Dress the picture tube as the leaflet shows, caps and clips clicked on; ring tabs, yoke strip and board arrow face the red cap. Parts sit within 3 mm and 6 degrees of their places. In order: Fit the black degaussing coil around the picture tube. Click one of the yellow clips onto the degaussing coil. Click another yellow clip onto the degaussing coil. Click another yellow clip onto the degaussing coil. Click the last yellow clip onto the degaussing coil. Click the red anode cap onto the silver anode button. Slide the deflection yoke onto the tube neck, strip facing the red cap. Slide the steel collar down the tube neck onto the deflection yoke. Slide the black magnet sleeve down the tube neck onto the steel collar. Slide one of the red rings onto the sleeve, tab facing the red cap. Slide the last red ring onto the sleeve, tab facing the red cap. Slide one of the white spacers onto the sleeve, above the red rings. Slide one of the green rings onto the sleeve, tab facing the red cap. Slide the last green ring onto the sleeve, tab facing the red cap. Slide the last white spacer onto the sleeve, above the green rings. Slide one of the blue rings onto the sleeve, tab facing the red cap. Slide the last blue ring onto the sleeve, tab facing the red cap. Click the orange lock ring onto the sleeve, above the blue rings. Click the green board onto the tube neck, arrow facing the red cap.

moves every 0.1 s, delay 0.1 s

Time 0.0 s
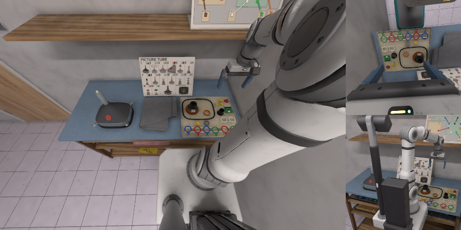C558 R570603352500600500400500499110e538512271

hold
B497500500
B489500500
B478500500
B468500500
B460500500
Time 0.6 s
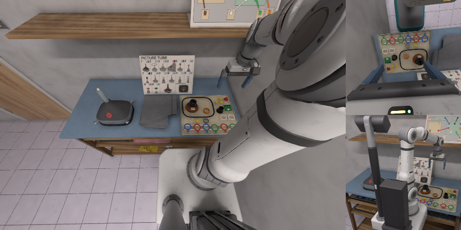C558 R570603352500600499400500499110e538512272

B455500500
B452500500
B452500500
B455500500
B461500500
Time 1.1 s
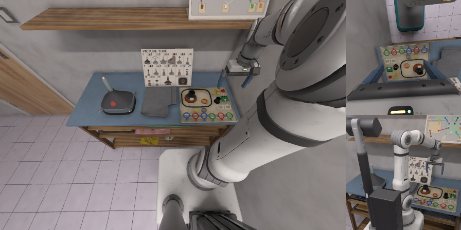C558 R570602352500600500400500499110e538512271

B469500500
B480500500
B491500500
B498500505
B500500514
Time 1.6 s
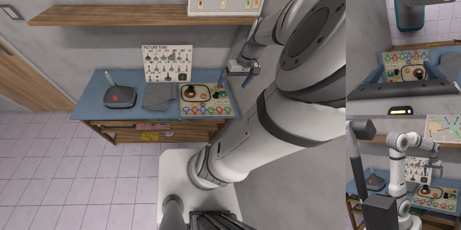C558 R570603352500600500400500499110e538512270

B500500527
B500500541
R499500501 B501501554
R499500501 B501500566
R499500500 B501500578
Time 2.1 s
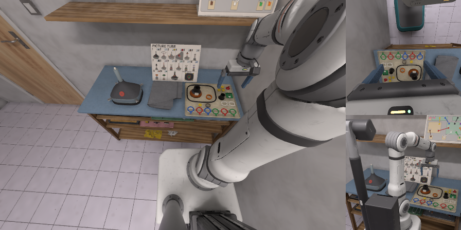C558 R570603352500600500400500499110e538512271

B501501590
R499500500 B502501599
B501501605
B500501610
R500499499 B500503611
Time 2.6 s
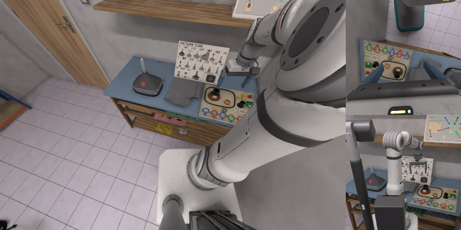C558 R569603352500600500400500499110e537512271

R498500501500499500500 B501504615
B499502616
B501505612
R499500501 B503507604
B499503592
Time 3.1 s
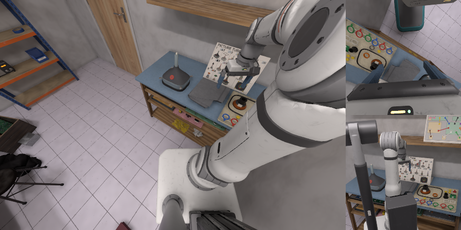C558 R569602352500600500400500498110e538512270

B498502587
B500508571
R494502505 B499506562
B499505555
B500507545
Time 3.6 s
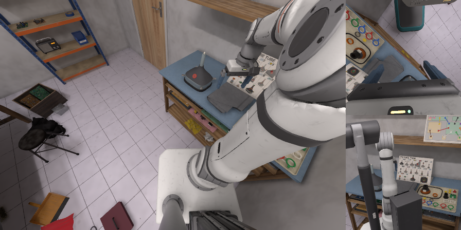C558 R569603352500600500400500498110e536512272

B500507533
R499501502500501500500 B500506521
R505499497 B504507513
B513507507
B524506499
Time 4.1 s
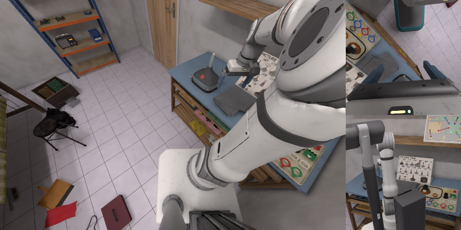C558 R570602352500600500400500499110e538512271

B533504489
B539503484
B543503484
R500500500 B544502484
B541502484
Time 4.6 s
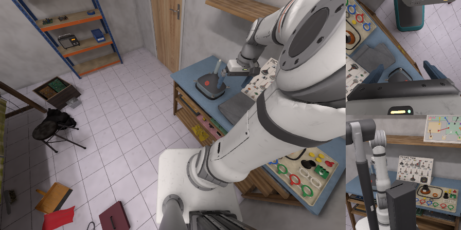C558 R570603352500600500400500499110e538512270

B535501483
B526501483
B516501483
B507501482
B502500478
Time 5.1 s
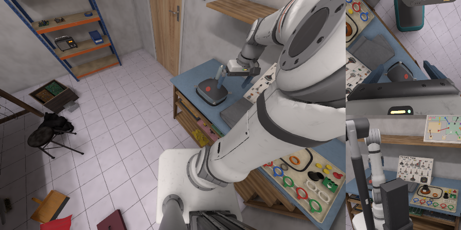C558 R570603352500600500400500499110e538512270

B503500471
B505499460
B507500446
R501500500 B509499433
B512498418
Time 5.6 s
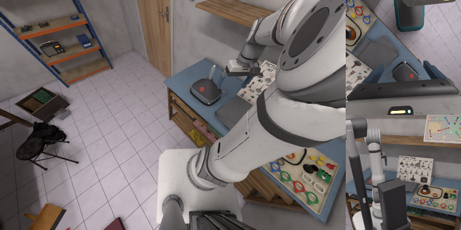C558 R570603352500600500400500499110e537512270

R502500501 B513498406
R501500500 B513498395
B515496385
R501500500500501500500 B518494383
B515498384
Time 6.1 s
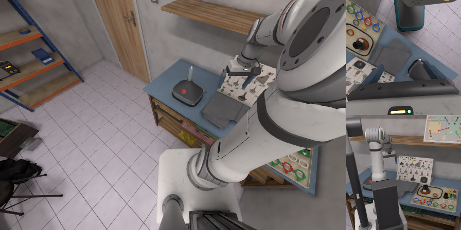C558 R570602352500600500400500500110e537512270

B514498385
R498498496 B518491399
B516493409
B511497420
R492495493 B510493432
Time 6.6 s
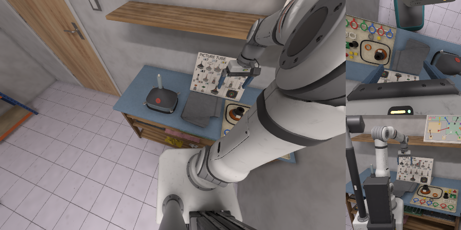C558 R571602352500600500400500500110e539512272

B509489448
R504502504499499500500 B506492456
R495497496 B504491464
B503488481
hold
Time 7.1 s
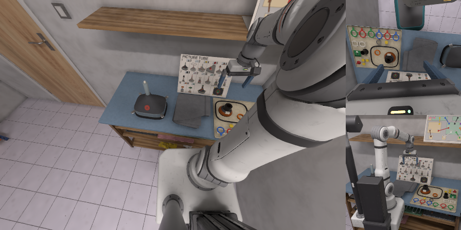C558 R570603352500600500400500499110e537512270

R498500500
hold
hold
hold
hold
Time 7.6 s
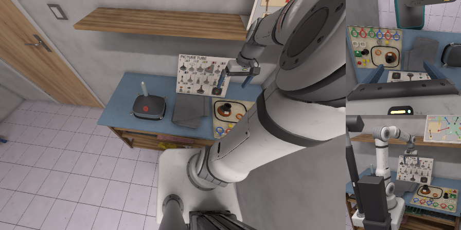C558 R570603352500600499400500499110e538512271

hold
hold
hold
hold
R505509500500498500460 B500500500
R510519500500495500460
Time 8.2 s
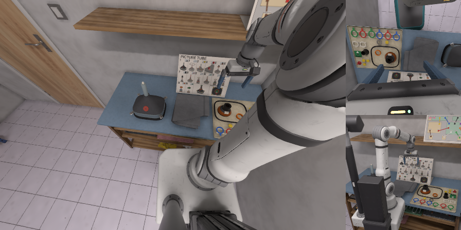C558 R570603352500600500400500499110e538512271

R514526500500490500460
R515529498500486500460
R516532499500483500460
R517533500500482500460
R517532500500482500460
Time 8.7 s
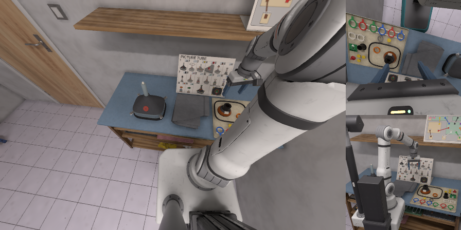C558 R578618352500600499403499475070e543513281

R516530499500481499463
R516530499500481499500
R516530499500482500500
R516529499500482500500
R515529499500481500500
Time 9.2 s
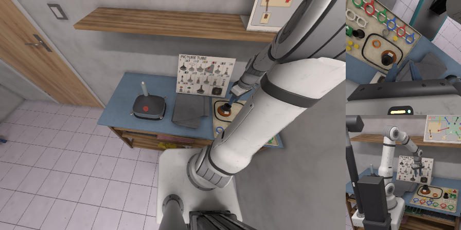C558 R587635351500600499417499444028e551517291

R515529500500481500500
R516530500501482500500
R516530499501482499500
R516531499500481499500
R516532499500481500500
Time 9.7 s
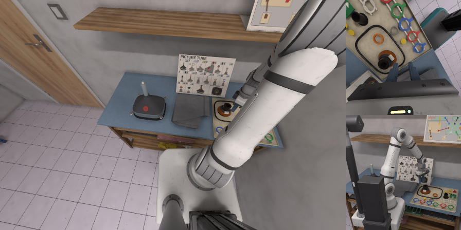C558 R594650351500600499439499421028e559521300

R517533499500482500500
R518533499500482500500
R518534500500482499500
R518534500501483499500
R516531499501486500500
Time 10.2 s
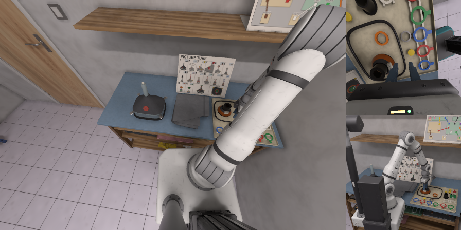C558 R603668350500600499470499405028e572531311

R514525499500491500500
R510519500500495500500
R505510500
hold
hold
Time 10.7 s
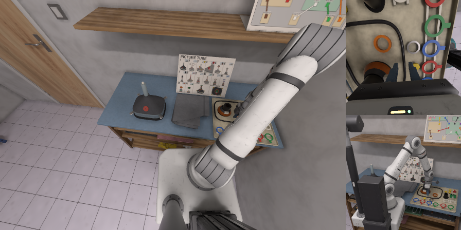C558 R610680350499600499486499401028e581539317

hold
R500510500
R500520499500501499500
R500522500
R499517500
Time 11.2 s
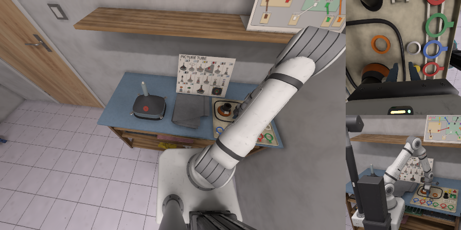C558 R610686350500600499485499401028e584543320

R499511499
R500507500
hold
R500501500
R500501500500500500472
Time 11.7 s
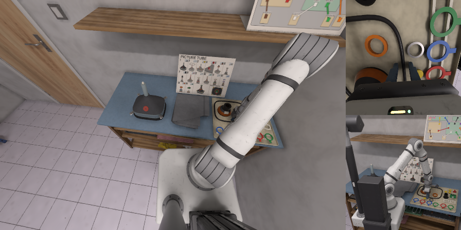C558 R610690350500600500485500401028e585546322

hold
hold
hold
hold
R500501500
R500500500
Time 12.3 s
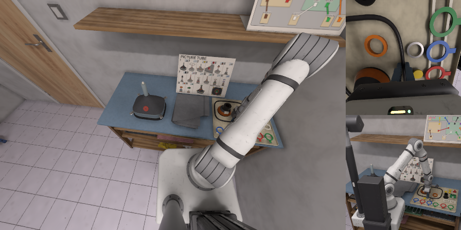C558 R610690350500600500485500401010e585546322

R500496500
R500490500
R500482501
R500476503501500500500
R501470505
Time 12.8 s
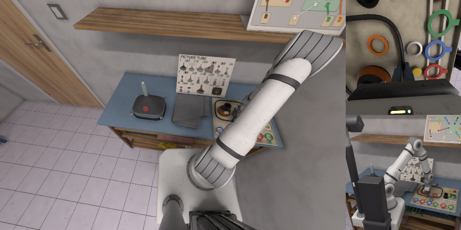C558 R609685350500600499485499401009e582541319

R502466508
R502462509
R501461509
R501464507
R501472505
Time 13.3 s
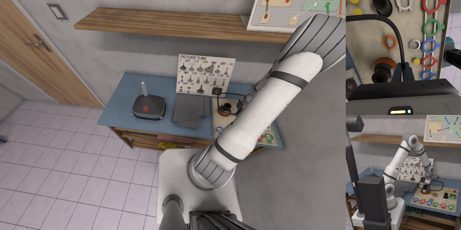C558 R610666354500600500485500401009e574531311

R500484503
hold
hold
hold
R495497500
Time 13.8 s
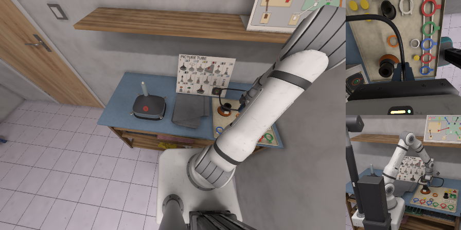C558 R610660355500600500485500401009e572530309

R488494501
R479491501
R472488501
R465485501
R459482501
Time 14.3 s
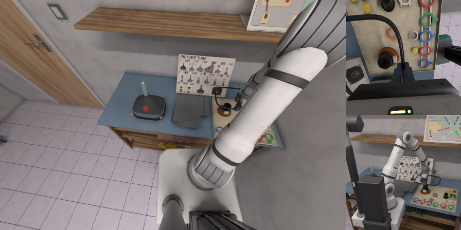C558 R600656356501600500485500401009e566526307

R453480501
R450479501
R448478501
R448478501
R448478502500500501500
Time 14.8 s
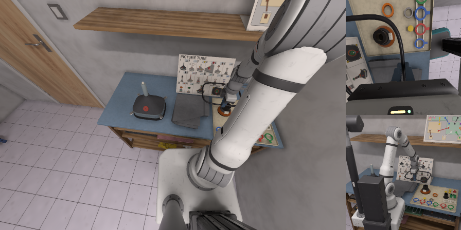C558 R571644357501600500485500401009e548518297

R448478502499500501500
R447479502
R447479502
R448479502
R448478502500500501500
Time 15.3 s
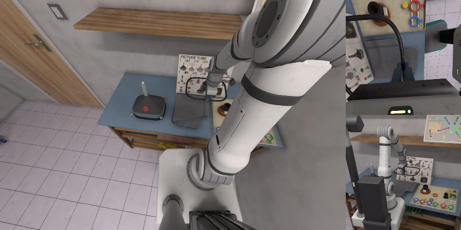C558 R543632358501600499485499401009e537514287

R447478502
R447478502499499501500
R448478502
R448478502
R448478502
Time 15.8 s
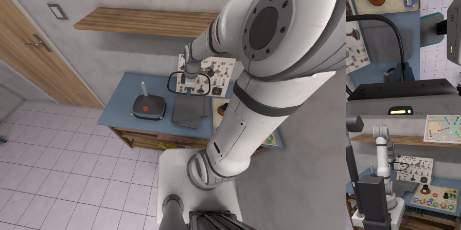C558 R518622359501600497485497401009e533513283

R447478502499500501500
R447479502
R446481502499500501500
R446486501
R446494500499500501500
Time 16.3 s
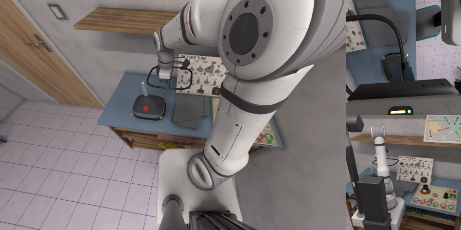C558 R490611359501600496485496401009e527514285

R446503499
R446509498499500501500
R450510497499500501500
R456509497499499501500
R465510497
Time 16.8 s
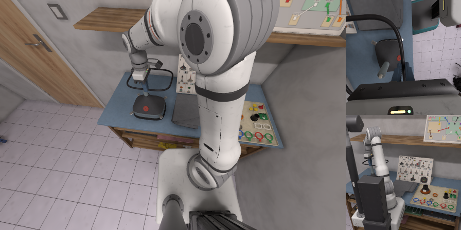C558 R460614358500600493486493401009e513519295

R474514498
R485521499
R493529500
R498535500
R500539500500500500500
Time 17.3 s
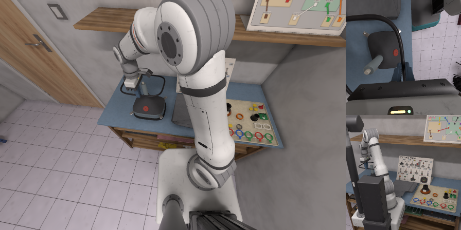C558 R452628357500600493486493401009e505523300

R500537500
R500533500
R501526500
R500519500
R500510500
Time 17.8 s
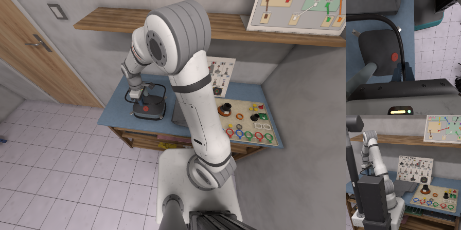C558 R452644357500600492486493401009e500528306

hold
hold
hold
R500509500
R500520500
R500529499500500499500
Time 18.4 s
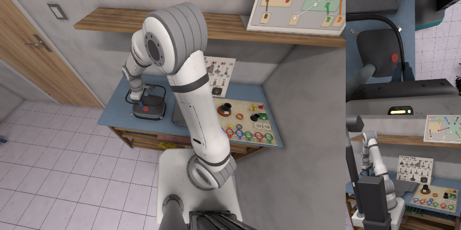C558 R452648357500600492486493401009e498530309

R500533499500499499500
R500533499
R500529500
R500524500501500500500
R501520500502500500500
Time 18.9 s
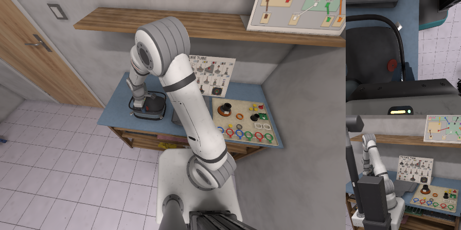C558 R452663357501600492487492401009e493536314

R500515500
R500510500
R500505500501500500500
hold
hold
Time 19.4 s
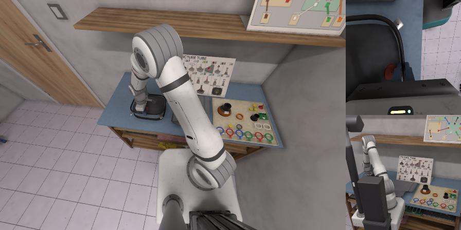C558 R452671357501600493487494401009e490539317

hold
R500500500504500499508
R500500500507500499500
R500499500510500499500
R501500500513500498508
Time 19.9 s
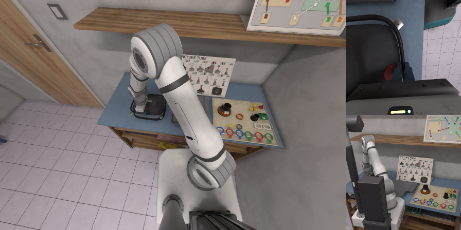C558 R452671357502600499487499401010e489539316

R500500500514500498500
R499500500514500498500
R500501500514500498500
R500501499514500498500
R500501499514500498500
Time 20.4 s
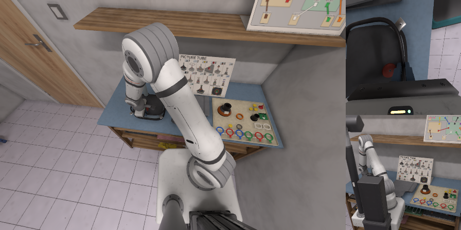C558 R452672357506597526488526404010e486536308

R500502500514500498500
R500502500514500498500
R500501500514500498500
R500501500514500498500
R500501501514500498500
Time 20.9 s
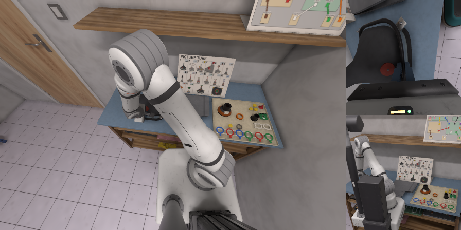C558 R452673357509588547490547413010e481538305

R500501501513500499500
R500501500511500499510
R500501500506500499507
hold
hold
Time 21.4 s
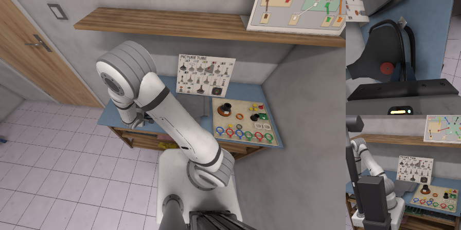C558 R452674357511576563491564424020e475542302

R501498499
R500492493501498501500
R501485488501497500500
R509483488499497497500
R520486492497499493525
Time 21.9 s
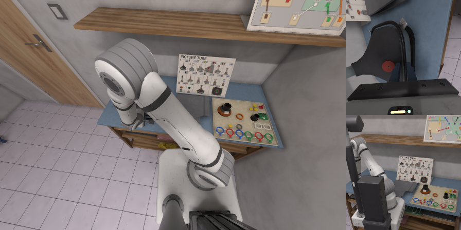C558 R453669354510576564494565424017e478537299

R536492499495501489500
R549496504493503486500
R556498507491505485500
R558499507490507486500
R557498506488508487500
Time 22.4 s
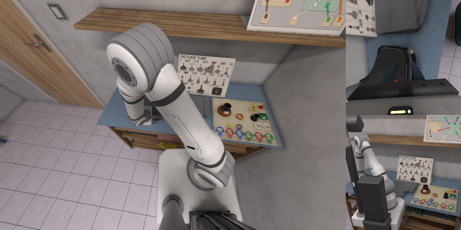C558 R476666354530579553504555417042e487533303

R556497504486508489500
R554498503485508491500
R553498503485508493500
R552498503485510495500
R552499503485511498500
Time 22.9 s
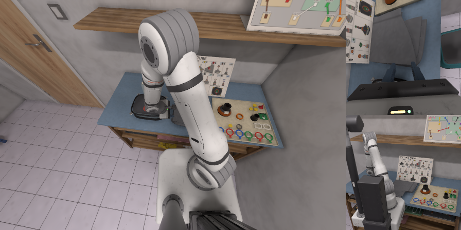C558 R503665356548583529499533406042e498531310

R552501504485512500500
R552501504486512502500
R552501505488513504500
R552499505490513506500
R552499506492513508500
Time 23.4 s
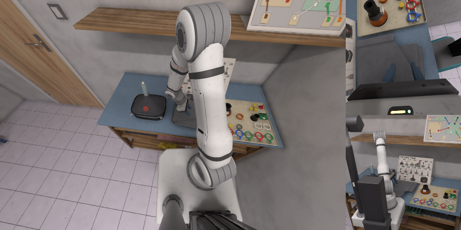C558 R531665358548587495477507403042e516531321

R552498507494514509500
R552498507496513509500
R551498507498512508500
R551498507499512508500
R551499508501511508500
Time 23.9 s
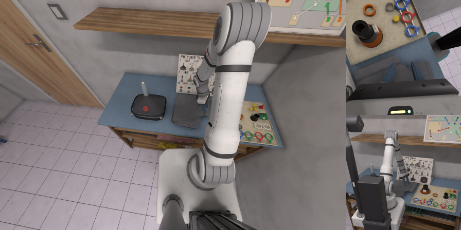C558 R559664361529593476454491412042e539532325

R552501509502510508500
R552502509503509507500
R552504510504509507500
R552506510504508506500
R552508510505507505500
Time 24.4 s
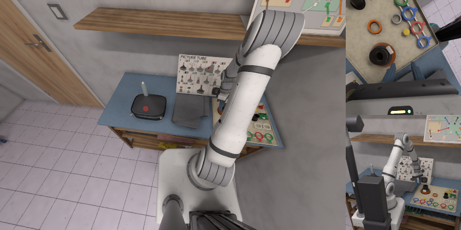C558 R587665366509597476440486422042e560536326

R552509510505506504500
R552510510506505503500
R552512510506505503500
R552513510506505502500
R552513510507504501500
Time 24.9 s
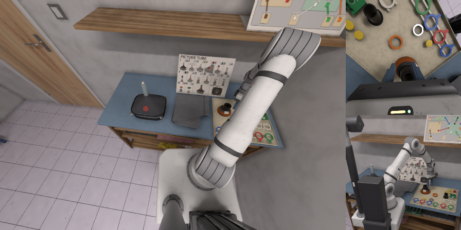C558 R618671372498599486431488428042e582549327

R552514510507503500500
R551514510507503499500
R546514509506503498500
R540512508504503498500
R531510506503503498500
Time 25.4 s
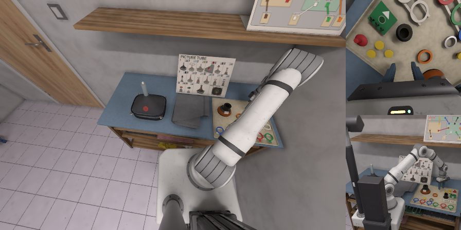C558 R643678376497600496427496431042e595560327

R523508505503502497500
R512503502
hold
R500500500
hold
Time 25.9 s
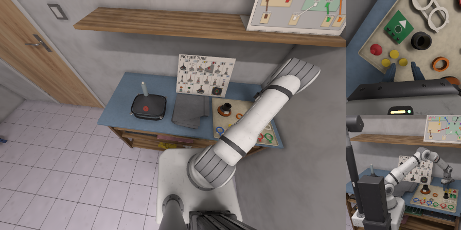C558 R653682378500600500425500433042e600566327

hold
R500505500
R500511500
R500513500
R500510501
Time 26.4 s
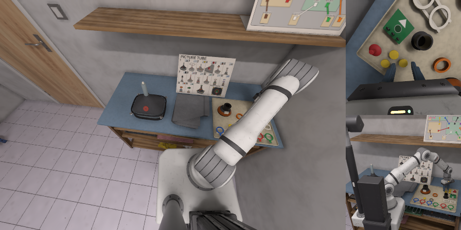C558 R653685378500600500425500433042e601568328

R500506500
R500503500
R500501500
R500500500500501500460
R500500500500500500460
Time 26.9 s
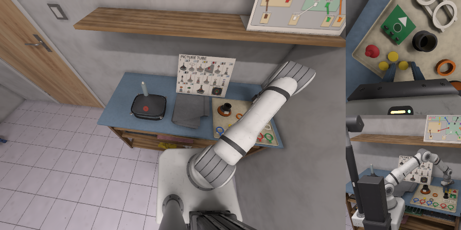C558 R653687378500600500425500433042e601570328

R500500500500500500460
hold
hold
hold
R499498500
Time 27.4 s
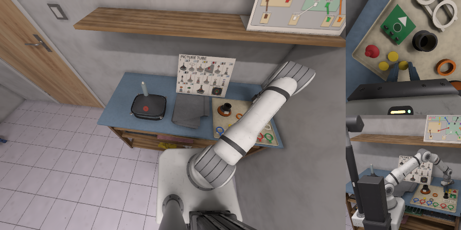C558 R653688378500600500425500434026e601570328

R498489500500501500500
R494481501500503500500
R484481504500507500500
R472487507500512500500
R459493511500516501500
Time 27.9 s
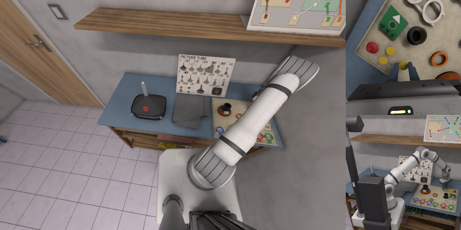C558 R646680380501600500418501442026e596562328

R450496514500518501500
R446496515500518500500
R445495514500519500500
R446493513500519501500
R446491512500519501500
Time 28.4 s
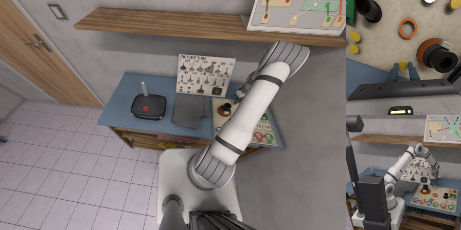C558 R618678388501600500404501474026e581553333

R445491510500518501500
R445492509500517501500
R445494508500516500500
R444495506500516500500
R444494505500516501500
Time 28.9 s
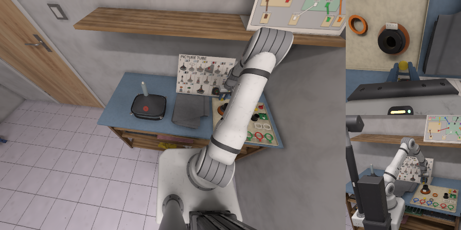C558 R591674392501600500400501502026e567547335

R445494504500515501500
R445494504500515501500
R444494505500514501500
R444494505500514500500
R444494505500514500500
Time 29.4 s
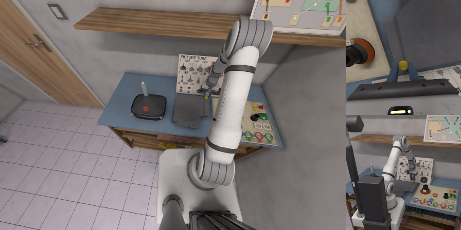C558 R561671395500600500405501530026e551542335

R444494505500513501500
R445493505500513501500
R445493505500513501500
R444494504501512501500
R444494504501512501500
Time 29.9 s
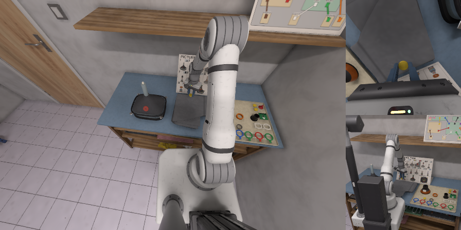C558 R531668398500600500415501553026e534540335

R444494505500512500500
R444494505499511500500
R445494504500510501500
R450494503501508501500
R457495503500506501500
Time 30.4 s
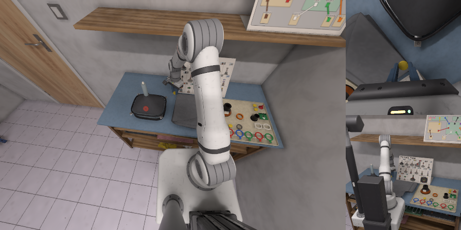C558 R501664401501600500428500569026e519542335

R466497503
R476498502500501500500
R487498501
hold
hold
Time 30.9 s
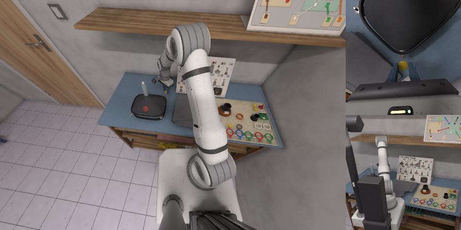C558 R487663402501600500431500572026e511544335

hold
R497507497
R495513495500500501500
R496516495
R498514497
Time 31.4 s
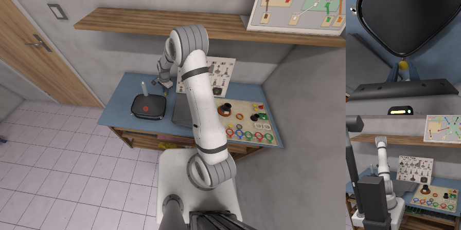C558 R486668400500600500431500572026e510546336

R499511499
R499508500
R500505500
hold
hold
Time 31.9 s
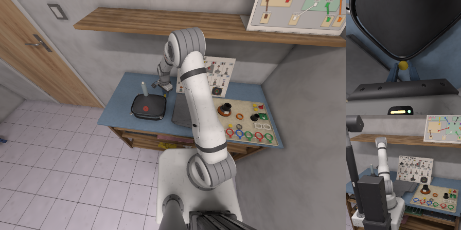C558 R486672400500600500431500572026e509548338

R500499500
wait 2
R500503500
R500507500
R500508500
R500507500
R500509500
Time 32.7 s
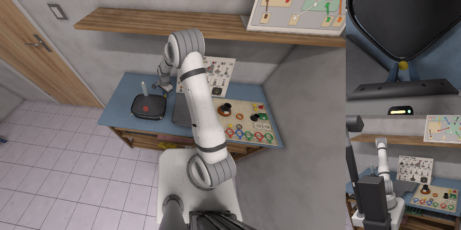C558 R485673401500600500431500572026e508549339

R500511500
hold
hold
R499506500
R499502500499500500511
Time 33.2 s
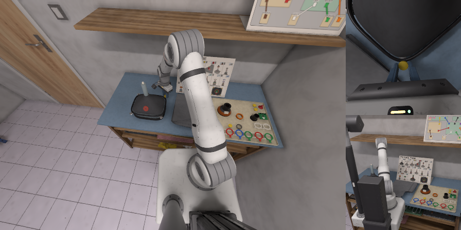C558 R485674401500600500431500572026e508549339

R499501500
hold
R500500500
R501497500
R504488499
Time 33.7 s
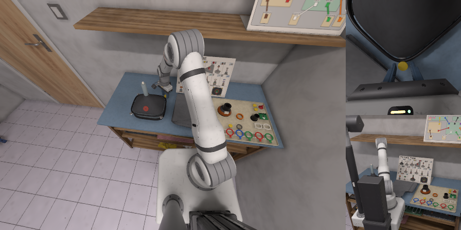C558 R486674400500600499431500572037e509549339

R508476497500499500505
R520466494500498500500
R532463490500497500500
R539464489500496500500
R542466487500496500500
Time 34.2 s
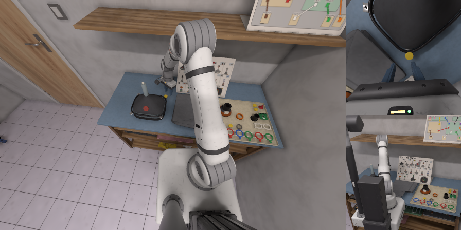C558 R496659397499600500428500570042e517537329

R545469487500496499500
R547471487500495499500
R548474487500495499500
R550478487499494500500
R552484488499493500500
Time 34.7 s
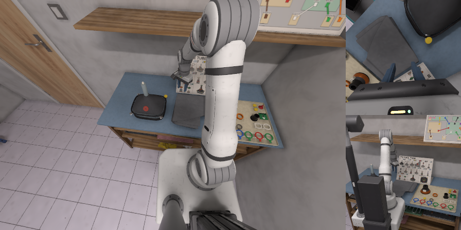C558 R518644391500600500423500564042e528527318

R554489489500492499500
R555494490500490499500
R555498491500488499500
R556500493500487499500
R556500494500488499500
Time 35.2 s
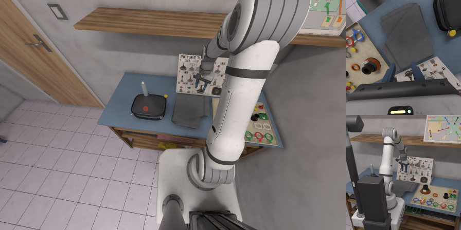C558 R547639385499600500413499550042e540523311

R556501494499489499500
R556503494499491499500
R555507495500492499500
R555510496500493500500
R554514497500495500500
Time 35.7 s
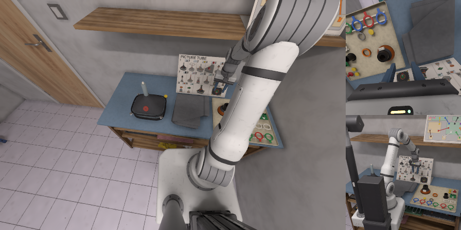C558 R577640381500600500405500532042e552525312

R553518497500496499500
R552522497500496499500
R551524498500496499500
R550526498500497499500
R549526498500497499500
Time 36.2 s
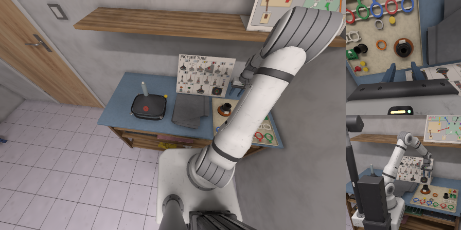C558 R606650379499600499403500523042e568533318

R549527498501497499500
R549527499501497500500
R549527498500498500500
R548528498500498499500
R548528498500498499500
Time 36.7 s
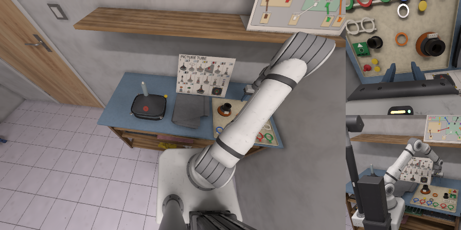C558 R635666378499600499402499518042e589551324

R548526498500498499500
R544524499
R539521499
R530516499
R522511499
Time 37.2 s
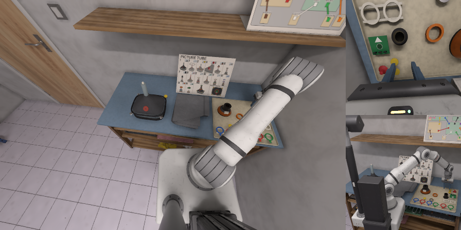C558 R657679377500600499401500515042e601566326

R511505499
hold
hold
hold
hold
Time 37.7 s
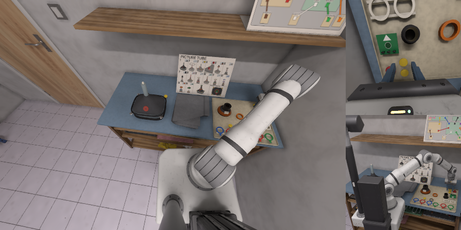C558 R662682377500600500401500515042e604571326

R500506501
R500512500
R500513500
R500509500
R500506500
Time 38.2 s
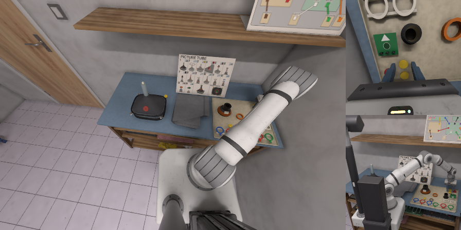C558 R662686377500600499401500515042e605573326

R500504500
hold
R500500500
R500500500500499500460
R500500500500499500460
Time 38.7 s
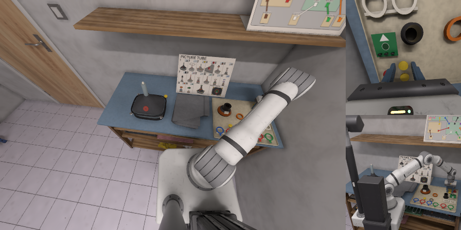C558 R662688377500600499401500515042e605575327

R500500500500500500460
hold
hold
hold
R500499500500500500464
hold
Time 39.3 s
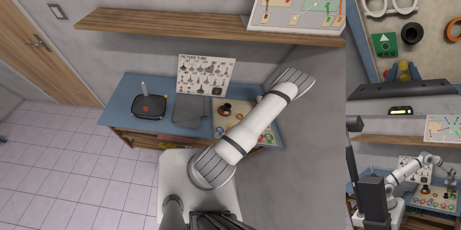C558 R662688377500600499401500515027e605575327

R500498500
R497491500
R492483502
R479481505500498500500
R465485509500497500500
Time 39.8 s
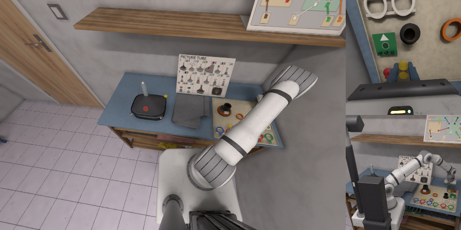C558 R660683378500600500401500514026e602569327

R454491511500497500500
R449495512500497501500
R447497512500497501500
R447497512500498501500
R446497512500497500500
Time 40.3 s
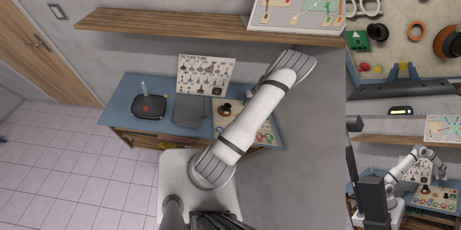C558 R637679383500600500400500509026e591559330

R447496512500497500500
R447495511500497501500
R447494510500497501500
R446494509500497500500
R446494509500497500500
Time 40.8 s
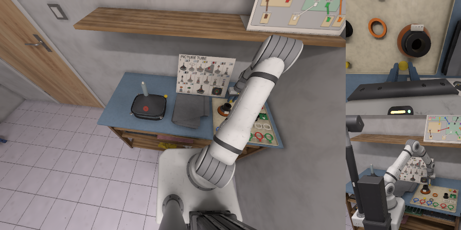C558 R605676390500600500400500503026e572549334

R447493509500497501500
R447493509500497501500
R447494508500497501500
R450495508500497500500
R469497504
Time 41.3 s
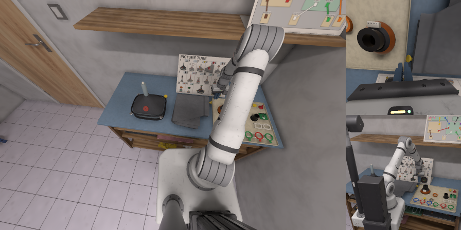C558 R579673395500600500400500498000e559545336

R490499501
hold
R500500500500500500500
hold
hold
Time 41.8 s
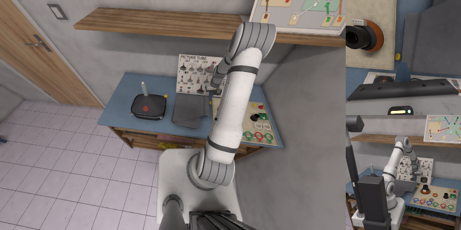C558 R571673396501600500400501497000e555544336

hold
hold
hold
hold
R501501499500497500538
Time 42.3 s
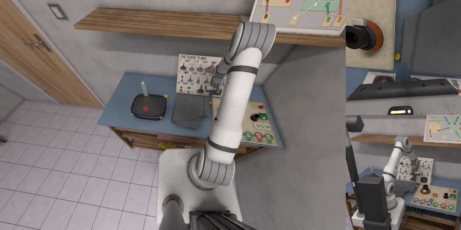C558 R571673396501600500400501497000e555544336

R502503499500493500500
R503504499500489500500
R503504500500486500500
R502504500500483500500
R502504499500482500500
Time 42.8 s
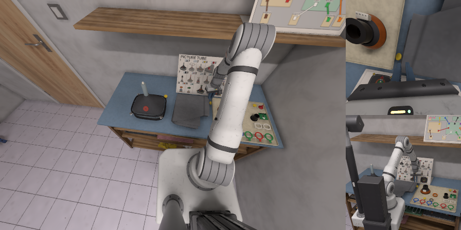C558 R572675396501600500402501478020e556545337

R502504499500482500500
R502503499500482500500
R502503500500483500500
R502503500500483500500
R502504499500482500500
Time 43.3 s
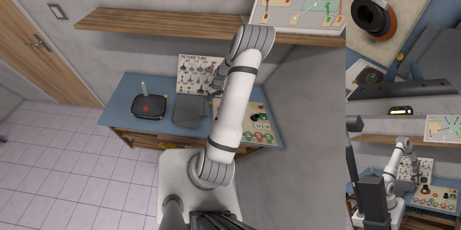C558 R573677395501600500415500447038e557546338

R502504499500482500500
R502504499500482500500
R502503500500482500500
R502503500500483500500
R503503499500483500500
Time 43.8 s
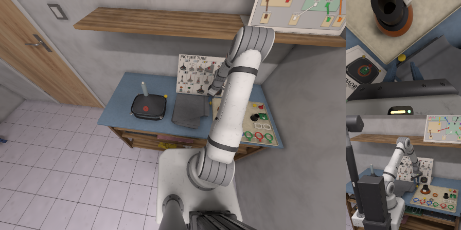C558 R574679395500600500438500422038e558548339

R503504499500482500500
R503504499500482500500
R502504500500483500500
R502503500500483500500
R502503499500485500500
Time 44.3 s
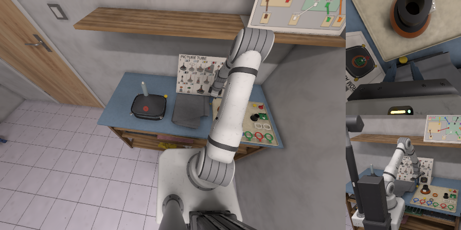C558 R576681395500600500463500407038e559549340

R502503499500487500500
R502504499500490500500
R502503500500494500500
R501501500500497500500
R500500499
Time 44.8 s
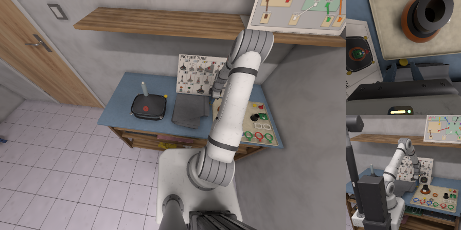C558 R577683394500600500485500401038e559550340

hold
R500500500
hold
R500502500
R500504500
R500506500
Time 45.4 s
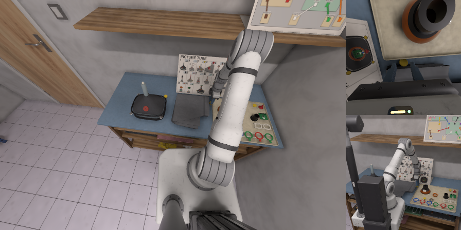C558 R577683394500600500485500401038e560551341

R500506500
R500505500
R500505500
R500506500
R500506499
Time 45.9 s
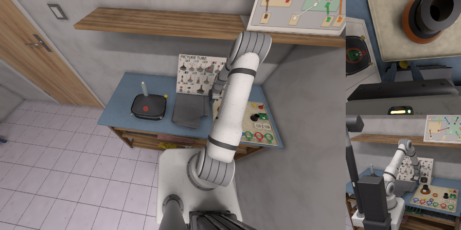C558 R577686394500600500485500401038e560552342

R500505499
R500504500
R500504500
R500503500
hold
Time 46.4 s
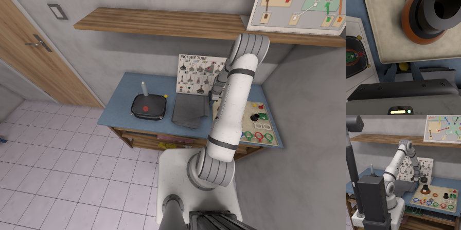C558 R577689394500600500485500401038e560554343

hold
R500500500500500500462
hold
hold
hold
hold
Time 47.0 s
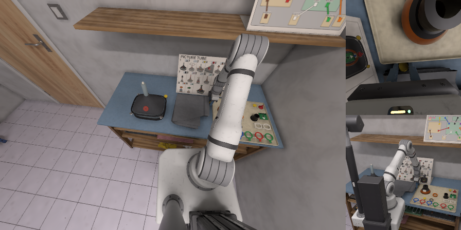C558 R577689394500600500485500401026e561554343

hold
hold
R500496500
R500492499
R502489499
R504487499
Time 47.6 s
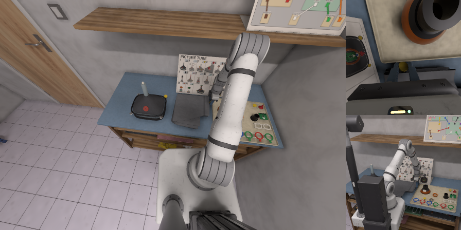C558 R577687394500600500485500401025e560552342

R507485499
R510484498
R513486498
R514489498
R510493499
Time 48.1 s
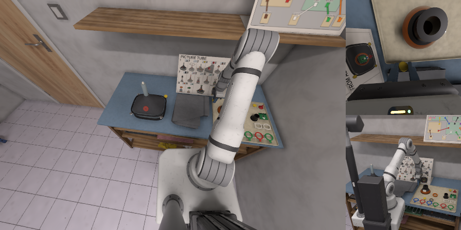C558 R582680393500600500485500401025e562549339

hold
hold
hold
R501500491498501499500
R501500481495503498500
R502500472492505496500
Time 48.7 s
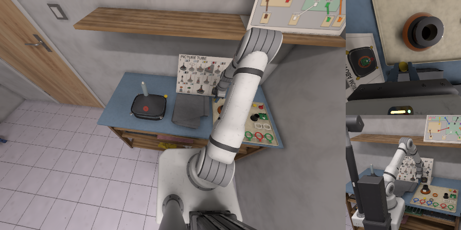C558 R584679391501600498484498401025e563547337

R503500468489507494500
R503500466488507492500
R504500467488507490500
R504500469488507488500
R504500471488506487500
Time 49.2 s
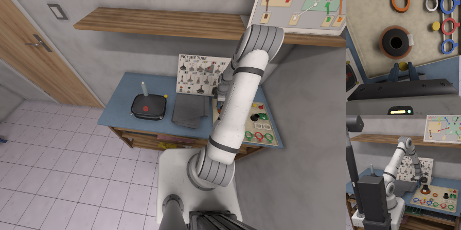C558 R585679375511597480472484405025e561546336

R505501474490504486500
R506501475491503486500
R506501477492503485500
R506502479492502484500
R506503482493501483500
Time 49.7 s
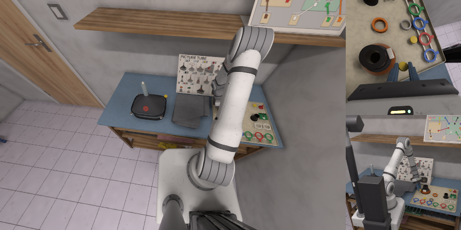C558 R588679360535585460458476413025e555549341

R506504483495500483500
R506505486496499485500
R505506490497498487500
R503507493497498490500
R502507495498498492500
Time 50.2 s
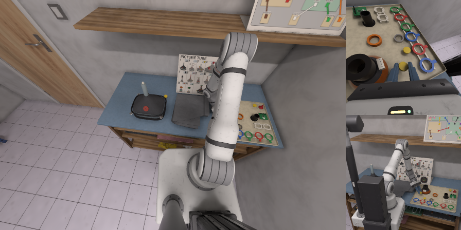C558 R591682353555569454453480414025e552554346

R501510497498499495500
R500513498
R500509499499500500500
R501503499500500500511
R500500500500500500500
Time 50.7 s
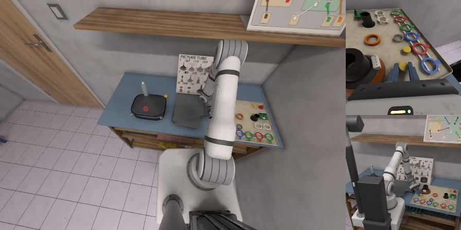C558 R592687351561563453453481414025e551561350

R500500500
hold
hold
hold
hold
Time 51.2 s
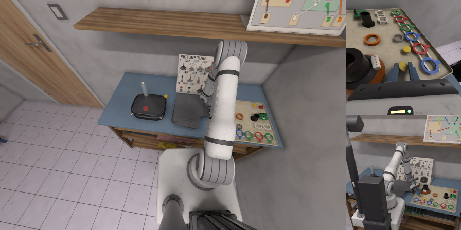C558 R592687351561563453453481414035e551561350

hold
hold
hold
R496495504501498500500
R492491508502497501500
R492493507502499504500
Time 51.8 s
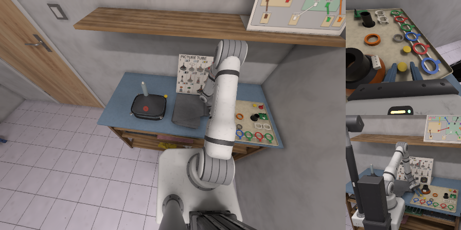C558 R591686352562564454455482413036e549559349

R495497504503502508500
R496498502504504513500
R496498500505505516500
R496499500506505517500
R497499501507504517500
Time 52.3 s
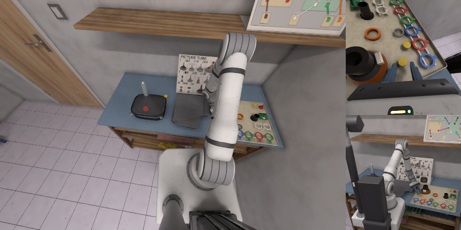C558 R588684354548576456454479414036e553553345

R498499501508504517500
R499498500510504517500
R500499499511503516500
R501498499512503514506
R502498499514503513500
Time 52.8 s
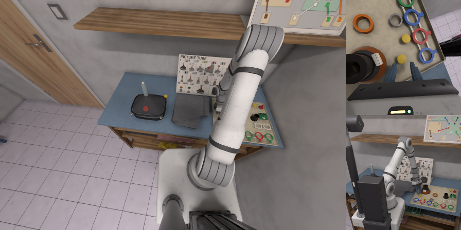C558 R587683354516594470455480413036e564543333

R504497498515503511500
R506497497515502508500
R506496497513501505500
R506496497510501503500
R506497497507502501500
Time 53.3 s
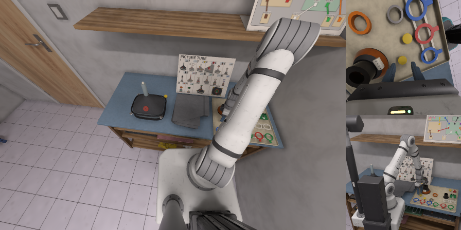C558 R590682353500600495453496412042e570538323

R504499498504501500500
hold
hold
R499506499
R500512499
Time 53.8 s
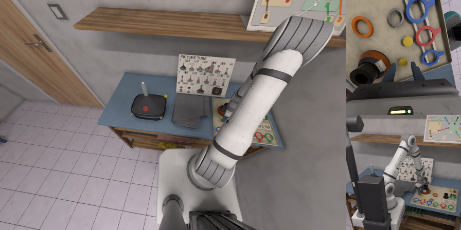C558 R591682353500600500452500412042e572537322

R500512500
R500509500
R500506500
R500504500
R500502500
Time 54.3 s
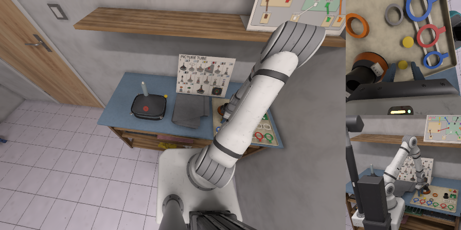C558 R591687352500600500452500412042e573541325

hold
R500500500500500500460
R500500500500500500460
R500500500500500500460
R500500500500500500460
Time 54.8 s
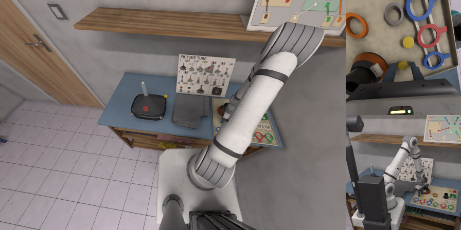C558 R591687352500600500452500412036e574541325

hold
hold
R500498500
R498489501
R493480502
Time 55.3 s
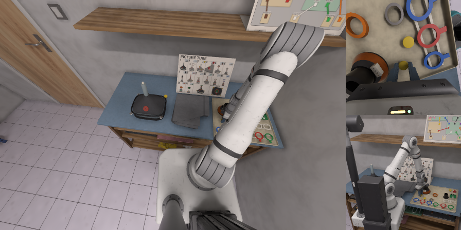C558 R591685353500600500452500412026e572540324

R481478507500501500500
R469480512
R459485517499501500500
R453489519
R451491520500501501500
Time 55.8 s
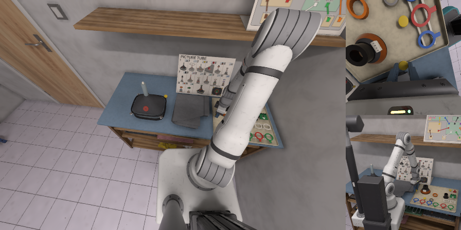C558 R576676359501600499451500413026e562534322

R451491520501502501500
R451491520
R450491520500501501500
R450491520500501501500
R451491520500501501500
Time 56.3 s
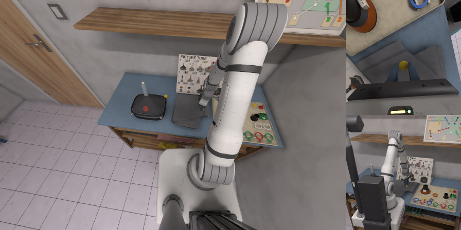C558 R547671371501600500449500414026e542531325

R451492520500501501500
R450493520500502500500
R450493520
R451493520500501501500
R451494520
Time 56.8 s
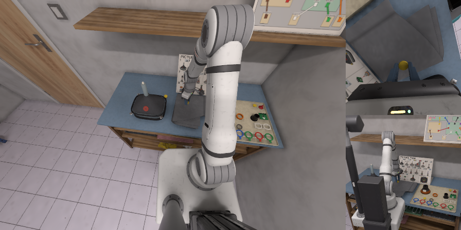C558 R523667381501600500447500415026e530533326

R450494520500501501500
R450494520
R451493520501502500500
R451494520
R450494519500501501500
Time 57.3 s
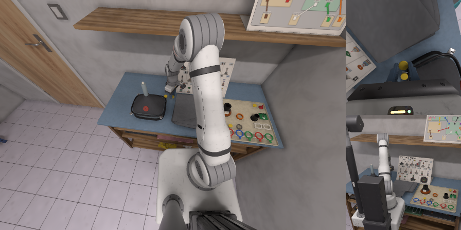C558 R493664393501600500444501417026e514539331

R450494519500501501500
R450494518
R449495517500501500500
R449497516
R449499514500501501500
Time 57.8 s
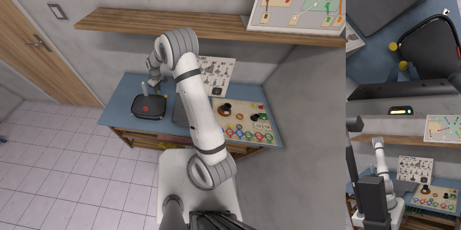C558 R466661403501600499443500418026e500549335

R448500512501502501500
R447501510
R448503508
R453504507500501501500
R460503506
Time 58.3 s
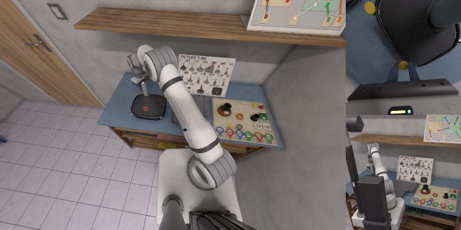C558 R439662408501600500441500419026e486565338

R469502505
R478502503
R488501501500500500500
hold
hold
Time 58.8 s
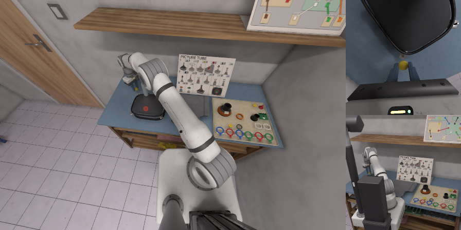C558 R428663410500600500441500419026e480573339

hold
hold
R504506499
R507513497
R506516497
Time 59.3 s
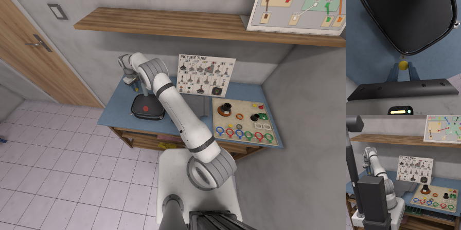C558 R430666409500600500441500419026e481573340

R502514498
R501512498
R500508499
R500504500
hold
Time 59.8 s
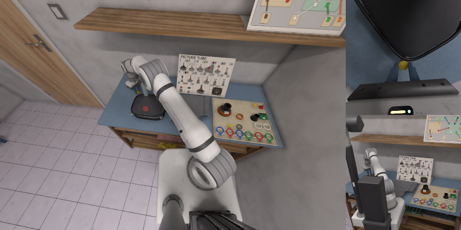C558 R430672409500600500441500419026e480574340

hold
hold
R500503500
R500507500
R500508500
R500507500
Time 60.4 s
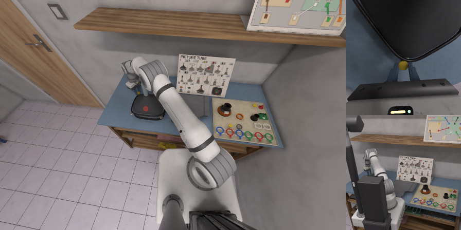C558 R430673409500600500441500419026e480575341

R500509500
R500511500
R500511500499500499500
hold
hold
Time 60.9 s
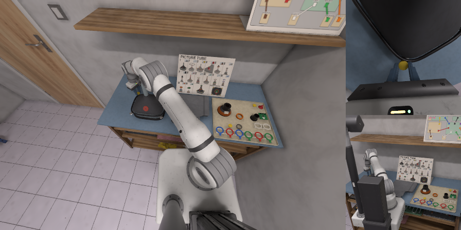C558 R430674409501600500441500419026e480576342

R500506500
R500501500500500500511
hold
R500500500
hold
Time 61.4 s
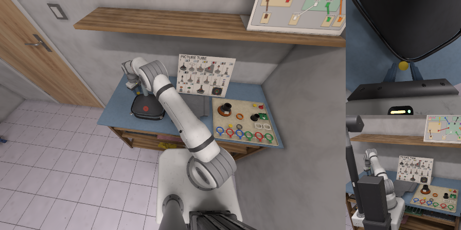C558 R430674409501600500441500419037e480576341

R500497500
R502488500
R506476499500501500505
R517464497500504500500
R527459494500507500500
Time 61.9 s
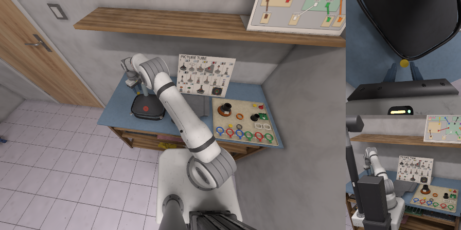C558 R434665408501600500439500421042e483568339

R535459492500508500500
R540463489500508500500
R543467487499508500500
R545471485499508499500
R547477483500508499500
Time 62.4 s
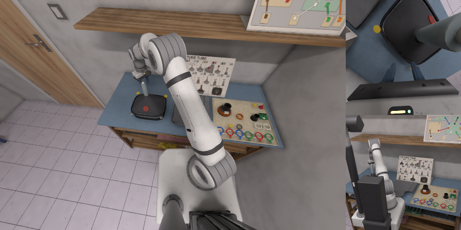C558 R455645402500600500428500431042e497545330

R548482480500509499500
R549487477499510500500
R549491476499510500500
R549495476500511499500
R550498476500513499500
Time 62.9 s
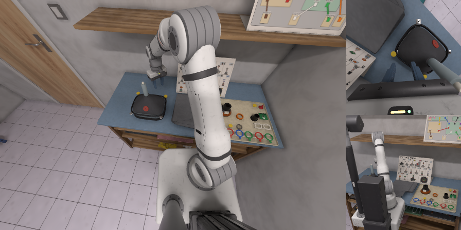C558 R479639391500600500417500444042e510532320

R549500478500516500500
R548500481500518500500
R548500482499518500500
R549500482499518499500
R551502481500516499500
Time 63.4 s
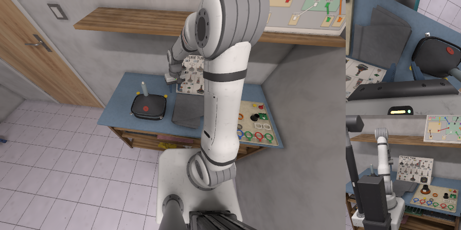C558 R508639379500600500403500475042e525522308

R551504480500513499500
R550508479500510500500
R550512480500509500500
R549516481500508499500
R548519481500507499500
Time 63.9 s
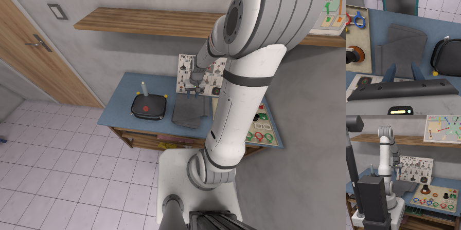C558 R532643369499600500400499494042e534519303

R547521482500506499500
R547523482499505499500
R547525482499504499500
R546526483500504500500
R545526483500504500500
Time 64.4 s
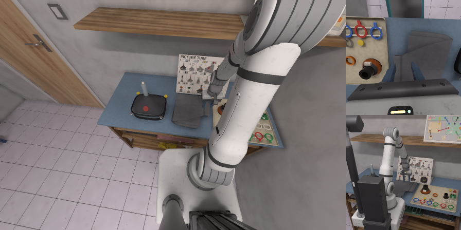C558 R558655358500600500400500504042e544520305

R546527483500504499500
R546527483500504499500
R546527483500504499500
R546527484500503499500
R545526484500502499500
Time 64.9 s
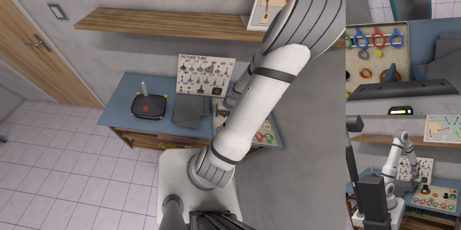C558 R584671348499600500401499513042e564528313

R541523485500502499500
R536520487
R529515490
R521511493
R511506496
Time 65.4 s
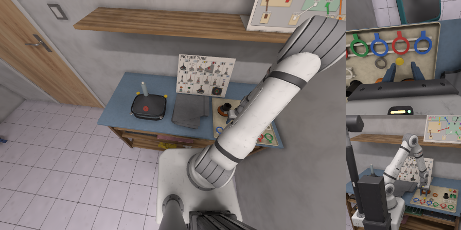C558 R601681341500600500401500515042e578536314

hold
R500500500
hold
hold
R500506501
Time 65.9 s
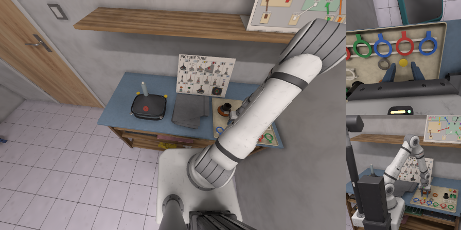C558 R602681341500600500401500515042e579536314

R500511501
R500512501
R500510500
R500507500
R500504500
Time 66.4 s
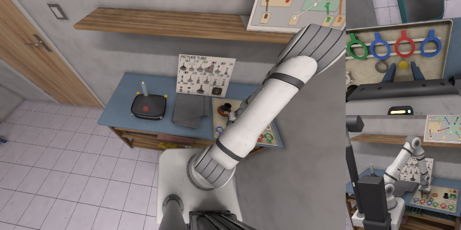C558 R602686341500600500401500515042e581540317

hold
hold
R500500500500500500460
R500500500500500500460
R500500500500500500460
R500499500500500500467
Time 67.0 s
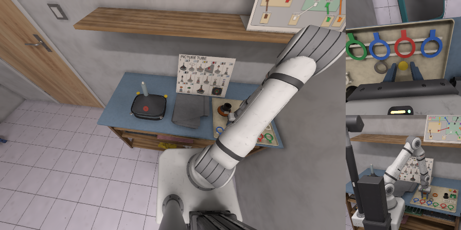C558 R602687341500600500401500515028e582540318

hold
hold
R500499500
R498490500500501500500
R493481500500502500500
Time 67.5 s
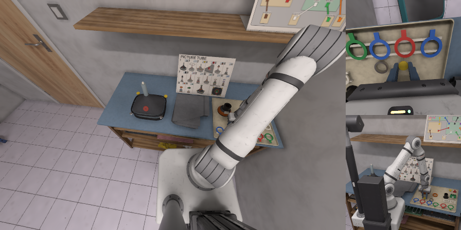C558 R602686341500600500401500515026e582540318

R480479501500504500500
R466484502500507500500
R455490504500508500500
R448493504500508501500
R445493505500509501500
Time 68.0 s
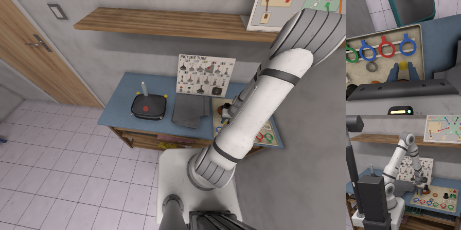C558 R583678343501600500404501527026e566531316

R445492505500510501500
R445490504500510501500
R445490504500509501500
R445491504500509501500
R445492505501509501500
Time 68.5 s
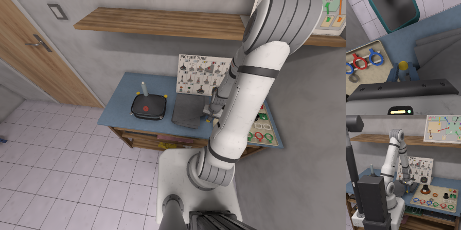C558 R554673345501600499410501543026e547526316

R445493505500509501500
R445494506500508501500
R444495506500508501500
R444495505500508501500
R444495505500508501500
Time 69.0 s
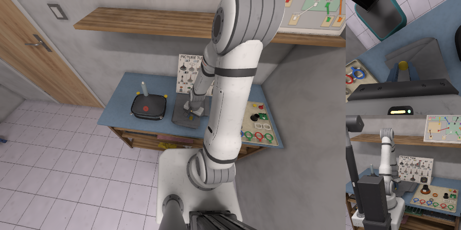C558 R527670348501600500417501556026e532525314

R445495505500507501500
R445494505500507501500
R444494505500507501500
R444494505500506501500
R444494506500506501500
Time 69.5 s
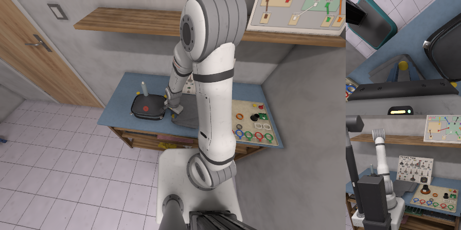C558 R498667351501600500425501566026e516525312

R444494507500506501500
R444494507500506501500
R444495508500506501500
R445495509500506501500
R445496509500505501500
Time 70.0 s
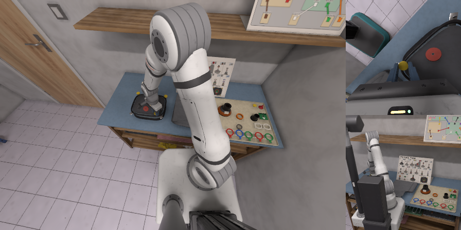C558 R465664355501600500434500575026e499530311

R445497509500505501500
R445498511500505500500
R447499512500505500500
R452500511500504501500
R458500510
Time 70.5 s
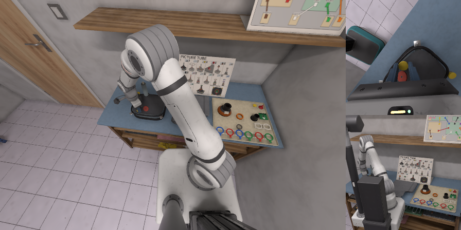C558 R437663361501600500441501581026e485540314

R468500508500501501500
R477500506
R488500504
hold
hold
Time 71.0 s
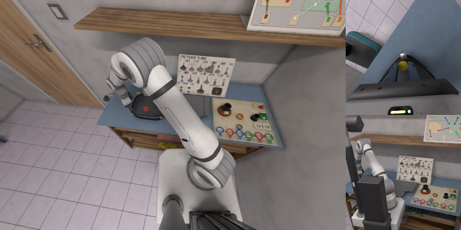C558 R426663364500600500442501581026e480546316

R500499500
hold
hold
R497507498
R494514496
R494516496
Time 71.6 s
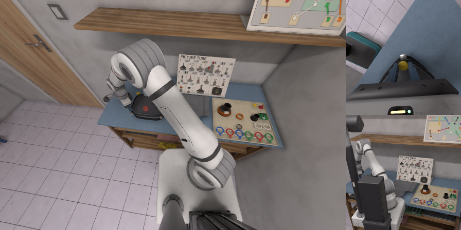C558 R425665363500600500442500581026e479546316

R497514498
R499511499
R500509500
hold
hold
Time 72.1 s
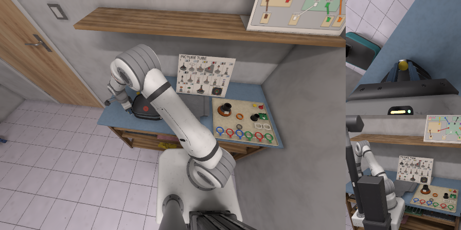C558 R424672363500600500442500581026e476550317

hold
hold
R500504500
R500507500
R500508500
R500507500
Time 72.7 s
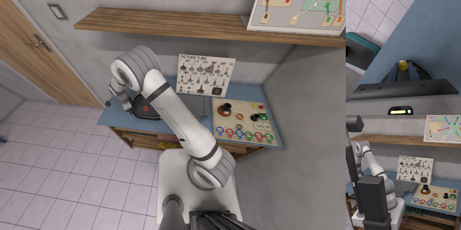C558 R424673363500600500442500581026e475551318

R500510500
R500511500
R501511500
hold
hold
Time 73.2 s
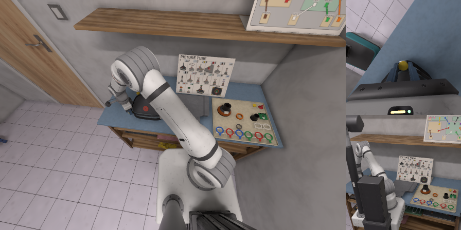C558 R423674363500600500442500581026e475552318

R501506500
R501502500500500500511
R501501500
hold
hold
R500498500
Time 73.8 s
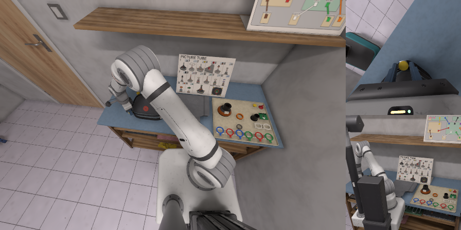C558 R424674362500600500442500581037e475551318

R502490499500499500500
R505482499501497501500
R511481497501493500500
R518486495499490499505
R528490493497486498500
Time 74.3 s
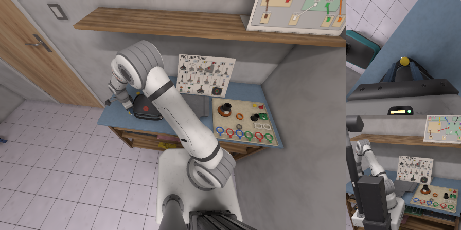C558 R427667362500600501436499577037e480545315

R539491492496483496500
R546492491495482496500
R548495491494482496500
R550496494494482496500
R551496497493482497500
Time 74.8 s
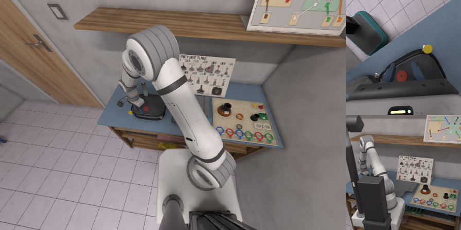C558 R447663357505600494417508555042e489538314

R551495499493482499500
R552496501493483500500
R554497504492483500500
R556498506492483501500
R556499507493485502500
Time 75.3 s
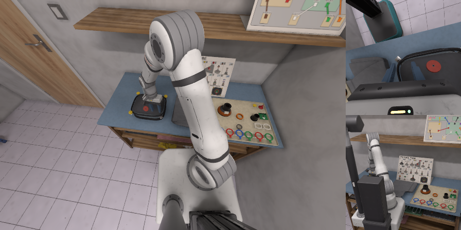C558 R478661357510598482403514520042e505532317

R556501507493487503500
R555502508493489503500
R555503509493490504500
R555503508494492505500
R555503508495493505500
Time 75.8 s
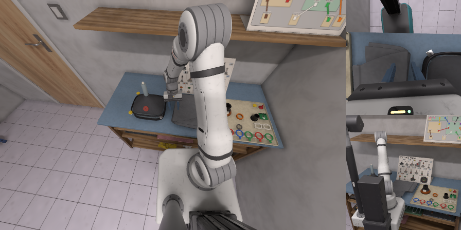C558 R508662361508596471400507497042e521532324

R555503509497494506500
R555502510498495506500
R555501509499495506500
R555501509500496506500
R555501510501496505500
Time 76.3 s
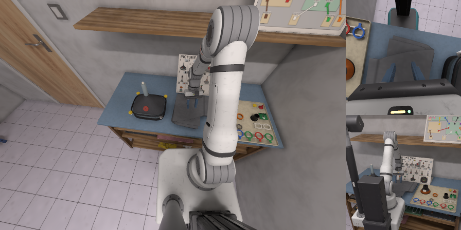C558 R538663365499594467401494487042e539534328

R555501510502497505500
R554501510502497505500
R555501510503497504500
R555503510504497503500
R555503510504497503500
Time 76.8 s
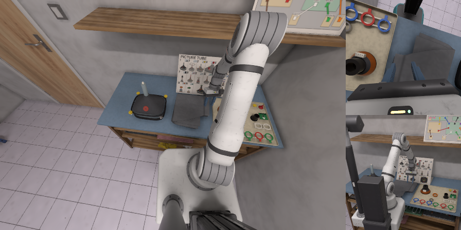C558 R564664370491595470403485481042e553537329

R555504510504497502500
R555505510505497502500
R555506509505497501500
R555506509505497500500
R555508510505496500500
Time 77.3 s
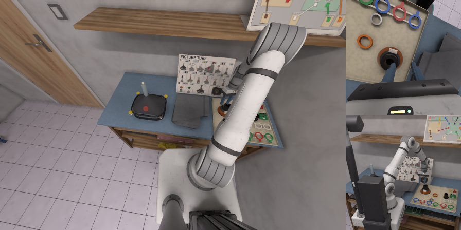C558 R597666375488597478405482474042e573545330

R555509510506496500500
R555510509506497499500
R555510509505497498500
R555512510505496497500
R555513510506496497500
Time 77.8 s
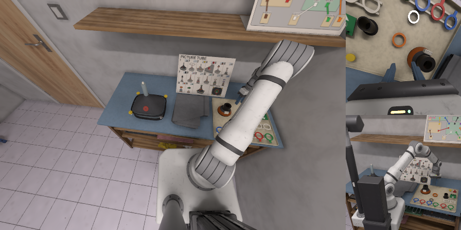C558 R627671380490599487407486466042e589558331

R555513510506497496500
R554514510506498495500
R549514509505500495500
R542512508505501496500
R533509507504502496500
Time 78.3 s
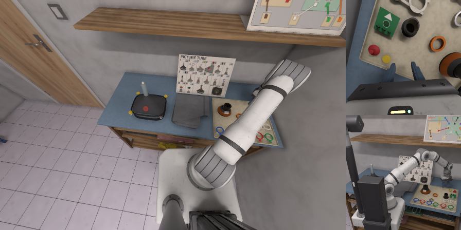C558 R655679385496600496408495461042e602574330

R524507506503502496500
R513504503
hold
hold
hold
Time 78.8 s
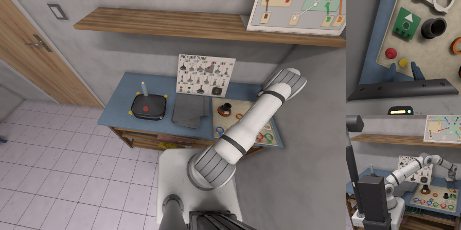C558 R664682386500600499407500463042e604579330

R499506501
R500511501
R500513501
R500510500
R499506500
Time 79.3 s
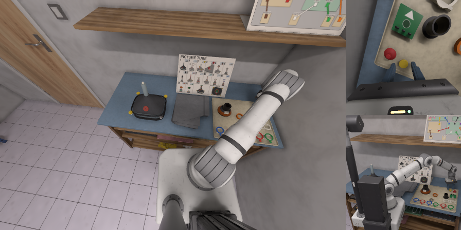C558 R664685387500600499407500463042e605581331

R500504500
hold
hold
R500499499501500500460
R500499499501500500460
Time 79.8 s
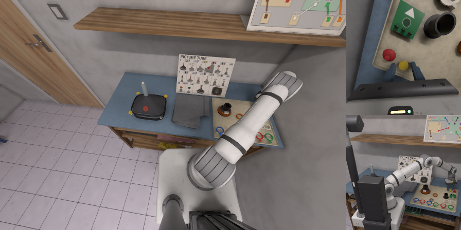C558 R664687387500600499407500463042e605582331

R500500500500500500460
R499500501500500500463
hold
hold
R500498499
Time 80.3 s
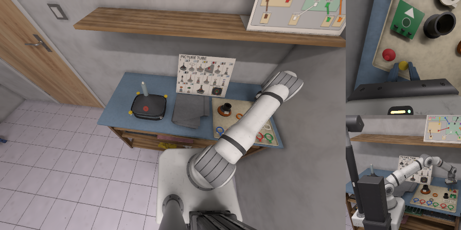C558 R664687387500600500407500463026e605582331

R498490499
R493480499
R480477497
R466480494
R456484492
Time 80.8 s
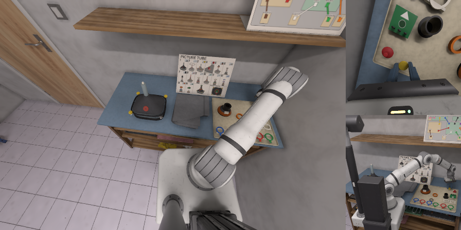C558 R660681386501600500407501463026e602574330

R450486492
R447486491
R447484491
R448483491
R449483491
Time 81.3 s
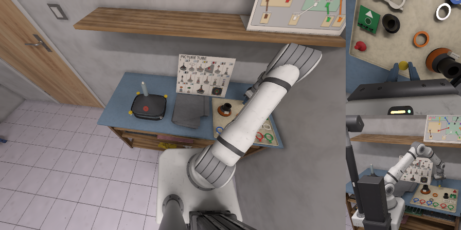C558 R631672381501600500407501463026e584549327

R448485491
R447487491
R447491491
R447494491
R446496491
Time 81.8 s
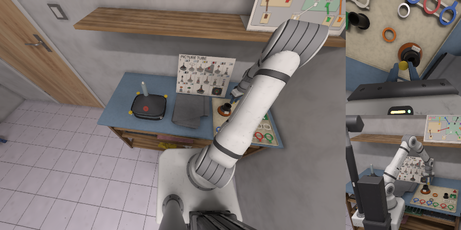C558 R605665377501600500407501463026e571538323

R445497491
R446499491
R446500491
R446500491
R446499491500500501500
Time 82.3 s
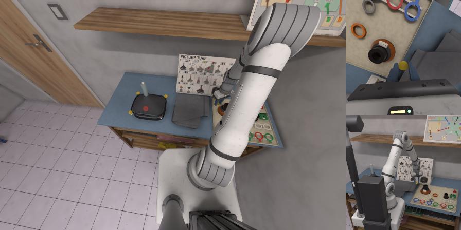C558 R573664372501600500407501463026e553529319

R446500491
R446500491
R446499491
R446498492
R446499491
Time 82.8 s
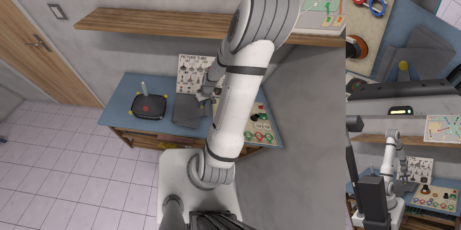C558 R543664367501600500407501463026e538526317

R446500491
R446499491
R445499491
R445499491
R446499492
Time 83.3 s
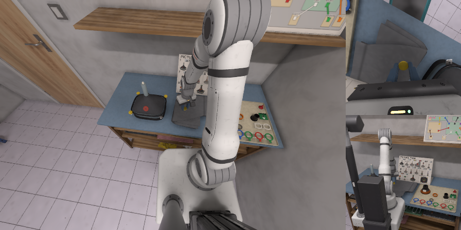C558 R514663362501600500407501463026e523525314

R446499492
R446499492
R451500492
R457500494
R467499495
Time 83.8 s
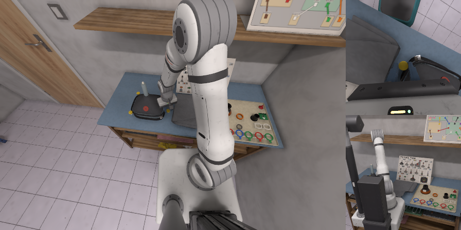C558 R487663358501600500407501463026e510527312

R476499497
R488499498
R496500500
hold
hold
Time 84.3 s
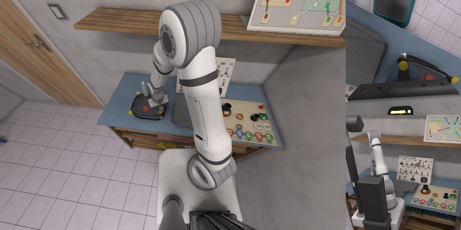C558 R478663356501600500407501463026e506528311

R502506497
R503513494
R503516494
R501515497
R501511499
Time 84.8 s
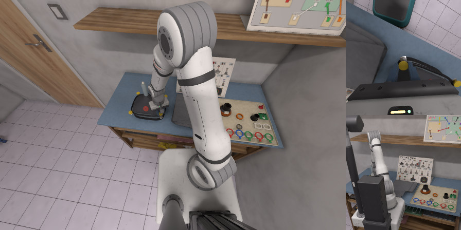C558 R479668354501600500407501463026e504530314

R500508499
R500504499
R500504499
hold
hold
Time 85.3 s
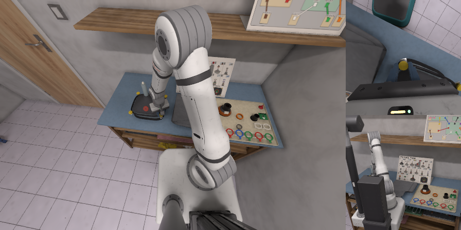C558 R479670355500600501407501463026e504531315

R500501499
R500498499
hold
hold
R500501500
R500503500
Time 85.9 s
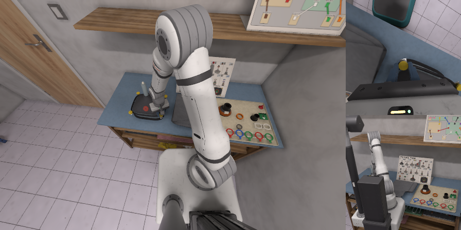C558 R479670354500600500407501463026e504531315

R500503500
R500503500
hold
hold
hold
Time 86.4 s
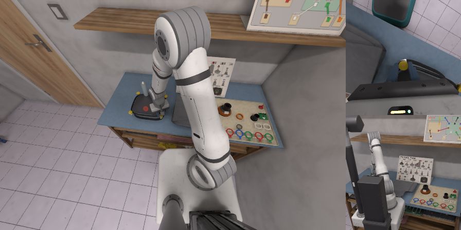C558 R479671354500600500407500463026e503531316

R500503500
R500507500
R500508500
R500508500
R500509500
R500511500
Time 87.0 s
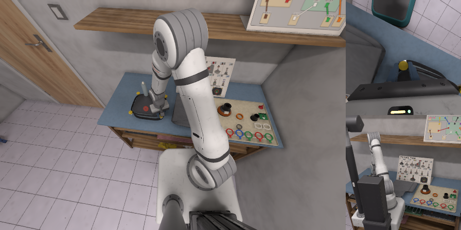C558 R479673355500600501407501463026e502533317

hold
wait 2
R501506500
R501502500499500500511
R501501500
hold
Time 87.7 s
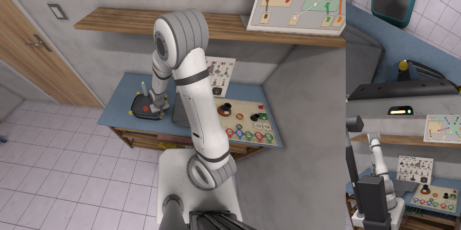C558 R479673354500600500407500463026e503532317

R500500500
R500497500
R503488501
R509478501500500500493
R520470503500501500500
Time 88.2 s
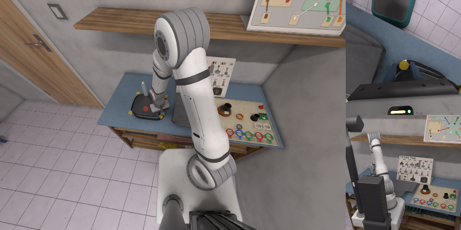C558 R480671354500600500407500463037e504531315

R532466505500503500500
R540467506500503500500
R543469506500503500500
R545472506500503499500
R547474507500503499500
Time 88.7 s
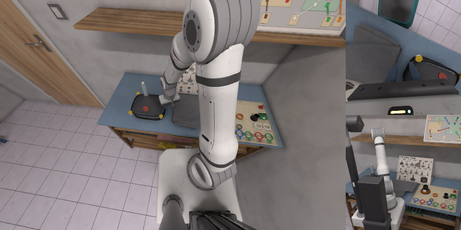C558 R497654357499600500406500467030e519521305

R548476507500503499500
R549478507500504499500
R551481508500505499500
R552485508500505499500
R553490509500506499500
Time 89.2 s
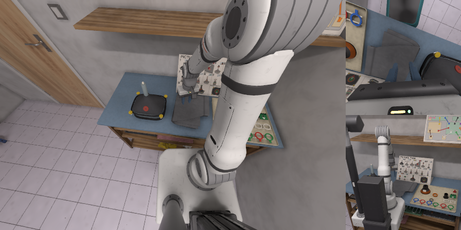C558 R523642360500600500403500474030e531516295

R553495508499508499500
R554498509500509500500
R554500509500509500500
R554500508500509499500
R554500509500508499500
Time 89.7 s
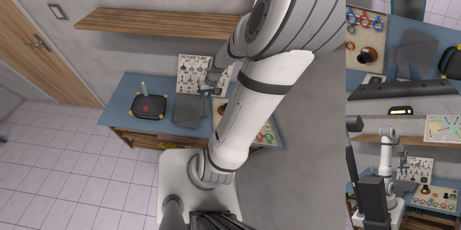C558 R554639365499600500401499490030e542517298

R555502509500507499500
R555503508500506499500
R554506508500505499500
R554508508500505499500
R554511509500504499500
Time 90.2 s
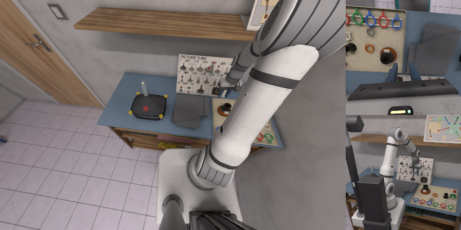C558 R580639369499600500400499500030e552521303

R553514509500503499500
R552517508500503499500
R551519508500503499500
R550520508500503499500
R550521508500503499500
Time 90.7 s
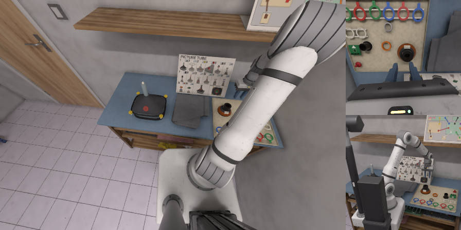C558 R608647373500600500400500507030e568530313

R550523508
R549524508500502500500
R549524508
R549523508500502499500
R549523507500502499500
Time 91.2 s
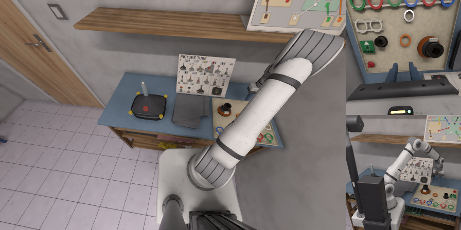C558 R637660377499600499401499511030e589549322

R549523508501502499500
R549523508501502499500
R547523508
R543520507
R537517506
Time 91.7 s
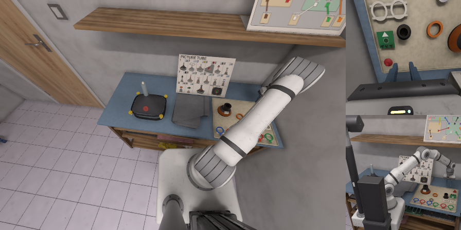C558 R661671380500600500401500514030e601567326

R529513505
R521509504
R512505502
R504501500500501500500
hold
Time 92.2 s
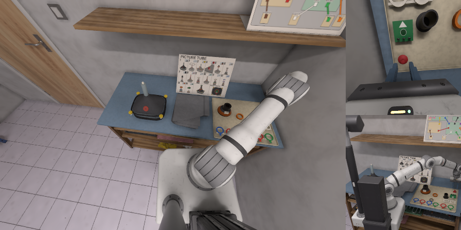C558 R675678382500600500401500514030e609584327

hold
R500508500
R500516500
R500518500
R500514500
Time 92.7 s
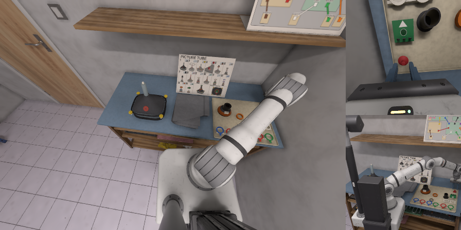C558 R675682382500600500401500515030e610587328

R500509500
R500505500
R500502500
hold
R500500500500500500470
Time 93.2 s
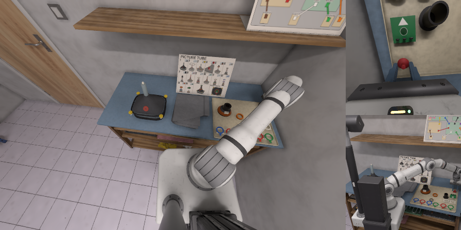C558 R675685382500600500401500515030e610589328

hold
hold
hold
hold
hold
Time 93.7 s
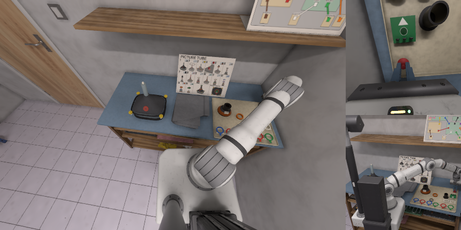C558 R675685382500600500401500515011e610589328

R500498500
R498490500
R494481500501500499500
R481475500503501501500
R467476500505503503500
R455480499505504505500
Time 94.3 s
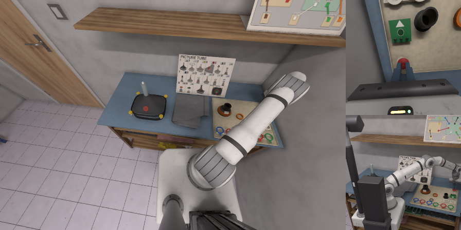C558 R671679383500600502401499516011e608580327

R448483498504504505500
R445486499503503505500
R444488499503503505500
R444490498503502505500
R444491498503502504500
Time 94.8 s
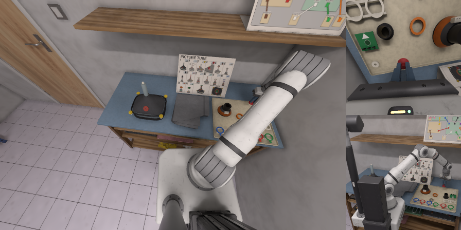C558 R641670382492599511403490522011e592553323

R444491499503502503500
R444491499503502502500
R445491499502502502500
R445492498502501502500
R445493498503501502500
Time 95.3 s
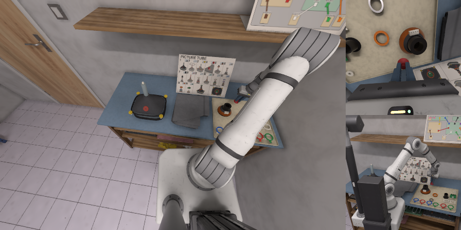C558 R611665382488598516404485525011e577539321

R445493498503501501500
R445492499503500500500
R445493499503500500500
R445494498504499500500
R445495498504499499500
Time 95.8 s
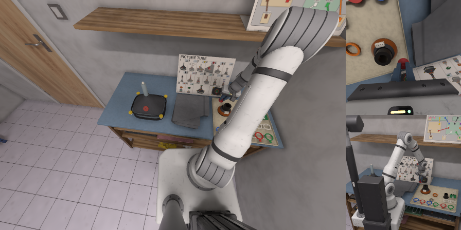C558 R584661381489597521405483525011e564531318

R445495498504498499500
R444495497504498499500
R445496497504498499500
R445497497504497499500
R445497497504496498500
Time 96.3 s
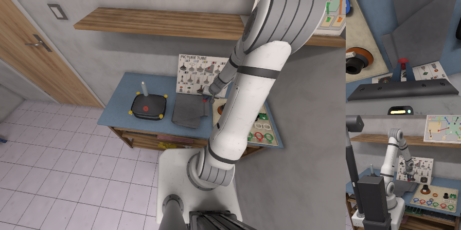C558 R551659380491595529403484521011e544524313

R445498497505496498500
R445498496505496498500
R445498495505496498500
R444498494506496498500
R444498493507497497500
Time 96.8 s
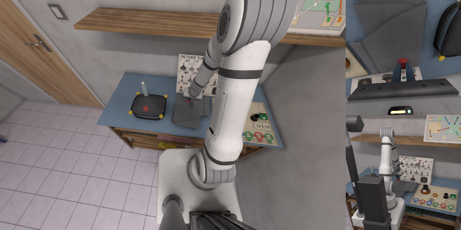C558 R522659377493593537402488513011e529523310

R445498492507497497500
R446498490507498497500
R447499487508499497500
R447499484509499497500
R449498481510499496500
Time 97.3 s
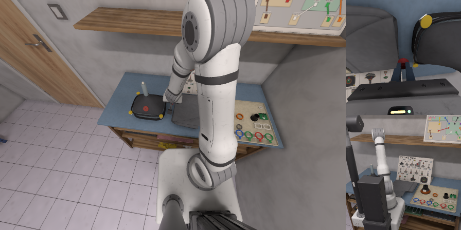C558 R493658372498587550401493508011e511524306

R451497478510500496500
R451496476510500497500
R451496476510499497500
R454496479510500498500
R458497482510501499500
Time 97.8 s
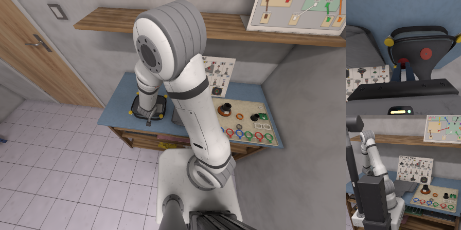C558 R466656360504576565400499507011e492528297

R466499488509503499500
R476502495508504499500
R486507503505504499500
R494509508502504499500
R498506507
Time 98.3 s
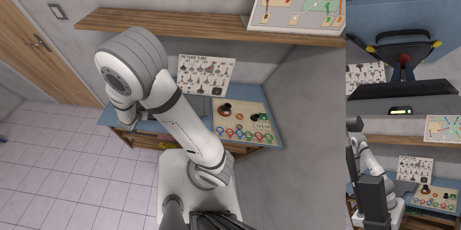C558 R452658357510566574401500513011e479535296

hold
hold
hold
R501505505
R501509509
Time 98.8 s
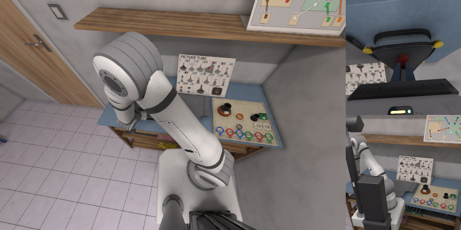C558 R452659359511566574401500514011e479536297

R501509510
R501506507
R501503503
hold
hold
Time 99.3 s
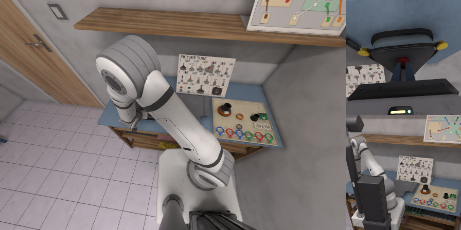C558 R452662362511566574401500514011e477538300

hold
R501502504
R501505506
R501505507
R501506507
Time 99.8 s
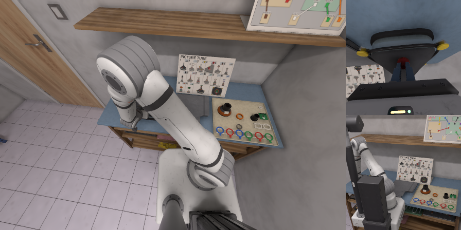C558 R452663363511566574401500514011e477539301

R501506508
hold
hold
R501503504
R501501502500500500513
R501500501
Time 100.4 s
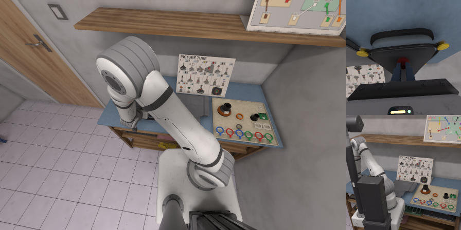C558 R452663363511566574401500514011e477539301

hold
hold
R499498498
R498492492500498500500
R498486485500496501500
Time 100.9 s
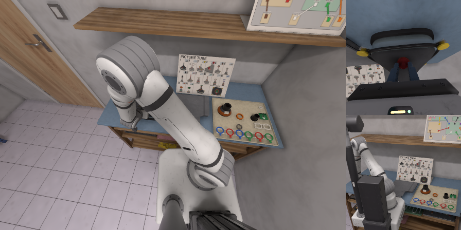C558 R452662362510566575401500513024e478537299

R501485484499495501500
R507489489496493501540
R518494499492492502540
R529497506489491503540
R535499510487490503537
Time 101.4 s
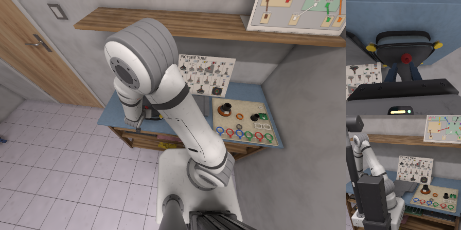C558 R459657358498573568400497500042e490528297

R538501511485489502500
R542503511484490502500
R546504510484492501500
R550504510485494500500
R553505511487497499500
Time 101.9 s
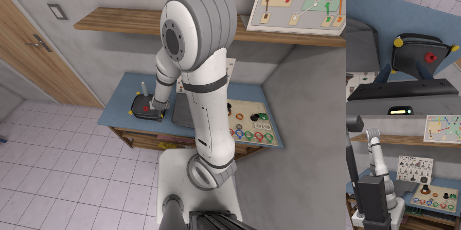C558 R479658363486588545401492485070e508523302

R555506511488499498500
R555507509489500498500
R556507508490502498500
R557508506490503498500
R557507506491504498500
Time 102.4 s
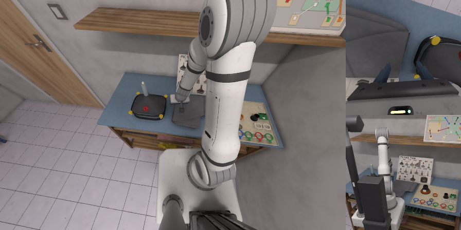C558 R509661368487596525401491487070e524522309

R557506505492504498500
R557505505493504498500
R556506504493504498500
R556505505493505497500
R556505506494505497500
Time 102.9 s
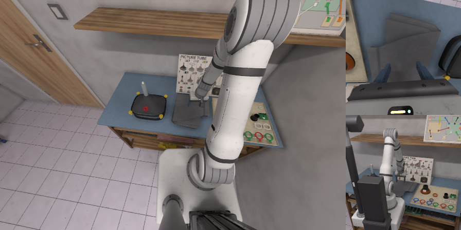C558 R539664370491599511401491495070e539525315

R556504506495505498500
R555504506495504498500
R555504506496504497500
R555505507496504497500
R556504507497504497500
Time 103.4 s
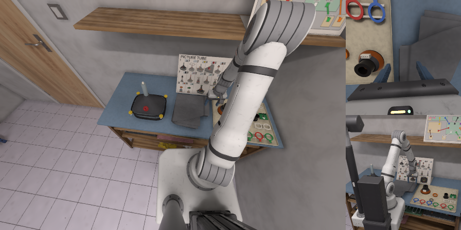C558 R570666372495600502400495504070e554530320

R555504508497504497500
R549504507498504497500
R543503507500504497500
R534502506501504497500
R524501504501504498500
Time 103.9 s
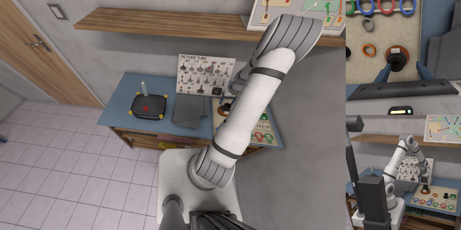C558 R598668375499600499401499512070e569538324

R512501503501503499500
hold
R500500500
hold
R500500500
R500506500
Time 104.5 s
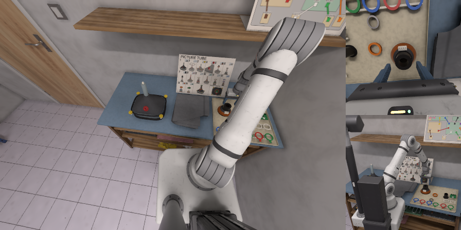C558 R601668376500600500401500515070e570538324

R499511500
R500512501
R500510500
R500507500
R500504500
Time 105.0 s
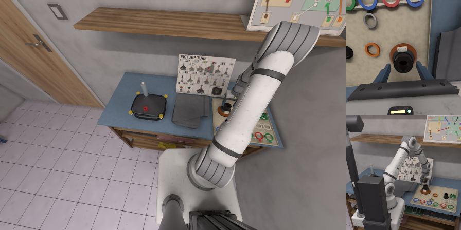C558 R601673376500600499401500515070e572541326

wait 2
R500499500500500500460
R500500500500500500460
R500500500500500500460
hold
R500499500500500500460
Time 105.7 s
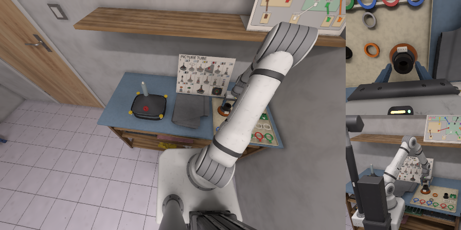C558 R601674376500600499401500515056e572542327

R500499500500500500460
R499498500500500500490
R497488500500500500490
R493476500500500500490
R482466500
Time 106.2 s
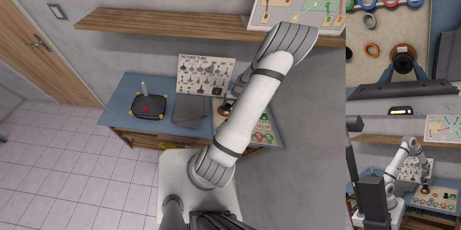C558 R600671376500600499401500515053e570539324

R471462500
R464462501
R460464501
R458467501
R456468500
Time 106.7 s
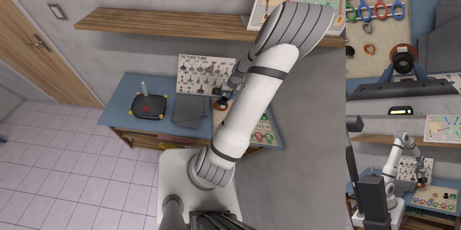C558 R585653376500600500401500515053e558529316

R455470501
R453472501
R452474501
R452475502
R451477502
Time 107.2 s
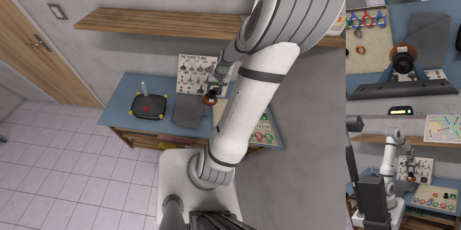C558 R558637377500600499401501515053e542520305

R450479502
R450480502
R450479502
R450479502
R450479502
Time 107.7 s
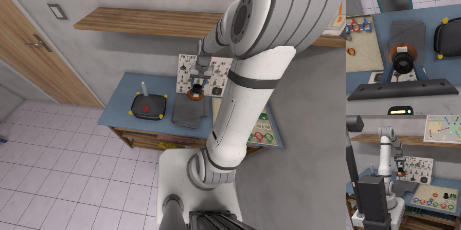C558 R531625378501600499401501515053e533518299

R450479502
R450478502
R451477502
R451477502
R451477502
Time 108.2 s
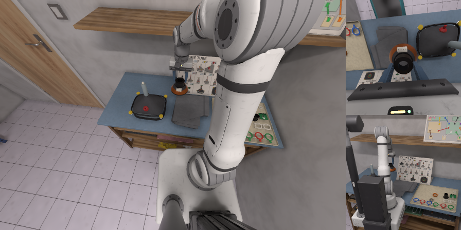C558 R505614379501600499401501515053e526518298

R451477502
R451477501
R451478501
R450481502
R450486502
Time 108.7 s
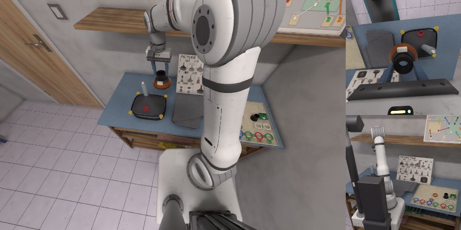C558 R481603380501600499401501515053e519519300

R454494502
R460500501
R469504501
R478504501
R489502500
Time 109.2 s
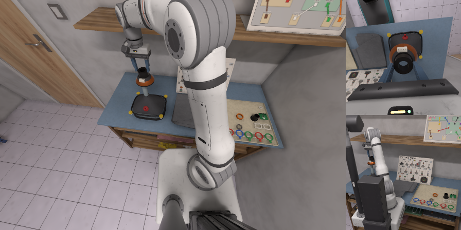C558 R457601382501600499401501515053e507525306

hold
R500499500501500500500
hold
hold
R501509499
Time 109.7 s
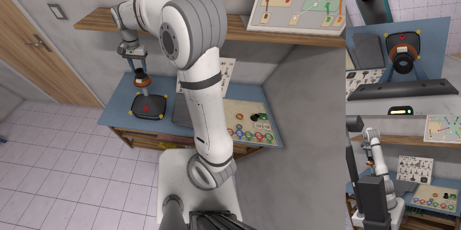C558 R455602382501600500401501515053e507525306

R501520499499500500500
R500524500
R500523500
R500519499
R500516499
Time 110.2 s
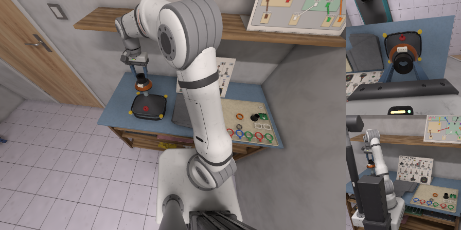C558 R455613382501600499401501515053e505527309

R500512500
R501508500
hold
hold
hold
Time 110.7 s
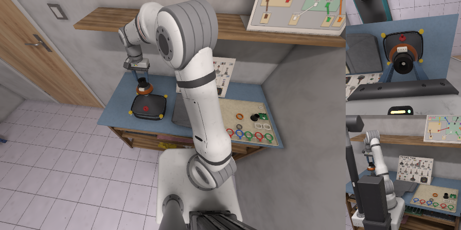C558 R455618382501600499401501515053e505528310

hold
R500509500
R500520500
R500529499
R500532499
R500530500
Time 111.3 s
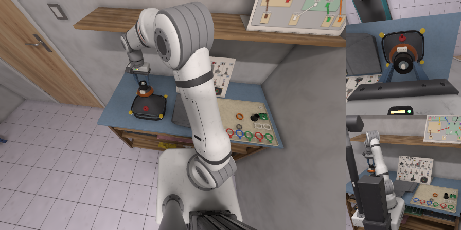C558 R455627381501600499401501515053e503530313

R500526500
R500520500
R500515499500500501500
R500510499
R501506500500500500512
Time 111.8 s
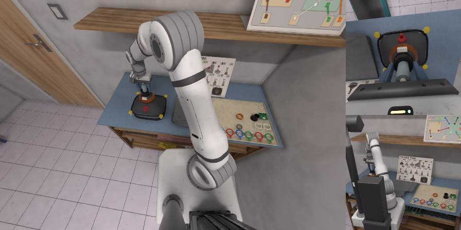C558 R455639381500600499401500515053e500533316

R501502500
R500500500
hold
R500498499
R500488499
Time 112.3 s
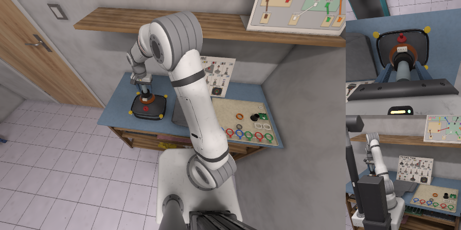C558 R455641382500600499401500515065e500533317

R500475497500500500489
R500462493
R501456488
R507460486
R514471485
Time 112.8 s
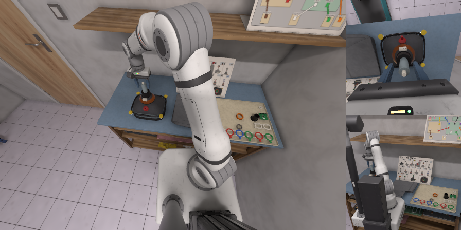C558 R455624378500600500401500515054e505526308

R525487486
R535501487
R543512488
R548519490
R550522491
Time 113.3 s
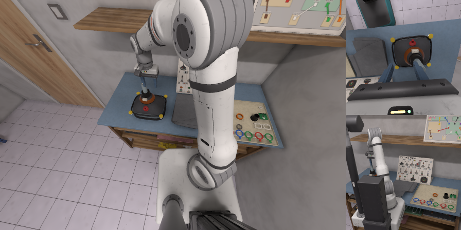C558 R472622371500600499401500515054e516520300

R550521491
R551518490
R552515489
R553512489
R553509488
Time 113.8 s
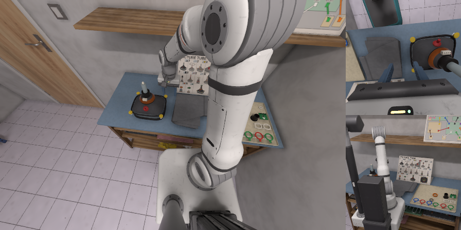C558 R500632365499600499401499515054e526517295

R553507488
R554508489
R554510489
R553511489
R552514490
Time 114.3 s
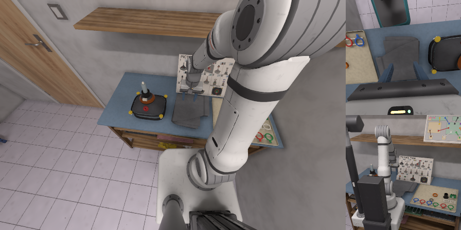C558 R526637359499600499401499515054e533515291

R552516490
R551519491
R551522490
R550524491
R549525491
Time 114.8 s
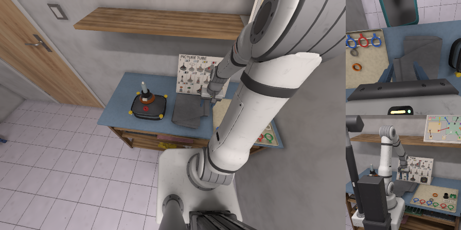C558 R556647353499600499401499515054e544517297

R548525491
R548526491
R548527491
R548528491
R548528491
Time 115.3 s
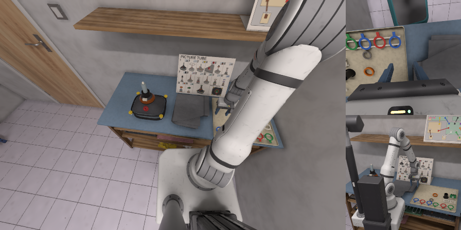C558 R582662347499600499401499515054e560524306

R548528492
R548527492
R547527492
R544524492
R538521493
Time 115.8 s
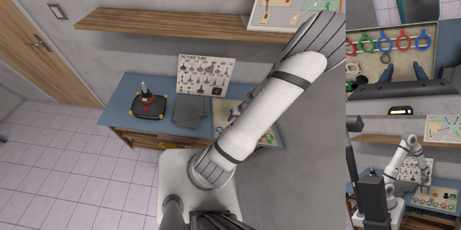C558 R605675343499600499401499515054e577533311

R530516495
R521511497
R511506499501500499500
R504502499
hold
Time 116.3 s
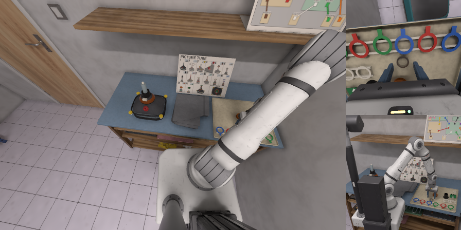C558 R618683340499600500401499515054e588541312

hold
R500506501
R500513501
R500514501
R500510500
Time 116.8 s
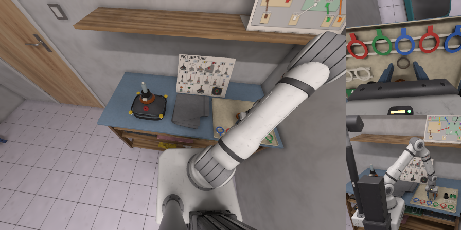C558 R619685340500600500401500515054e589542313

R500506500
R500504500
hold
hold
R500500499500500500460
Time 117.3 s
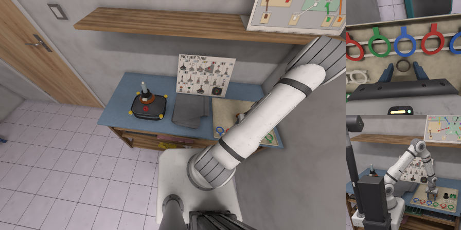C558 R619689340500600500401500515054e591545315

R500500499500500500460
R500500500500500500460
R500500500500500500460
R500500500500500500460
hold
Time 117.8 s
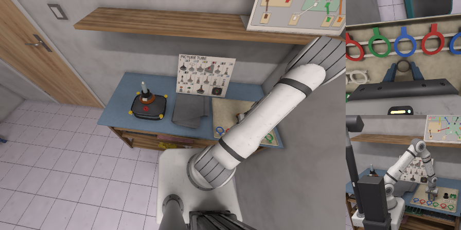C558 R619689340500600500401500515039e591545315

R499498500
R497489500
R493478502
R483468504
R472463506
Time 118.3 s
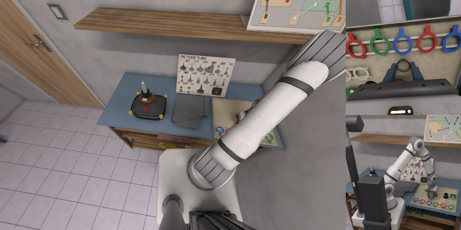C558 R615681341500600500401500515039e585538312

R465461508
R462463509
R461465510
R460467510
R458468510
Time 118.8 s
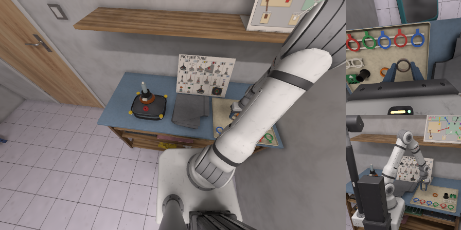C558 R595661346501600500401501515039e564524304

R457470510
R456471511
R455473511
R454476511
R453478512
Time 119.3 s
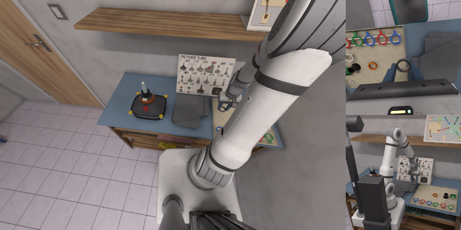C558 R571646352501600500401501515039e548517295

R451481513
R450484513
R449487513
R449489513
R449491513
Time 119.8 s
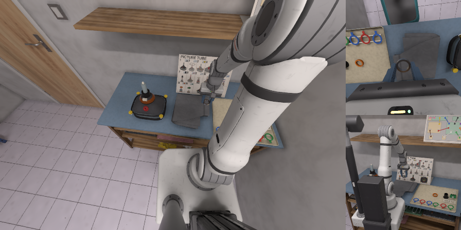C558 R545638358501600500401501515039e538515291

R448491513
R448490514
R449489513
R449487513
R449485513
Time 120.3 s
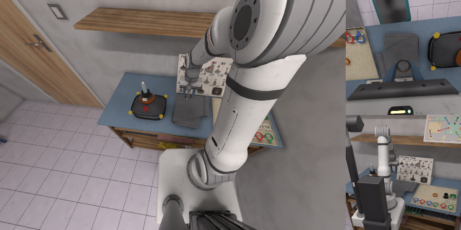C558 R517632365501600500401501515039e530516293

R450484513
R450484513
R450483513
R450483513
R450485513
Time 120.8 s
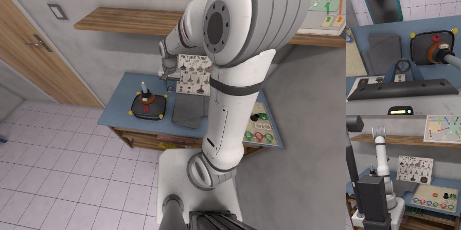C558 R490623372501600500401501515039e522518298

R449486513
R449486513
R451487512
R456490511
R462495509
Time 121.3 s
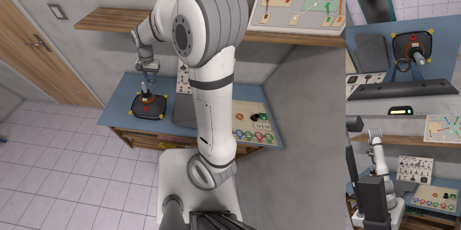C558 R466616379501600500401501515039e512522304

R471501507
R480506505
R490505503
R497502501
hold
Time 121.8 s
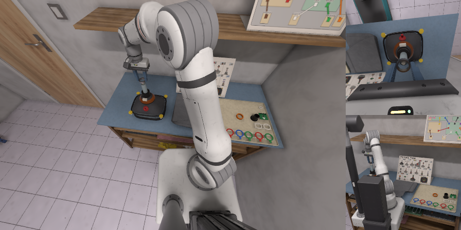C558 R455617382501600500401501515039e505527309

hold
R500508500
R500515500
R500515500
R500511500
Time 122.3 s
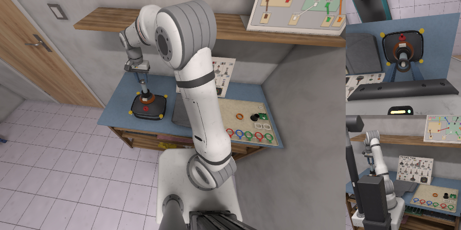C558 R455622382500600500401500515039e504528310

hold
hold
hold
R500510500
R500520500
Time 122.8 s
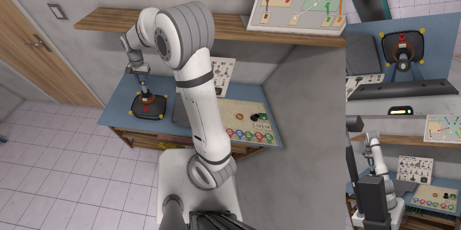C558 R455624382500600500401500515039e504529311

R500526500
R500525500
R501521499
R500516499
R500511500
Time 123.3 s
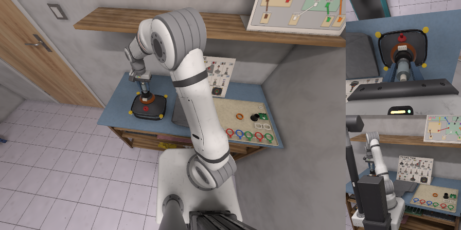C558 R455636381500600500401500515039e501532314

R500507500500500500511
R500503500
hold
hold
R500498500
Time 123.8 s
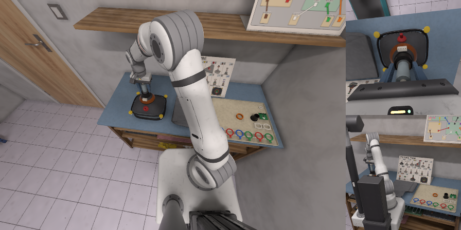C558 R455639382500600500401500515050e500533316

R501490502
R501483506
R504487515
R509497522
R520507524
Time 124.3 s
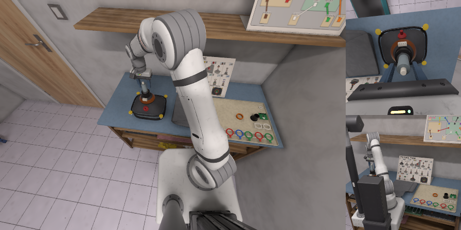C558 R456634386500600500401500515050e501532316

R532512519
R543513508
R550511499
R554508492
R555507488
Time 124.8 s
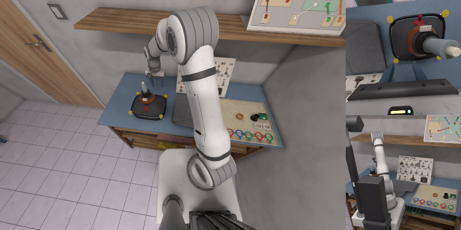C558 R477640391500600500401500515050e509532320

R554507486
R553507486
R554507487
R554508487
R554509488
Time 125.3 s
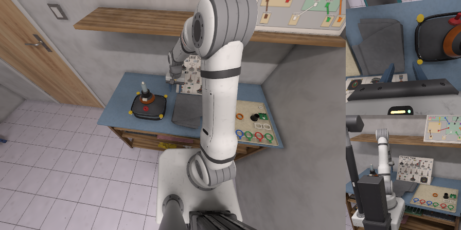C558 R509644383500600500401500515050e525525314

R553510490
R554511491
R554512492
R554512493
R554513493
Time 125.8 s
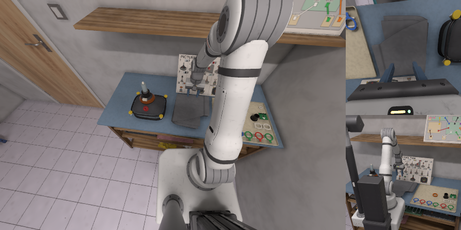C558 R535650378500600500401500515050e534524313

R554513493
R554513492
R554512492
R554511492
R554511492
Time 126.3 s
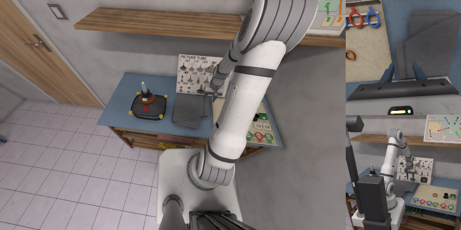C558 R567657374499600500401499515050e551527316

R554511491
R554510491
R554510491
R554511491
R554511491
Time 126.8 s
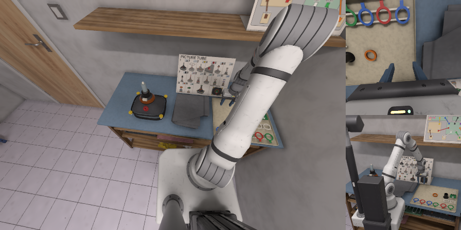C558 R593663369499600500401499515050e563531317

R555511491
R555511491
R554511491
R554511492
R554511491
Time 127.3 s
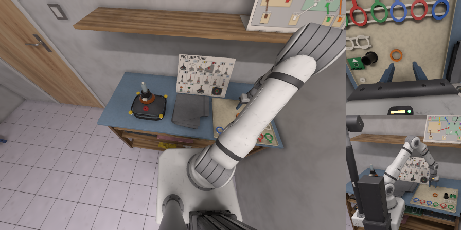C558 R626669363499600500401499515050e584541317

R553511491
R548510491
R541509492
R532507494
R524505496
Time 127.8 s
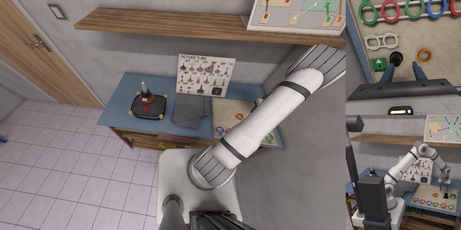C558 R650675359499600500401499515050e597552316

R512503498
R504501499
hold
hold
R500508500
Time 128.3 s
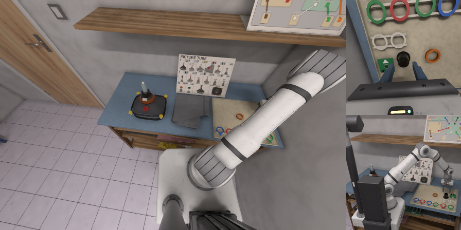C558 R653675358500600500401500515050e599553316

R500515500
R500516500
R500513500
R499509500
R499506500
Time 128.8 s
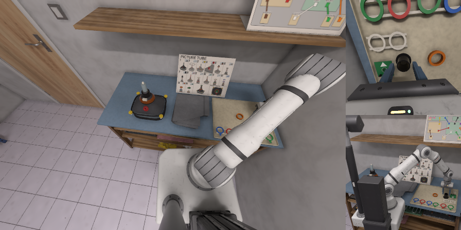C558 R653682358500600500401500515050e601557317

hold
hold
R501499500500500500460
R500500500500500500460
R500500500500500500460
R500500500500500500460
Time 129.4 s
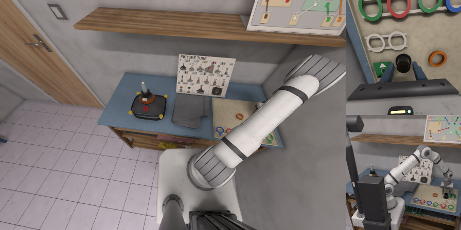C558 R653683358500600500401500515044e602558318

R500499500500500500461
hold
R499498500
R497489500
R492478501
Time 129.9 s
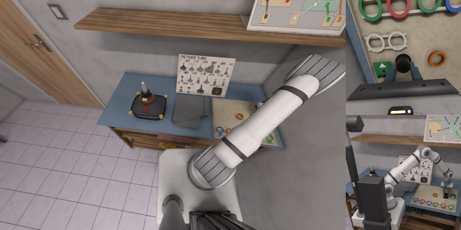C558 R653683358500600500401500515035e602558318

R480469502
R468465503
R461465504
R457467504
R455469505
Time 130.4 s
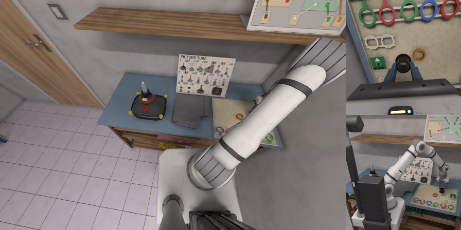C558 R638665360500600500401500515035e587540314

R454470505
R454472505
R453473505
R451475505
R450477505
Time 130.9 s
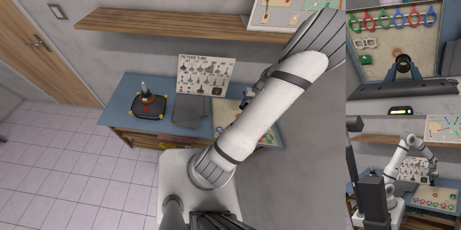C558 R613650363501600500401501515035e568527308

R450480505
R450482506
R449484506
R447486506
R447488506
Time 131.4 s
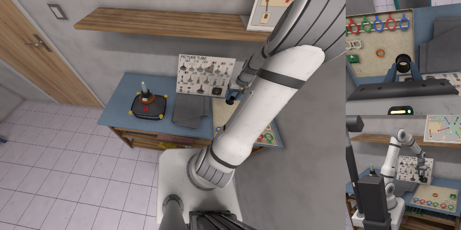C558 R588641366501600500401501515035e555521303

R447490506
R447491506
R446491506
R447489506
R447488506
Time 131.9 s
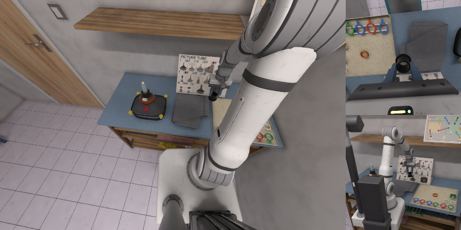C558 R557634369501600500401501515035e541517297

R447487507
R448485507
R448484507
R448483506
R448483506
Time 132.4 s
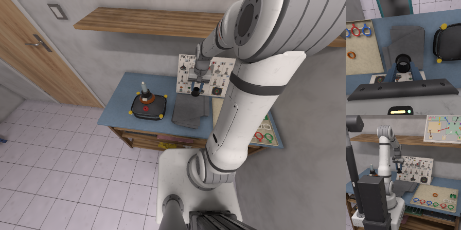C558 R529627373501600500401501515035e533516295

R448484507
R448485507
R447485507
R447486506
R447487506
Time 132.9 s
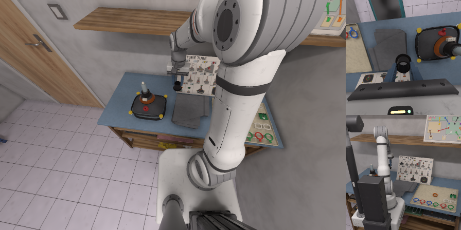C558 R500618376501600500401501515035e524518297

R447487507
R448486507
R448486506
R449487505
R453491505
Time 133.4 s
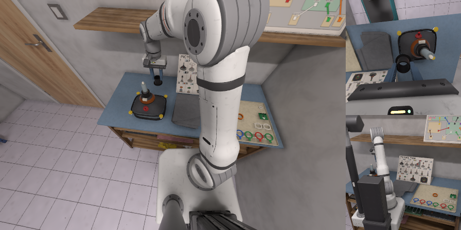C558 R475611379501600500401501515035e516521302

R459496505
R469502504
R480507502
R490506500
R497501500
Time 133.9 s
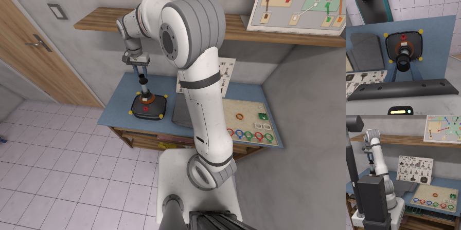C558 R455611381501600500401501515035e506526308

hold
hold
R500507501499500500500
R501513501498500501500
R501513501
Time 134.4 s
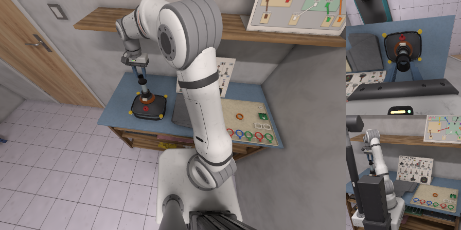C558 R455612382500600500401500515035e505527309

R500509500
hold
R500502500
hold
hold
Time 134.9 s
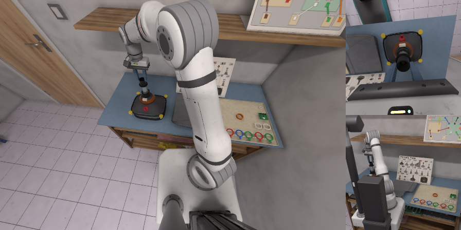C558 R455616382499600498401500515035e505528310

R500511500
R500523500
R500527500
R500523500
R500516500
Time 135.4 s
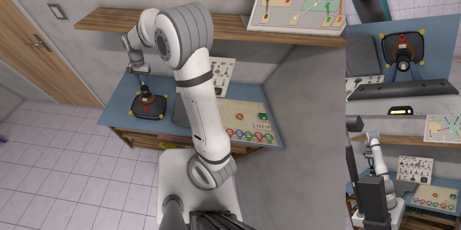C558 R455625382500600498401500515035e504529312

R500511500500500500512
hold
hold
hold
hold
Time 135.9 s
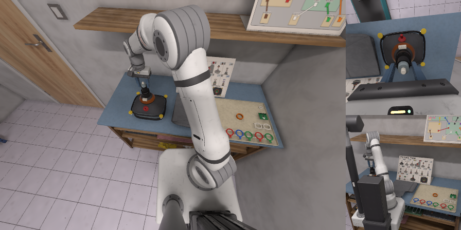C558 R455629382500600498401500515047e503530313

hold
R500498500
R501489500500499500500
R501479497500498500500
R503478491500494500500
R508483485500490500516
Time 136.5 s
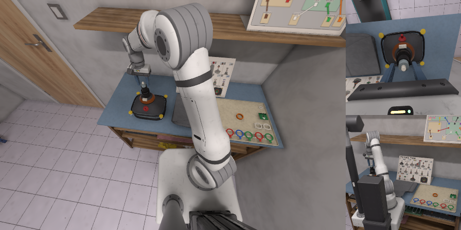C558 R455625381500600498401500514047e504529312

R519491481500487500500
R531498479500485500500
R542505480500485500500
R548510482501486499500
R550514483501488499500
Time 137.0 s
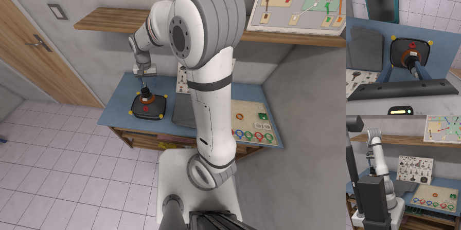C558 R468621372500600498401499490063e513522302

R549516483500490500500
R549517483500491500500
R550517484500491499500
R550515484500491499500
R550514484500492500500
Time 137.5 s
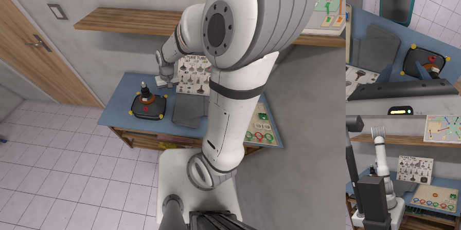C558 R497631361500600499405500468063e526516292

R550514484500493500500
R550514484500493499500
R550515485500493499500
R550517485500494499500
R549520486500495499500
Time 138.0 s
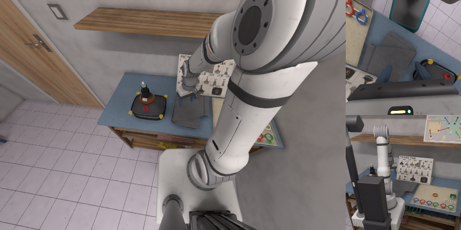C558 R521638353499600499410499457063e532514288

R548522486500495499500
R547524486500496499500
R547525486500496499500
R546526487500497499500
R545527487500497499500
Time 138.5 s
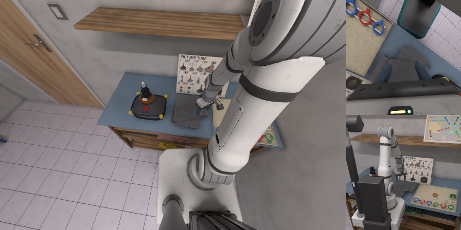C558 R547650345499600499414499449063e539515292

R545528487500497499500
R546529488500497499500
R546529488500497499500
R545529488500497499500
R545528488500498499500
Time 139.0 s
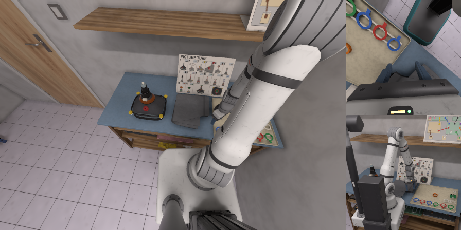C558 R573667337499600499418499443063e559523306

R545528488500498499500
R541525489
R536522490
R528517493
R521512495
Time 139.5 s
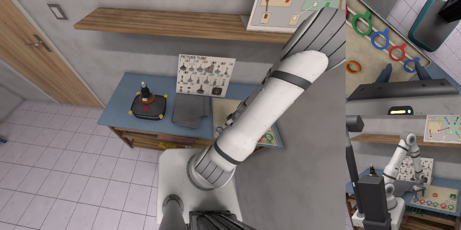C558 R594680330499600500419499441063e577533310

R511506498
R504502499
hold
hold
R500507500
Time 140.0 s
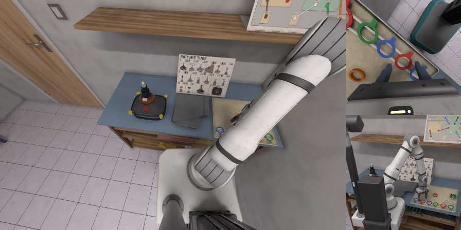C558 R599682329500600500419500441063e580534311

R499514500
R500514500
R500509500
hold
hold
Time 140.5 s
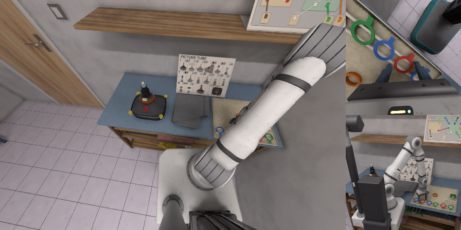C558 R598688329500600500419500441063e583538314

hold
R500500500500499500460
R500500500500499500460
R500500500500500500460
R500500500500500500460
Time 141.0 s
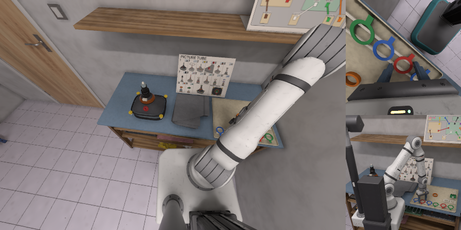C558 R598688329500600500420500440054e583538314

R500500500500500500490
R500500500500500500490
R499494502501500499490
R497484504502500498500
R489475509502499499500
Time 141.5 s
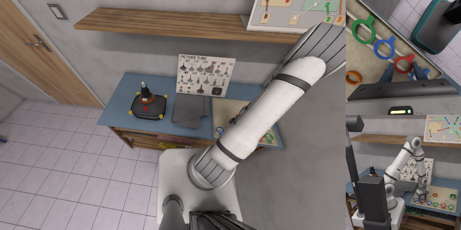C558 R598685330501600501420502440051e580536312

R478471517501498500500
R468472524500496501500
R461475526499495501500
R458477526499494501500
R457478525499493501500
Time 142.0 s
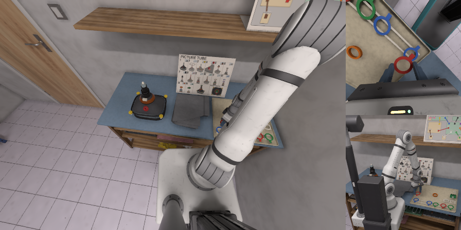C558 R583672341502600501424502436051e566528310

R456478524500492501500
R455478522500493501500
R454478520500493501500
R454478519500493501500
R453478518501493501500
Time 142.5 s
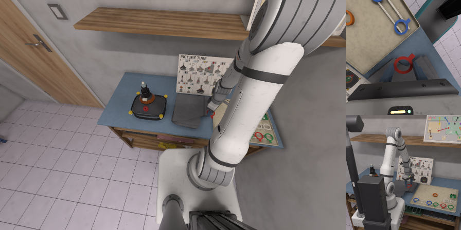C558 R557659354501600500434501425051e545521306

R453477517501493501500
R453477515501494501500
R452478514500494501500
R452477515500495501500
R452477514501496501500
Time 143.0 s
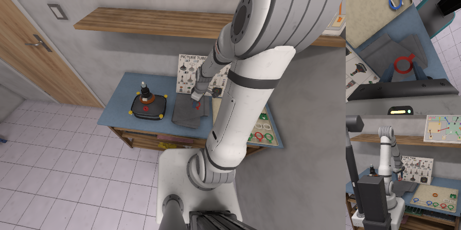C558 R532646363501600502443502418051e534518300

R452477513501496501500
R452477513500496501500
R452478514
R452478514500499502500
R452478513
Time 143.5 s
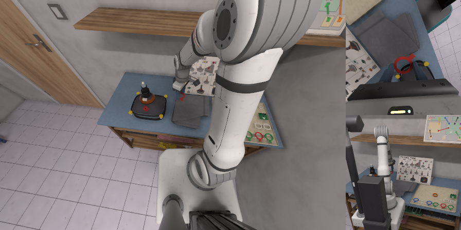C558 R506634370500600503447502415051e526518298

R453477512
R452478512499501500500
R452478512498503500500
R452479513498505500500
R453479512497506499500
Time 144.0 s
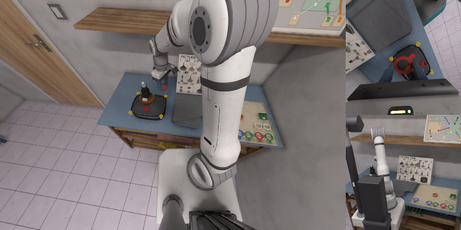C558 R483623376500600501444501417051e519520301

R455481511497508498500
R458484511496510497500
R464490508494512496500
R471496505493513494500
R479502502493512493500
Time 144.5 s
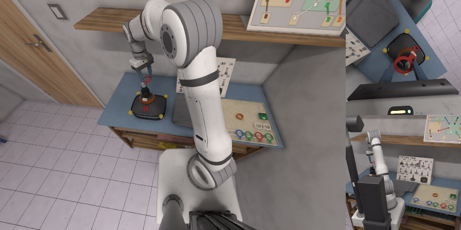C558 R461615382506599492430499428051e507527310

R487505500494510493500
R493506499495508495500
R496506499496505496500
R497505499498503498500
hold
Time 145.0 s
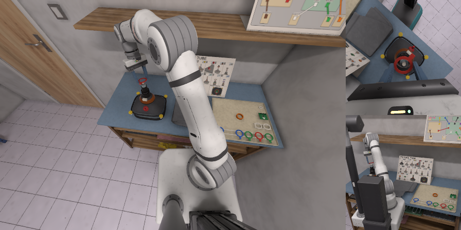C558 R455617382515597481420500440051e498536319

R500500500500500500500
hold
hold
R500509501
R500518501
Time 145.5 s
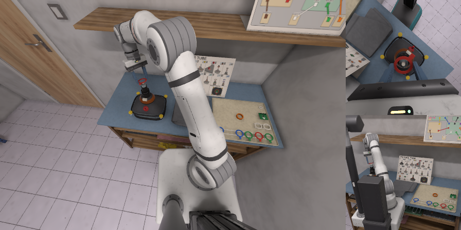C558 R455618382515597481420500440051e498537319

R500520501
R499516501
R500510500
R500505500
R501501498
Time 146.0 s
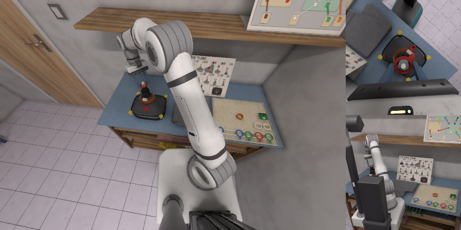C558 R454627382515597481420500440051e496539321

R502500497
R502501498505500504500
R501503499510500508500
R500502499513500510500
R500502500513500509500
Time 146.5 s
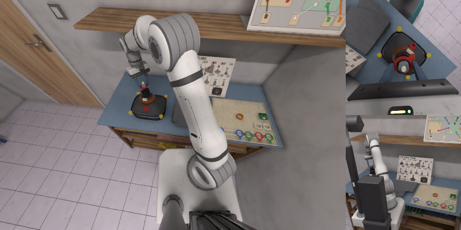C558 R455628381507599490420500440051e499535318

R500502500508500505500
hold
hold
hold
R500507500
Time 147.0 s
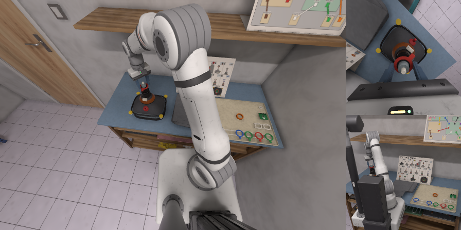C558 R455628381501600500420501440051e503530312

R500515501
R499517501
R500513500500500501500
R500509499
R500506500500500500511
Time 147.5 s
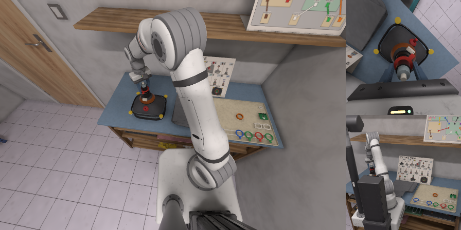C558 R455636382500600500420500440051e501532315

hold
hold
hold
R500498500
R501490499
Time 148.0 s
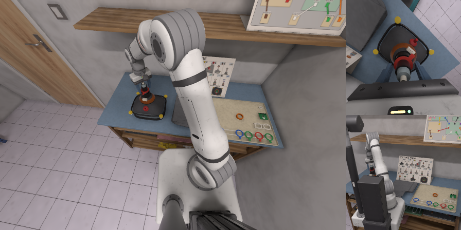C558 R455636382501600500420500440062e501532315

R503482496
R509485489
R517493483
R530501479
R542505478
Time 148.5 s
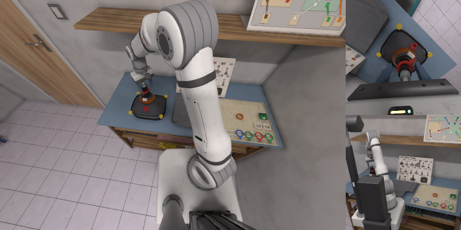C558 R462631375501600500420500440062e507526308

R550505481
R553503486
R554502489
R554503489
R554504488
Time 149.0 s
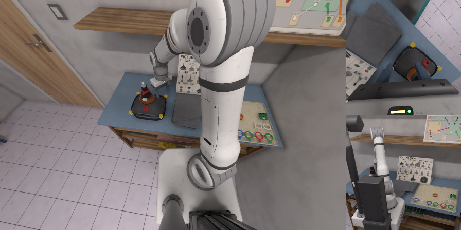C558 R490633367500600500420500440062e521519299

R553505487
R553506486
R553507485
R553507485
R553506485
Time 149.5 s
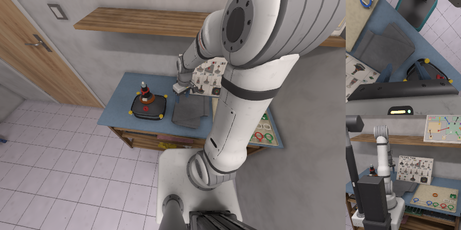C558 R516636360500600500420500440062e529516292

R553505485500501499500
R553504485
R553505486
R554507486
R553510486
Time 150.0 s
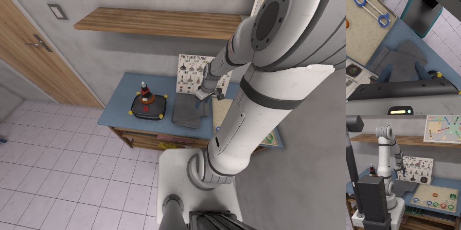C558 R545639351500600500419500441062e537514287

R553511487
R552514487
R552517487
R551519487
R551520487
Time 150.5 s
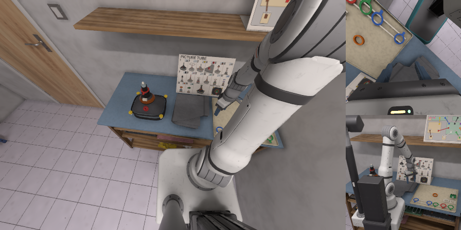C558 R575648343499600500419499441062e549516291

R550522487
R549523487
R549524488
R550524488
R550524487
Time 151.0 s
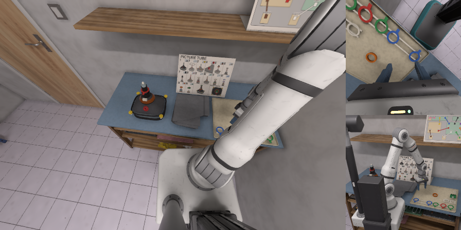C558 R601660335500600500419500441062e567523299

R549524487
R549525488
R550525488
R550524487
R548523487
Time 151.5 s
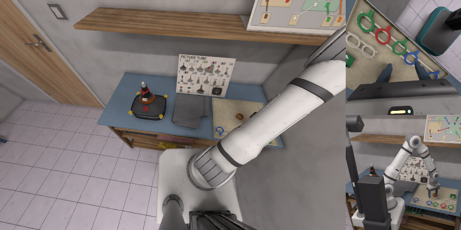C558 R625672329500600500419500441062e584532301

R544521489
R539518491
R531514493
R522510494
R511505497
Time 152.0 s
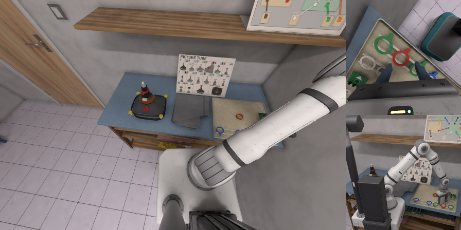C558 R646682323500600500419500441062e601545300

R504501499
hold
hold
R500508500
R499515500
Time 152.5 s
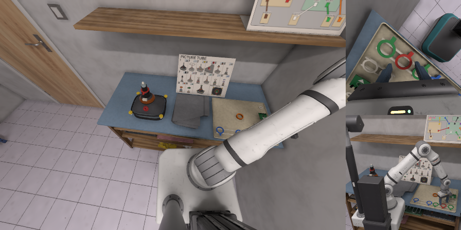C558 R647683323500600500419500441062e602545300

R500514500
R500508500
R500503500
hold
R500500500500500500460
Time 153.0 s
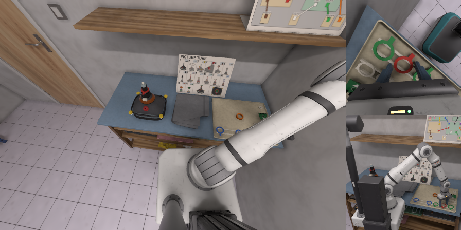C558 R647688323500600500419500441062e605549301

R500500500500500500460
R500500500500500500460
R500500500500500500460
R500500500500500500490
R500500500500500500490
R499498500500500500490
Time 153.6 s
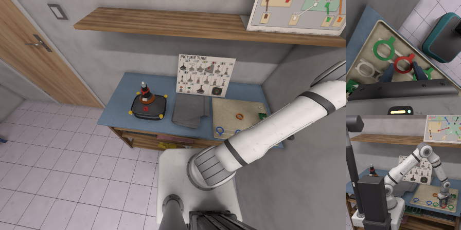C558 R647688323500600500419500441051e605549301

R497490501
R492480503500501499500
R477476507499502501500
R463476510498503504500
R453480513496503506500
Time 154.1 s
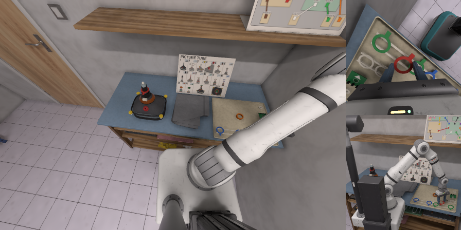C558 R637679325499600498418498443051e596541301

R449483514495501507500
R447484515495499506500
R447484515495498505500
R447484514495498504500
R448484514496497504500
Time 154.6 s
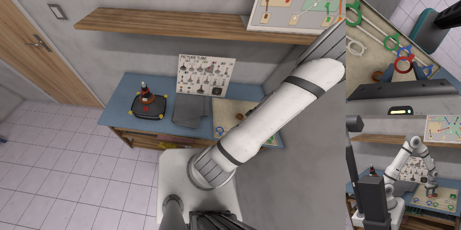C558 R612670333490599490419486443051e583534306

R449482514496496503500
R449481514496496502500
R449481515496495501500
R450481515496494501500
R450480514497494500500
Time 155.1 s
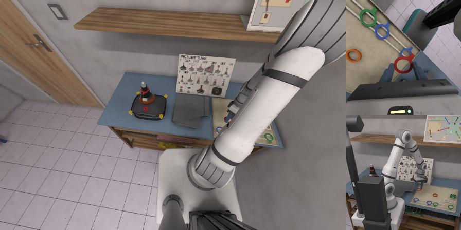C558 R582660341489597480425479438051e562525308

R451480515498494499500
R451480515499494499500
R450480515499493499500
R450480515499493499500
R450481516499494498500
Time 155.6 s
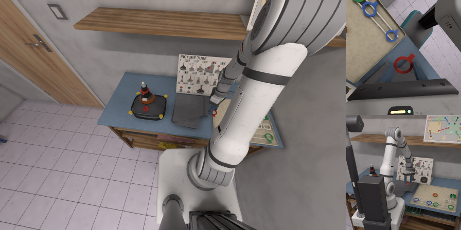C558 R556649349495597477432480429051e545520305

R450481517500494498500
R450481517501494498500
R450482516501495498500
R450482516501495499500
R450482517501496499500
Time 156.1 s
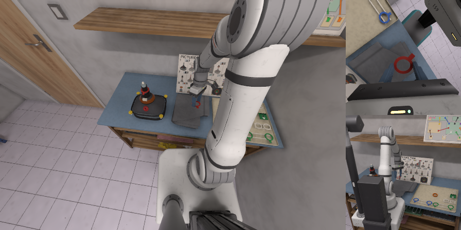C558 R529639358503597477439484423051e533519302

R450482517502497498500
R449482516502498498500
R449482516502499499500
R450483516502500499500
R450483516502501498500
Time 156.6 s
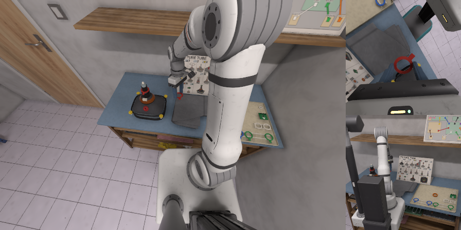C558 R502629367507598481441489420051e523520304

R449482516502503498500
R449482516502504499500
R450483516502506499500
R451483516502508498500
R451484515501510497500
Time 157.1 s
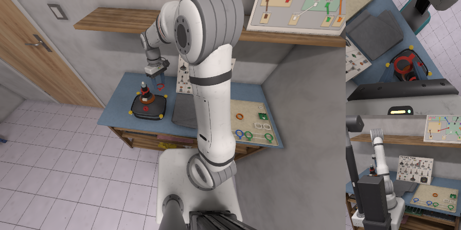C558 R478621375510598483434494425051e513524308

R454486514501511497500
R462492511500511496500
R472498508499511496500
R480504506499508497500
R486507504499504498500
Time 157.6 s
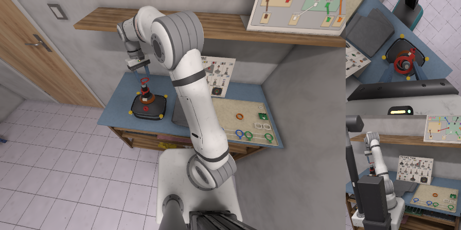C558 R457617381514597481420500440051e499535318

R493505501
hold
hold
hold
hold
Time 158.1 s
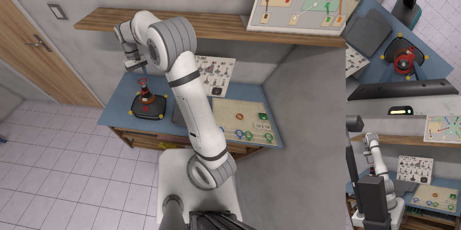C558 R455618382515597480419500441051e498537320

R499509501
R499518501
R499520501
R500516501
R500510500
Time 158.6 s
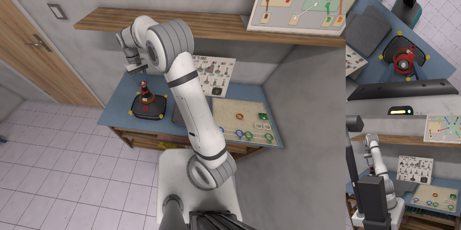C558 R454625382515597480419500441051e496539321

R500505500
R501501498
R502500497501500501500
R502501498506500504500
R501503499511500507500
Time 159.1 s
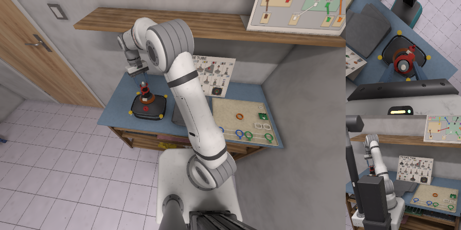C558 R455627381512598484419500441051e498537319

R500502499513500509500
R500502500512500509500
R500502501507500506500
hold
R499500500
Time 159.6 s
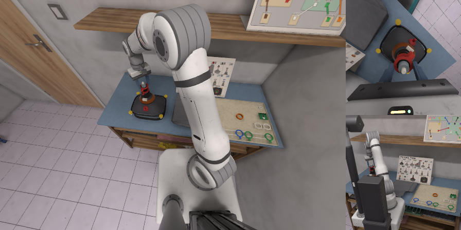C558 R455628382500600500419500441051e503530313

hold
hold
hold
R500507500
R500514500
R500515500
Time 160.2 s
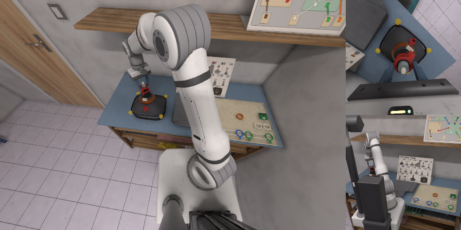C558 R455630382501600500419500441051e502531314

R500512500501500500500
R500508500
R500505500500500500511
hold
hold
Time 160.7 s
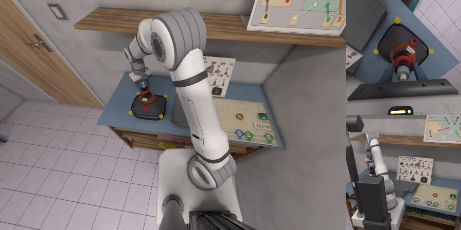C558 R455636382501600500419501441051e501532315

hold
R500498500
R501490499
R503482496
R510485489
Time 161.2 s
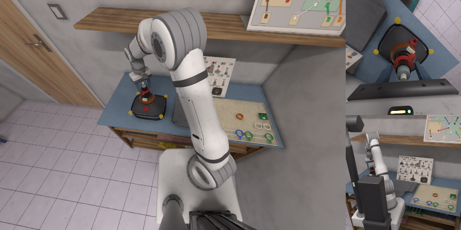C558 R455634381501600500419500441062e502531314

R518493483500500500497
R532501480
R543506481
R551506485
R554504491
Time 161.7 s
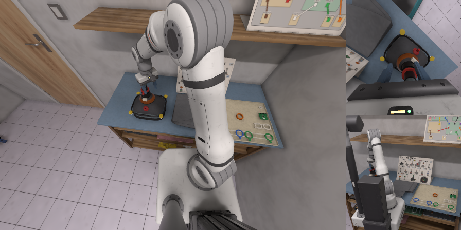C558 R468631373500600500419500441059e510524306

R556502494
R556502494
R555504493
R555506492
R555507492
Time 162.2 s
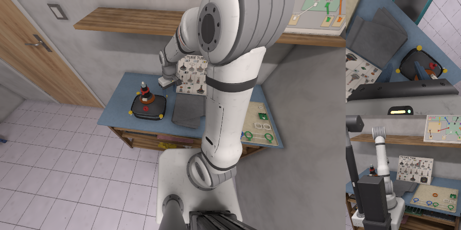C558 R501634368500600500419500441059e525518298

R554507490
R554507490
R555507490
R555506490
R555505491
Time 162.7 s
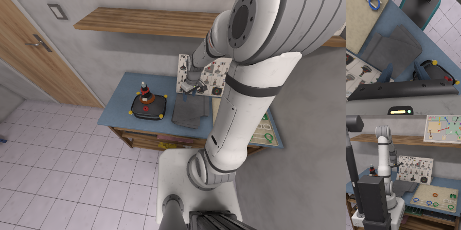C558 R527637363500600500419500441059e533516294

R555505492
R555507492
R555509492
R555511492
R554514492
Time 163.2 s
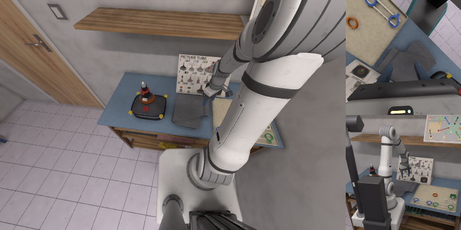C558 R556641358499600500419500441059e542516294

R553517493
R553519493
R552521493
R551522493
R551523493
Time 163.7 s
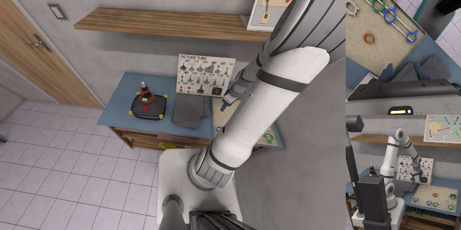C558 R584650353499600500419499441059e555520301

R551524493
R551525493
R551525493
R551525493
R551524493
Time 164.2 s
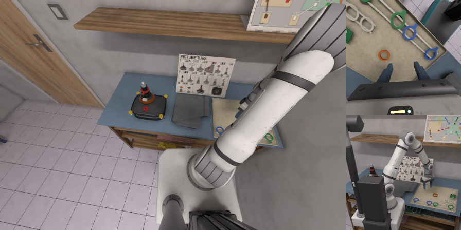C558 R614664348499600500419499441059e578532308

R551524493
R551524492
R550524492
R545521493
R539518495
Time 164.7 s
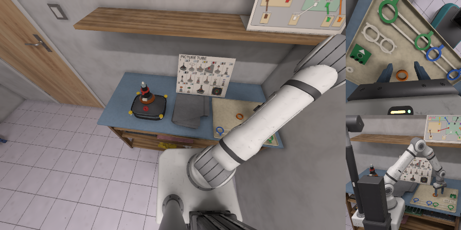C558 R641677344499600500419499441059e597546310

R531513496
R523510497
R512505498
hold
hold
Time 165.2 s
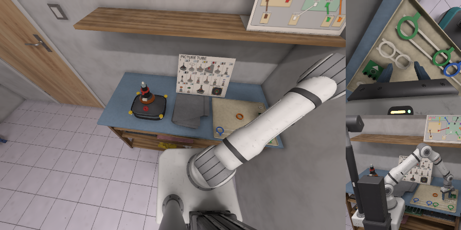C558 R653683342500600500419500441059e603552309

hold
R500508501
R500514500
R500513500
R501508500
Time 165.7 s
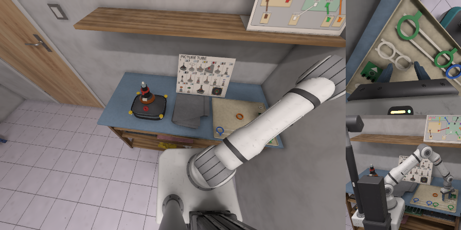C558 R653686342500600500419500441059e604554310

R500504500
hold
hold
R500499500500500500460
R500500500500500500460
R500500500500500500460
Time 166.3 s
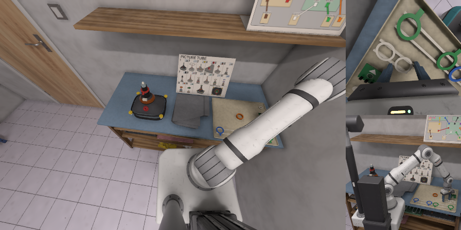C558 R653688342500600500419500441059e605556311

hold
R500500500500500500460
R500500500500500500490
R500498500500500500490
R497489500500500500490
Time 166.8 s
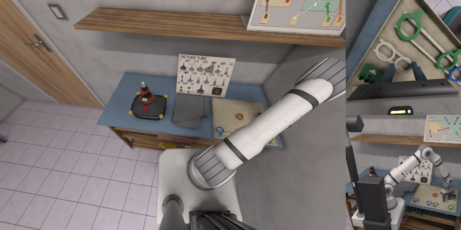C558 R653688342500600500419500441047e605556311

R492480501500501499500
R478477504499504501500
R464478507497506504500
R454481509495506506500
R448484509494504507500
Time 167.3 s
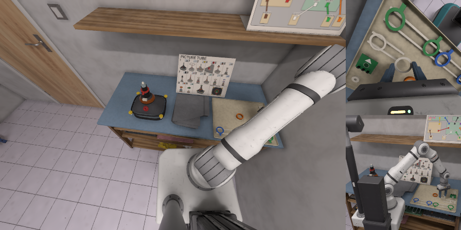C558 R642678344497600497416496446047e598548310

R446485509494503506500
R447485509494502505500
R447484510495501504500
R448484510495500504500
R448483509495500503500
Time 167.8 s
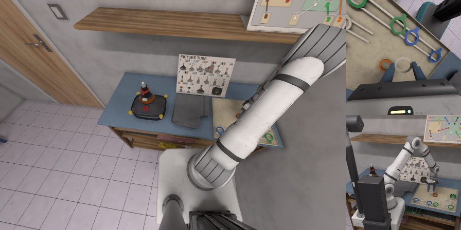C558 R610668350488598486415483451047e580537315

R449482509495499502500
R449481509495499501500
R449480510495498501500
R449480510496497500500
R449481510497497500500
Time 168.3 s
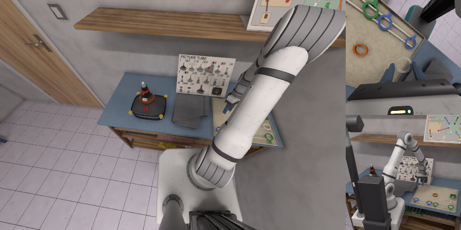C558 R583658355488597477416478450047e562530316

R450481510497497499500
R450481510497497499500
R450482510498496498500
R450482510499496498500
R450482510499496498500
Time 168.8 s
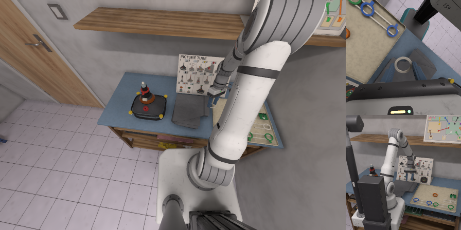C558 R559649360493596473419479446047e549526314

R450482510499496498500
R450482511499496498500
R450483511500497498500
R450483511501497498500
R449483511501497498500
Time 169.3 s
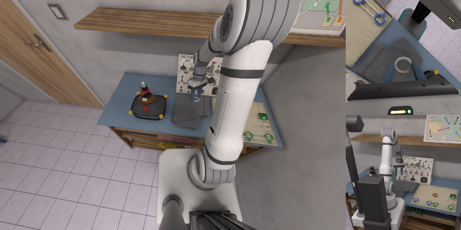C558 R532640366500596471421482441047e535523312

R449483510501498498500
R450483511502499498500
R450483511502500498500
R450483510502501498500
R450483511502501498500
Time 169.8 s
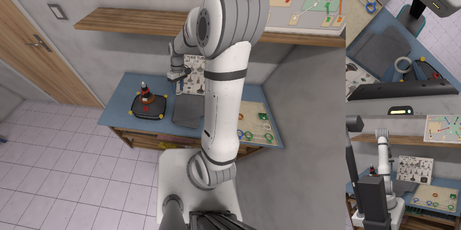C558 R502629372506597475422489438047e522524311

R450483511503502498500
R449483511503504498500
R449483510503505499500
R450482511502506499500
R452483510502508498500
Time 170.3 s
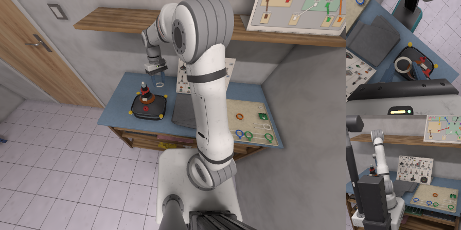C558 R474620379508597479417495444047e510528314

R455488509501510497500
R461493507501510497500
R470500504500507497500
R479505500
R489505499499501499500
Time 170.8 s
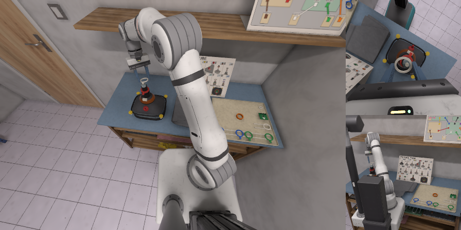C558 R456617382511597479410500456047e500535319

hold
hold
hold
R500509501
R499518502501500501500
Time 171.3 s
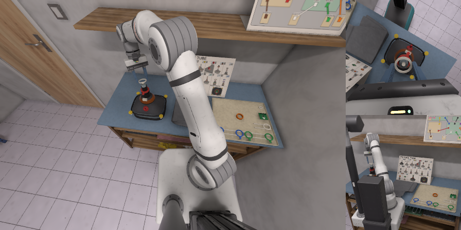C558 R455618382511597478410501456047e498537320

R499520502
R500515501
R500510500
R500505500
R501502498
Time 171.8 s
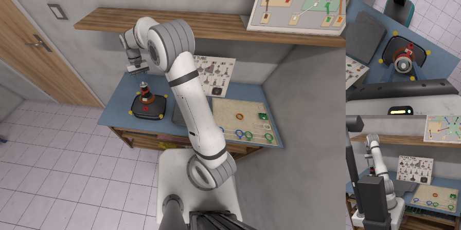C558 R454627382511597479410500456047e497539322

R502500497501500500500
R501501497506500503500
R500502499511500506500
R500502499514500507500
R500503500514500507500
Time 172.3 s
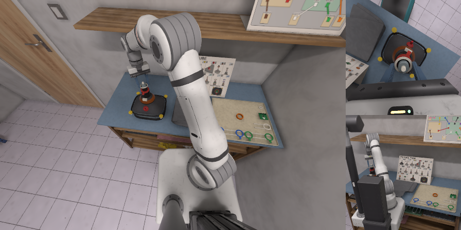C558 R455628382504600492410500456047e501532316

R500502500509500504500
hold
hold
R500509501
R500517501
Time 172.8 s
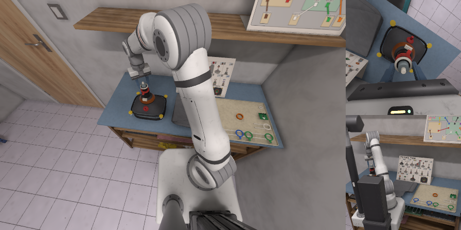C558 R455630382500600500410500456047e502530313

R500516501
R500510500500500500511
R500504499
hold
hold
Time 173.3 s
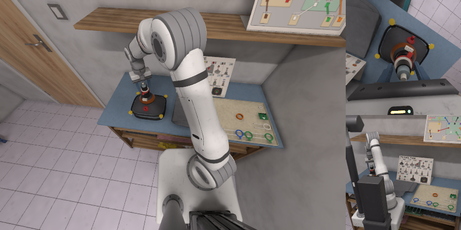C558 R455635382500600500410500456058e501532314

R500498500
R501490499
R502482496
R506485489500499500500
R513494482500498500505
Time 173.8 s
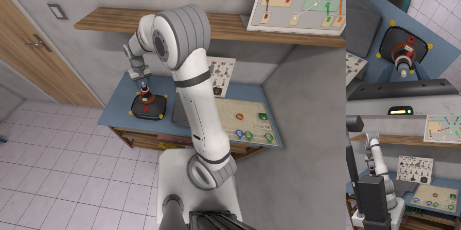C558 R456630380500600500410500456058e503529311

R524501478500497500500
R536505477500497500500
R546504480500498500500
R551502484500498500500
R553502487500497500500
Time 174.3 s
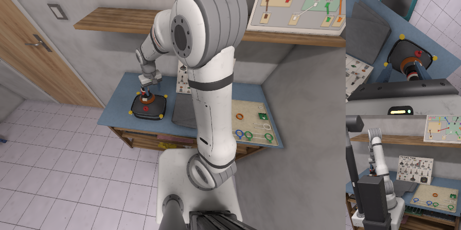C558 R473631370500600501412500452063e512522303

R553504487
R552506486499498499500
R552508484499498499500
R552510484500498499500
R552510484500498499500
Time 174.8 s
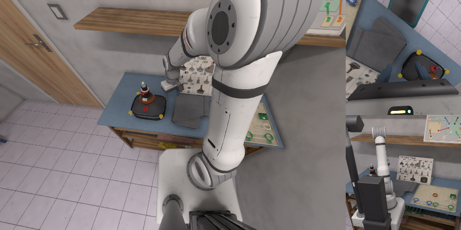C558 R504635360500600500415500448063e527516293

R552509484500498499500
R552508484500498499500
R552507485500498499500
R552506485
R552508486500499499500
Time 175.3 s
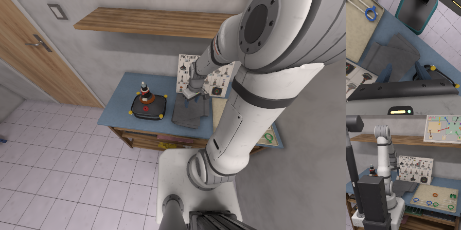C558 R532639352500600500416500445063e535514286

R553511486500498499500
R552514487
R551516487
R550518487499499499500
R550520487
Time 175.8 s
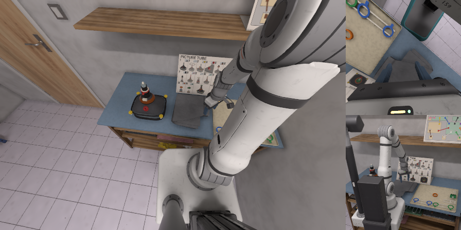C558 R559647344499600500418499443063e543515289

R549522487500499499500
R549524487500499499500
R549525488500499499500
R548525488
R548525488
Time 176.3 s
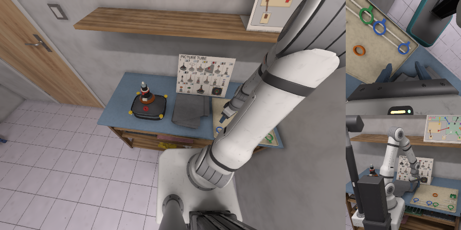C558 R585660336499600500419499442063e559520298

R548525487500499499500
R549525488
R549525488
R548525488
R547525488
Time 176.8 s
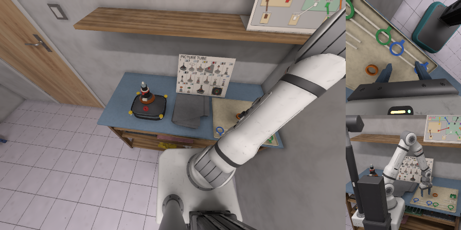C558 R610673329499600500419499441063e580530303

R544522489
R538519491499499499500
R530514493
R522510495500500499500
R512505497
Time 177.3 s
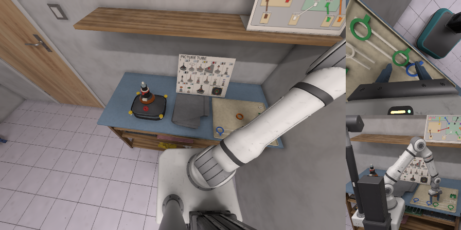C558 R628682324500600500420499440063e594539302

hold
hold
hold
R500508500
R500515500
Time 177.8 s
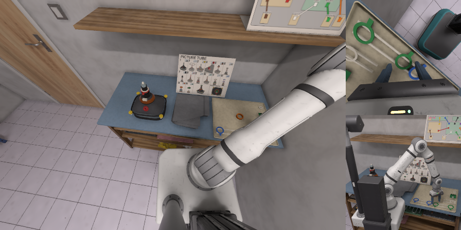C558 R629684324500600500420500441063e595541303

R500514500
R500508500
R500503500
hold
R500500500500500500460
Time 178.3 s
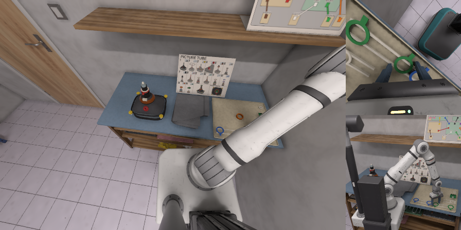C558 R629688324500600500420500441063e598544304

R500500500500500500460
R500500500500500500460
R500500500500500500460
R500500500500500500460
R500500500500500500490
R499498500500500500490
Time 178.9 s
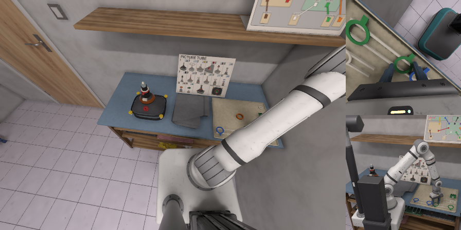C558 R629688324500600500420500441051e598544304

R497489501501500499490
R492480503
R477475507499501501500
R463475511497502504500
R454478514496501505500
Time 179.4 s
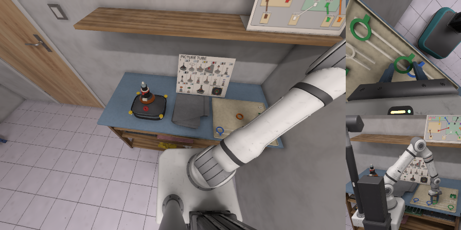C558 R625681326500600500419500441051e591538303

R450481515496499505500
R449482516496497504500
R448482516496495504500
R448482515496495503500
R450481515496495502500
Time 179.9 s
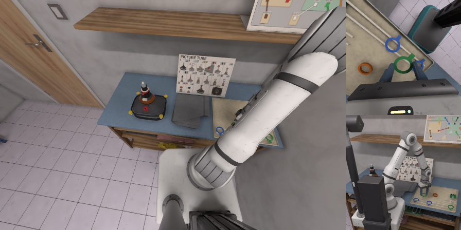C558 R596669335493599491422489438051e569527307

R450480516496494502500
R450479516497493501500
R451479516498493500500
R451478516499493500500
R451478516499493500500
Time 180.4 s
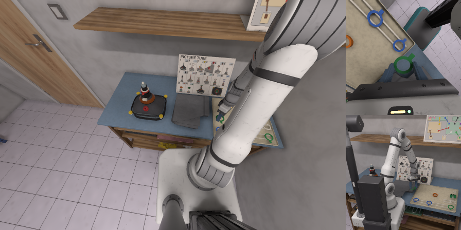C558 R569658343495599485430486430051e551521305

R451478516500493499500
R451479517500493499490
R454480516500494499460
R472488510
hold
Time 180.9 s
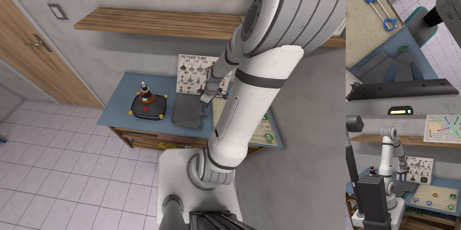C558 R545647352500599484438487423031e539518300

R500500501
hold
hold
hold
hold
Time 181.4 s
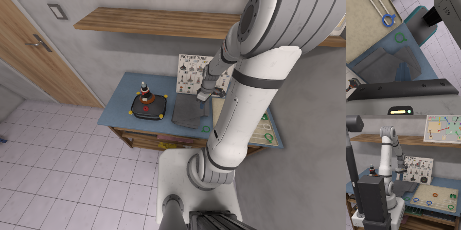C558 R544647352499599484438487423000e539518301

hold
R500495500500502500540
R500491500500504500540
R501492499501507499540
R502496499502511499540
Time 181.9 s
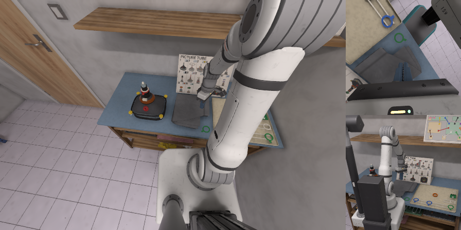C558 R544644352499599484435487425007e539518299

R503502499502515499540
R504507498502517499540
R505510498502518498534
R506511497502518498500
R507514496502518498500
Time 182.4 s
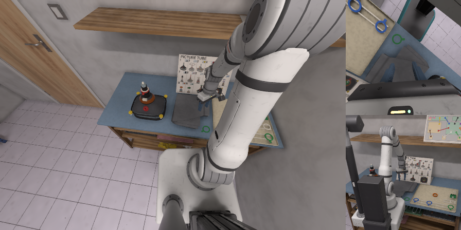C558 R546647351498599489415492448052e540517298

R507516496502517499500
R508518496502517499500
R509520495502518498500
R509522494502518498500
R510524492502518499500
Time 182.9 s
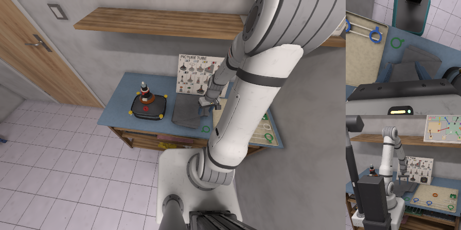C558 R551658348497600494402496482063e543520304

R511526492502517499500
R511528491502517498500
R511530489502518498500
R511532487502517498500
R510531486502515499500
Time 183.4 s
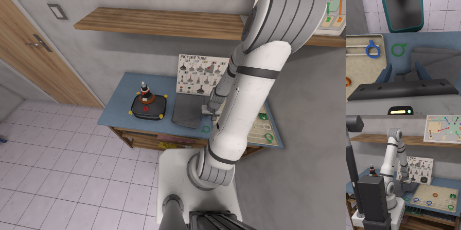C558 R556674343499600498401499514063e549527316

R507529485502513499500
R505524487501509499500
R504518490501504499500
R502509494
R501505497500501500500
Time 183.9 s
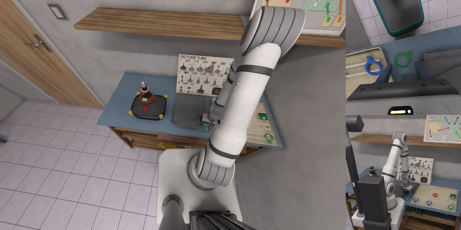C558 R559684337500600500404500528063e555533324

hold
hold
R501511499
R501517499
R500520499
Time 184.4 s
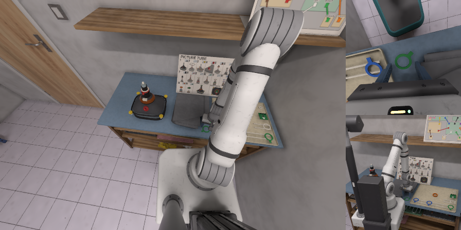C558 R559686337500600500404500529063e556535327

R499520501499500500460
R498512501499500500460
R499503500500500500460
R500500500500500500460
R500500501500500500490
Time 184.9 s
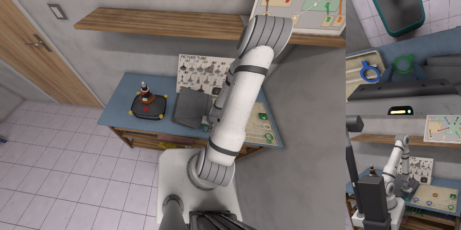C558 R559691337500600500404500529051e557539331

R499500501500500500490
R499498500500500500490
R500490503502499499500
R499481509505498499500
R495473521507496498500
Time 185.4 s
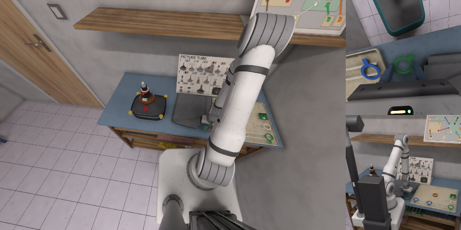C558 R559687338501600503404500527051e555535327

R492470534508494498500
R489470542508493498500
R486471544508493498500
R484471545508493499500
R483472545508493499500
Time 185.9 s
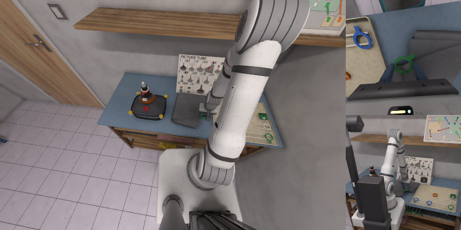C558 R553671360503598518401501515051e545526316

R482472545508493499500
R480472544507493499500
R477473541506493500500
R473472539506493500500
R468471534505492500500
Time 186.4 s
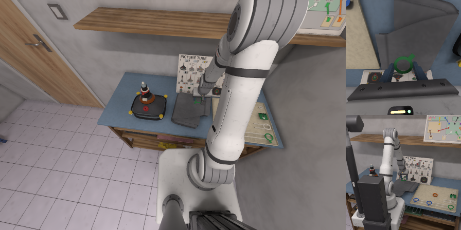C558 R542656383502595530400501502051e538523312

R464471527503491500500
R459473518501490500500
R455474510500490500500
R452475501499490500500
R451477494497489500500
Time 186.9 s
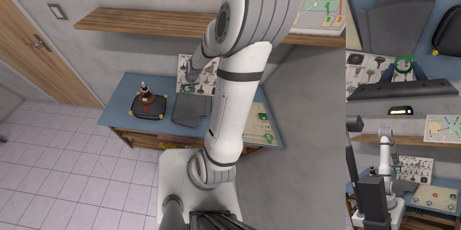C558 R519641392497595532401502485051e530521306

R451479489496488500500
R452479488496488500500
R452478488496489499500
R452478490495489499500
R452477494495490499500
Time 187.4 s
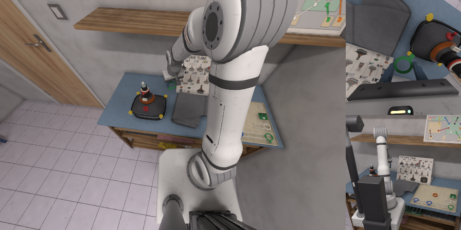C558 R495630387493597525406502466051e524519301

R453476497494490499500
R453476499493491498500
R454477499493491496500
R455481497491491495500
R458485494488492493500
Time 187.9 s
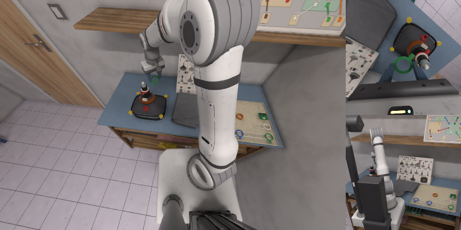C558 R470618385495599511414502449051e516521303

R466493494486494492500
R476500494486495491500
R486505495487497492500
R492506496489498493500
R495506497492499495500
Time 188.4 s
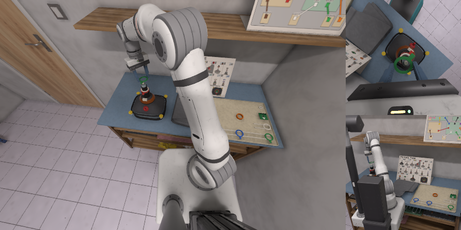C558 R456616382510599487419501441051e502532315

R497505498495499496500
hold
R500501499
R500500500
hold
R500501500
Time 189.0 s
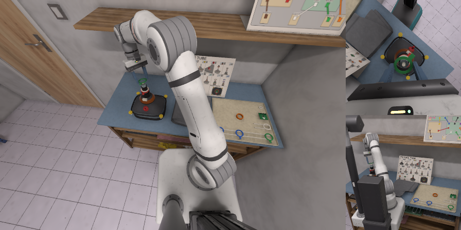C558 R455618382515597481420501440051e498536319

R500509501
R499518501499500500500
R499520501
R499516501
R500509500
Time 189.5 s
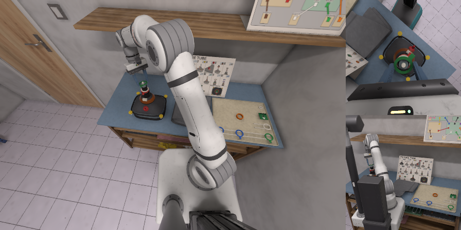C558 R455624382515597480420500440051e497538321

R500504500
R501502499
R502501497501500501500
R502501497506500504500
R501502499510500508500
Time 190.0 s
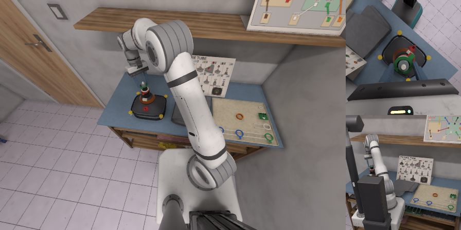C558 R455627381514597482420500440051e498537319

R500502500513500510500
R500503500512500509500
R499502500508500505500
R499500500
hold
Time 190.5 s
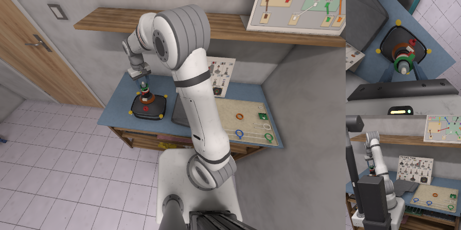C558 R455628382501600500420501440051e503530312

hold
R501508500
R500515500
R500515500
R500509500500500501511
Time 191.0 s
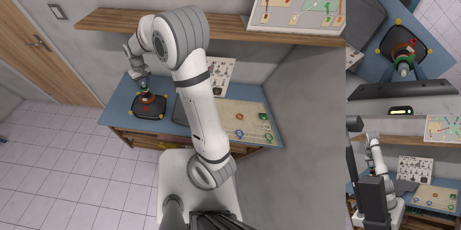C558 R455632382501600500420501440051e502531313

hold
hold
hold
R500498499
R501490498
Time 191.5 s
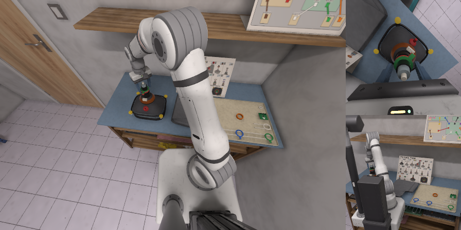C558 R455634382500600500420500440062e502531314

R504483496
R511485489
R520494481
R532503477
R543507476
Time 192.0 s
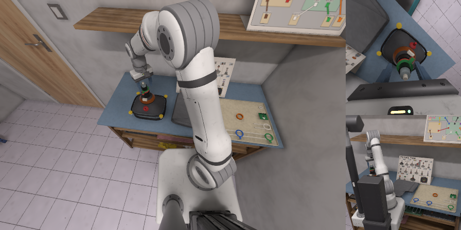C558 R460629377500600500420500440062e506527309

R550507479
R553506483
R554504487
R555503489
R556503490
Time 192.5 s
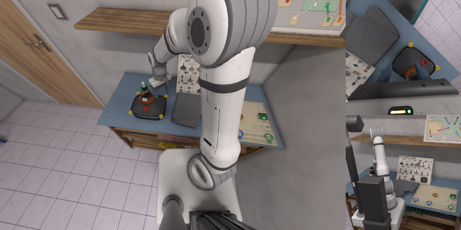C558 R489632366499600500420499440062e522518297

R555503490
R555504489
R554506488
R554507486
R554507485
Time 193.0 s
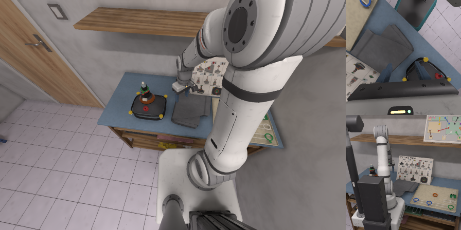C558 R518635359499600500420499440062e532515289

R554506485
R554506486
R554506486
R555505486
R555505486
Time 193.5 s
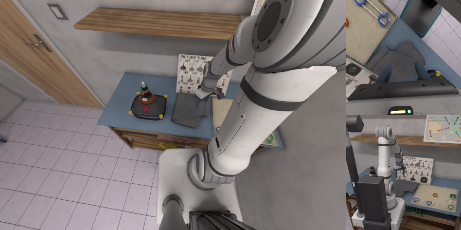C558 R544638352499600500420499440062e538514286

R555507487
R554510487499500498500
R554512488
R554514488
R553516488
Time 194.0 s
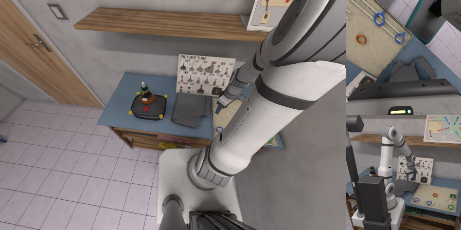C558 R573643344499600500420499440062e546515288

R552519487
R552521487
R552522488
R551523488
R550523488
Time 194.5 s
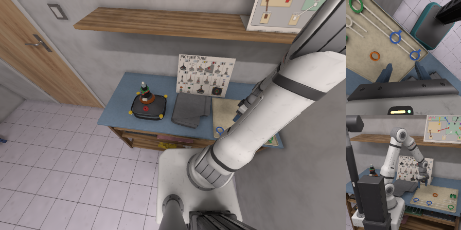C558 R603654336499600500420499440062e566522296

R550524488
R551524488
R551524488
R550524488
R550525488
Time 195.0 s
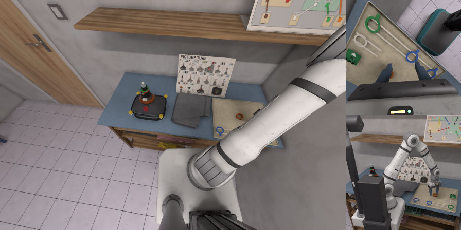C558 R629667329499600500420499440062e587533299

R551525488
R550523488
R546521489
R540518490
R531514492
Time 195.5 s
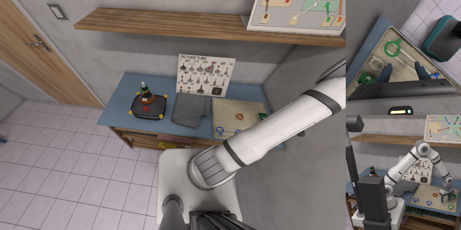C558 R652678323499600500420499440062e602545298

R523509495
R513505497
hold
hold
hold
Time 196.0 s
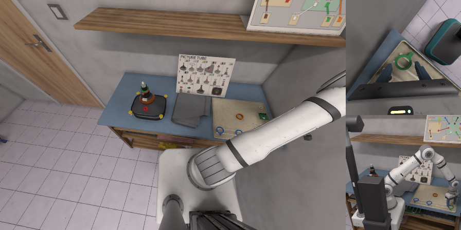C558 R663683320500600499420500440062e609551297

R500507501
R500514501
R500514501
R500509501
hold
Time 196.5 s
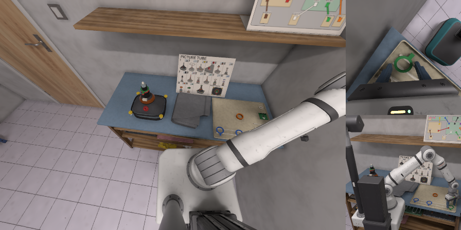C558 R663687320500600499420500440062e611554298

hold
R500500500500500500460
R500500500500500500460
R500500500500500500460
hold
R500499500500500500460
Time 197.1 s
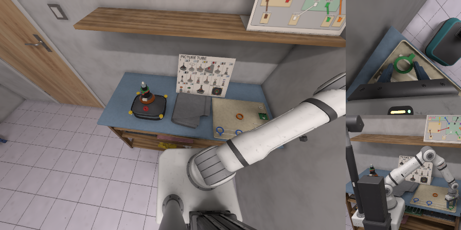C558 R663688320500600499420500440053e611555298

R500499500500500500490
R500498500500501500490
R497490501500501500490
R492481502
R477477506499503502500
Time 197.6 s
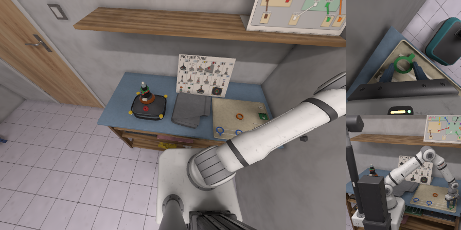C558 R662685321500600499419500441051e608551298

R462479510498505505500
R452482513496504506500
R448484514495503507500
R447486514495502507500
R447487514495501507500
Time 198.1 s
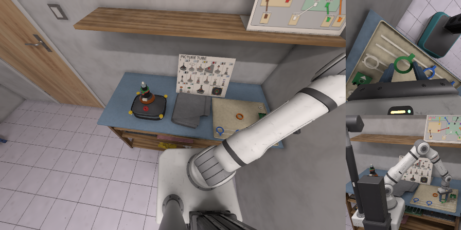C558 R639675327491599494416489447051e595541303

R447486514495499506500
R447485514495498505500
R447485513495498504500
R448484513495498503500
R449483514495497502500
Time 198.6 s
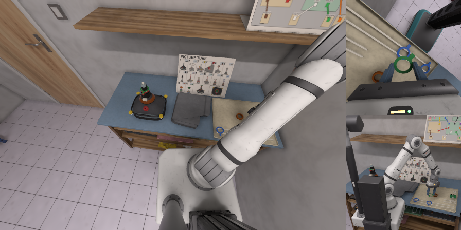C558 R611667334484597484419477447051e580533308

R449482514495496502500
R449482514495495501500
R449482514496494500500
R449482515497494499500
R450482515497493499500
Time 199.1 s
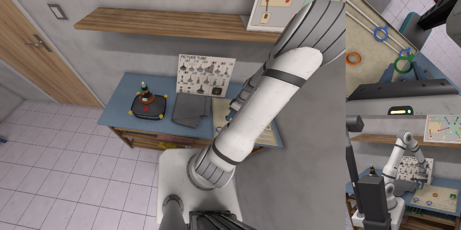C558 R586658341485596475423472442051e565527310

R450482514497493499500
R450482515498493498500
R450482515499493498500
R450482515500493498500
R450483516500493498500
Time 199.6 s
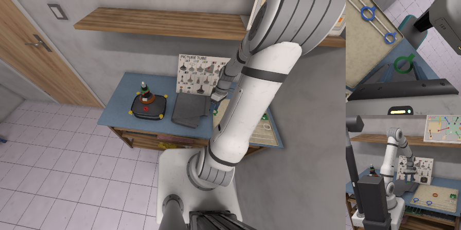C558 R557648350494595469430473433051e545522308

R450483516500494497500
R450483516501494497500
R450483516502495498500
R449483516502496498500
R449483517502496497500
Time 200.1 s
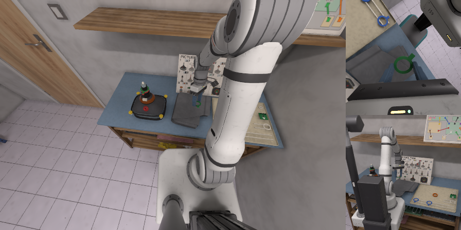C558 R533640357502595470436478426051e534520306

R449484517502497497500
R449483517503499498500
R450483516503500498500
R450482516503501498500
R449483516503502498500
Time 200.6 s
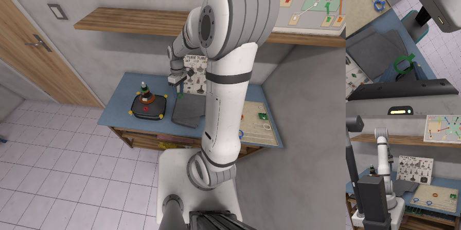C558 R503629367510596475438486423051e521522308

R450483516503503498500
R450482516504504499500
R450482515504506499500
R450482515504508498500
R452484515503510497500
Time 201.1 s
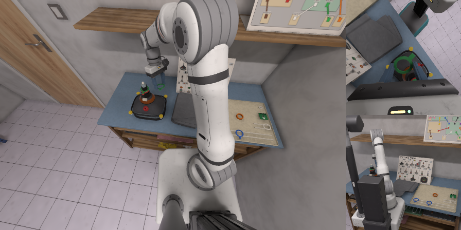C558 R478621375512597480433493427051e511526311

R457489512502511497500
R464496510501510497500
R474502507501507498500
R482507505500504498500
R491505502
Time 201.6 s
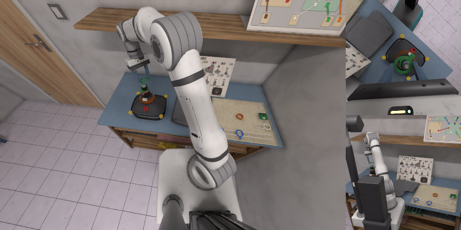C558 R456617381514597481420500440051e498536319

hold
R500500500
hold
R500502500
R500509500
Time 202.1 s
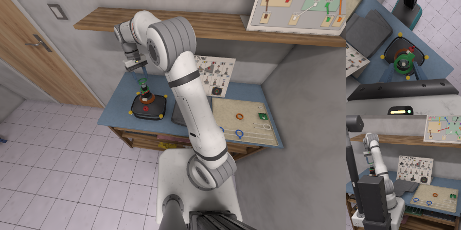C558 R455618382515597481420500440051e497537320

R500517501
R499519501
R499516501
R500510500
R500505500
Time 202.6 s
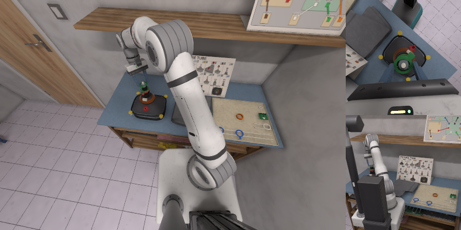C558 R454626382515597480420500440051e496539321

R501502498
R502500497501500501500
R502500498505500504500
R501502499510500508500
R500503499513500510500
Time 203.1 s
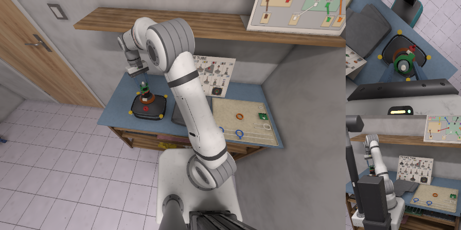C558 R455627382513598484420500440051e498537320

R500503500512500509500
R500502500507500505500
R500500500503500502500
hold
hold
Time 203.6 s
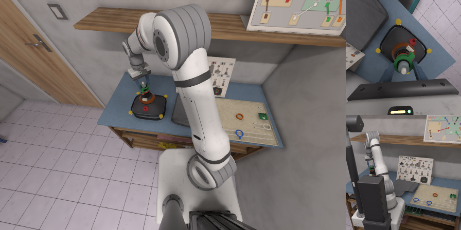C558 R455629381500600500420500440051e503530312

R499507500
R499514501
R500513501
R500507500500500500511
R500503499
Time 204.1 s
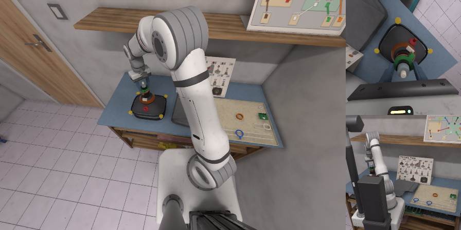C558 R455633382500600500420500440051e502531314

hold
hold
R501498500
R501489499
R503482496
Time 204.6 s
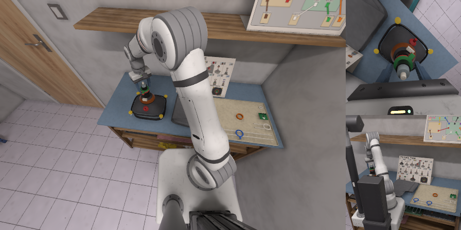C558 R455633382500600500420500440062e502531314

R511484489500499500500
R520493483500498500497
R533502481500498500500
R545507481499498500500
R552507486499498500500
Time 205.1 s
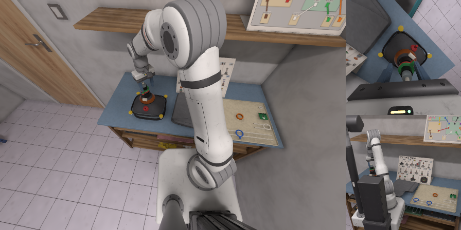C558 R466629374500600500421500438059e511523305

R554505490500498500500
R555504493500498499500
R556503494500498499500
R556504494
R556506493500499499500
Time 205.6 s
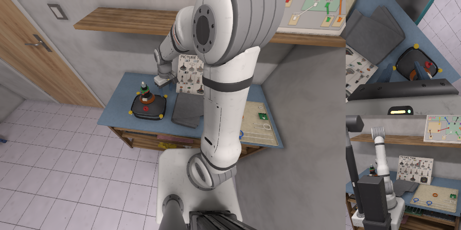C558 R495632369500600500424500435059e524518298

R555507492500498499500
R555508492
R555508491500498499500
R555508490
R555507490500499499500
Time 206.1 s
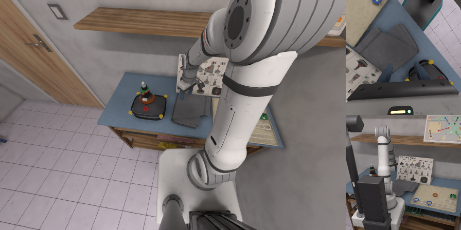C558 R525636364500600500426500433059e533516294

R555506491500499500500
R555505491500498500500
R556505492500498499500
R556506492
R556508492500499499500
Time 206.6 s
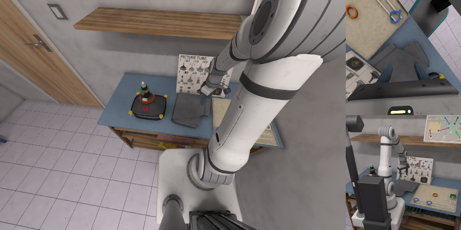C558 R552639359499600500428499431059e540516293

R555510492500499499500
R555512492499499499500
R554515493499499499500
R554518493500499499500
R553520493500499499500
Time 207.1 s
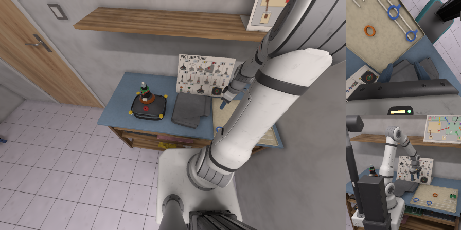C558 R581645354499600499429499430059e552518297

R553520493500499499500
R552522493
R552523492
R552524492500499499500
R552524493
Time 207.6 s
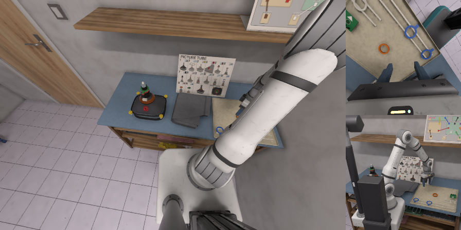C558 R609656350499600500430499429059e570526304

R551524493
R551524493
R551524493500499499500
R552524493
R552523492
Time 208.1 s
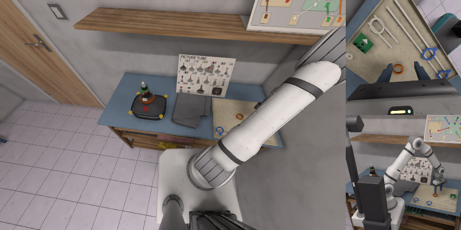C558 R638670345499600500431499428059e593542308

R551522492
R546520493
R540518495
R532513496
R524509497
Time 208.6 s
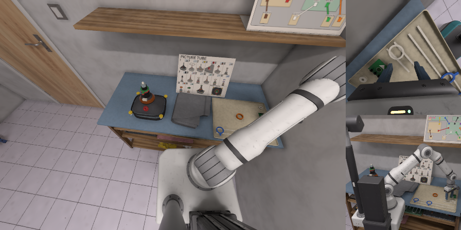C558 R663681341499600500431499428059e608557307

R512504498
hold
hold
R500500500
R500502501
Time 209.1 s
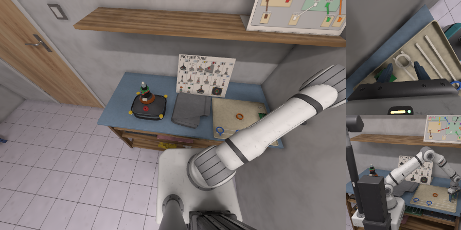C558 R667683340500600500431500428059e609559307

R500508501
R500513500
R500513500
R500509500
hold
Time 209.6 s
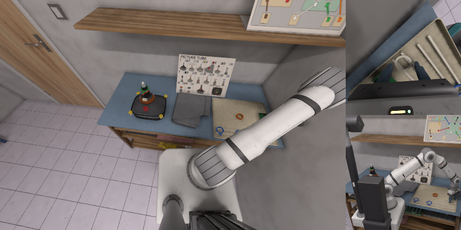C558 R667687340500600500431500428059e611562308

hold
R500500499500500500460
R500500500500500500460
R500500500500500500460
R500500500500500500460
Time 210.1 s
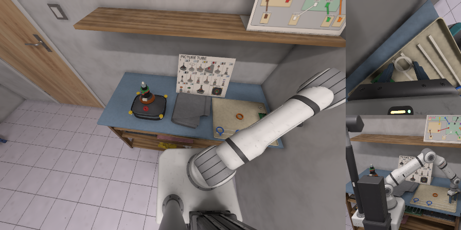C558 R667688340500600500431500428050e611562308

R500500500500500500490
R500500500500500500490
R499498500500500500490
R497490500
R491481502500501500500
R477477504499504502500
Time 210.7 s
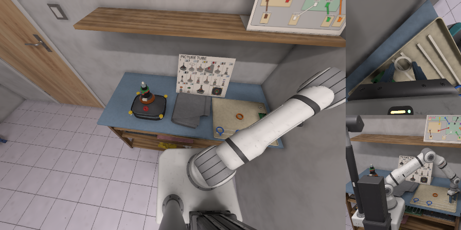C558 R666685340500600500431500428048e609559308

R461478507497506504500
R451481509495506506500
R447484509495505506500
R446486509495503506500
R446486509494502506500
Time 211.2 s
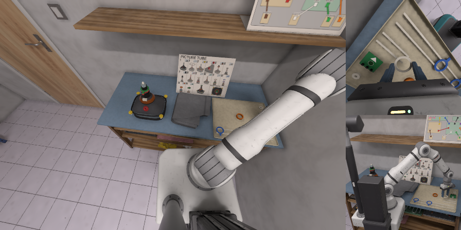C558 R646676344493600494425491434048e599549310

R445486509494502505500
R446485509494501504500
R446484509494501504500
R447483509495500503500
R448483509495500502500
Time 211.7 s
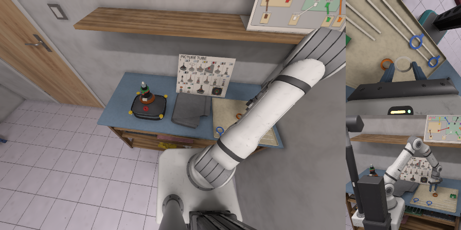C558 R617668349486598484424479438048e584539315

R448482509495500501500
R448481510495499501500
R448481510496498500500
R449481509496498499500
R449481509496498499500
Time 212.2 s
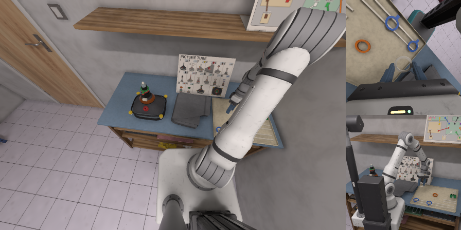C558 R589658354485596476425473439048e566531316

R449482510497497499500
R449482510498497498500
R449482510498497498500
R449482510499496498500
R449483511499496497500
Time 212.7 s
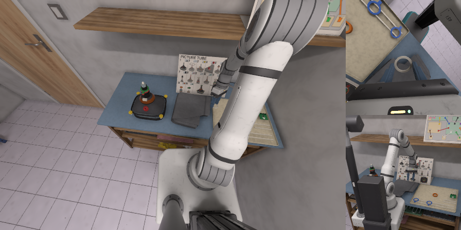C558 R562648359491595470427473437048e550526315

R449483510499497497500
R449483510500497497500
R449483511501498497500
R448484511501498497500
R449485511501499497500
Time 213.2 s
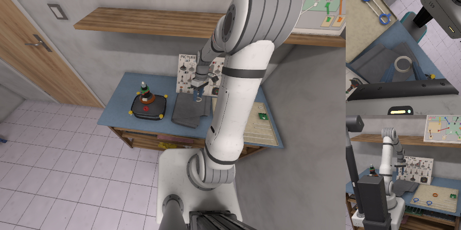C558 R534639365499595469430478433048e535523312

R449484511502499497500
R449484511502500498500
R448484511503501498500
R449484512503502497500
R449484511503503497500
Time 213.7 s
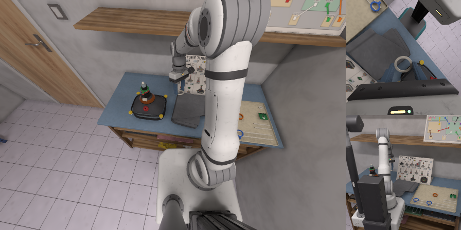C558 R504629372506596473429485432048e521524312

R448484511503505498500
R448484511503506498500
R449484511503507498500
R449484511503510498500
R450484510503512497500
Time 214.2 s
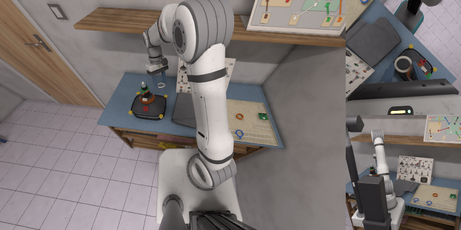C558 R479622378509597477422493438048e511528314

R456489508502512497500
R464495506501512497500
R474501504500509497500
R481505502500504498500
R490505501
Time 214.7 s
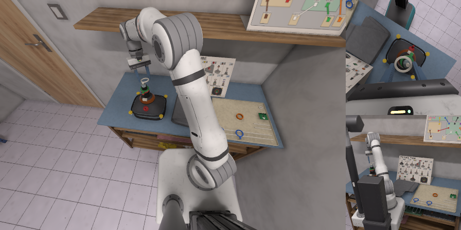C558 R456617382511597478410500456048e499537320

hold
hold
hold
R499509500
R499518501
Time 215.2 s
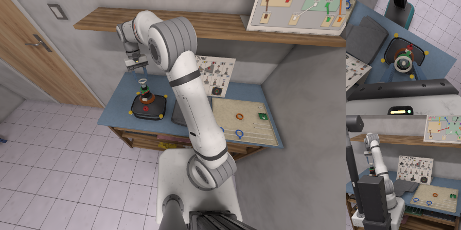C558 R454619382511597478410500456048e498537321

R499520501
R500515501
R500509500
R500505499
R501502498
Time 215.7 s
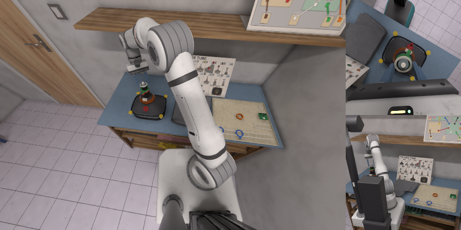C558 R454627383511597478410500456048e497539323

R502500497501501501500
R501501498506501503500
R500502499512500506500
R500502499515499507500
R500502500514500507500
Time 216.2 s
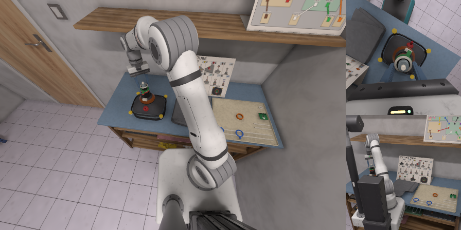C558 R455628382505599490410500456048e501533316

R500501501508500504500
R500500500503500501500
hold
hold
R500506501
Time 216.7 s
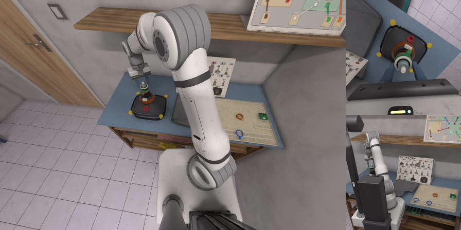C558 R454628382500600500410501456048e503530312

R500512501
R500511501
R500506500500500500510
hold
hold
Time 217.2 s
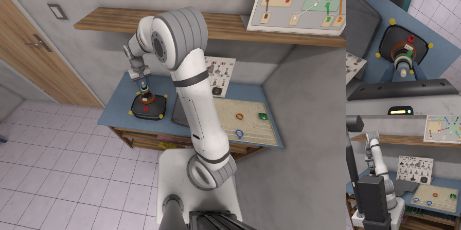C558 R454632382501600500410501456048e502531314

R500500500
R500498500
R501489499
R502481496
R507484490500499501500
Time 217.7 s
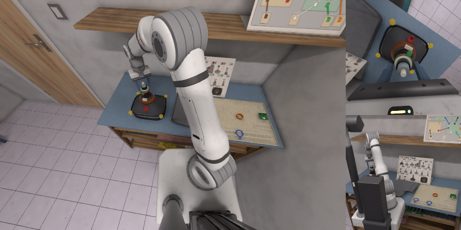C558 R455630382501600500410501456058e503530312

R512493483500497500505
R523501481500496500500
R533506480500496500500
R543510481500496500500
R549513482500496500500
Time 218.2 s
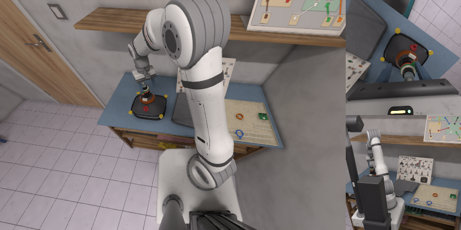C558 R464628374500600500413500452063e509524306

R551514482499497500500
R552514481499497499500
R552512481
R552510482500498499500
R552511482500498500500
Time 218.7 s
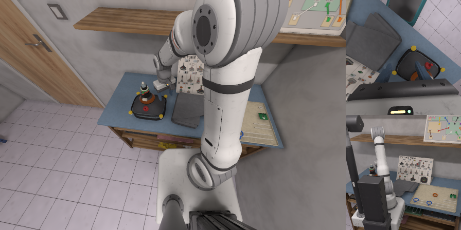C558 R494636363500600500416500446063e523517296

R552512482500498500500
R551515483
R551518484500499499500
R550521485500499499500
R549523485500499499500
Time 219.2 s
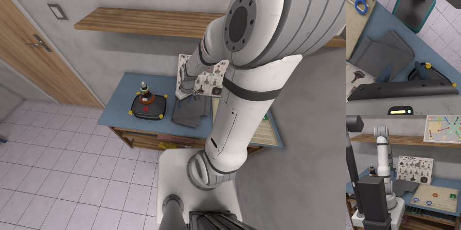C558 R522644353499600500417499444063e532515292

R548526485500499499500
R547528485500499499500
R546530486500499499500
R546530487500499499500
R546531486
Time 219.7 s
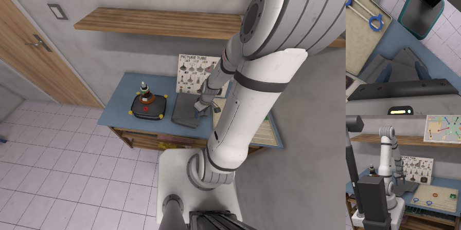C558 R547659344499600500418499442063e542519302

R546531486500499499500
R545531486
R545530487
R542527488
R537524490
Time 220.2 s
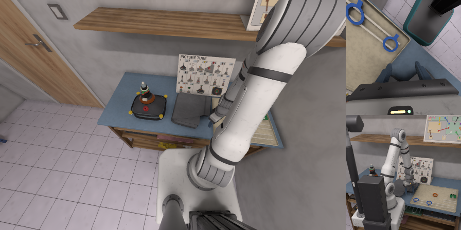C558 R569673337499600500419499441063e557526312

R528519492
R521514495
R511507497
R504502499
hold
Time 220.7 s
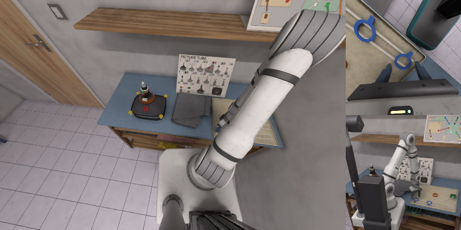C558 R582682333499600500419499441063e570533316

hold
R500508501
R500514500
R500514500
R500508500
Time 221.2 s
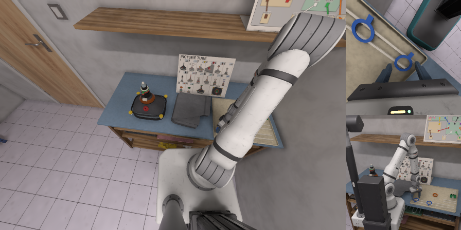C558 R582686333500600500419500441063e573536319

R500503500
hold
R500500500500500500460
R500500500500500500460
R500500500500500500460
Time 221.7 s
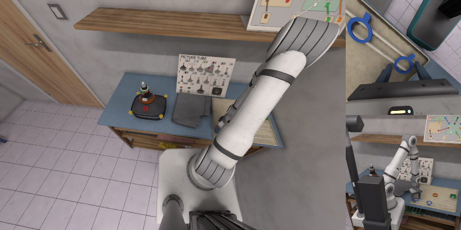C558 R582688333500600500419500441063e573537320

hold
R500500500500500500460
R500500500500500500490
R500498500500499500490
R498489503502499499490
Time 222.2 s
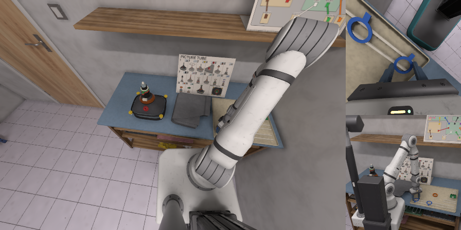C558 R582688333500600500419500441051e573537320

R495478509504499497500
R488471520504497497500
R481469530504495498500
R476470537504494499500
R472471539504493499500
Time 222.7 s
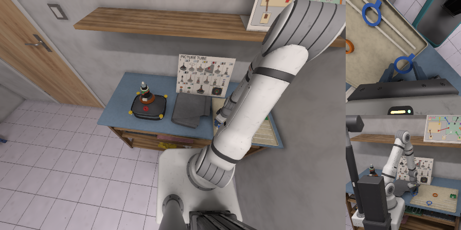C558 R576675343504600506423507437051e562529314

R468473539504493500500
R465474537504493500500
R462475533504494501500
R460475530503494501500
R457476525502494501500
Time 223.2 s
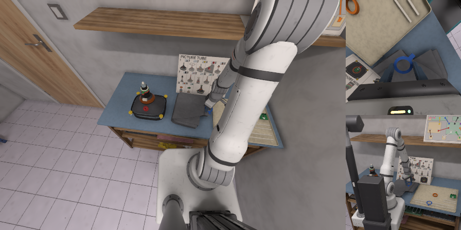C558 R556659365504599514432513428051e544522308

R454476520501494502500
R451476516501494502500
R450477512500494502500
R450478508499494502500
R450478506499495502500
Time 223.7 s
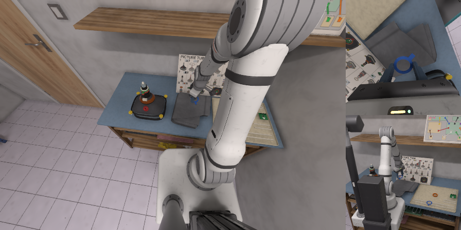C558 R533647373500599515440512421051e535519303

R449477505499496502500
R449477504499496502500
R450478505498497502500
R450477506498498501500
R450476507498499501500
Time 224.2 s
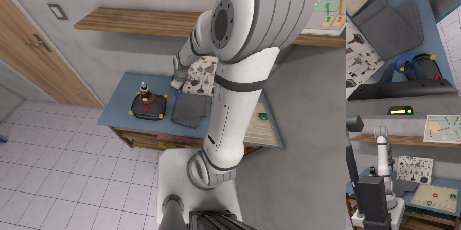C558 R506635376497599513445509417051e527518299

R450476507498500501500
R451476508497501501500
R452476509496502501500
R452477508496504500500
R452479507495507499500
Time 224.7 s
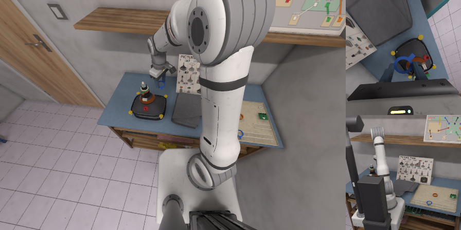C558 R476621381497600507442504418051e516521302

R456482505493509497500
R461487503492510495500
R470495501491512494500
R478501500490513493500
R486504499491511492500
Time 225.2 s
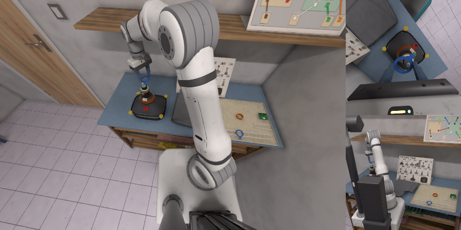C558 R457615382507599491427499432051e503530314

R492506499493509493500
R496506498495507495500
R498505498496505496500
hold
hold
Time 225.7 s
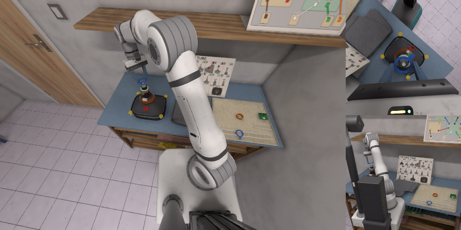C558 R455618382515597481420500441051e498536319

R500499500500500500500
hold
R500502500
R500510501
R500517501
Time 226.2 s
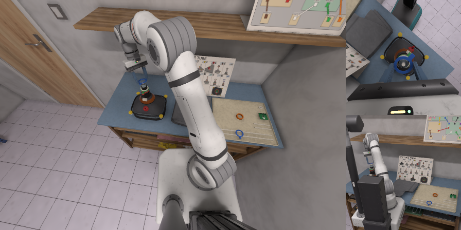C558 R455619382515597481420500441051e498537319

R499519501
R499515501500499500500
R500510500
R500505500
R501502499
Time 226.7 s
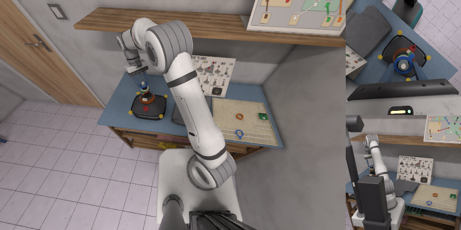C558 R454627382515597481420500440051e496539321

R502500497501500501500
R502501498505500504500
R501502499510500508500
R500503499513500510500
R500502500512500510500
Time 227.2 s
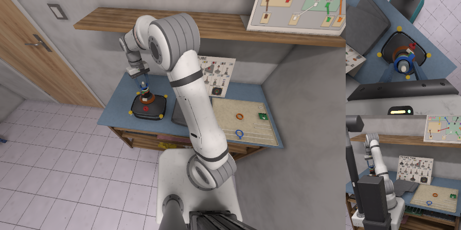C558 R455628381505600493420500440051e501532315

R500501500508500506500
hold
hold
hold
R500505500
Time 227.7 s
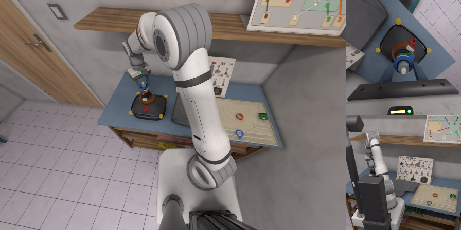C558 R455628381500600500420500440051e503530312

R499509500
R499509500
R500505500500500500511
R501502500
hold
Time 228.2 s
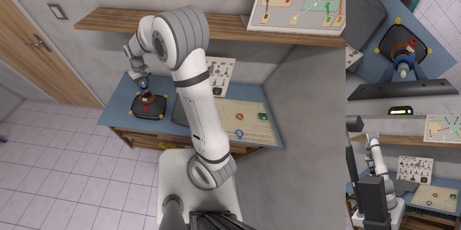C558 R455632382500600500420500440051e502531313

R500500500
R500498500
R501490498500501500500
R504482496500502500500
R513484489500504500500
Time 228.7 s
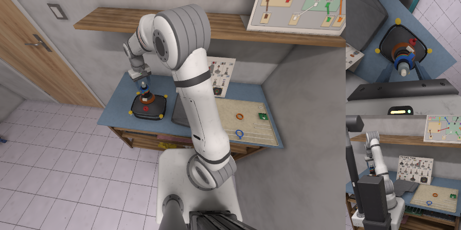C558 R455629381500600500419500441062e503530312

R523493482500507500500
R535503477500511500500
R544509476500513500500
R550510480499514500500
R553509485499514500500
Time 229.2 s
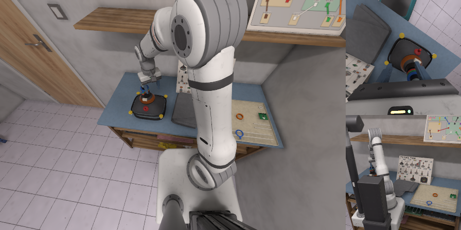C558 R475629370500600500409500458062e515521302

R554511486500514500500
R553513485500513499500
R552513484500512499500
R552512484500511499500
R553510484500509499500
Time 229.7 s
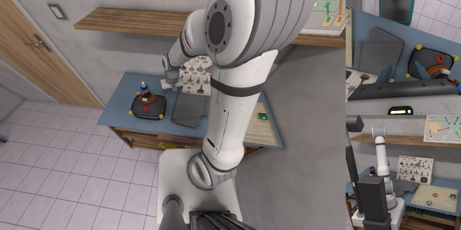C558 R504636361500600500402500481062e526516294

R554508484500508500500
R554508484500508500500
R554508484500508499500
R553510485500507499500
R552513485499506499500
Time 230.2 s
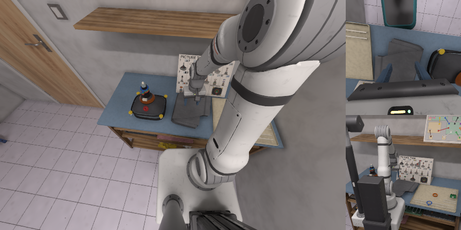C558 R530640353499600500400499495062e533515289

R552517485499505499500
R551519485500504499500
R551522486500504499500
R550524486500504499500
R549525486500503499500
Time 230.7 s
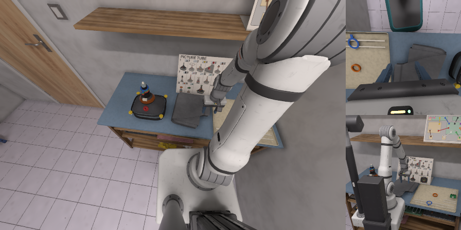C558 R560652344499600500400499505062e544516293

R549526486500503499500
R549527487500503499500
R548527488500503499500
R548527487
R548527486500502499500
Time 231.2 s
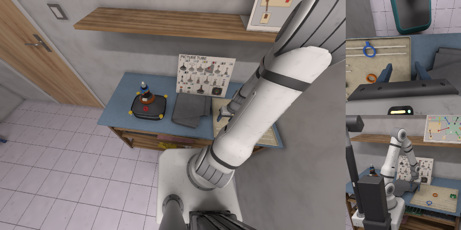C558 R585666336499600500401499510062e562523303

R549527487500503499500
R548527487
R544525488499501499500
R539521490
R531516493
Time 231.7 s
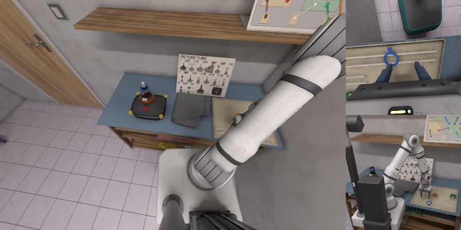C558 R608679329499600499401499514062e583534306

R523511494500500499500
R512506497
R504502499
hold
hold
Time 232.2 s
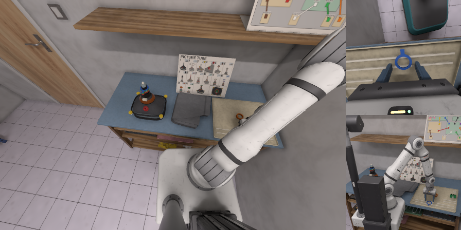C558 R615682327500600500401500514062e588537306

R500508501
R500514501
R500514500
R500508500
hold
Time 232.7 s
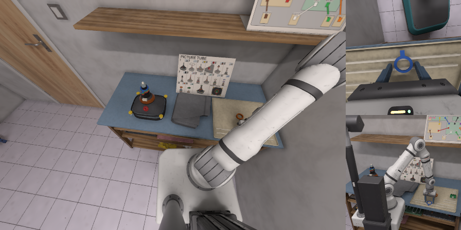C558 R614688327500600499401500514062e591541309

R500501500
R500500500500500500460
R500500500500500500460
R500500500500500500460
R500500500500500500460
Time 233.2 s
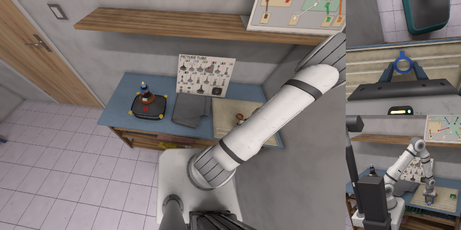C558 R614688327500600499401500514053e591541309

R500498500500500500490
R497489502501500499490
R492478504502500498490
R479472509501500499500
R466472514499500502500
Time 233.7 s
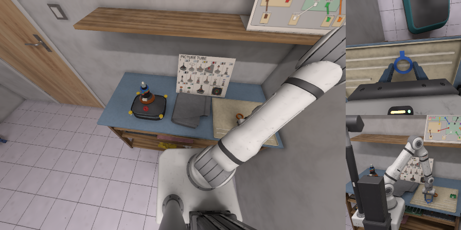C558 R610680330502600501401501514053e584534307

R456475518497498503500
R452477519497496503500
R450479518498495503500
R450480518498494503500
R451480518499493502500
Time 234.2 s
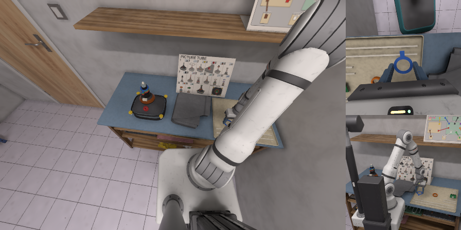C558 R585668339498600496400498507053e564525307

R451479519499493502500
R450479518499493502500
R450479518500493501500
R450479517500493501500
R450478517500493501500
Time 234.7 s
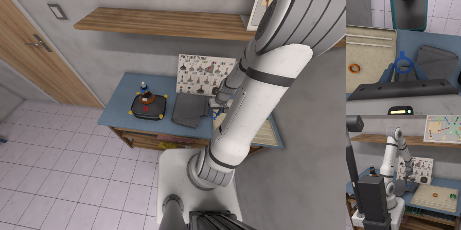C558 R562657348498600495400497495053e549521304

R451478517501493501500
R451478517501494502500
R450479517501495502500
R450479518501495502500
R450479517501495501500
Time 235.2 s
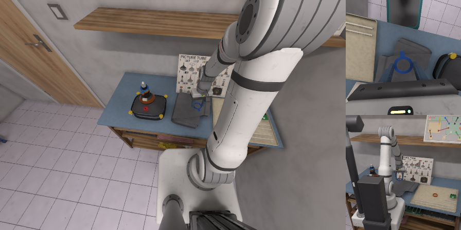C558 R532645358497600496402496483053e535517298

R450478517500496501500
R450479517500498502500
R450479517500499502500
R449479517500500502500
R449479517
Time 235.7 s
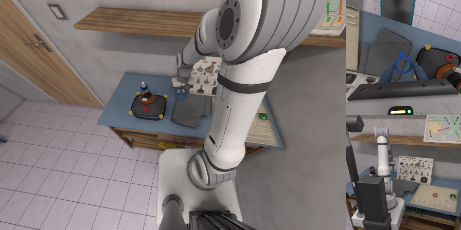C558 R506633367496600496402495479053e527518298

R450479517499501502500
R450479517498503502500
R450479516498505502500
R450479516498506502500
R452480515496507501500
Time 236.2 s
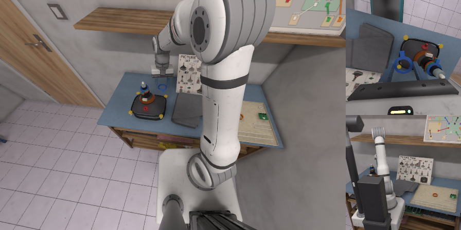C558 R479622376493600494401492486053e518521304

R454482514495509500500
R459487511494511499500
R465491507492512498500
R475498504492511497500
R483503502492510496500
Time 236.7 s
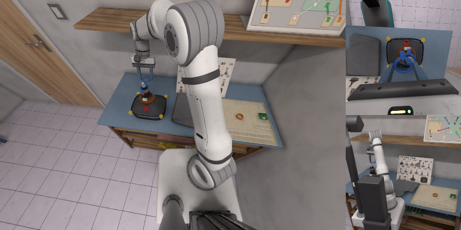C558 R458616382495598483400496506053e507530315

R489506500494507496500
R492507499496504497500
hold
R499501500499500500500
hold
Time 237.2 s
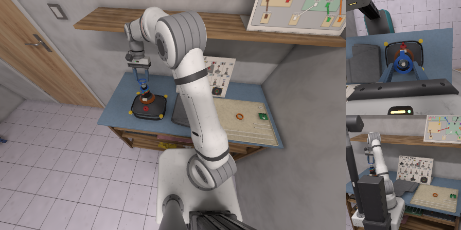C558 R455618382497597476401501514053e503534319

hold
R500509500
R501518501
R500520501
R500516501
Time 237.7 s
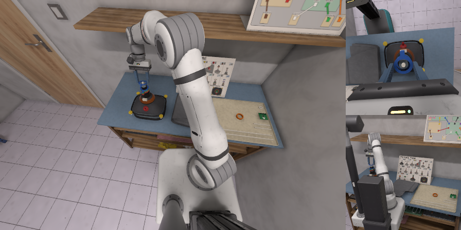C558 R455624382497597476401501514053e502536321

R500510500
R500505500
R500502498
R500500497501500500500
R500501497507500499500
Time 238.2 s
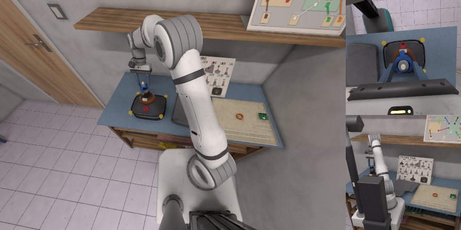C558 R455627381497597476401501514053e502536321

R500502499513500498500
R500502499516500498500
R500503500515500499500
R500502501509500499500
hold
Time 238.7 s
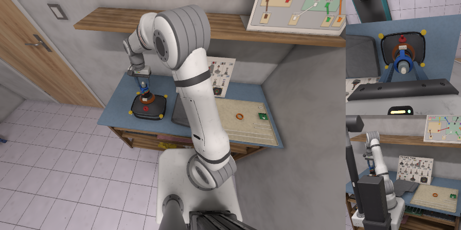C558 R455628381500600499401500514053e503530313

R499500500501500500500
hold
hold
R501503500
R501507501
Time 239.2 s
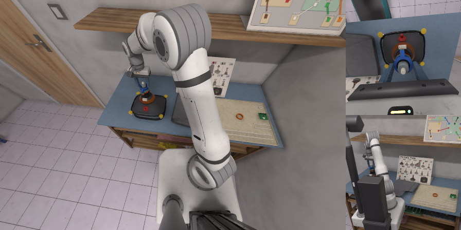C558 R455629381500600500401500514053e503530312

R501507501
R500504500500500500510
R500502500
hold
hold
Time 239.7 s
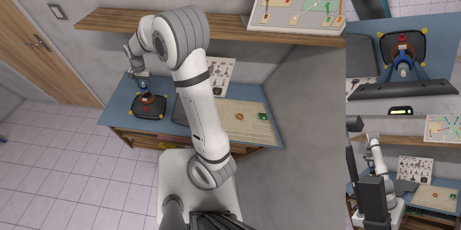C558 R455631382500600500401500514062e502530313

R500497499
R501487499
R503475499
R510467498
R518467497
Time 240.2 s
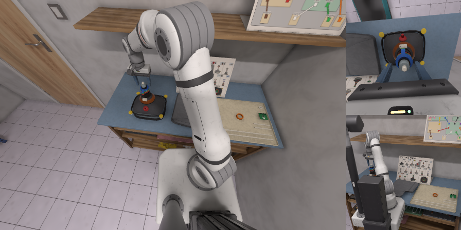C558 R457622381500600500401500514063e505527310

R529478496
R538493496
R546506496
R551515495
R553518495
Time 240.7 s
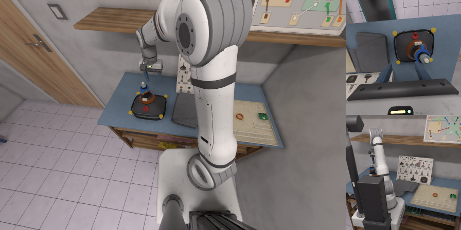C558 R478620379500600500401500514063e516521303

R553519495500501499500
R553519495
R554518494
R554516494
R554515494
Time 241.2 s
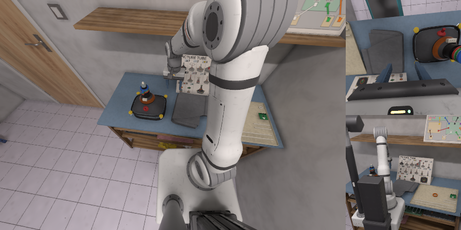C558 R507630376500600500401500514063e526519301

R554513495
R555512495
R555512495
R555513494
R554515494
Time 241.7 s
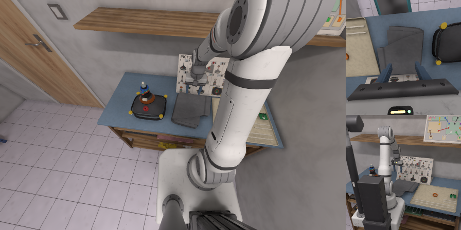C558 R533636373500600500401500514063e534518300

R554516495
R553519495
R553521495
R552523495
R551524495
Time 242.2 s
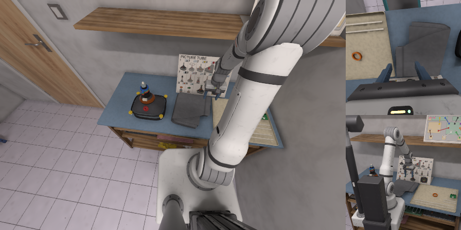C558 R565647369499600500401499514063e547521307

R550525496
R550526496
R550528495
R549528496
R549528496
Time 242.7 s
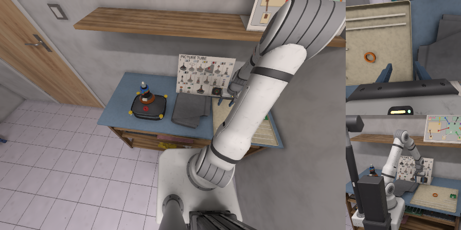C558 R591662366499600500401499514063e564530315

R549528496
R549529495
R548529496
R544526496
R539522497
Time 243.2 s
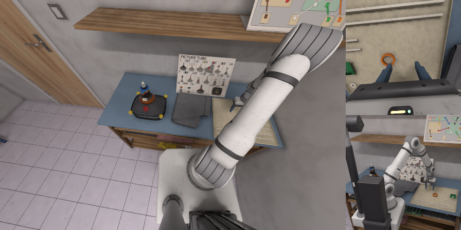C558 R615676363499600500401499514063e579540320

R530517498
R521513498
R512507499
hold
hold
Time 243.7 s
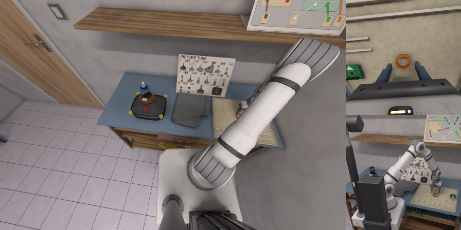C558 R627683362500600500401500514063e589549322

hold
hold
R500506500
R499513500
R500515500
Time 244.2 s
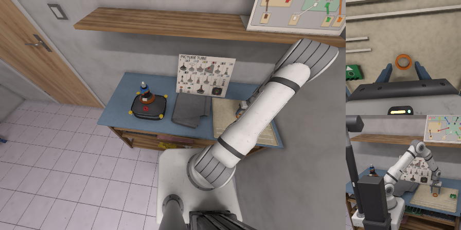C558 R627684362500600500401500514063e589549322

R500511500
R500507500
R500505500
hold
hold
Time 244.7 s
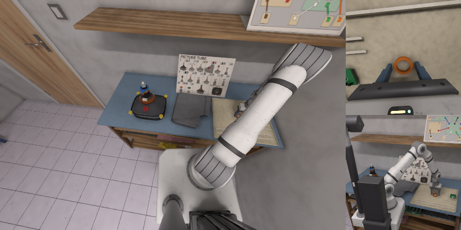C558 R627689362500600500401500514063e591553324

R500499500499500500460
R500500500499500500460
R500500500500500500460
R500500499500500500460
R499498499500500500490
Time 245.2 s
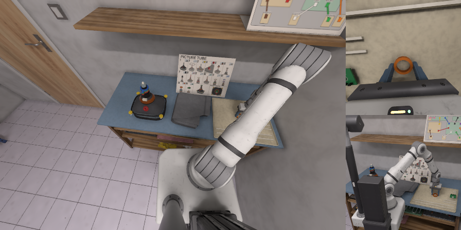C558 R627689362500600499401500514051e591553324

R496488500500500500490
R492477501500500500490
R482467502
R471462504
R464461504499500500500
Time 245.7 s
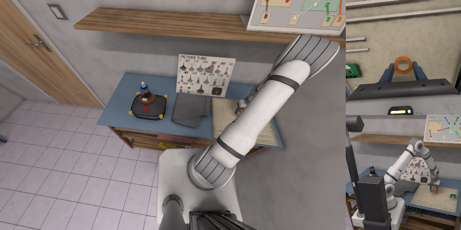C558 R621679363500600500401500515051e586546322

R461463504
R459465505498500501500
R457467505
R456468505
R455469505
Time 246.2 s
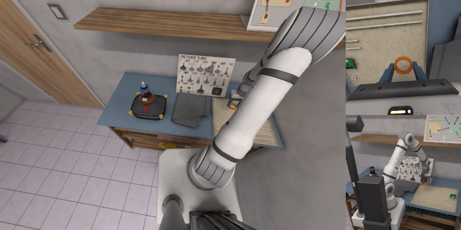C558 R597657366501600497401501514051e565529314

R454471505499500501500
R453474506
R452476506499500501500
R451478506498501501500
R450481506
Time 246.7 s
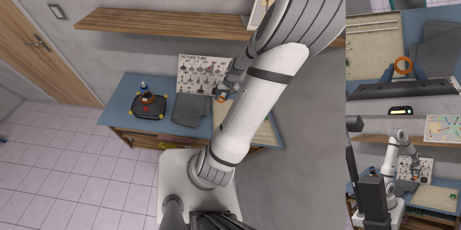C558 R574645368500600496401501515051e552523308

R448485507499500501500
R447487506499499501500
R447489506498500501500
R447490507
R447491507498500501500
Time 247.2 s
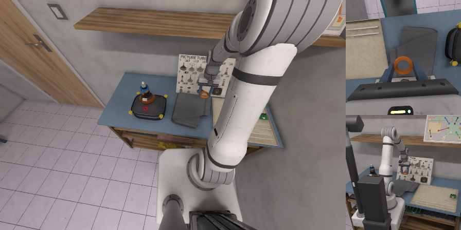C558 R546637372500600493401501515051e540520304

R447491507
R447489507498500501500
R447487506498500501500
R447485506498500501500
R448484507
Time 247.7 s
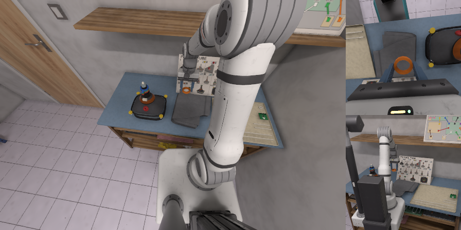C558 R517631375500599490401501515051e530520305

R448484507498500501500
R448484506498500501500
R448484506498500501500
R448485505498500501500
R448486505497500501500
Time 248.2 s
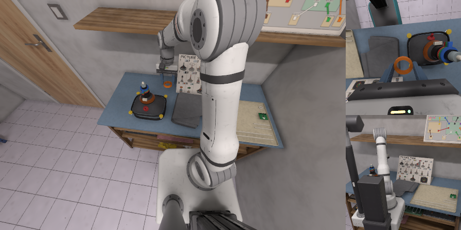C558 R489622379499599486401501515051e520523308

R448487506497500501500
R449488506497500501500
R453490504497500501500
R459494502497500502500
R470501501
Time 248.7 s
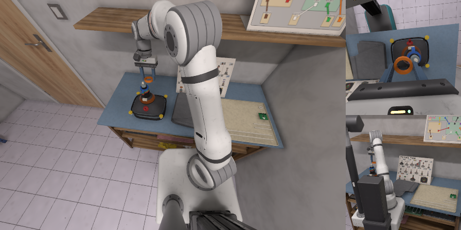C558 R460616382498598480401501515051e506531316

R480506499499500501500
R489505499
hold
hold
hold
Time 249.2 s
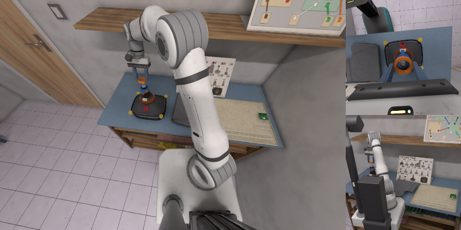C558 R455617382497598479401500515051e503533318

R500509500
R500519501
R501520501
R501516501
R500510500
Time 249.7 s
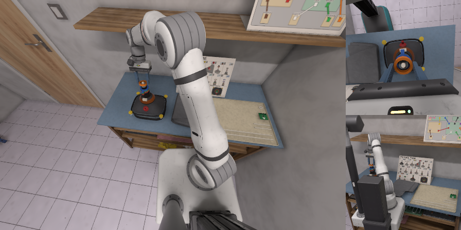C558 R455625382497598479401500515051e502535320

R500505500
R500501499
R500500497501500500500
R499501497506500499500
R500502498511500498500
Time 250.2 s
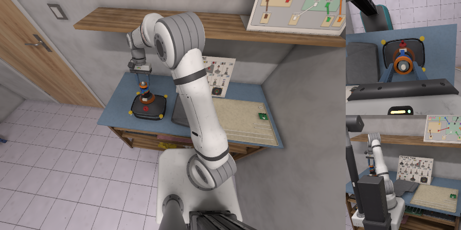C558 R455627381498599483401500515051e502534318

R500502499514500498500
R500502500513500498500
R500502500508500499500
hold
hold
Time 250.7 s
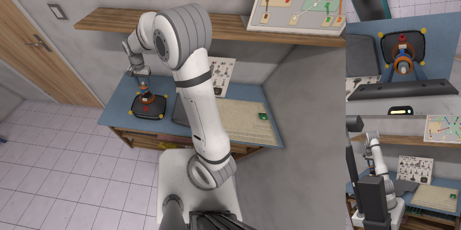C558 R455628381500600501401500515051e503530312

R500499500
R500500500
R500503500
R500506500
R500508500
R500508500
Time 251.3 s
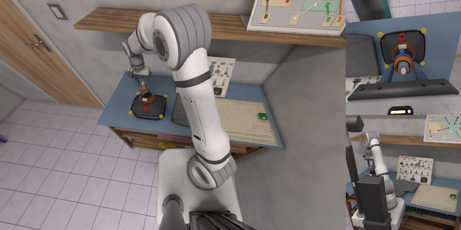C558 R455629382500600500401500515051e503530313

R500511500
R500513500
hold
hold
R500507500
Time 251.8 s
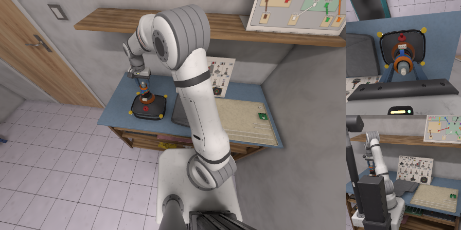C558 R454630382500600501401500515051e502530313

R500502500499500500511
R500501500
hold
hold
R500498500
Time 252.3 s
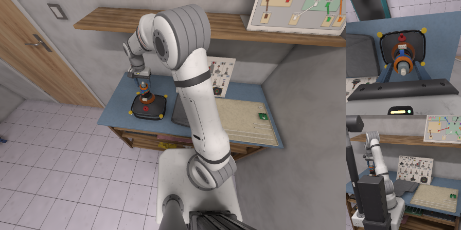C558 R455630382500600500401500515062e503530313

R501490501500501500500
R502482503500502500500
R505482506500506500500
R509488510500510500505
R518496514500514500500
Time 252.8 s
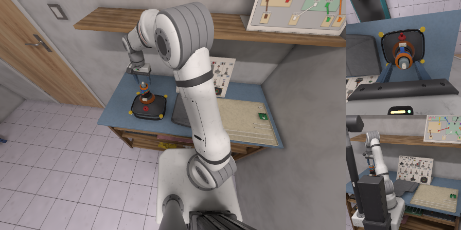C558 R456624384500600500402500521062e504529312

R529502515500517500500
R541506509500518500500
R549508502500518500500
R553508496500517499500
R554508492500516499500
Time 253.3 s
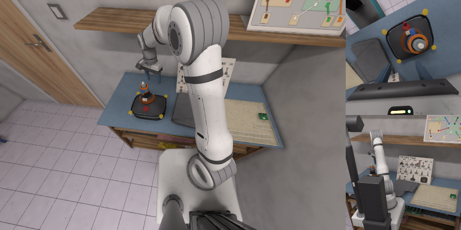C558 R473625388500600500412500548067e512527313

R554508490500515500500
R554508490500514500500
R554509491500514500500
R554510492500514499500
R554510493500514499500
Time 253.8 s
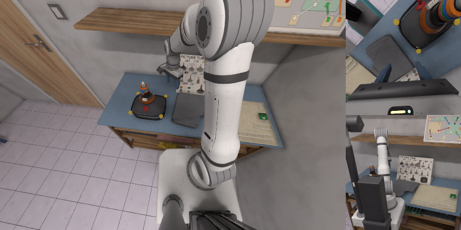C558 R503630383500600500429500570067e524522307

R553510494500514499500
R554510494500513499500
R554510495500513500500
R554508494500513500500
R554507494500513499500
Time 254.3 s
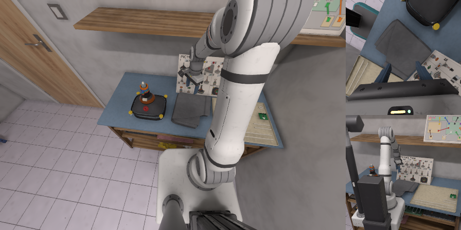C558 R532636380500600500449500586067e534520305

R555506493500513499500
R555506493500513499500
R555506493500512499500
R554507493499511499500
R554509493499510500500
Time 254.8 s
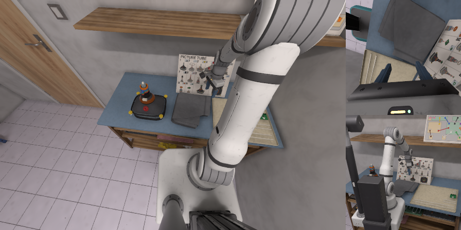C558 R561639376500600500472500596067e545521306

R554511493500509500500
R553513493500509499500
R552514493500508499500
R552517494500508499500
R552519494500507499500
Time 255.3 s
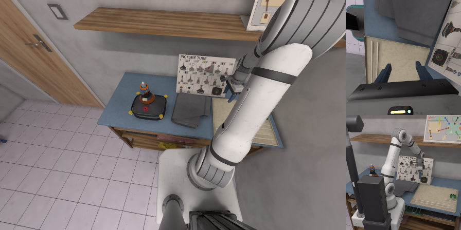C558 R590646371499600499489500599067e558525310

R551521493500506499500
R550521493500506499500
R550522494500506499500
R550523494500506500500
R550523494500505500500
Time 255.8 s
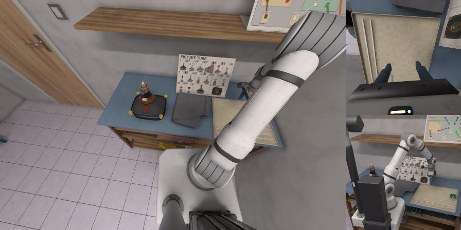C558 R618657367500600499501501600067e575534315

R550523494500505499500
R550523494500505499500
R549524494500505499500
R549524494500504499500
R548523494500503499500
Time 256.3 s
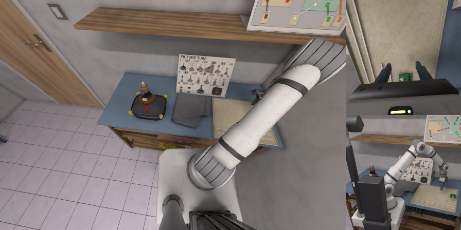C558 R647671363500600499512501599067e597552318

R544521494501502499500
R538518495501501500500
R530513497500501500500
R522510498
R511505499
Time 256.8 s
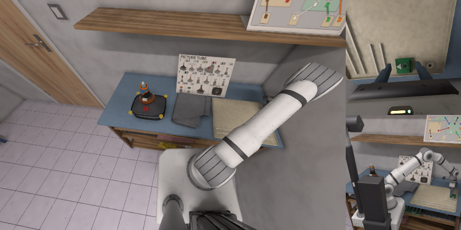C558 R666680361499600499515501599067e607565317

R503501499
hold
hold
R500506501
R501512501
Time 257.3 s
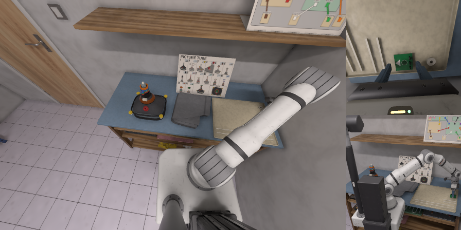C558 R669682360500600499515501599067e609568318

R501513500
R500510500
R500506500
R500504500
R500502500
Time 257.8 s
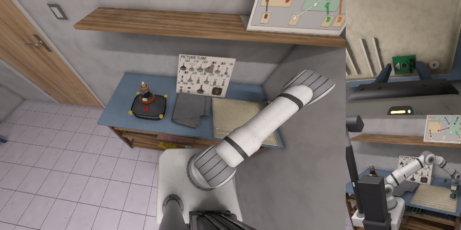C558 R670687361500600499515501599067e610571318

hold
R500500500500500500460
R500500500500500500460
R500500500500500500460
R500499500500500500460
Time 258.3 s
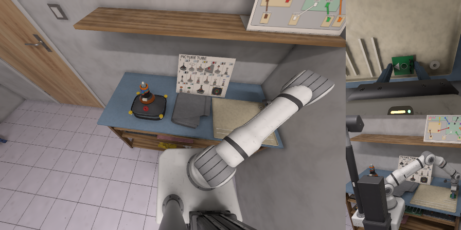C558 R670688361500600499515501599056e610571318

R499498500500500500490
R496489500500500500490
R491479501500500500490
R480470502
R469466502
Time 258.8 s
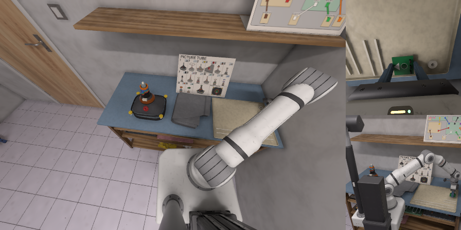C558 R668683361500600499515501599055e608567318

R461465503
R458467503500500500500
R456469504
R454471504
R453472504
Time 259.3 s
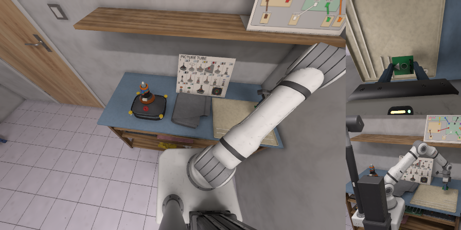C558 R645664363501600500515500599055e590544315

R453473504
R453474504
R452476504
R451478504
R450479505
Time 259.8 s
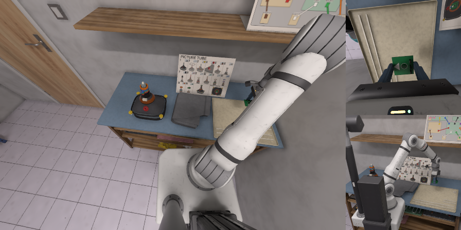C558 R619650365501600500515500599055e572530310

R450481505
R449483505
R448486504
R448488504
R447490505
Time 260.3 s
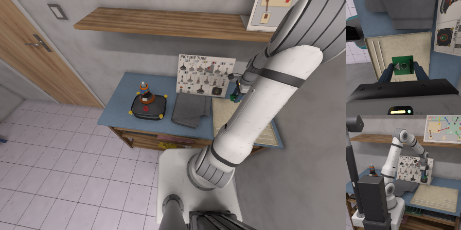C558 R592641368501600500515500599055e556522305

R447492505
R447493505
R447493505
R446492504
R447492505
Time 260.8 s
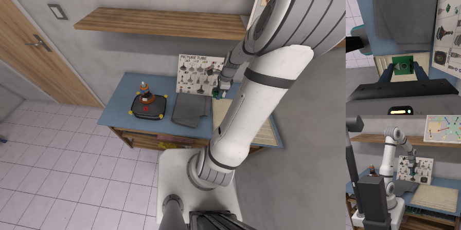C558 R563637371501600499515500599055e544519301

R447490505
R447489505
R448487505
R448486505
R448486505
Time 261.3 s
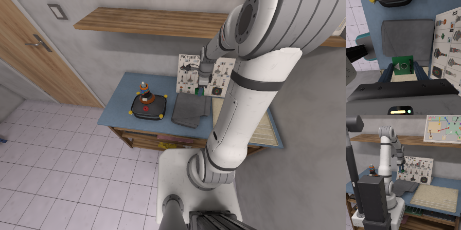C558 R535631373501600500515500599055e534517298

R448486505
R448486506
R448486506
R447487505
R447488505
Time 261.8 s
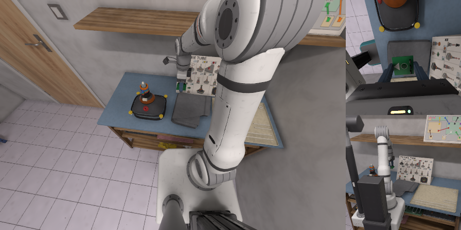C558 R510624376501600500515500599055e528518298

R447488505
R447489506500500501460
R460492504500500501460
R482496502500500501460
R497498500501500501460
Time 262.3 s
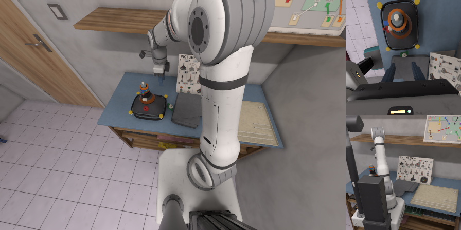C558 R482618378501600499515500599035e518520302

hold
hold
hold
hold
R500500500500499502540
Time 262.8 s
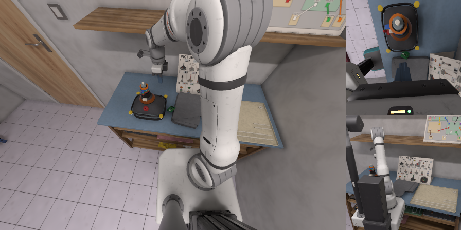C558 R482618378500600500515500599000e518520302

R499503500501498505540
R502511500501497506540
R505520500500497505540
R509533501500498504540
R512543501500498503540
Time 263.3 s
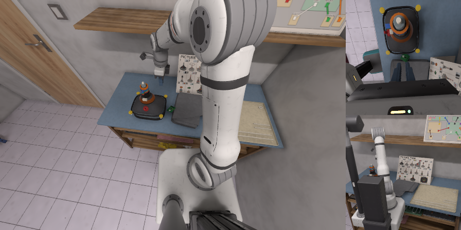C558 R483623379493600501511500599016e519520303

R513547500500499503540
R513549500500499502540
R512550500501499502540
R511550501501499501540
R511549501500500501500
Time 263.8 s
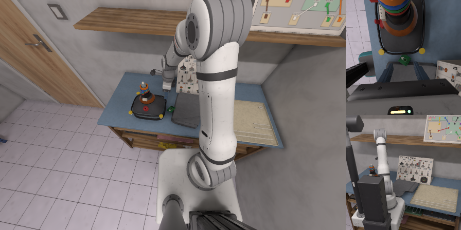C558 R489648378488599501509500600061e519526314

R510549500500500501500
R509544500
R508537500
R506528500
R504521500
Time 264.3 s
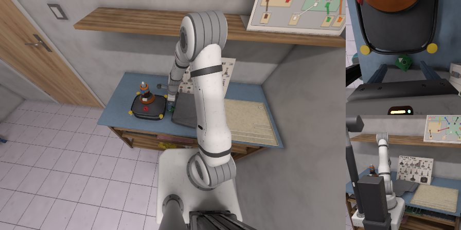C558 R495674379487599501508501600092e517538331

R502511500
hold
hold
hold
R500500500
R500502500499499500500
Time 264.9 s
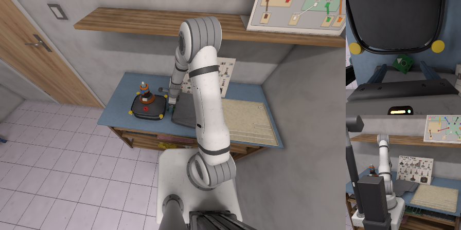C558 R495678379487599501508500600092e516540332

R500506499496498500500
R501509500493497499500
R501509500491497499500
R501508500492497499500
R501507500493497499500
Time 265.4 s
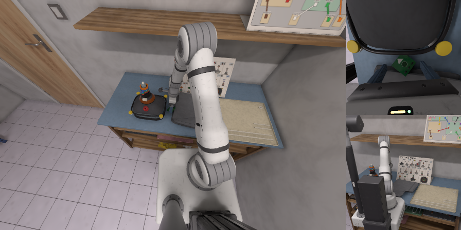C558 R496682379488599488503512599092e516545338

R501509499495498499500
R500512498
R499511498499499500500
R499508498
R499505499500500500500
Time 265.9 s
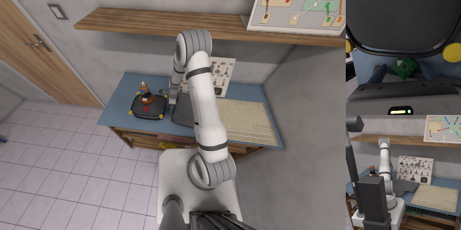C558 R496688378489598483501517599092e515550341

hold
hold
R500499500500500500460
R500499500500500500460
R500499500500500500460
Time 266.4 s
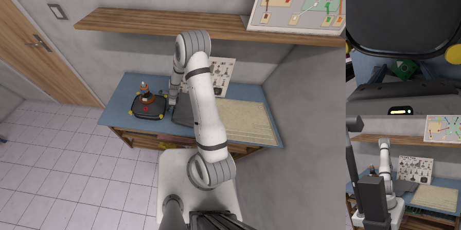C558 R495688378489598483501517599086e514551342

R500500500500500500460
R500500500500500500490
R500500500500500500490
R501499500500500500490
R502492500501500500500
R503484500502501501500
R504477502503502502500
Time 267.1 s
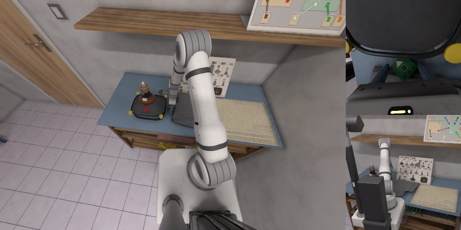C558 R496686378489598484501516599078e516548339

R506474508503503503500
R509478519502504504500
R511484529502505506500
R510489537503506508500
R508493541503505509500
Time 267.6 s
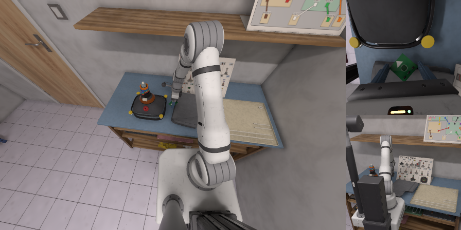C558 R500675388480598490508512599079e523544338

R501496542504503509500
R494500542504501508490
R486504540504500508490
R481508537504498508490
R476512533503497508500
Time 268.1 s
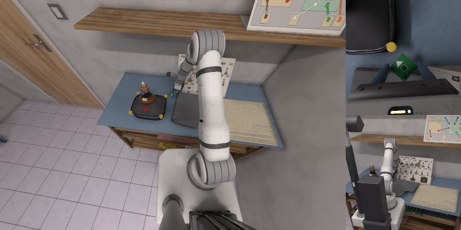C558 R498675410465594497509507599078e526555347

R472514529503496507500
R468515524503495507500
R467514520504495506500
R472512515503496504500
R479509510502497503500
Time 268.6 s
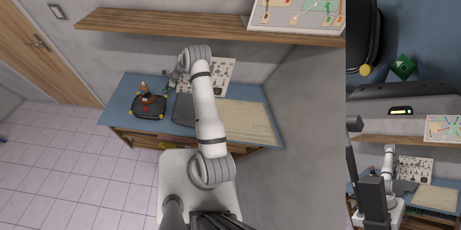C558 R482682424454589498500502600078e520571355

R489505505
R497501501
R500499499501500500500
hold
hold
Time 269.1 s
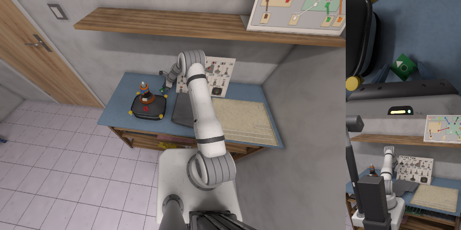C558 R478684426453588499498500600078e519573356

R500506500500500498500
R499512500499500496500
R499511500
R500507500500500498512
hold
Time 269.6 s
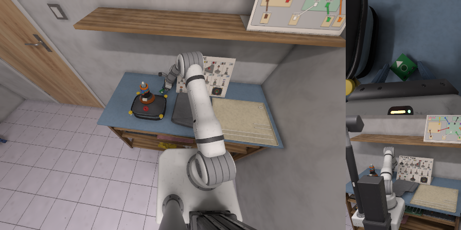C558 R478688426456590498498501600078e518576357

hold
hold
R500499500
R500496500501499499500
R500492500502497499500
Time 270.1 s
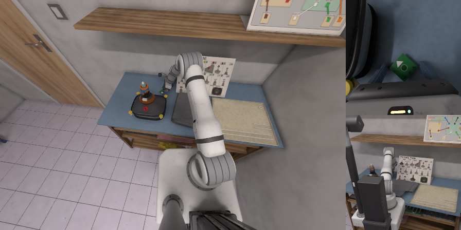C558 R478689426457590498498501600090e517576357

R500491500503493497500
R501493499503489494500
R501495499504486492500
R501496500505484492500
R501496500505484491500
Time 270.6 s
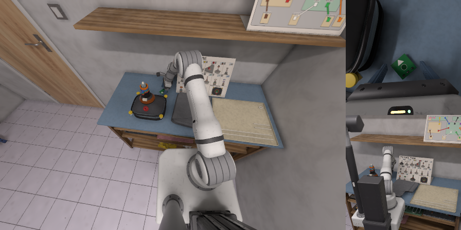C558 R478685426465593497483496598090e515573355

R501497500504484491500
R501497500504484490500
R501498500504484490477
R500497500504484490500
R501498500504484490500
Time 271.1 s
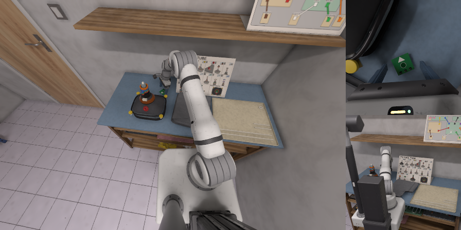C558 R479684426484599497450495586090e509573354

R501498500503486491500
R501498500502488492500
R500498500502491494500
R500499500502493496500
R500499500501496497500
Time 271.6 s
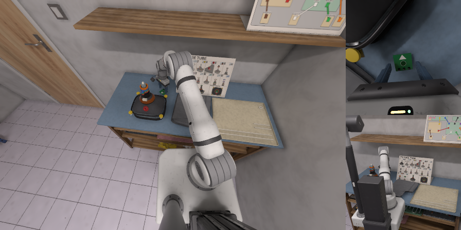C558 R479683426498600499432499573067e506573353

R500500500500499499500
R500500500
hold
hold
hold
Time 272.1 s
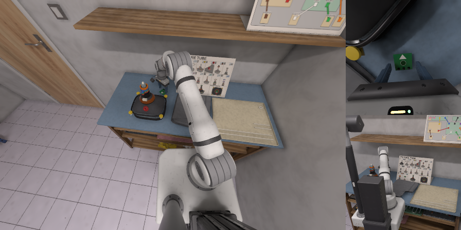C558 R479683426500600500430500571067e505573352

R500508499
R500515499
R500516499
R500512499
R500508500
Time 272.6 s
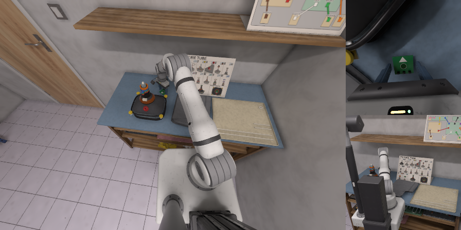C558 R479688426500600500430500571067e505576353

R500505500
hold
hold
R500500500500500500460
R500500500500500500460
R500500500500500500460
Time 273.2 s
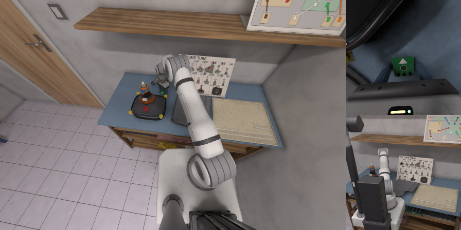C558 R479690426500600500430500571067e504577354

hold
R500499500500500500460
R500499500500500500490
R500498499500500500490
R499489497500500500490
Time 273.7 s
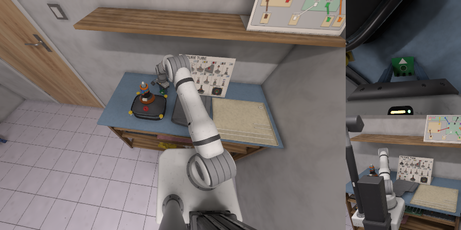C558 R479690426500600500430500571055e504577354

R498477494
R497466487500498500500
R495459479500497500500
R493456474500497500500
R492455472499497500500
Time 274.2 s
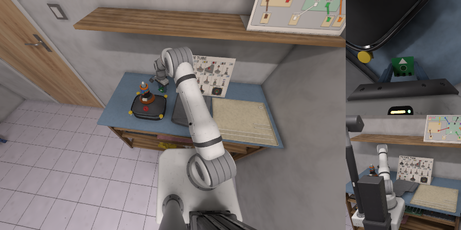C558 R478677420500600500428500569055e505565348

R492456472499497500500
R492456472499496499500
R492456471500496499500
R491457471500496500500
R491457473499495500500
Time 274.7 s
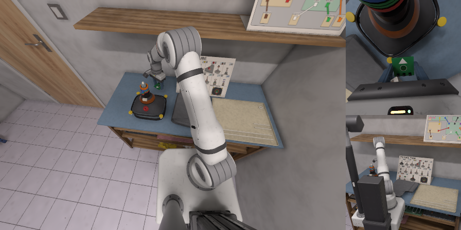C558 R473651404500600501423500564055e506541330

R491459477499493500500
R489463484499491500500
R488466491500488500500
R485464494500485500500
R482462493500484500500
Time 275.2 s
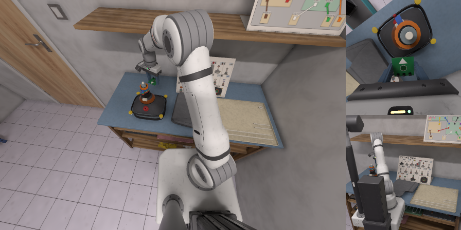C558 R467630395500600500413500550055e507532319

R480467490500483500500
R480475486499483500500
R485483487499485500500
R490489490500488500500
R493494493500491500500
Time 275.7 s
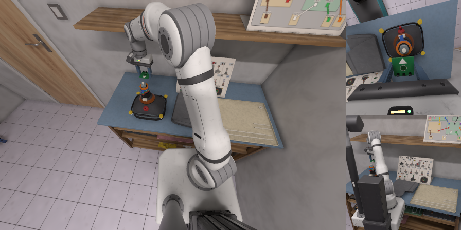C558 R458616389500600500402500522055e505530314

R494496495500494500500
R497497497
hold
hold
hold
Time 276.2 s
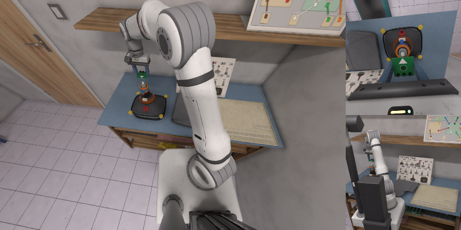C558 R456614387500600500401500515055e505529312

R499504493
R498507486
R498508485
R498508488499500500500
R499509494
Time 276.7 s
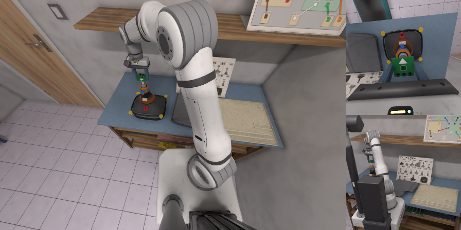C558 R455617382500600500401500515055e505528310

R500508498
R500505500
R500502500
hold
hold
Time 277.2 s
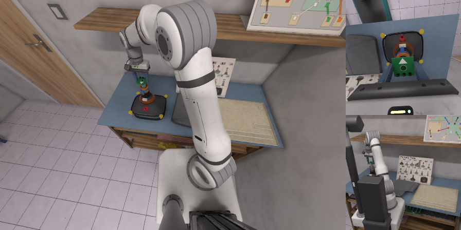C558 R455620381500600499401500515055e504528310

R500503500
R500507500
R500509500
R500509500
R500511500
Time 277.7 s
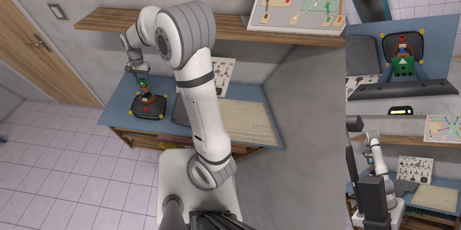C558 R455622382500600500401500515055e504528311

R500513500
hold
hold
R500507499
R501502499499500500511
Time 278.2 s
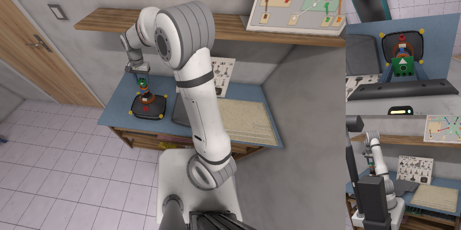C558 R454622382500600500401500515055e504528311

R501501499
hold
hold
R500498500
R499488500
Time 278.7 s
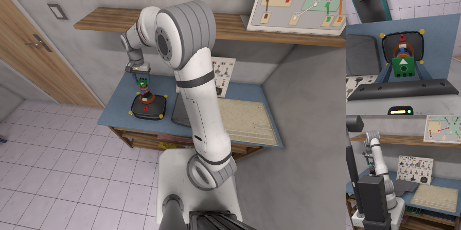C558 R455622381500600499401500515066e504528311

R499477497500500500514
R498470487
R497468476
R496471470
R496477469
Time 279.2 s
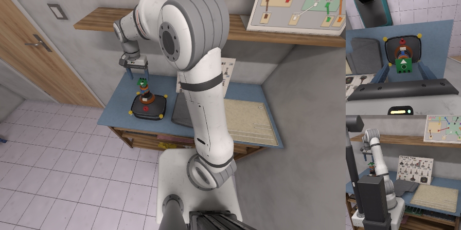C558 R453608373500600500401500515080e508523302

R497484474
R497489480
R499494490
R500498497
hold
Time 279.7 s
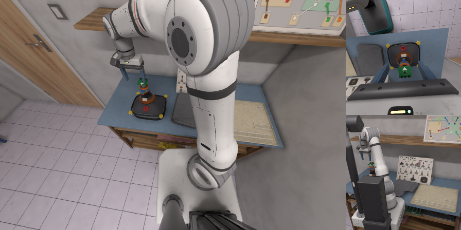C558 R452602364500600500401500515080e510520296

hold
hold
hold
hold
hold
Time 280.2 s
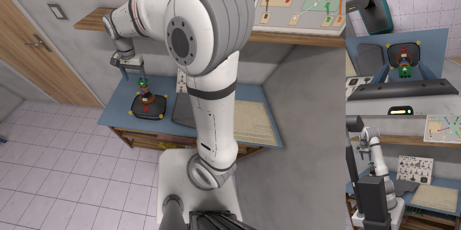C558 R452602364500600499401500515080e510520295

hold
hold
hold
hold
hold
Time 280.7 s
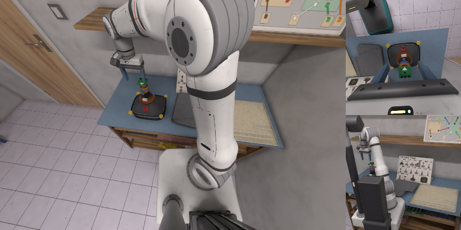C558 R452602364500600499401500515080e510520296

done
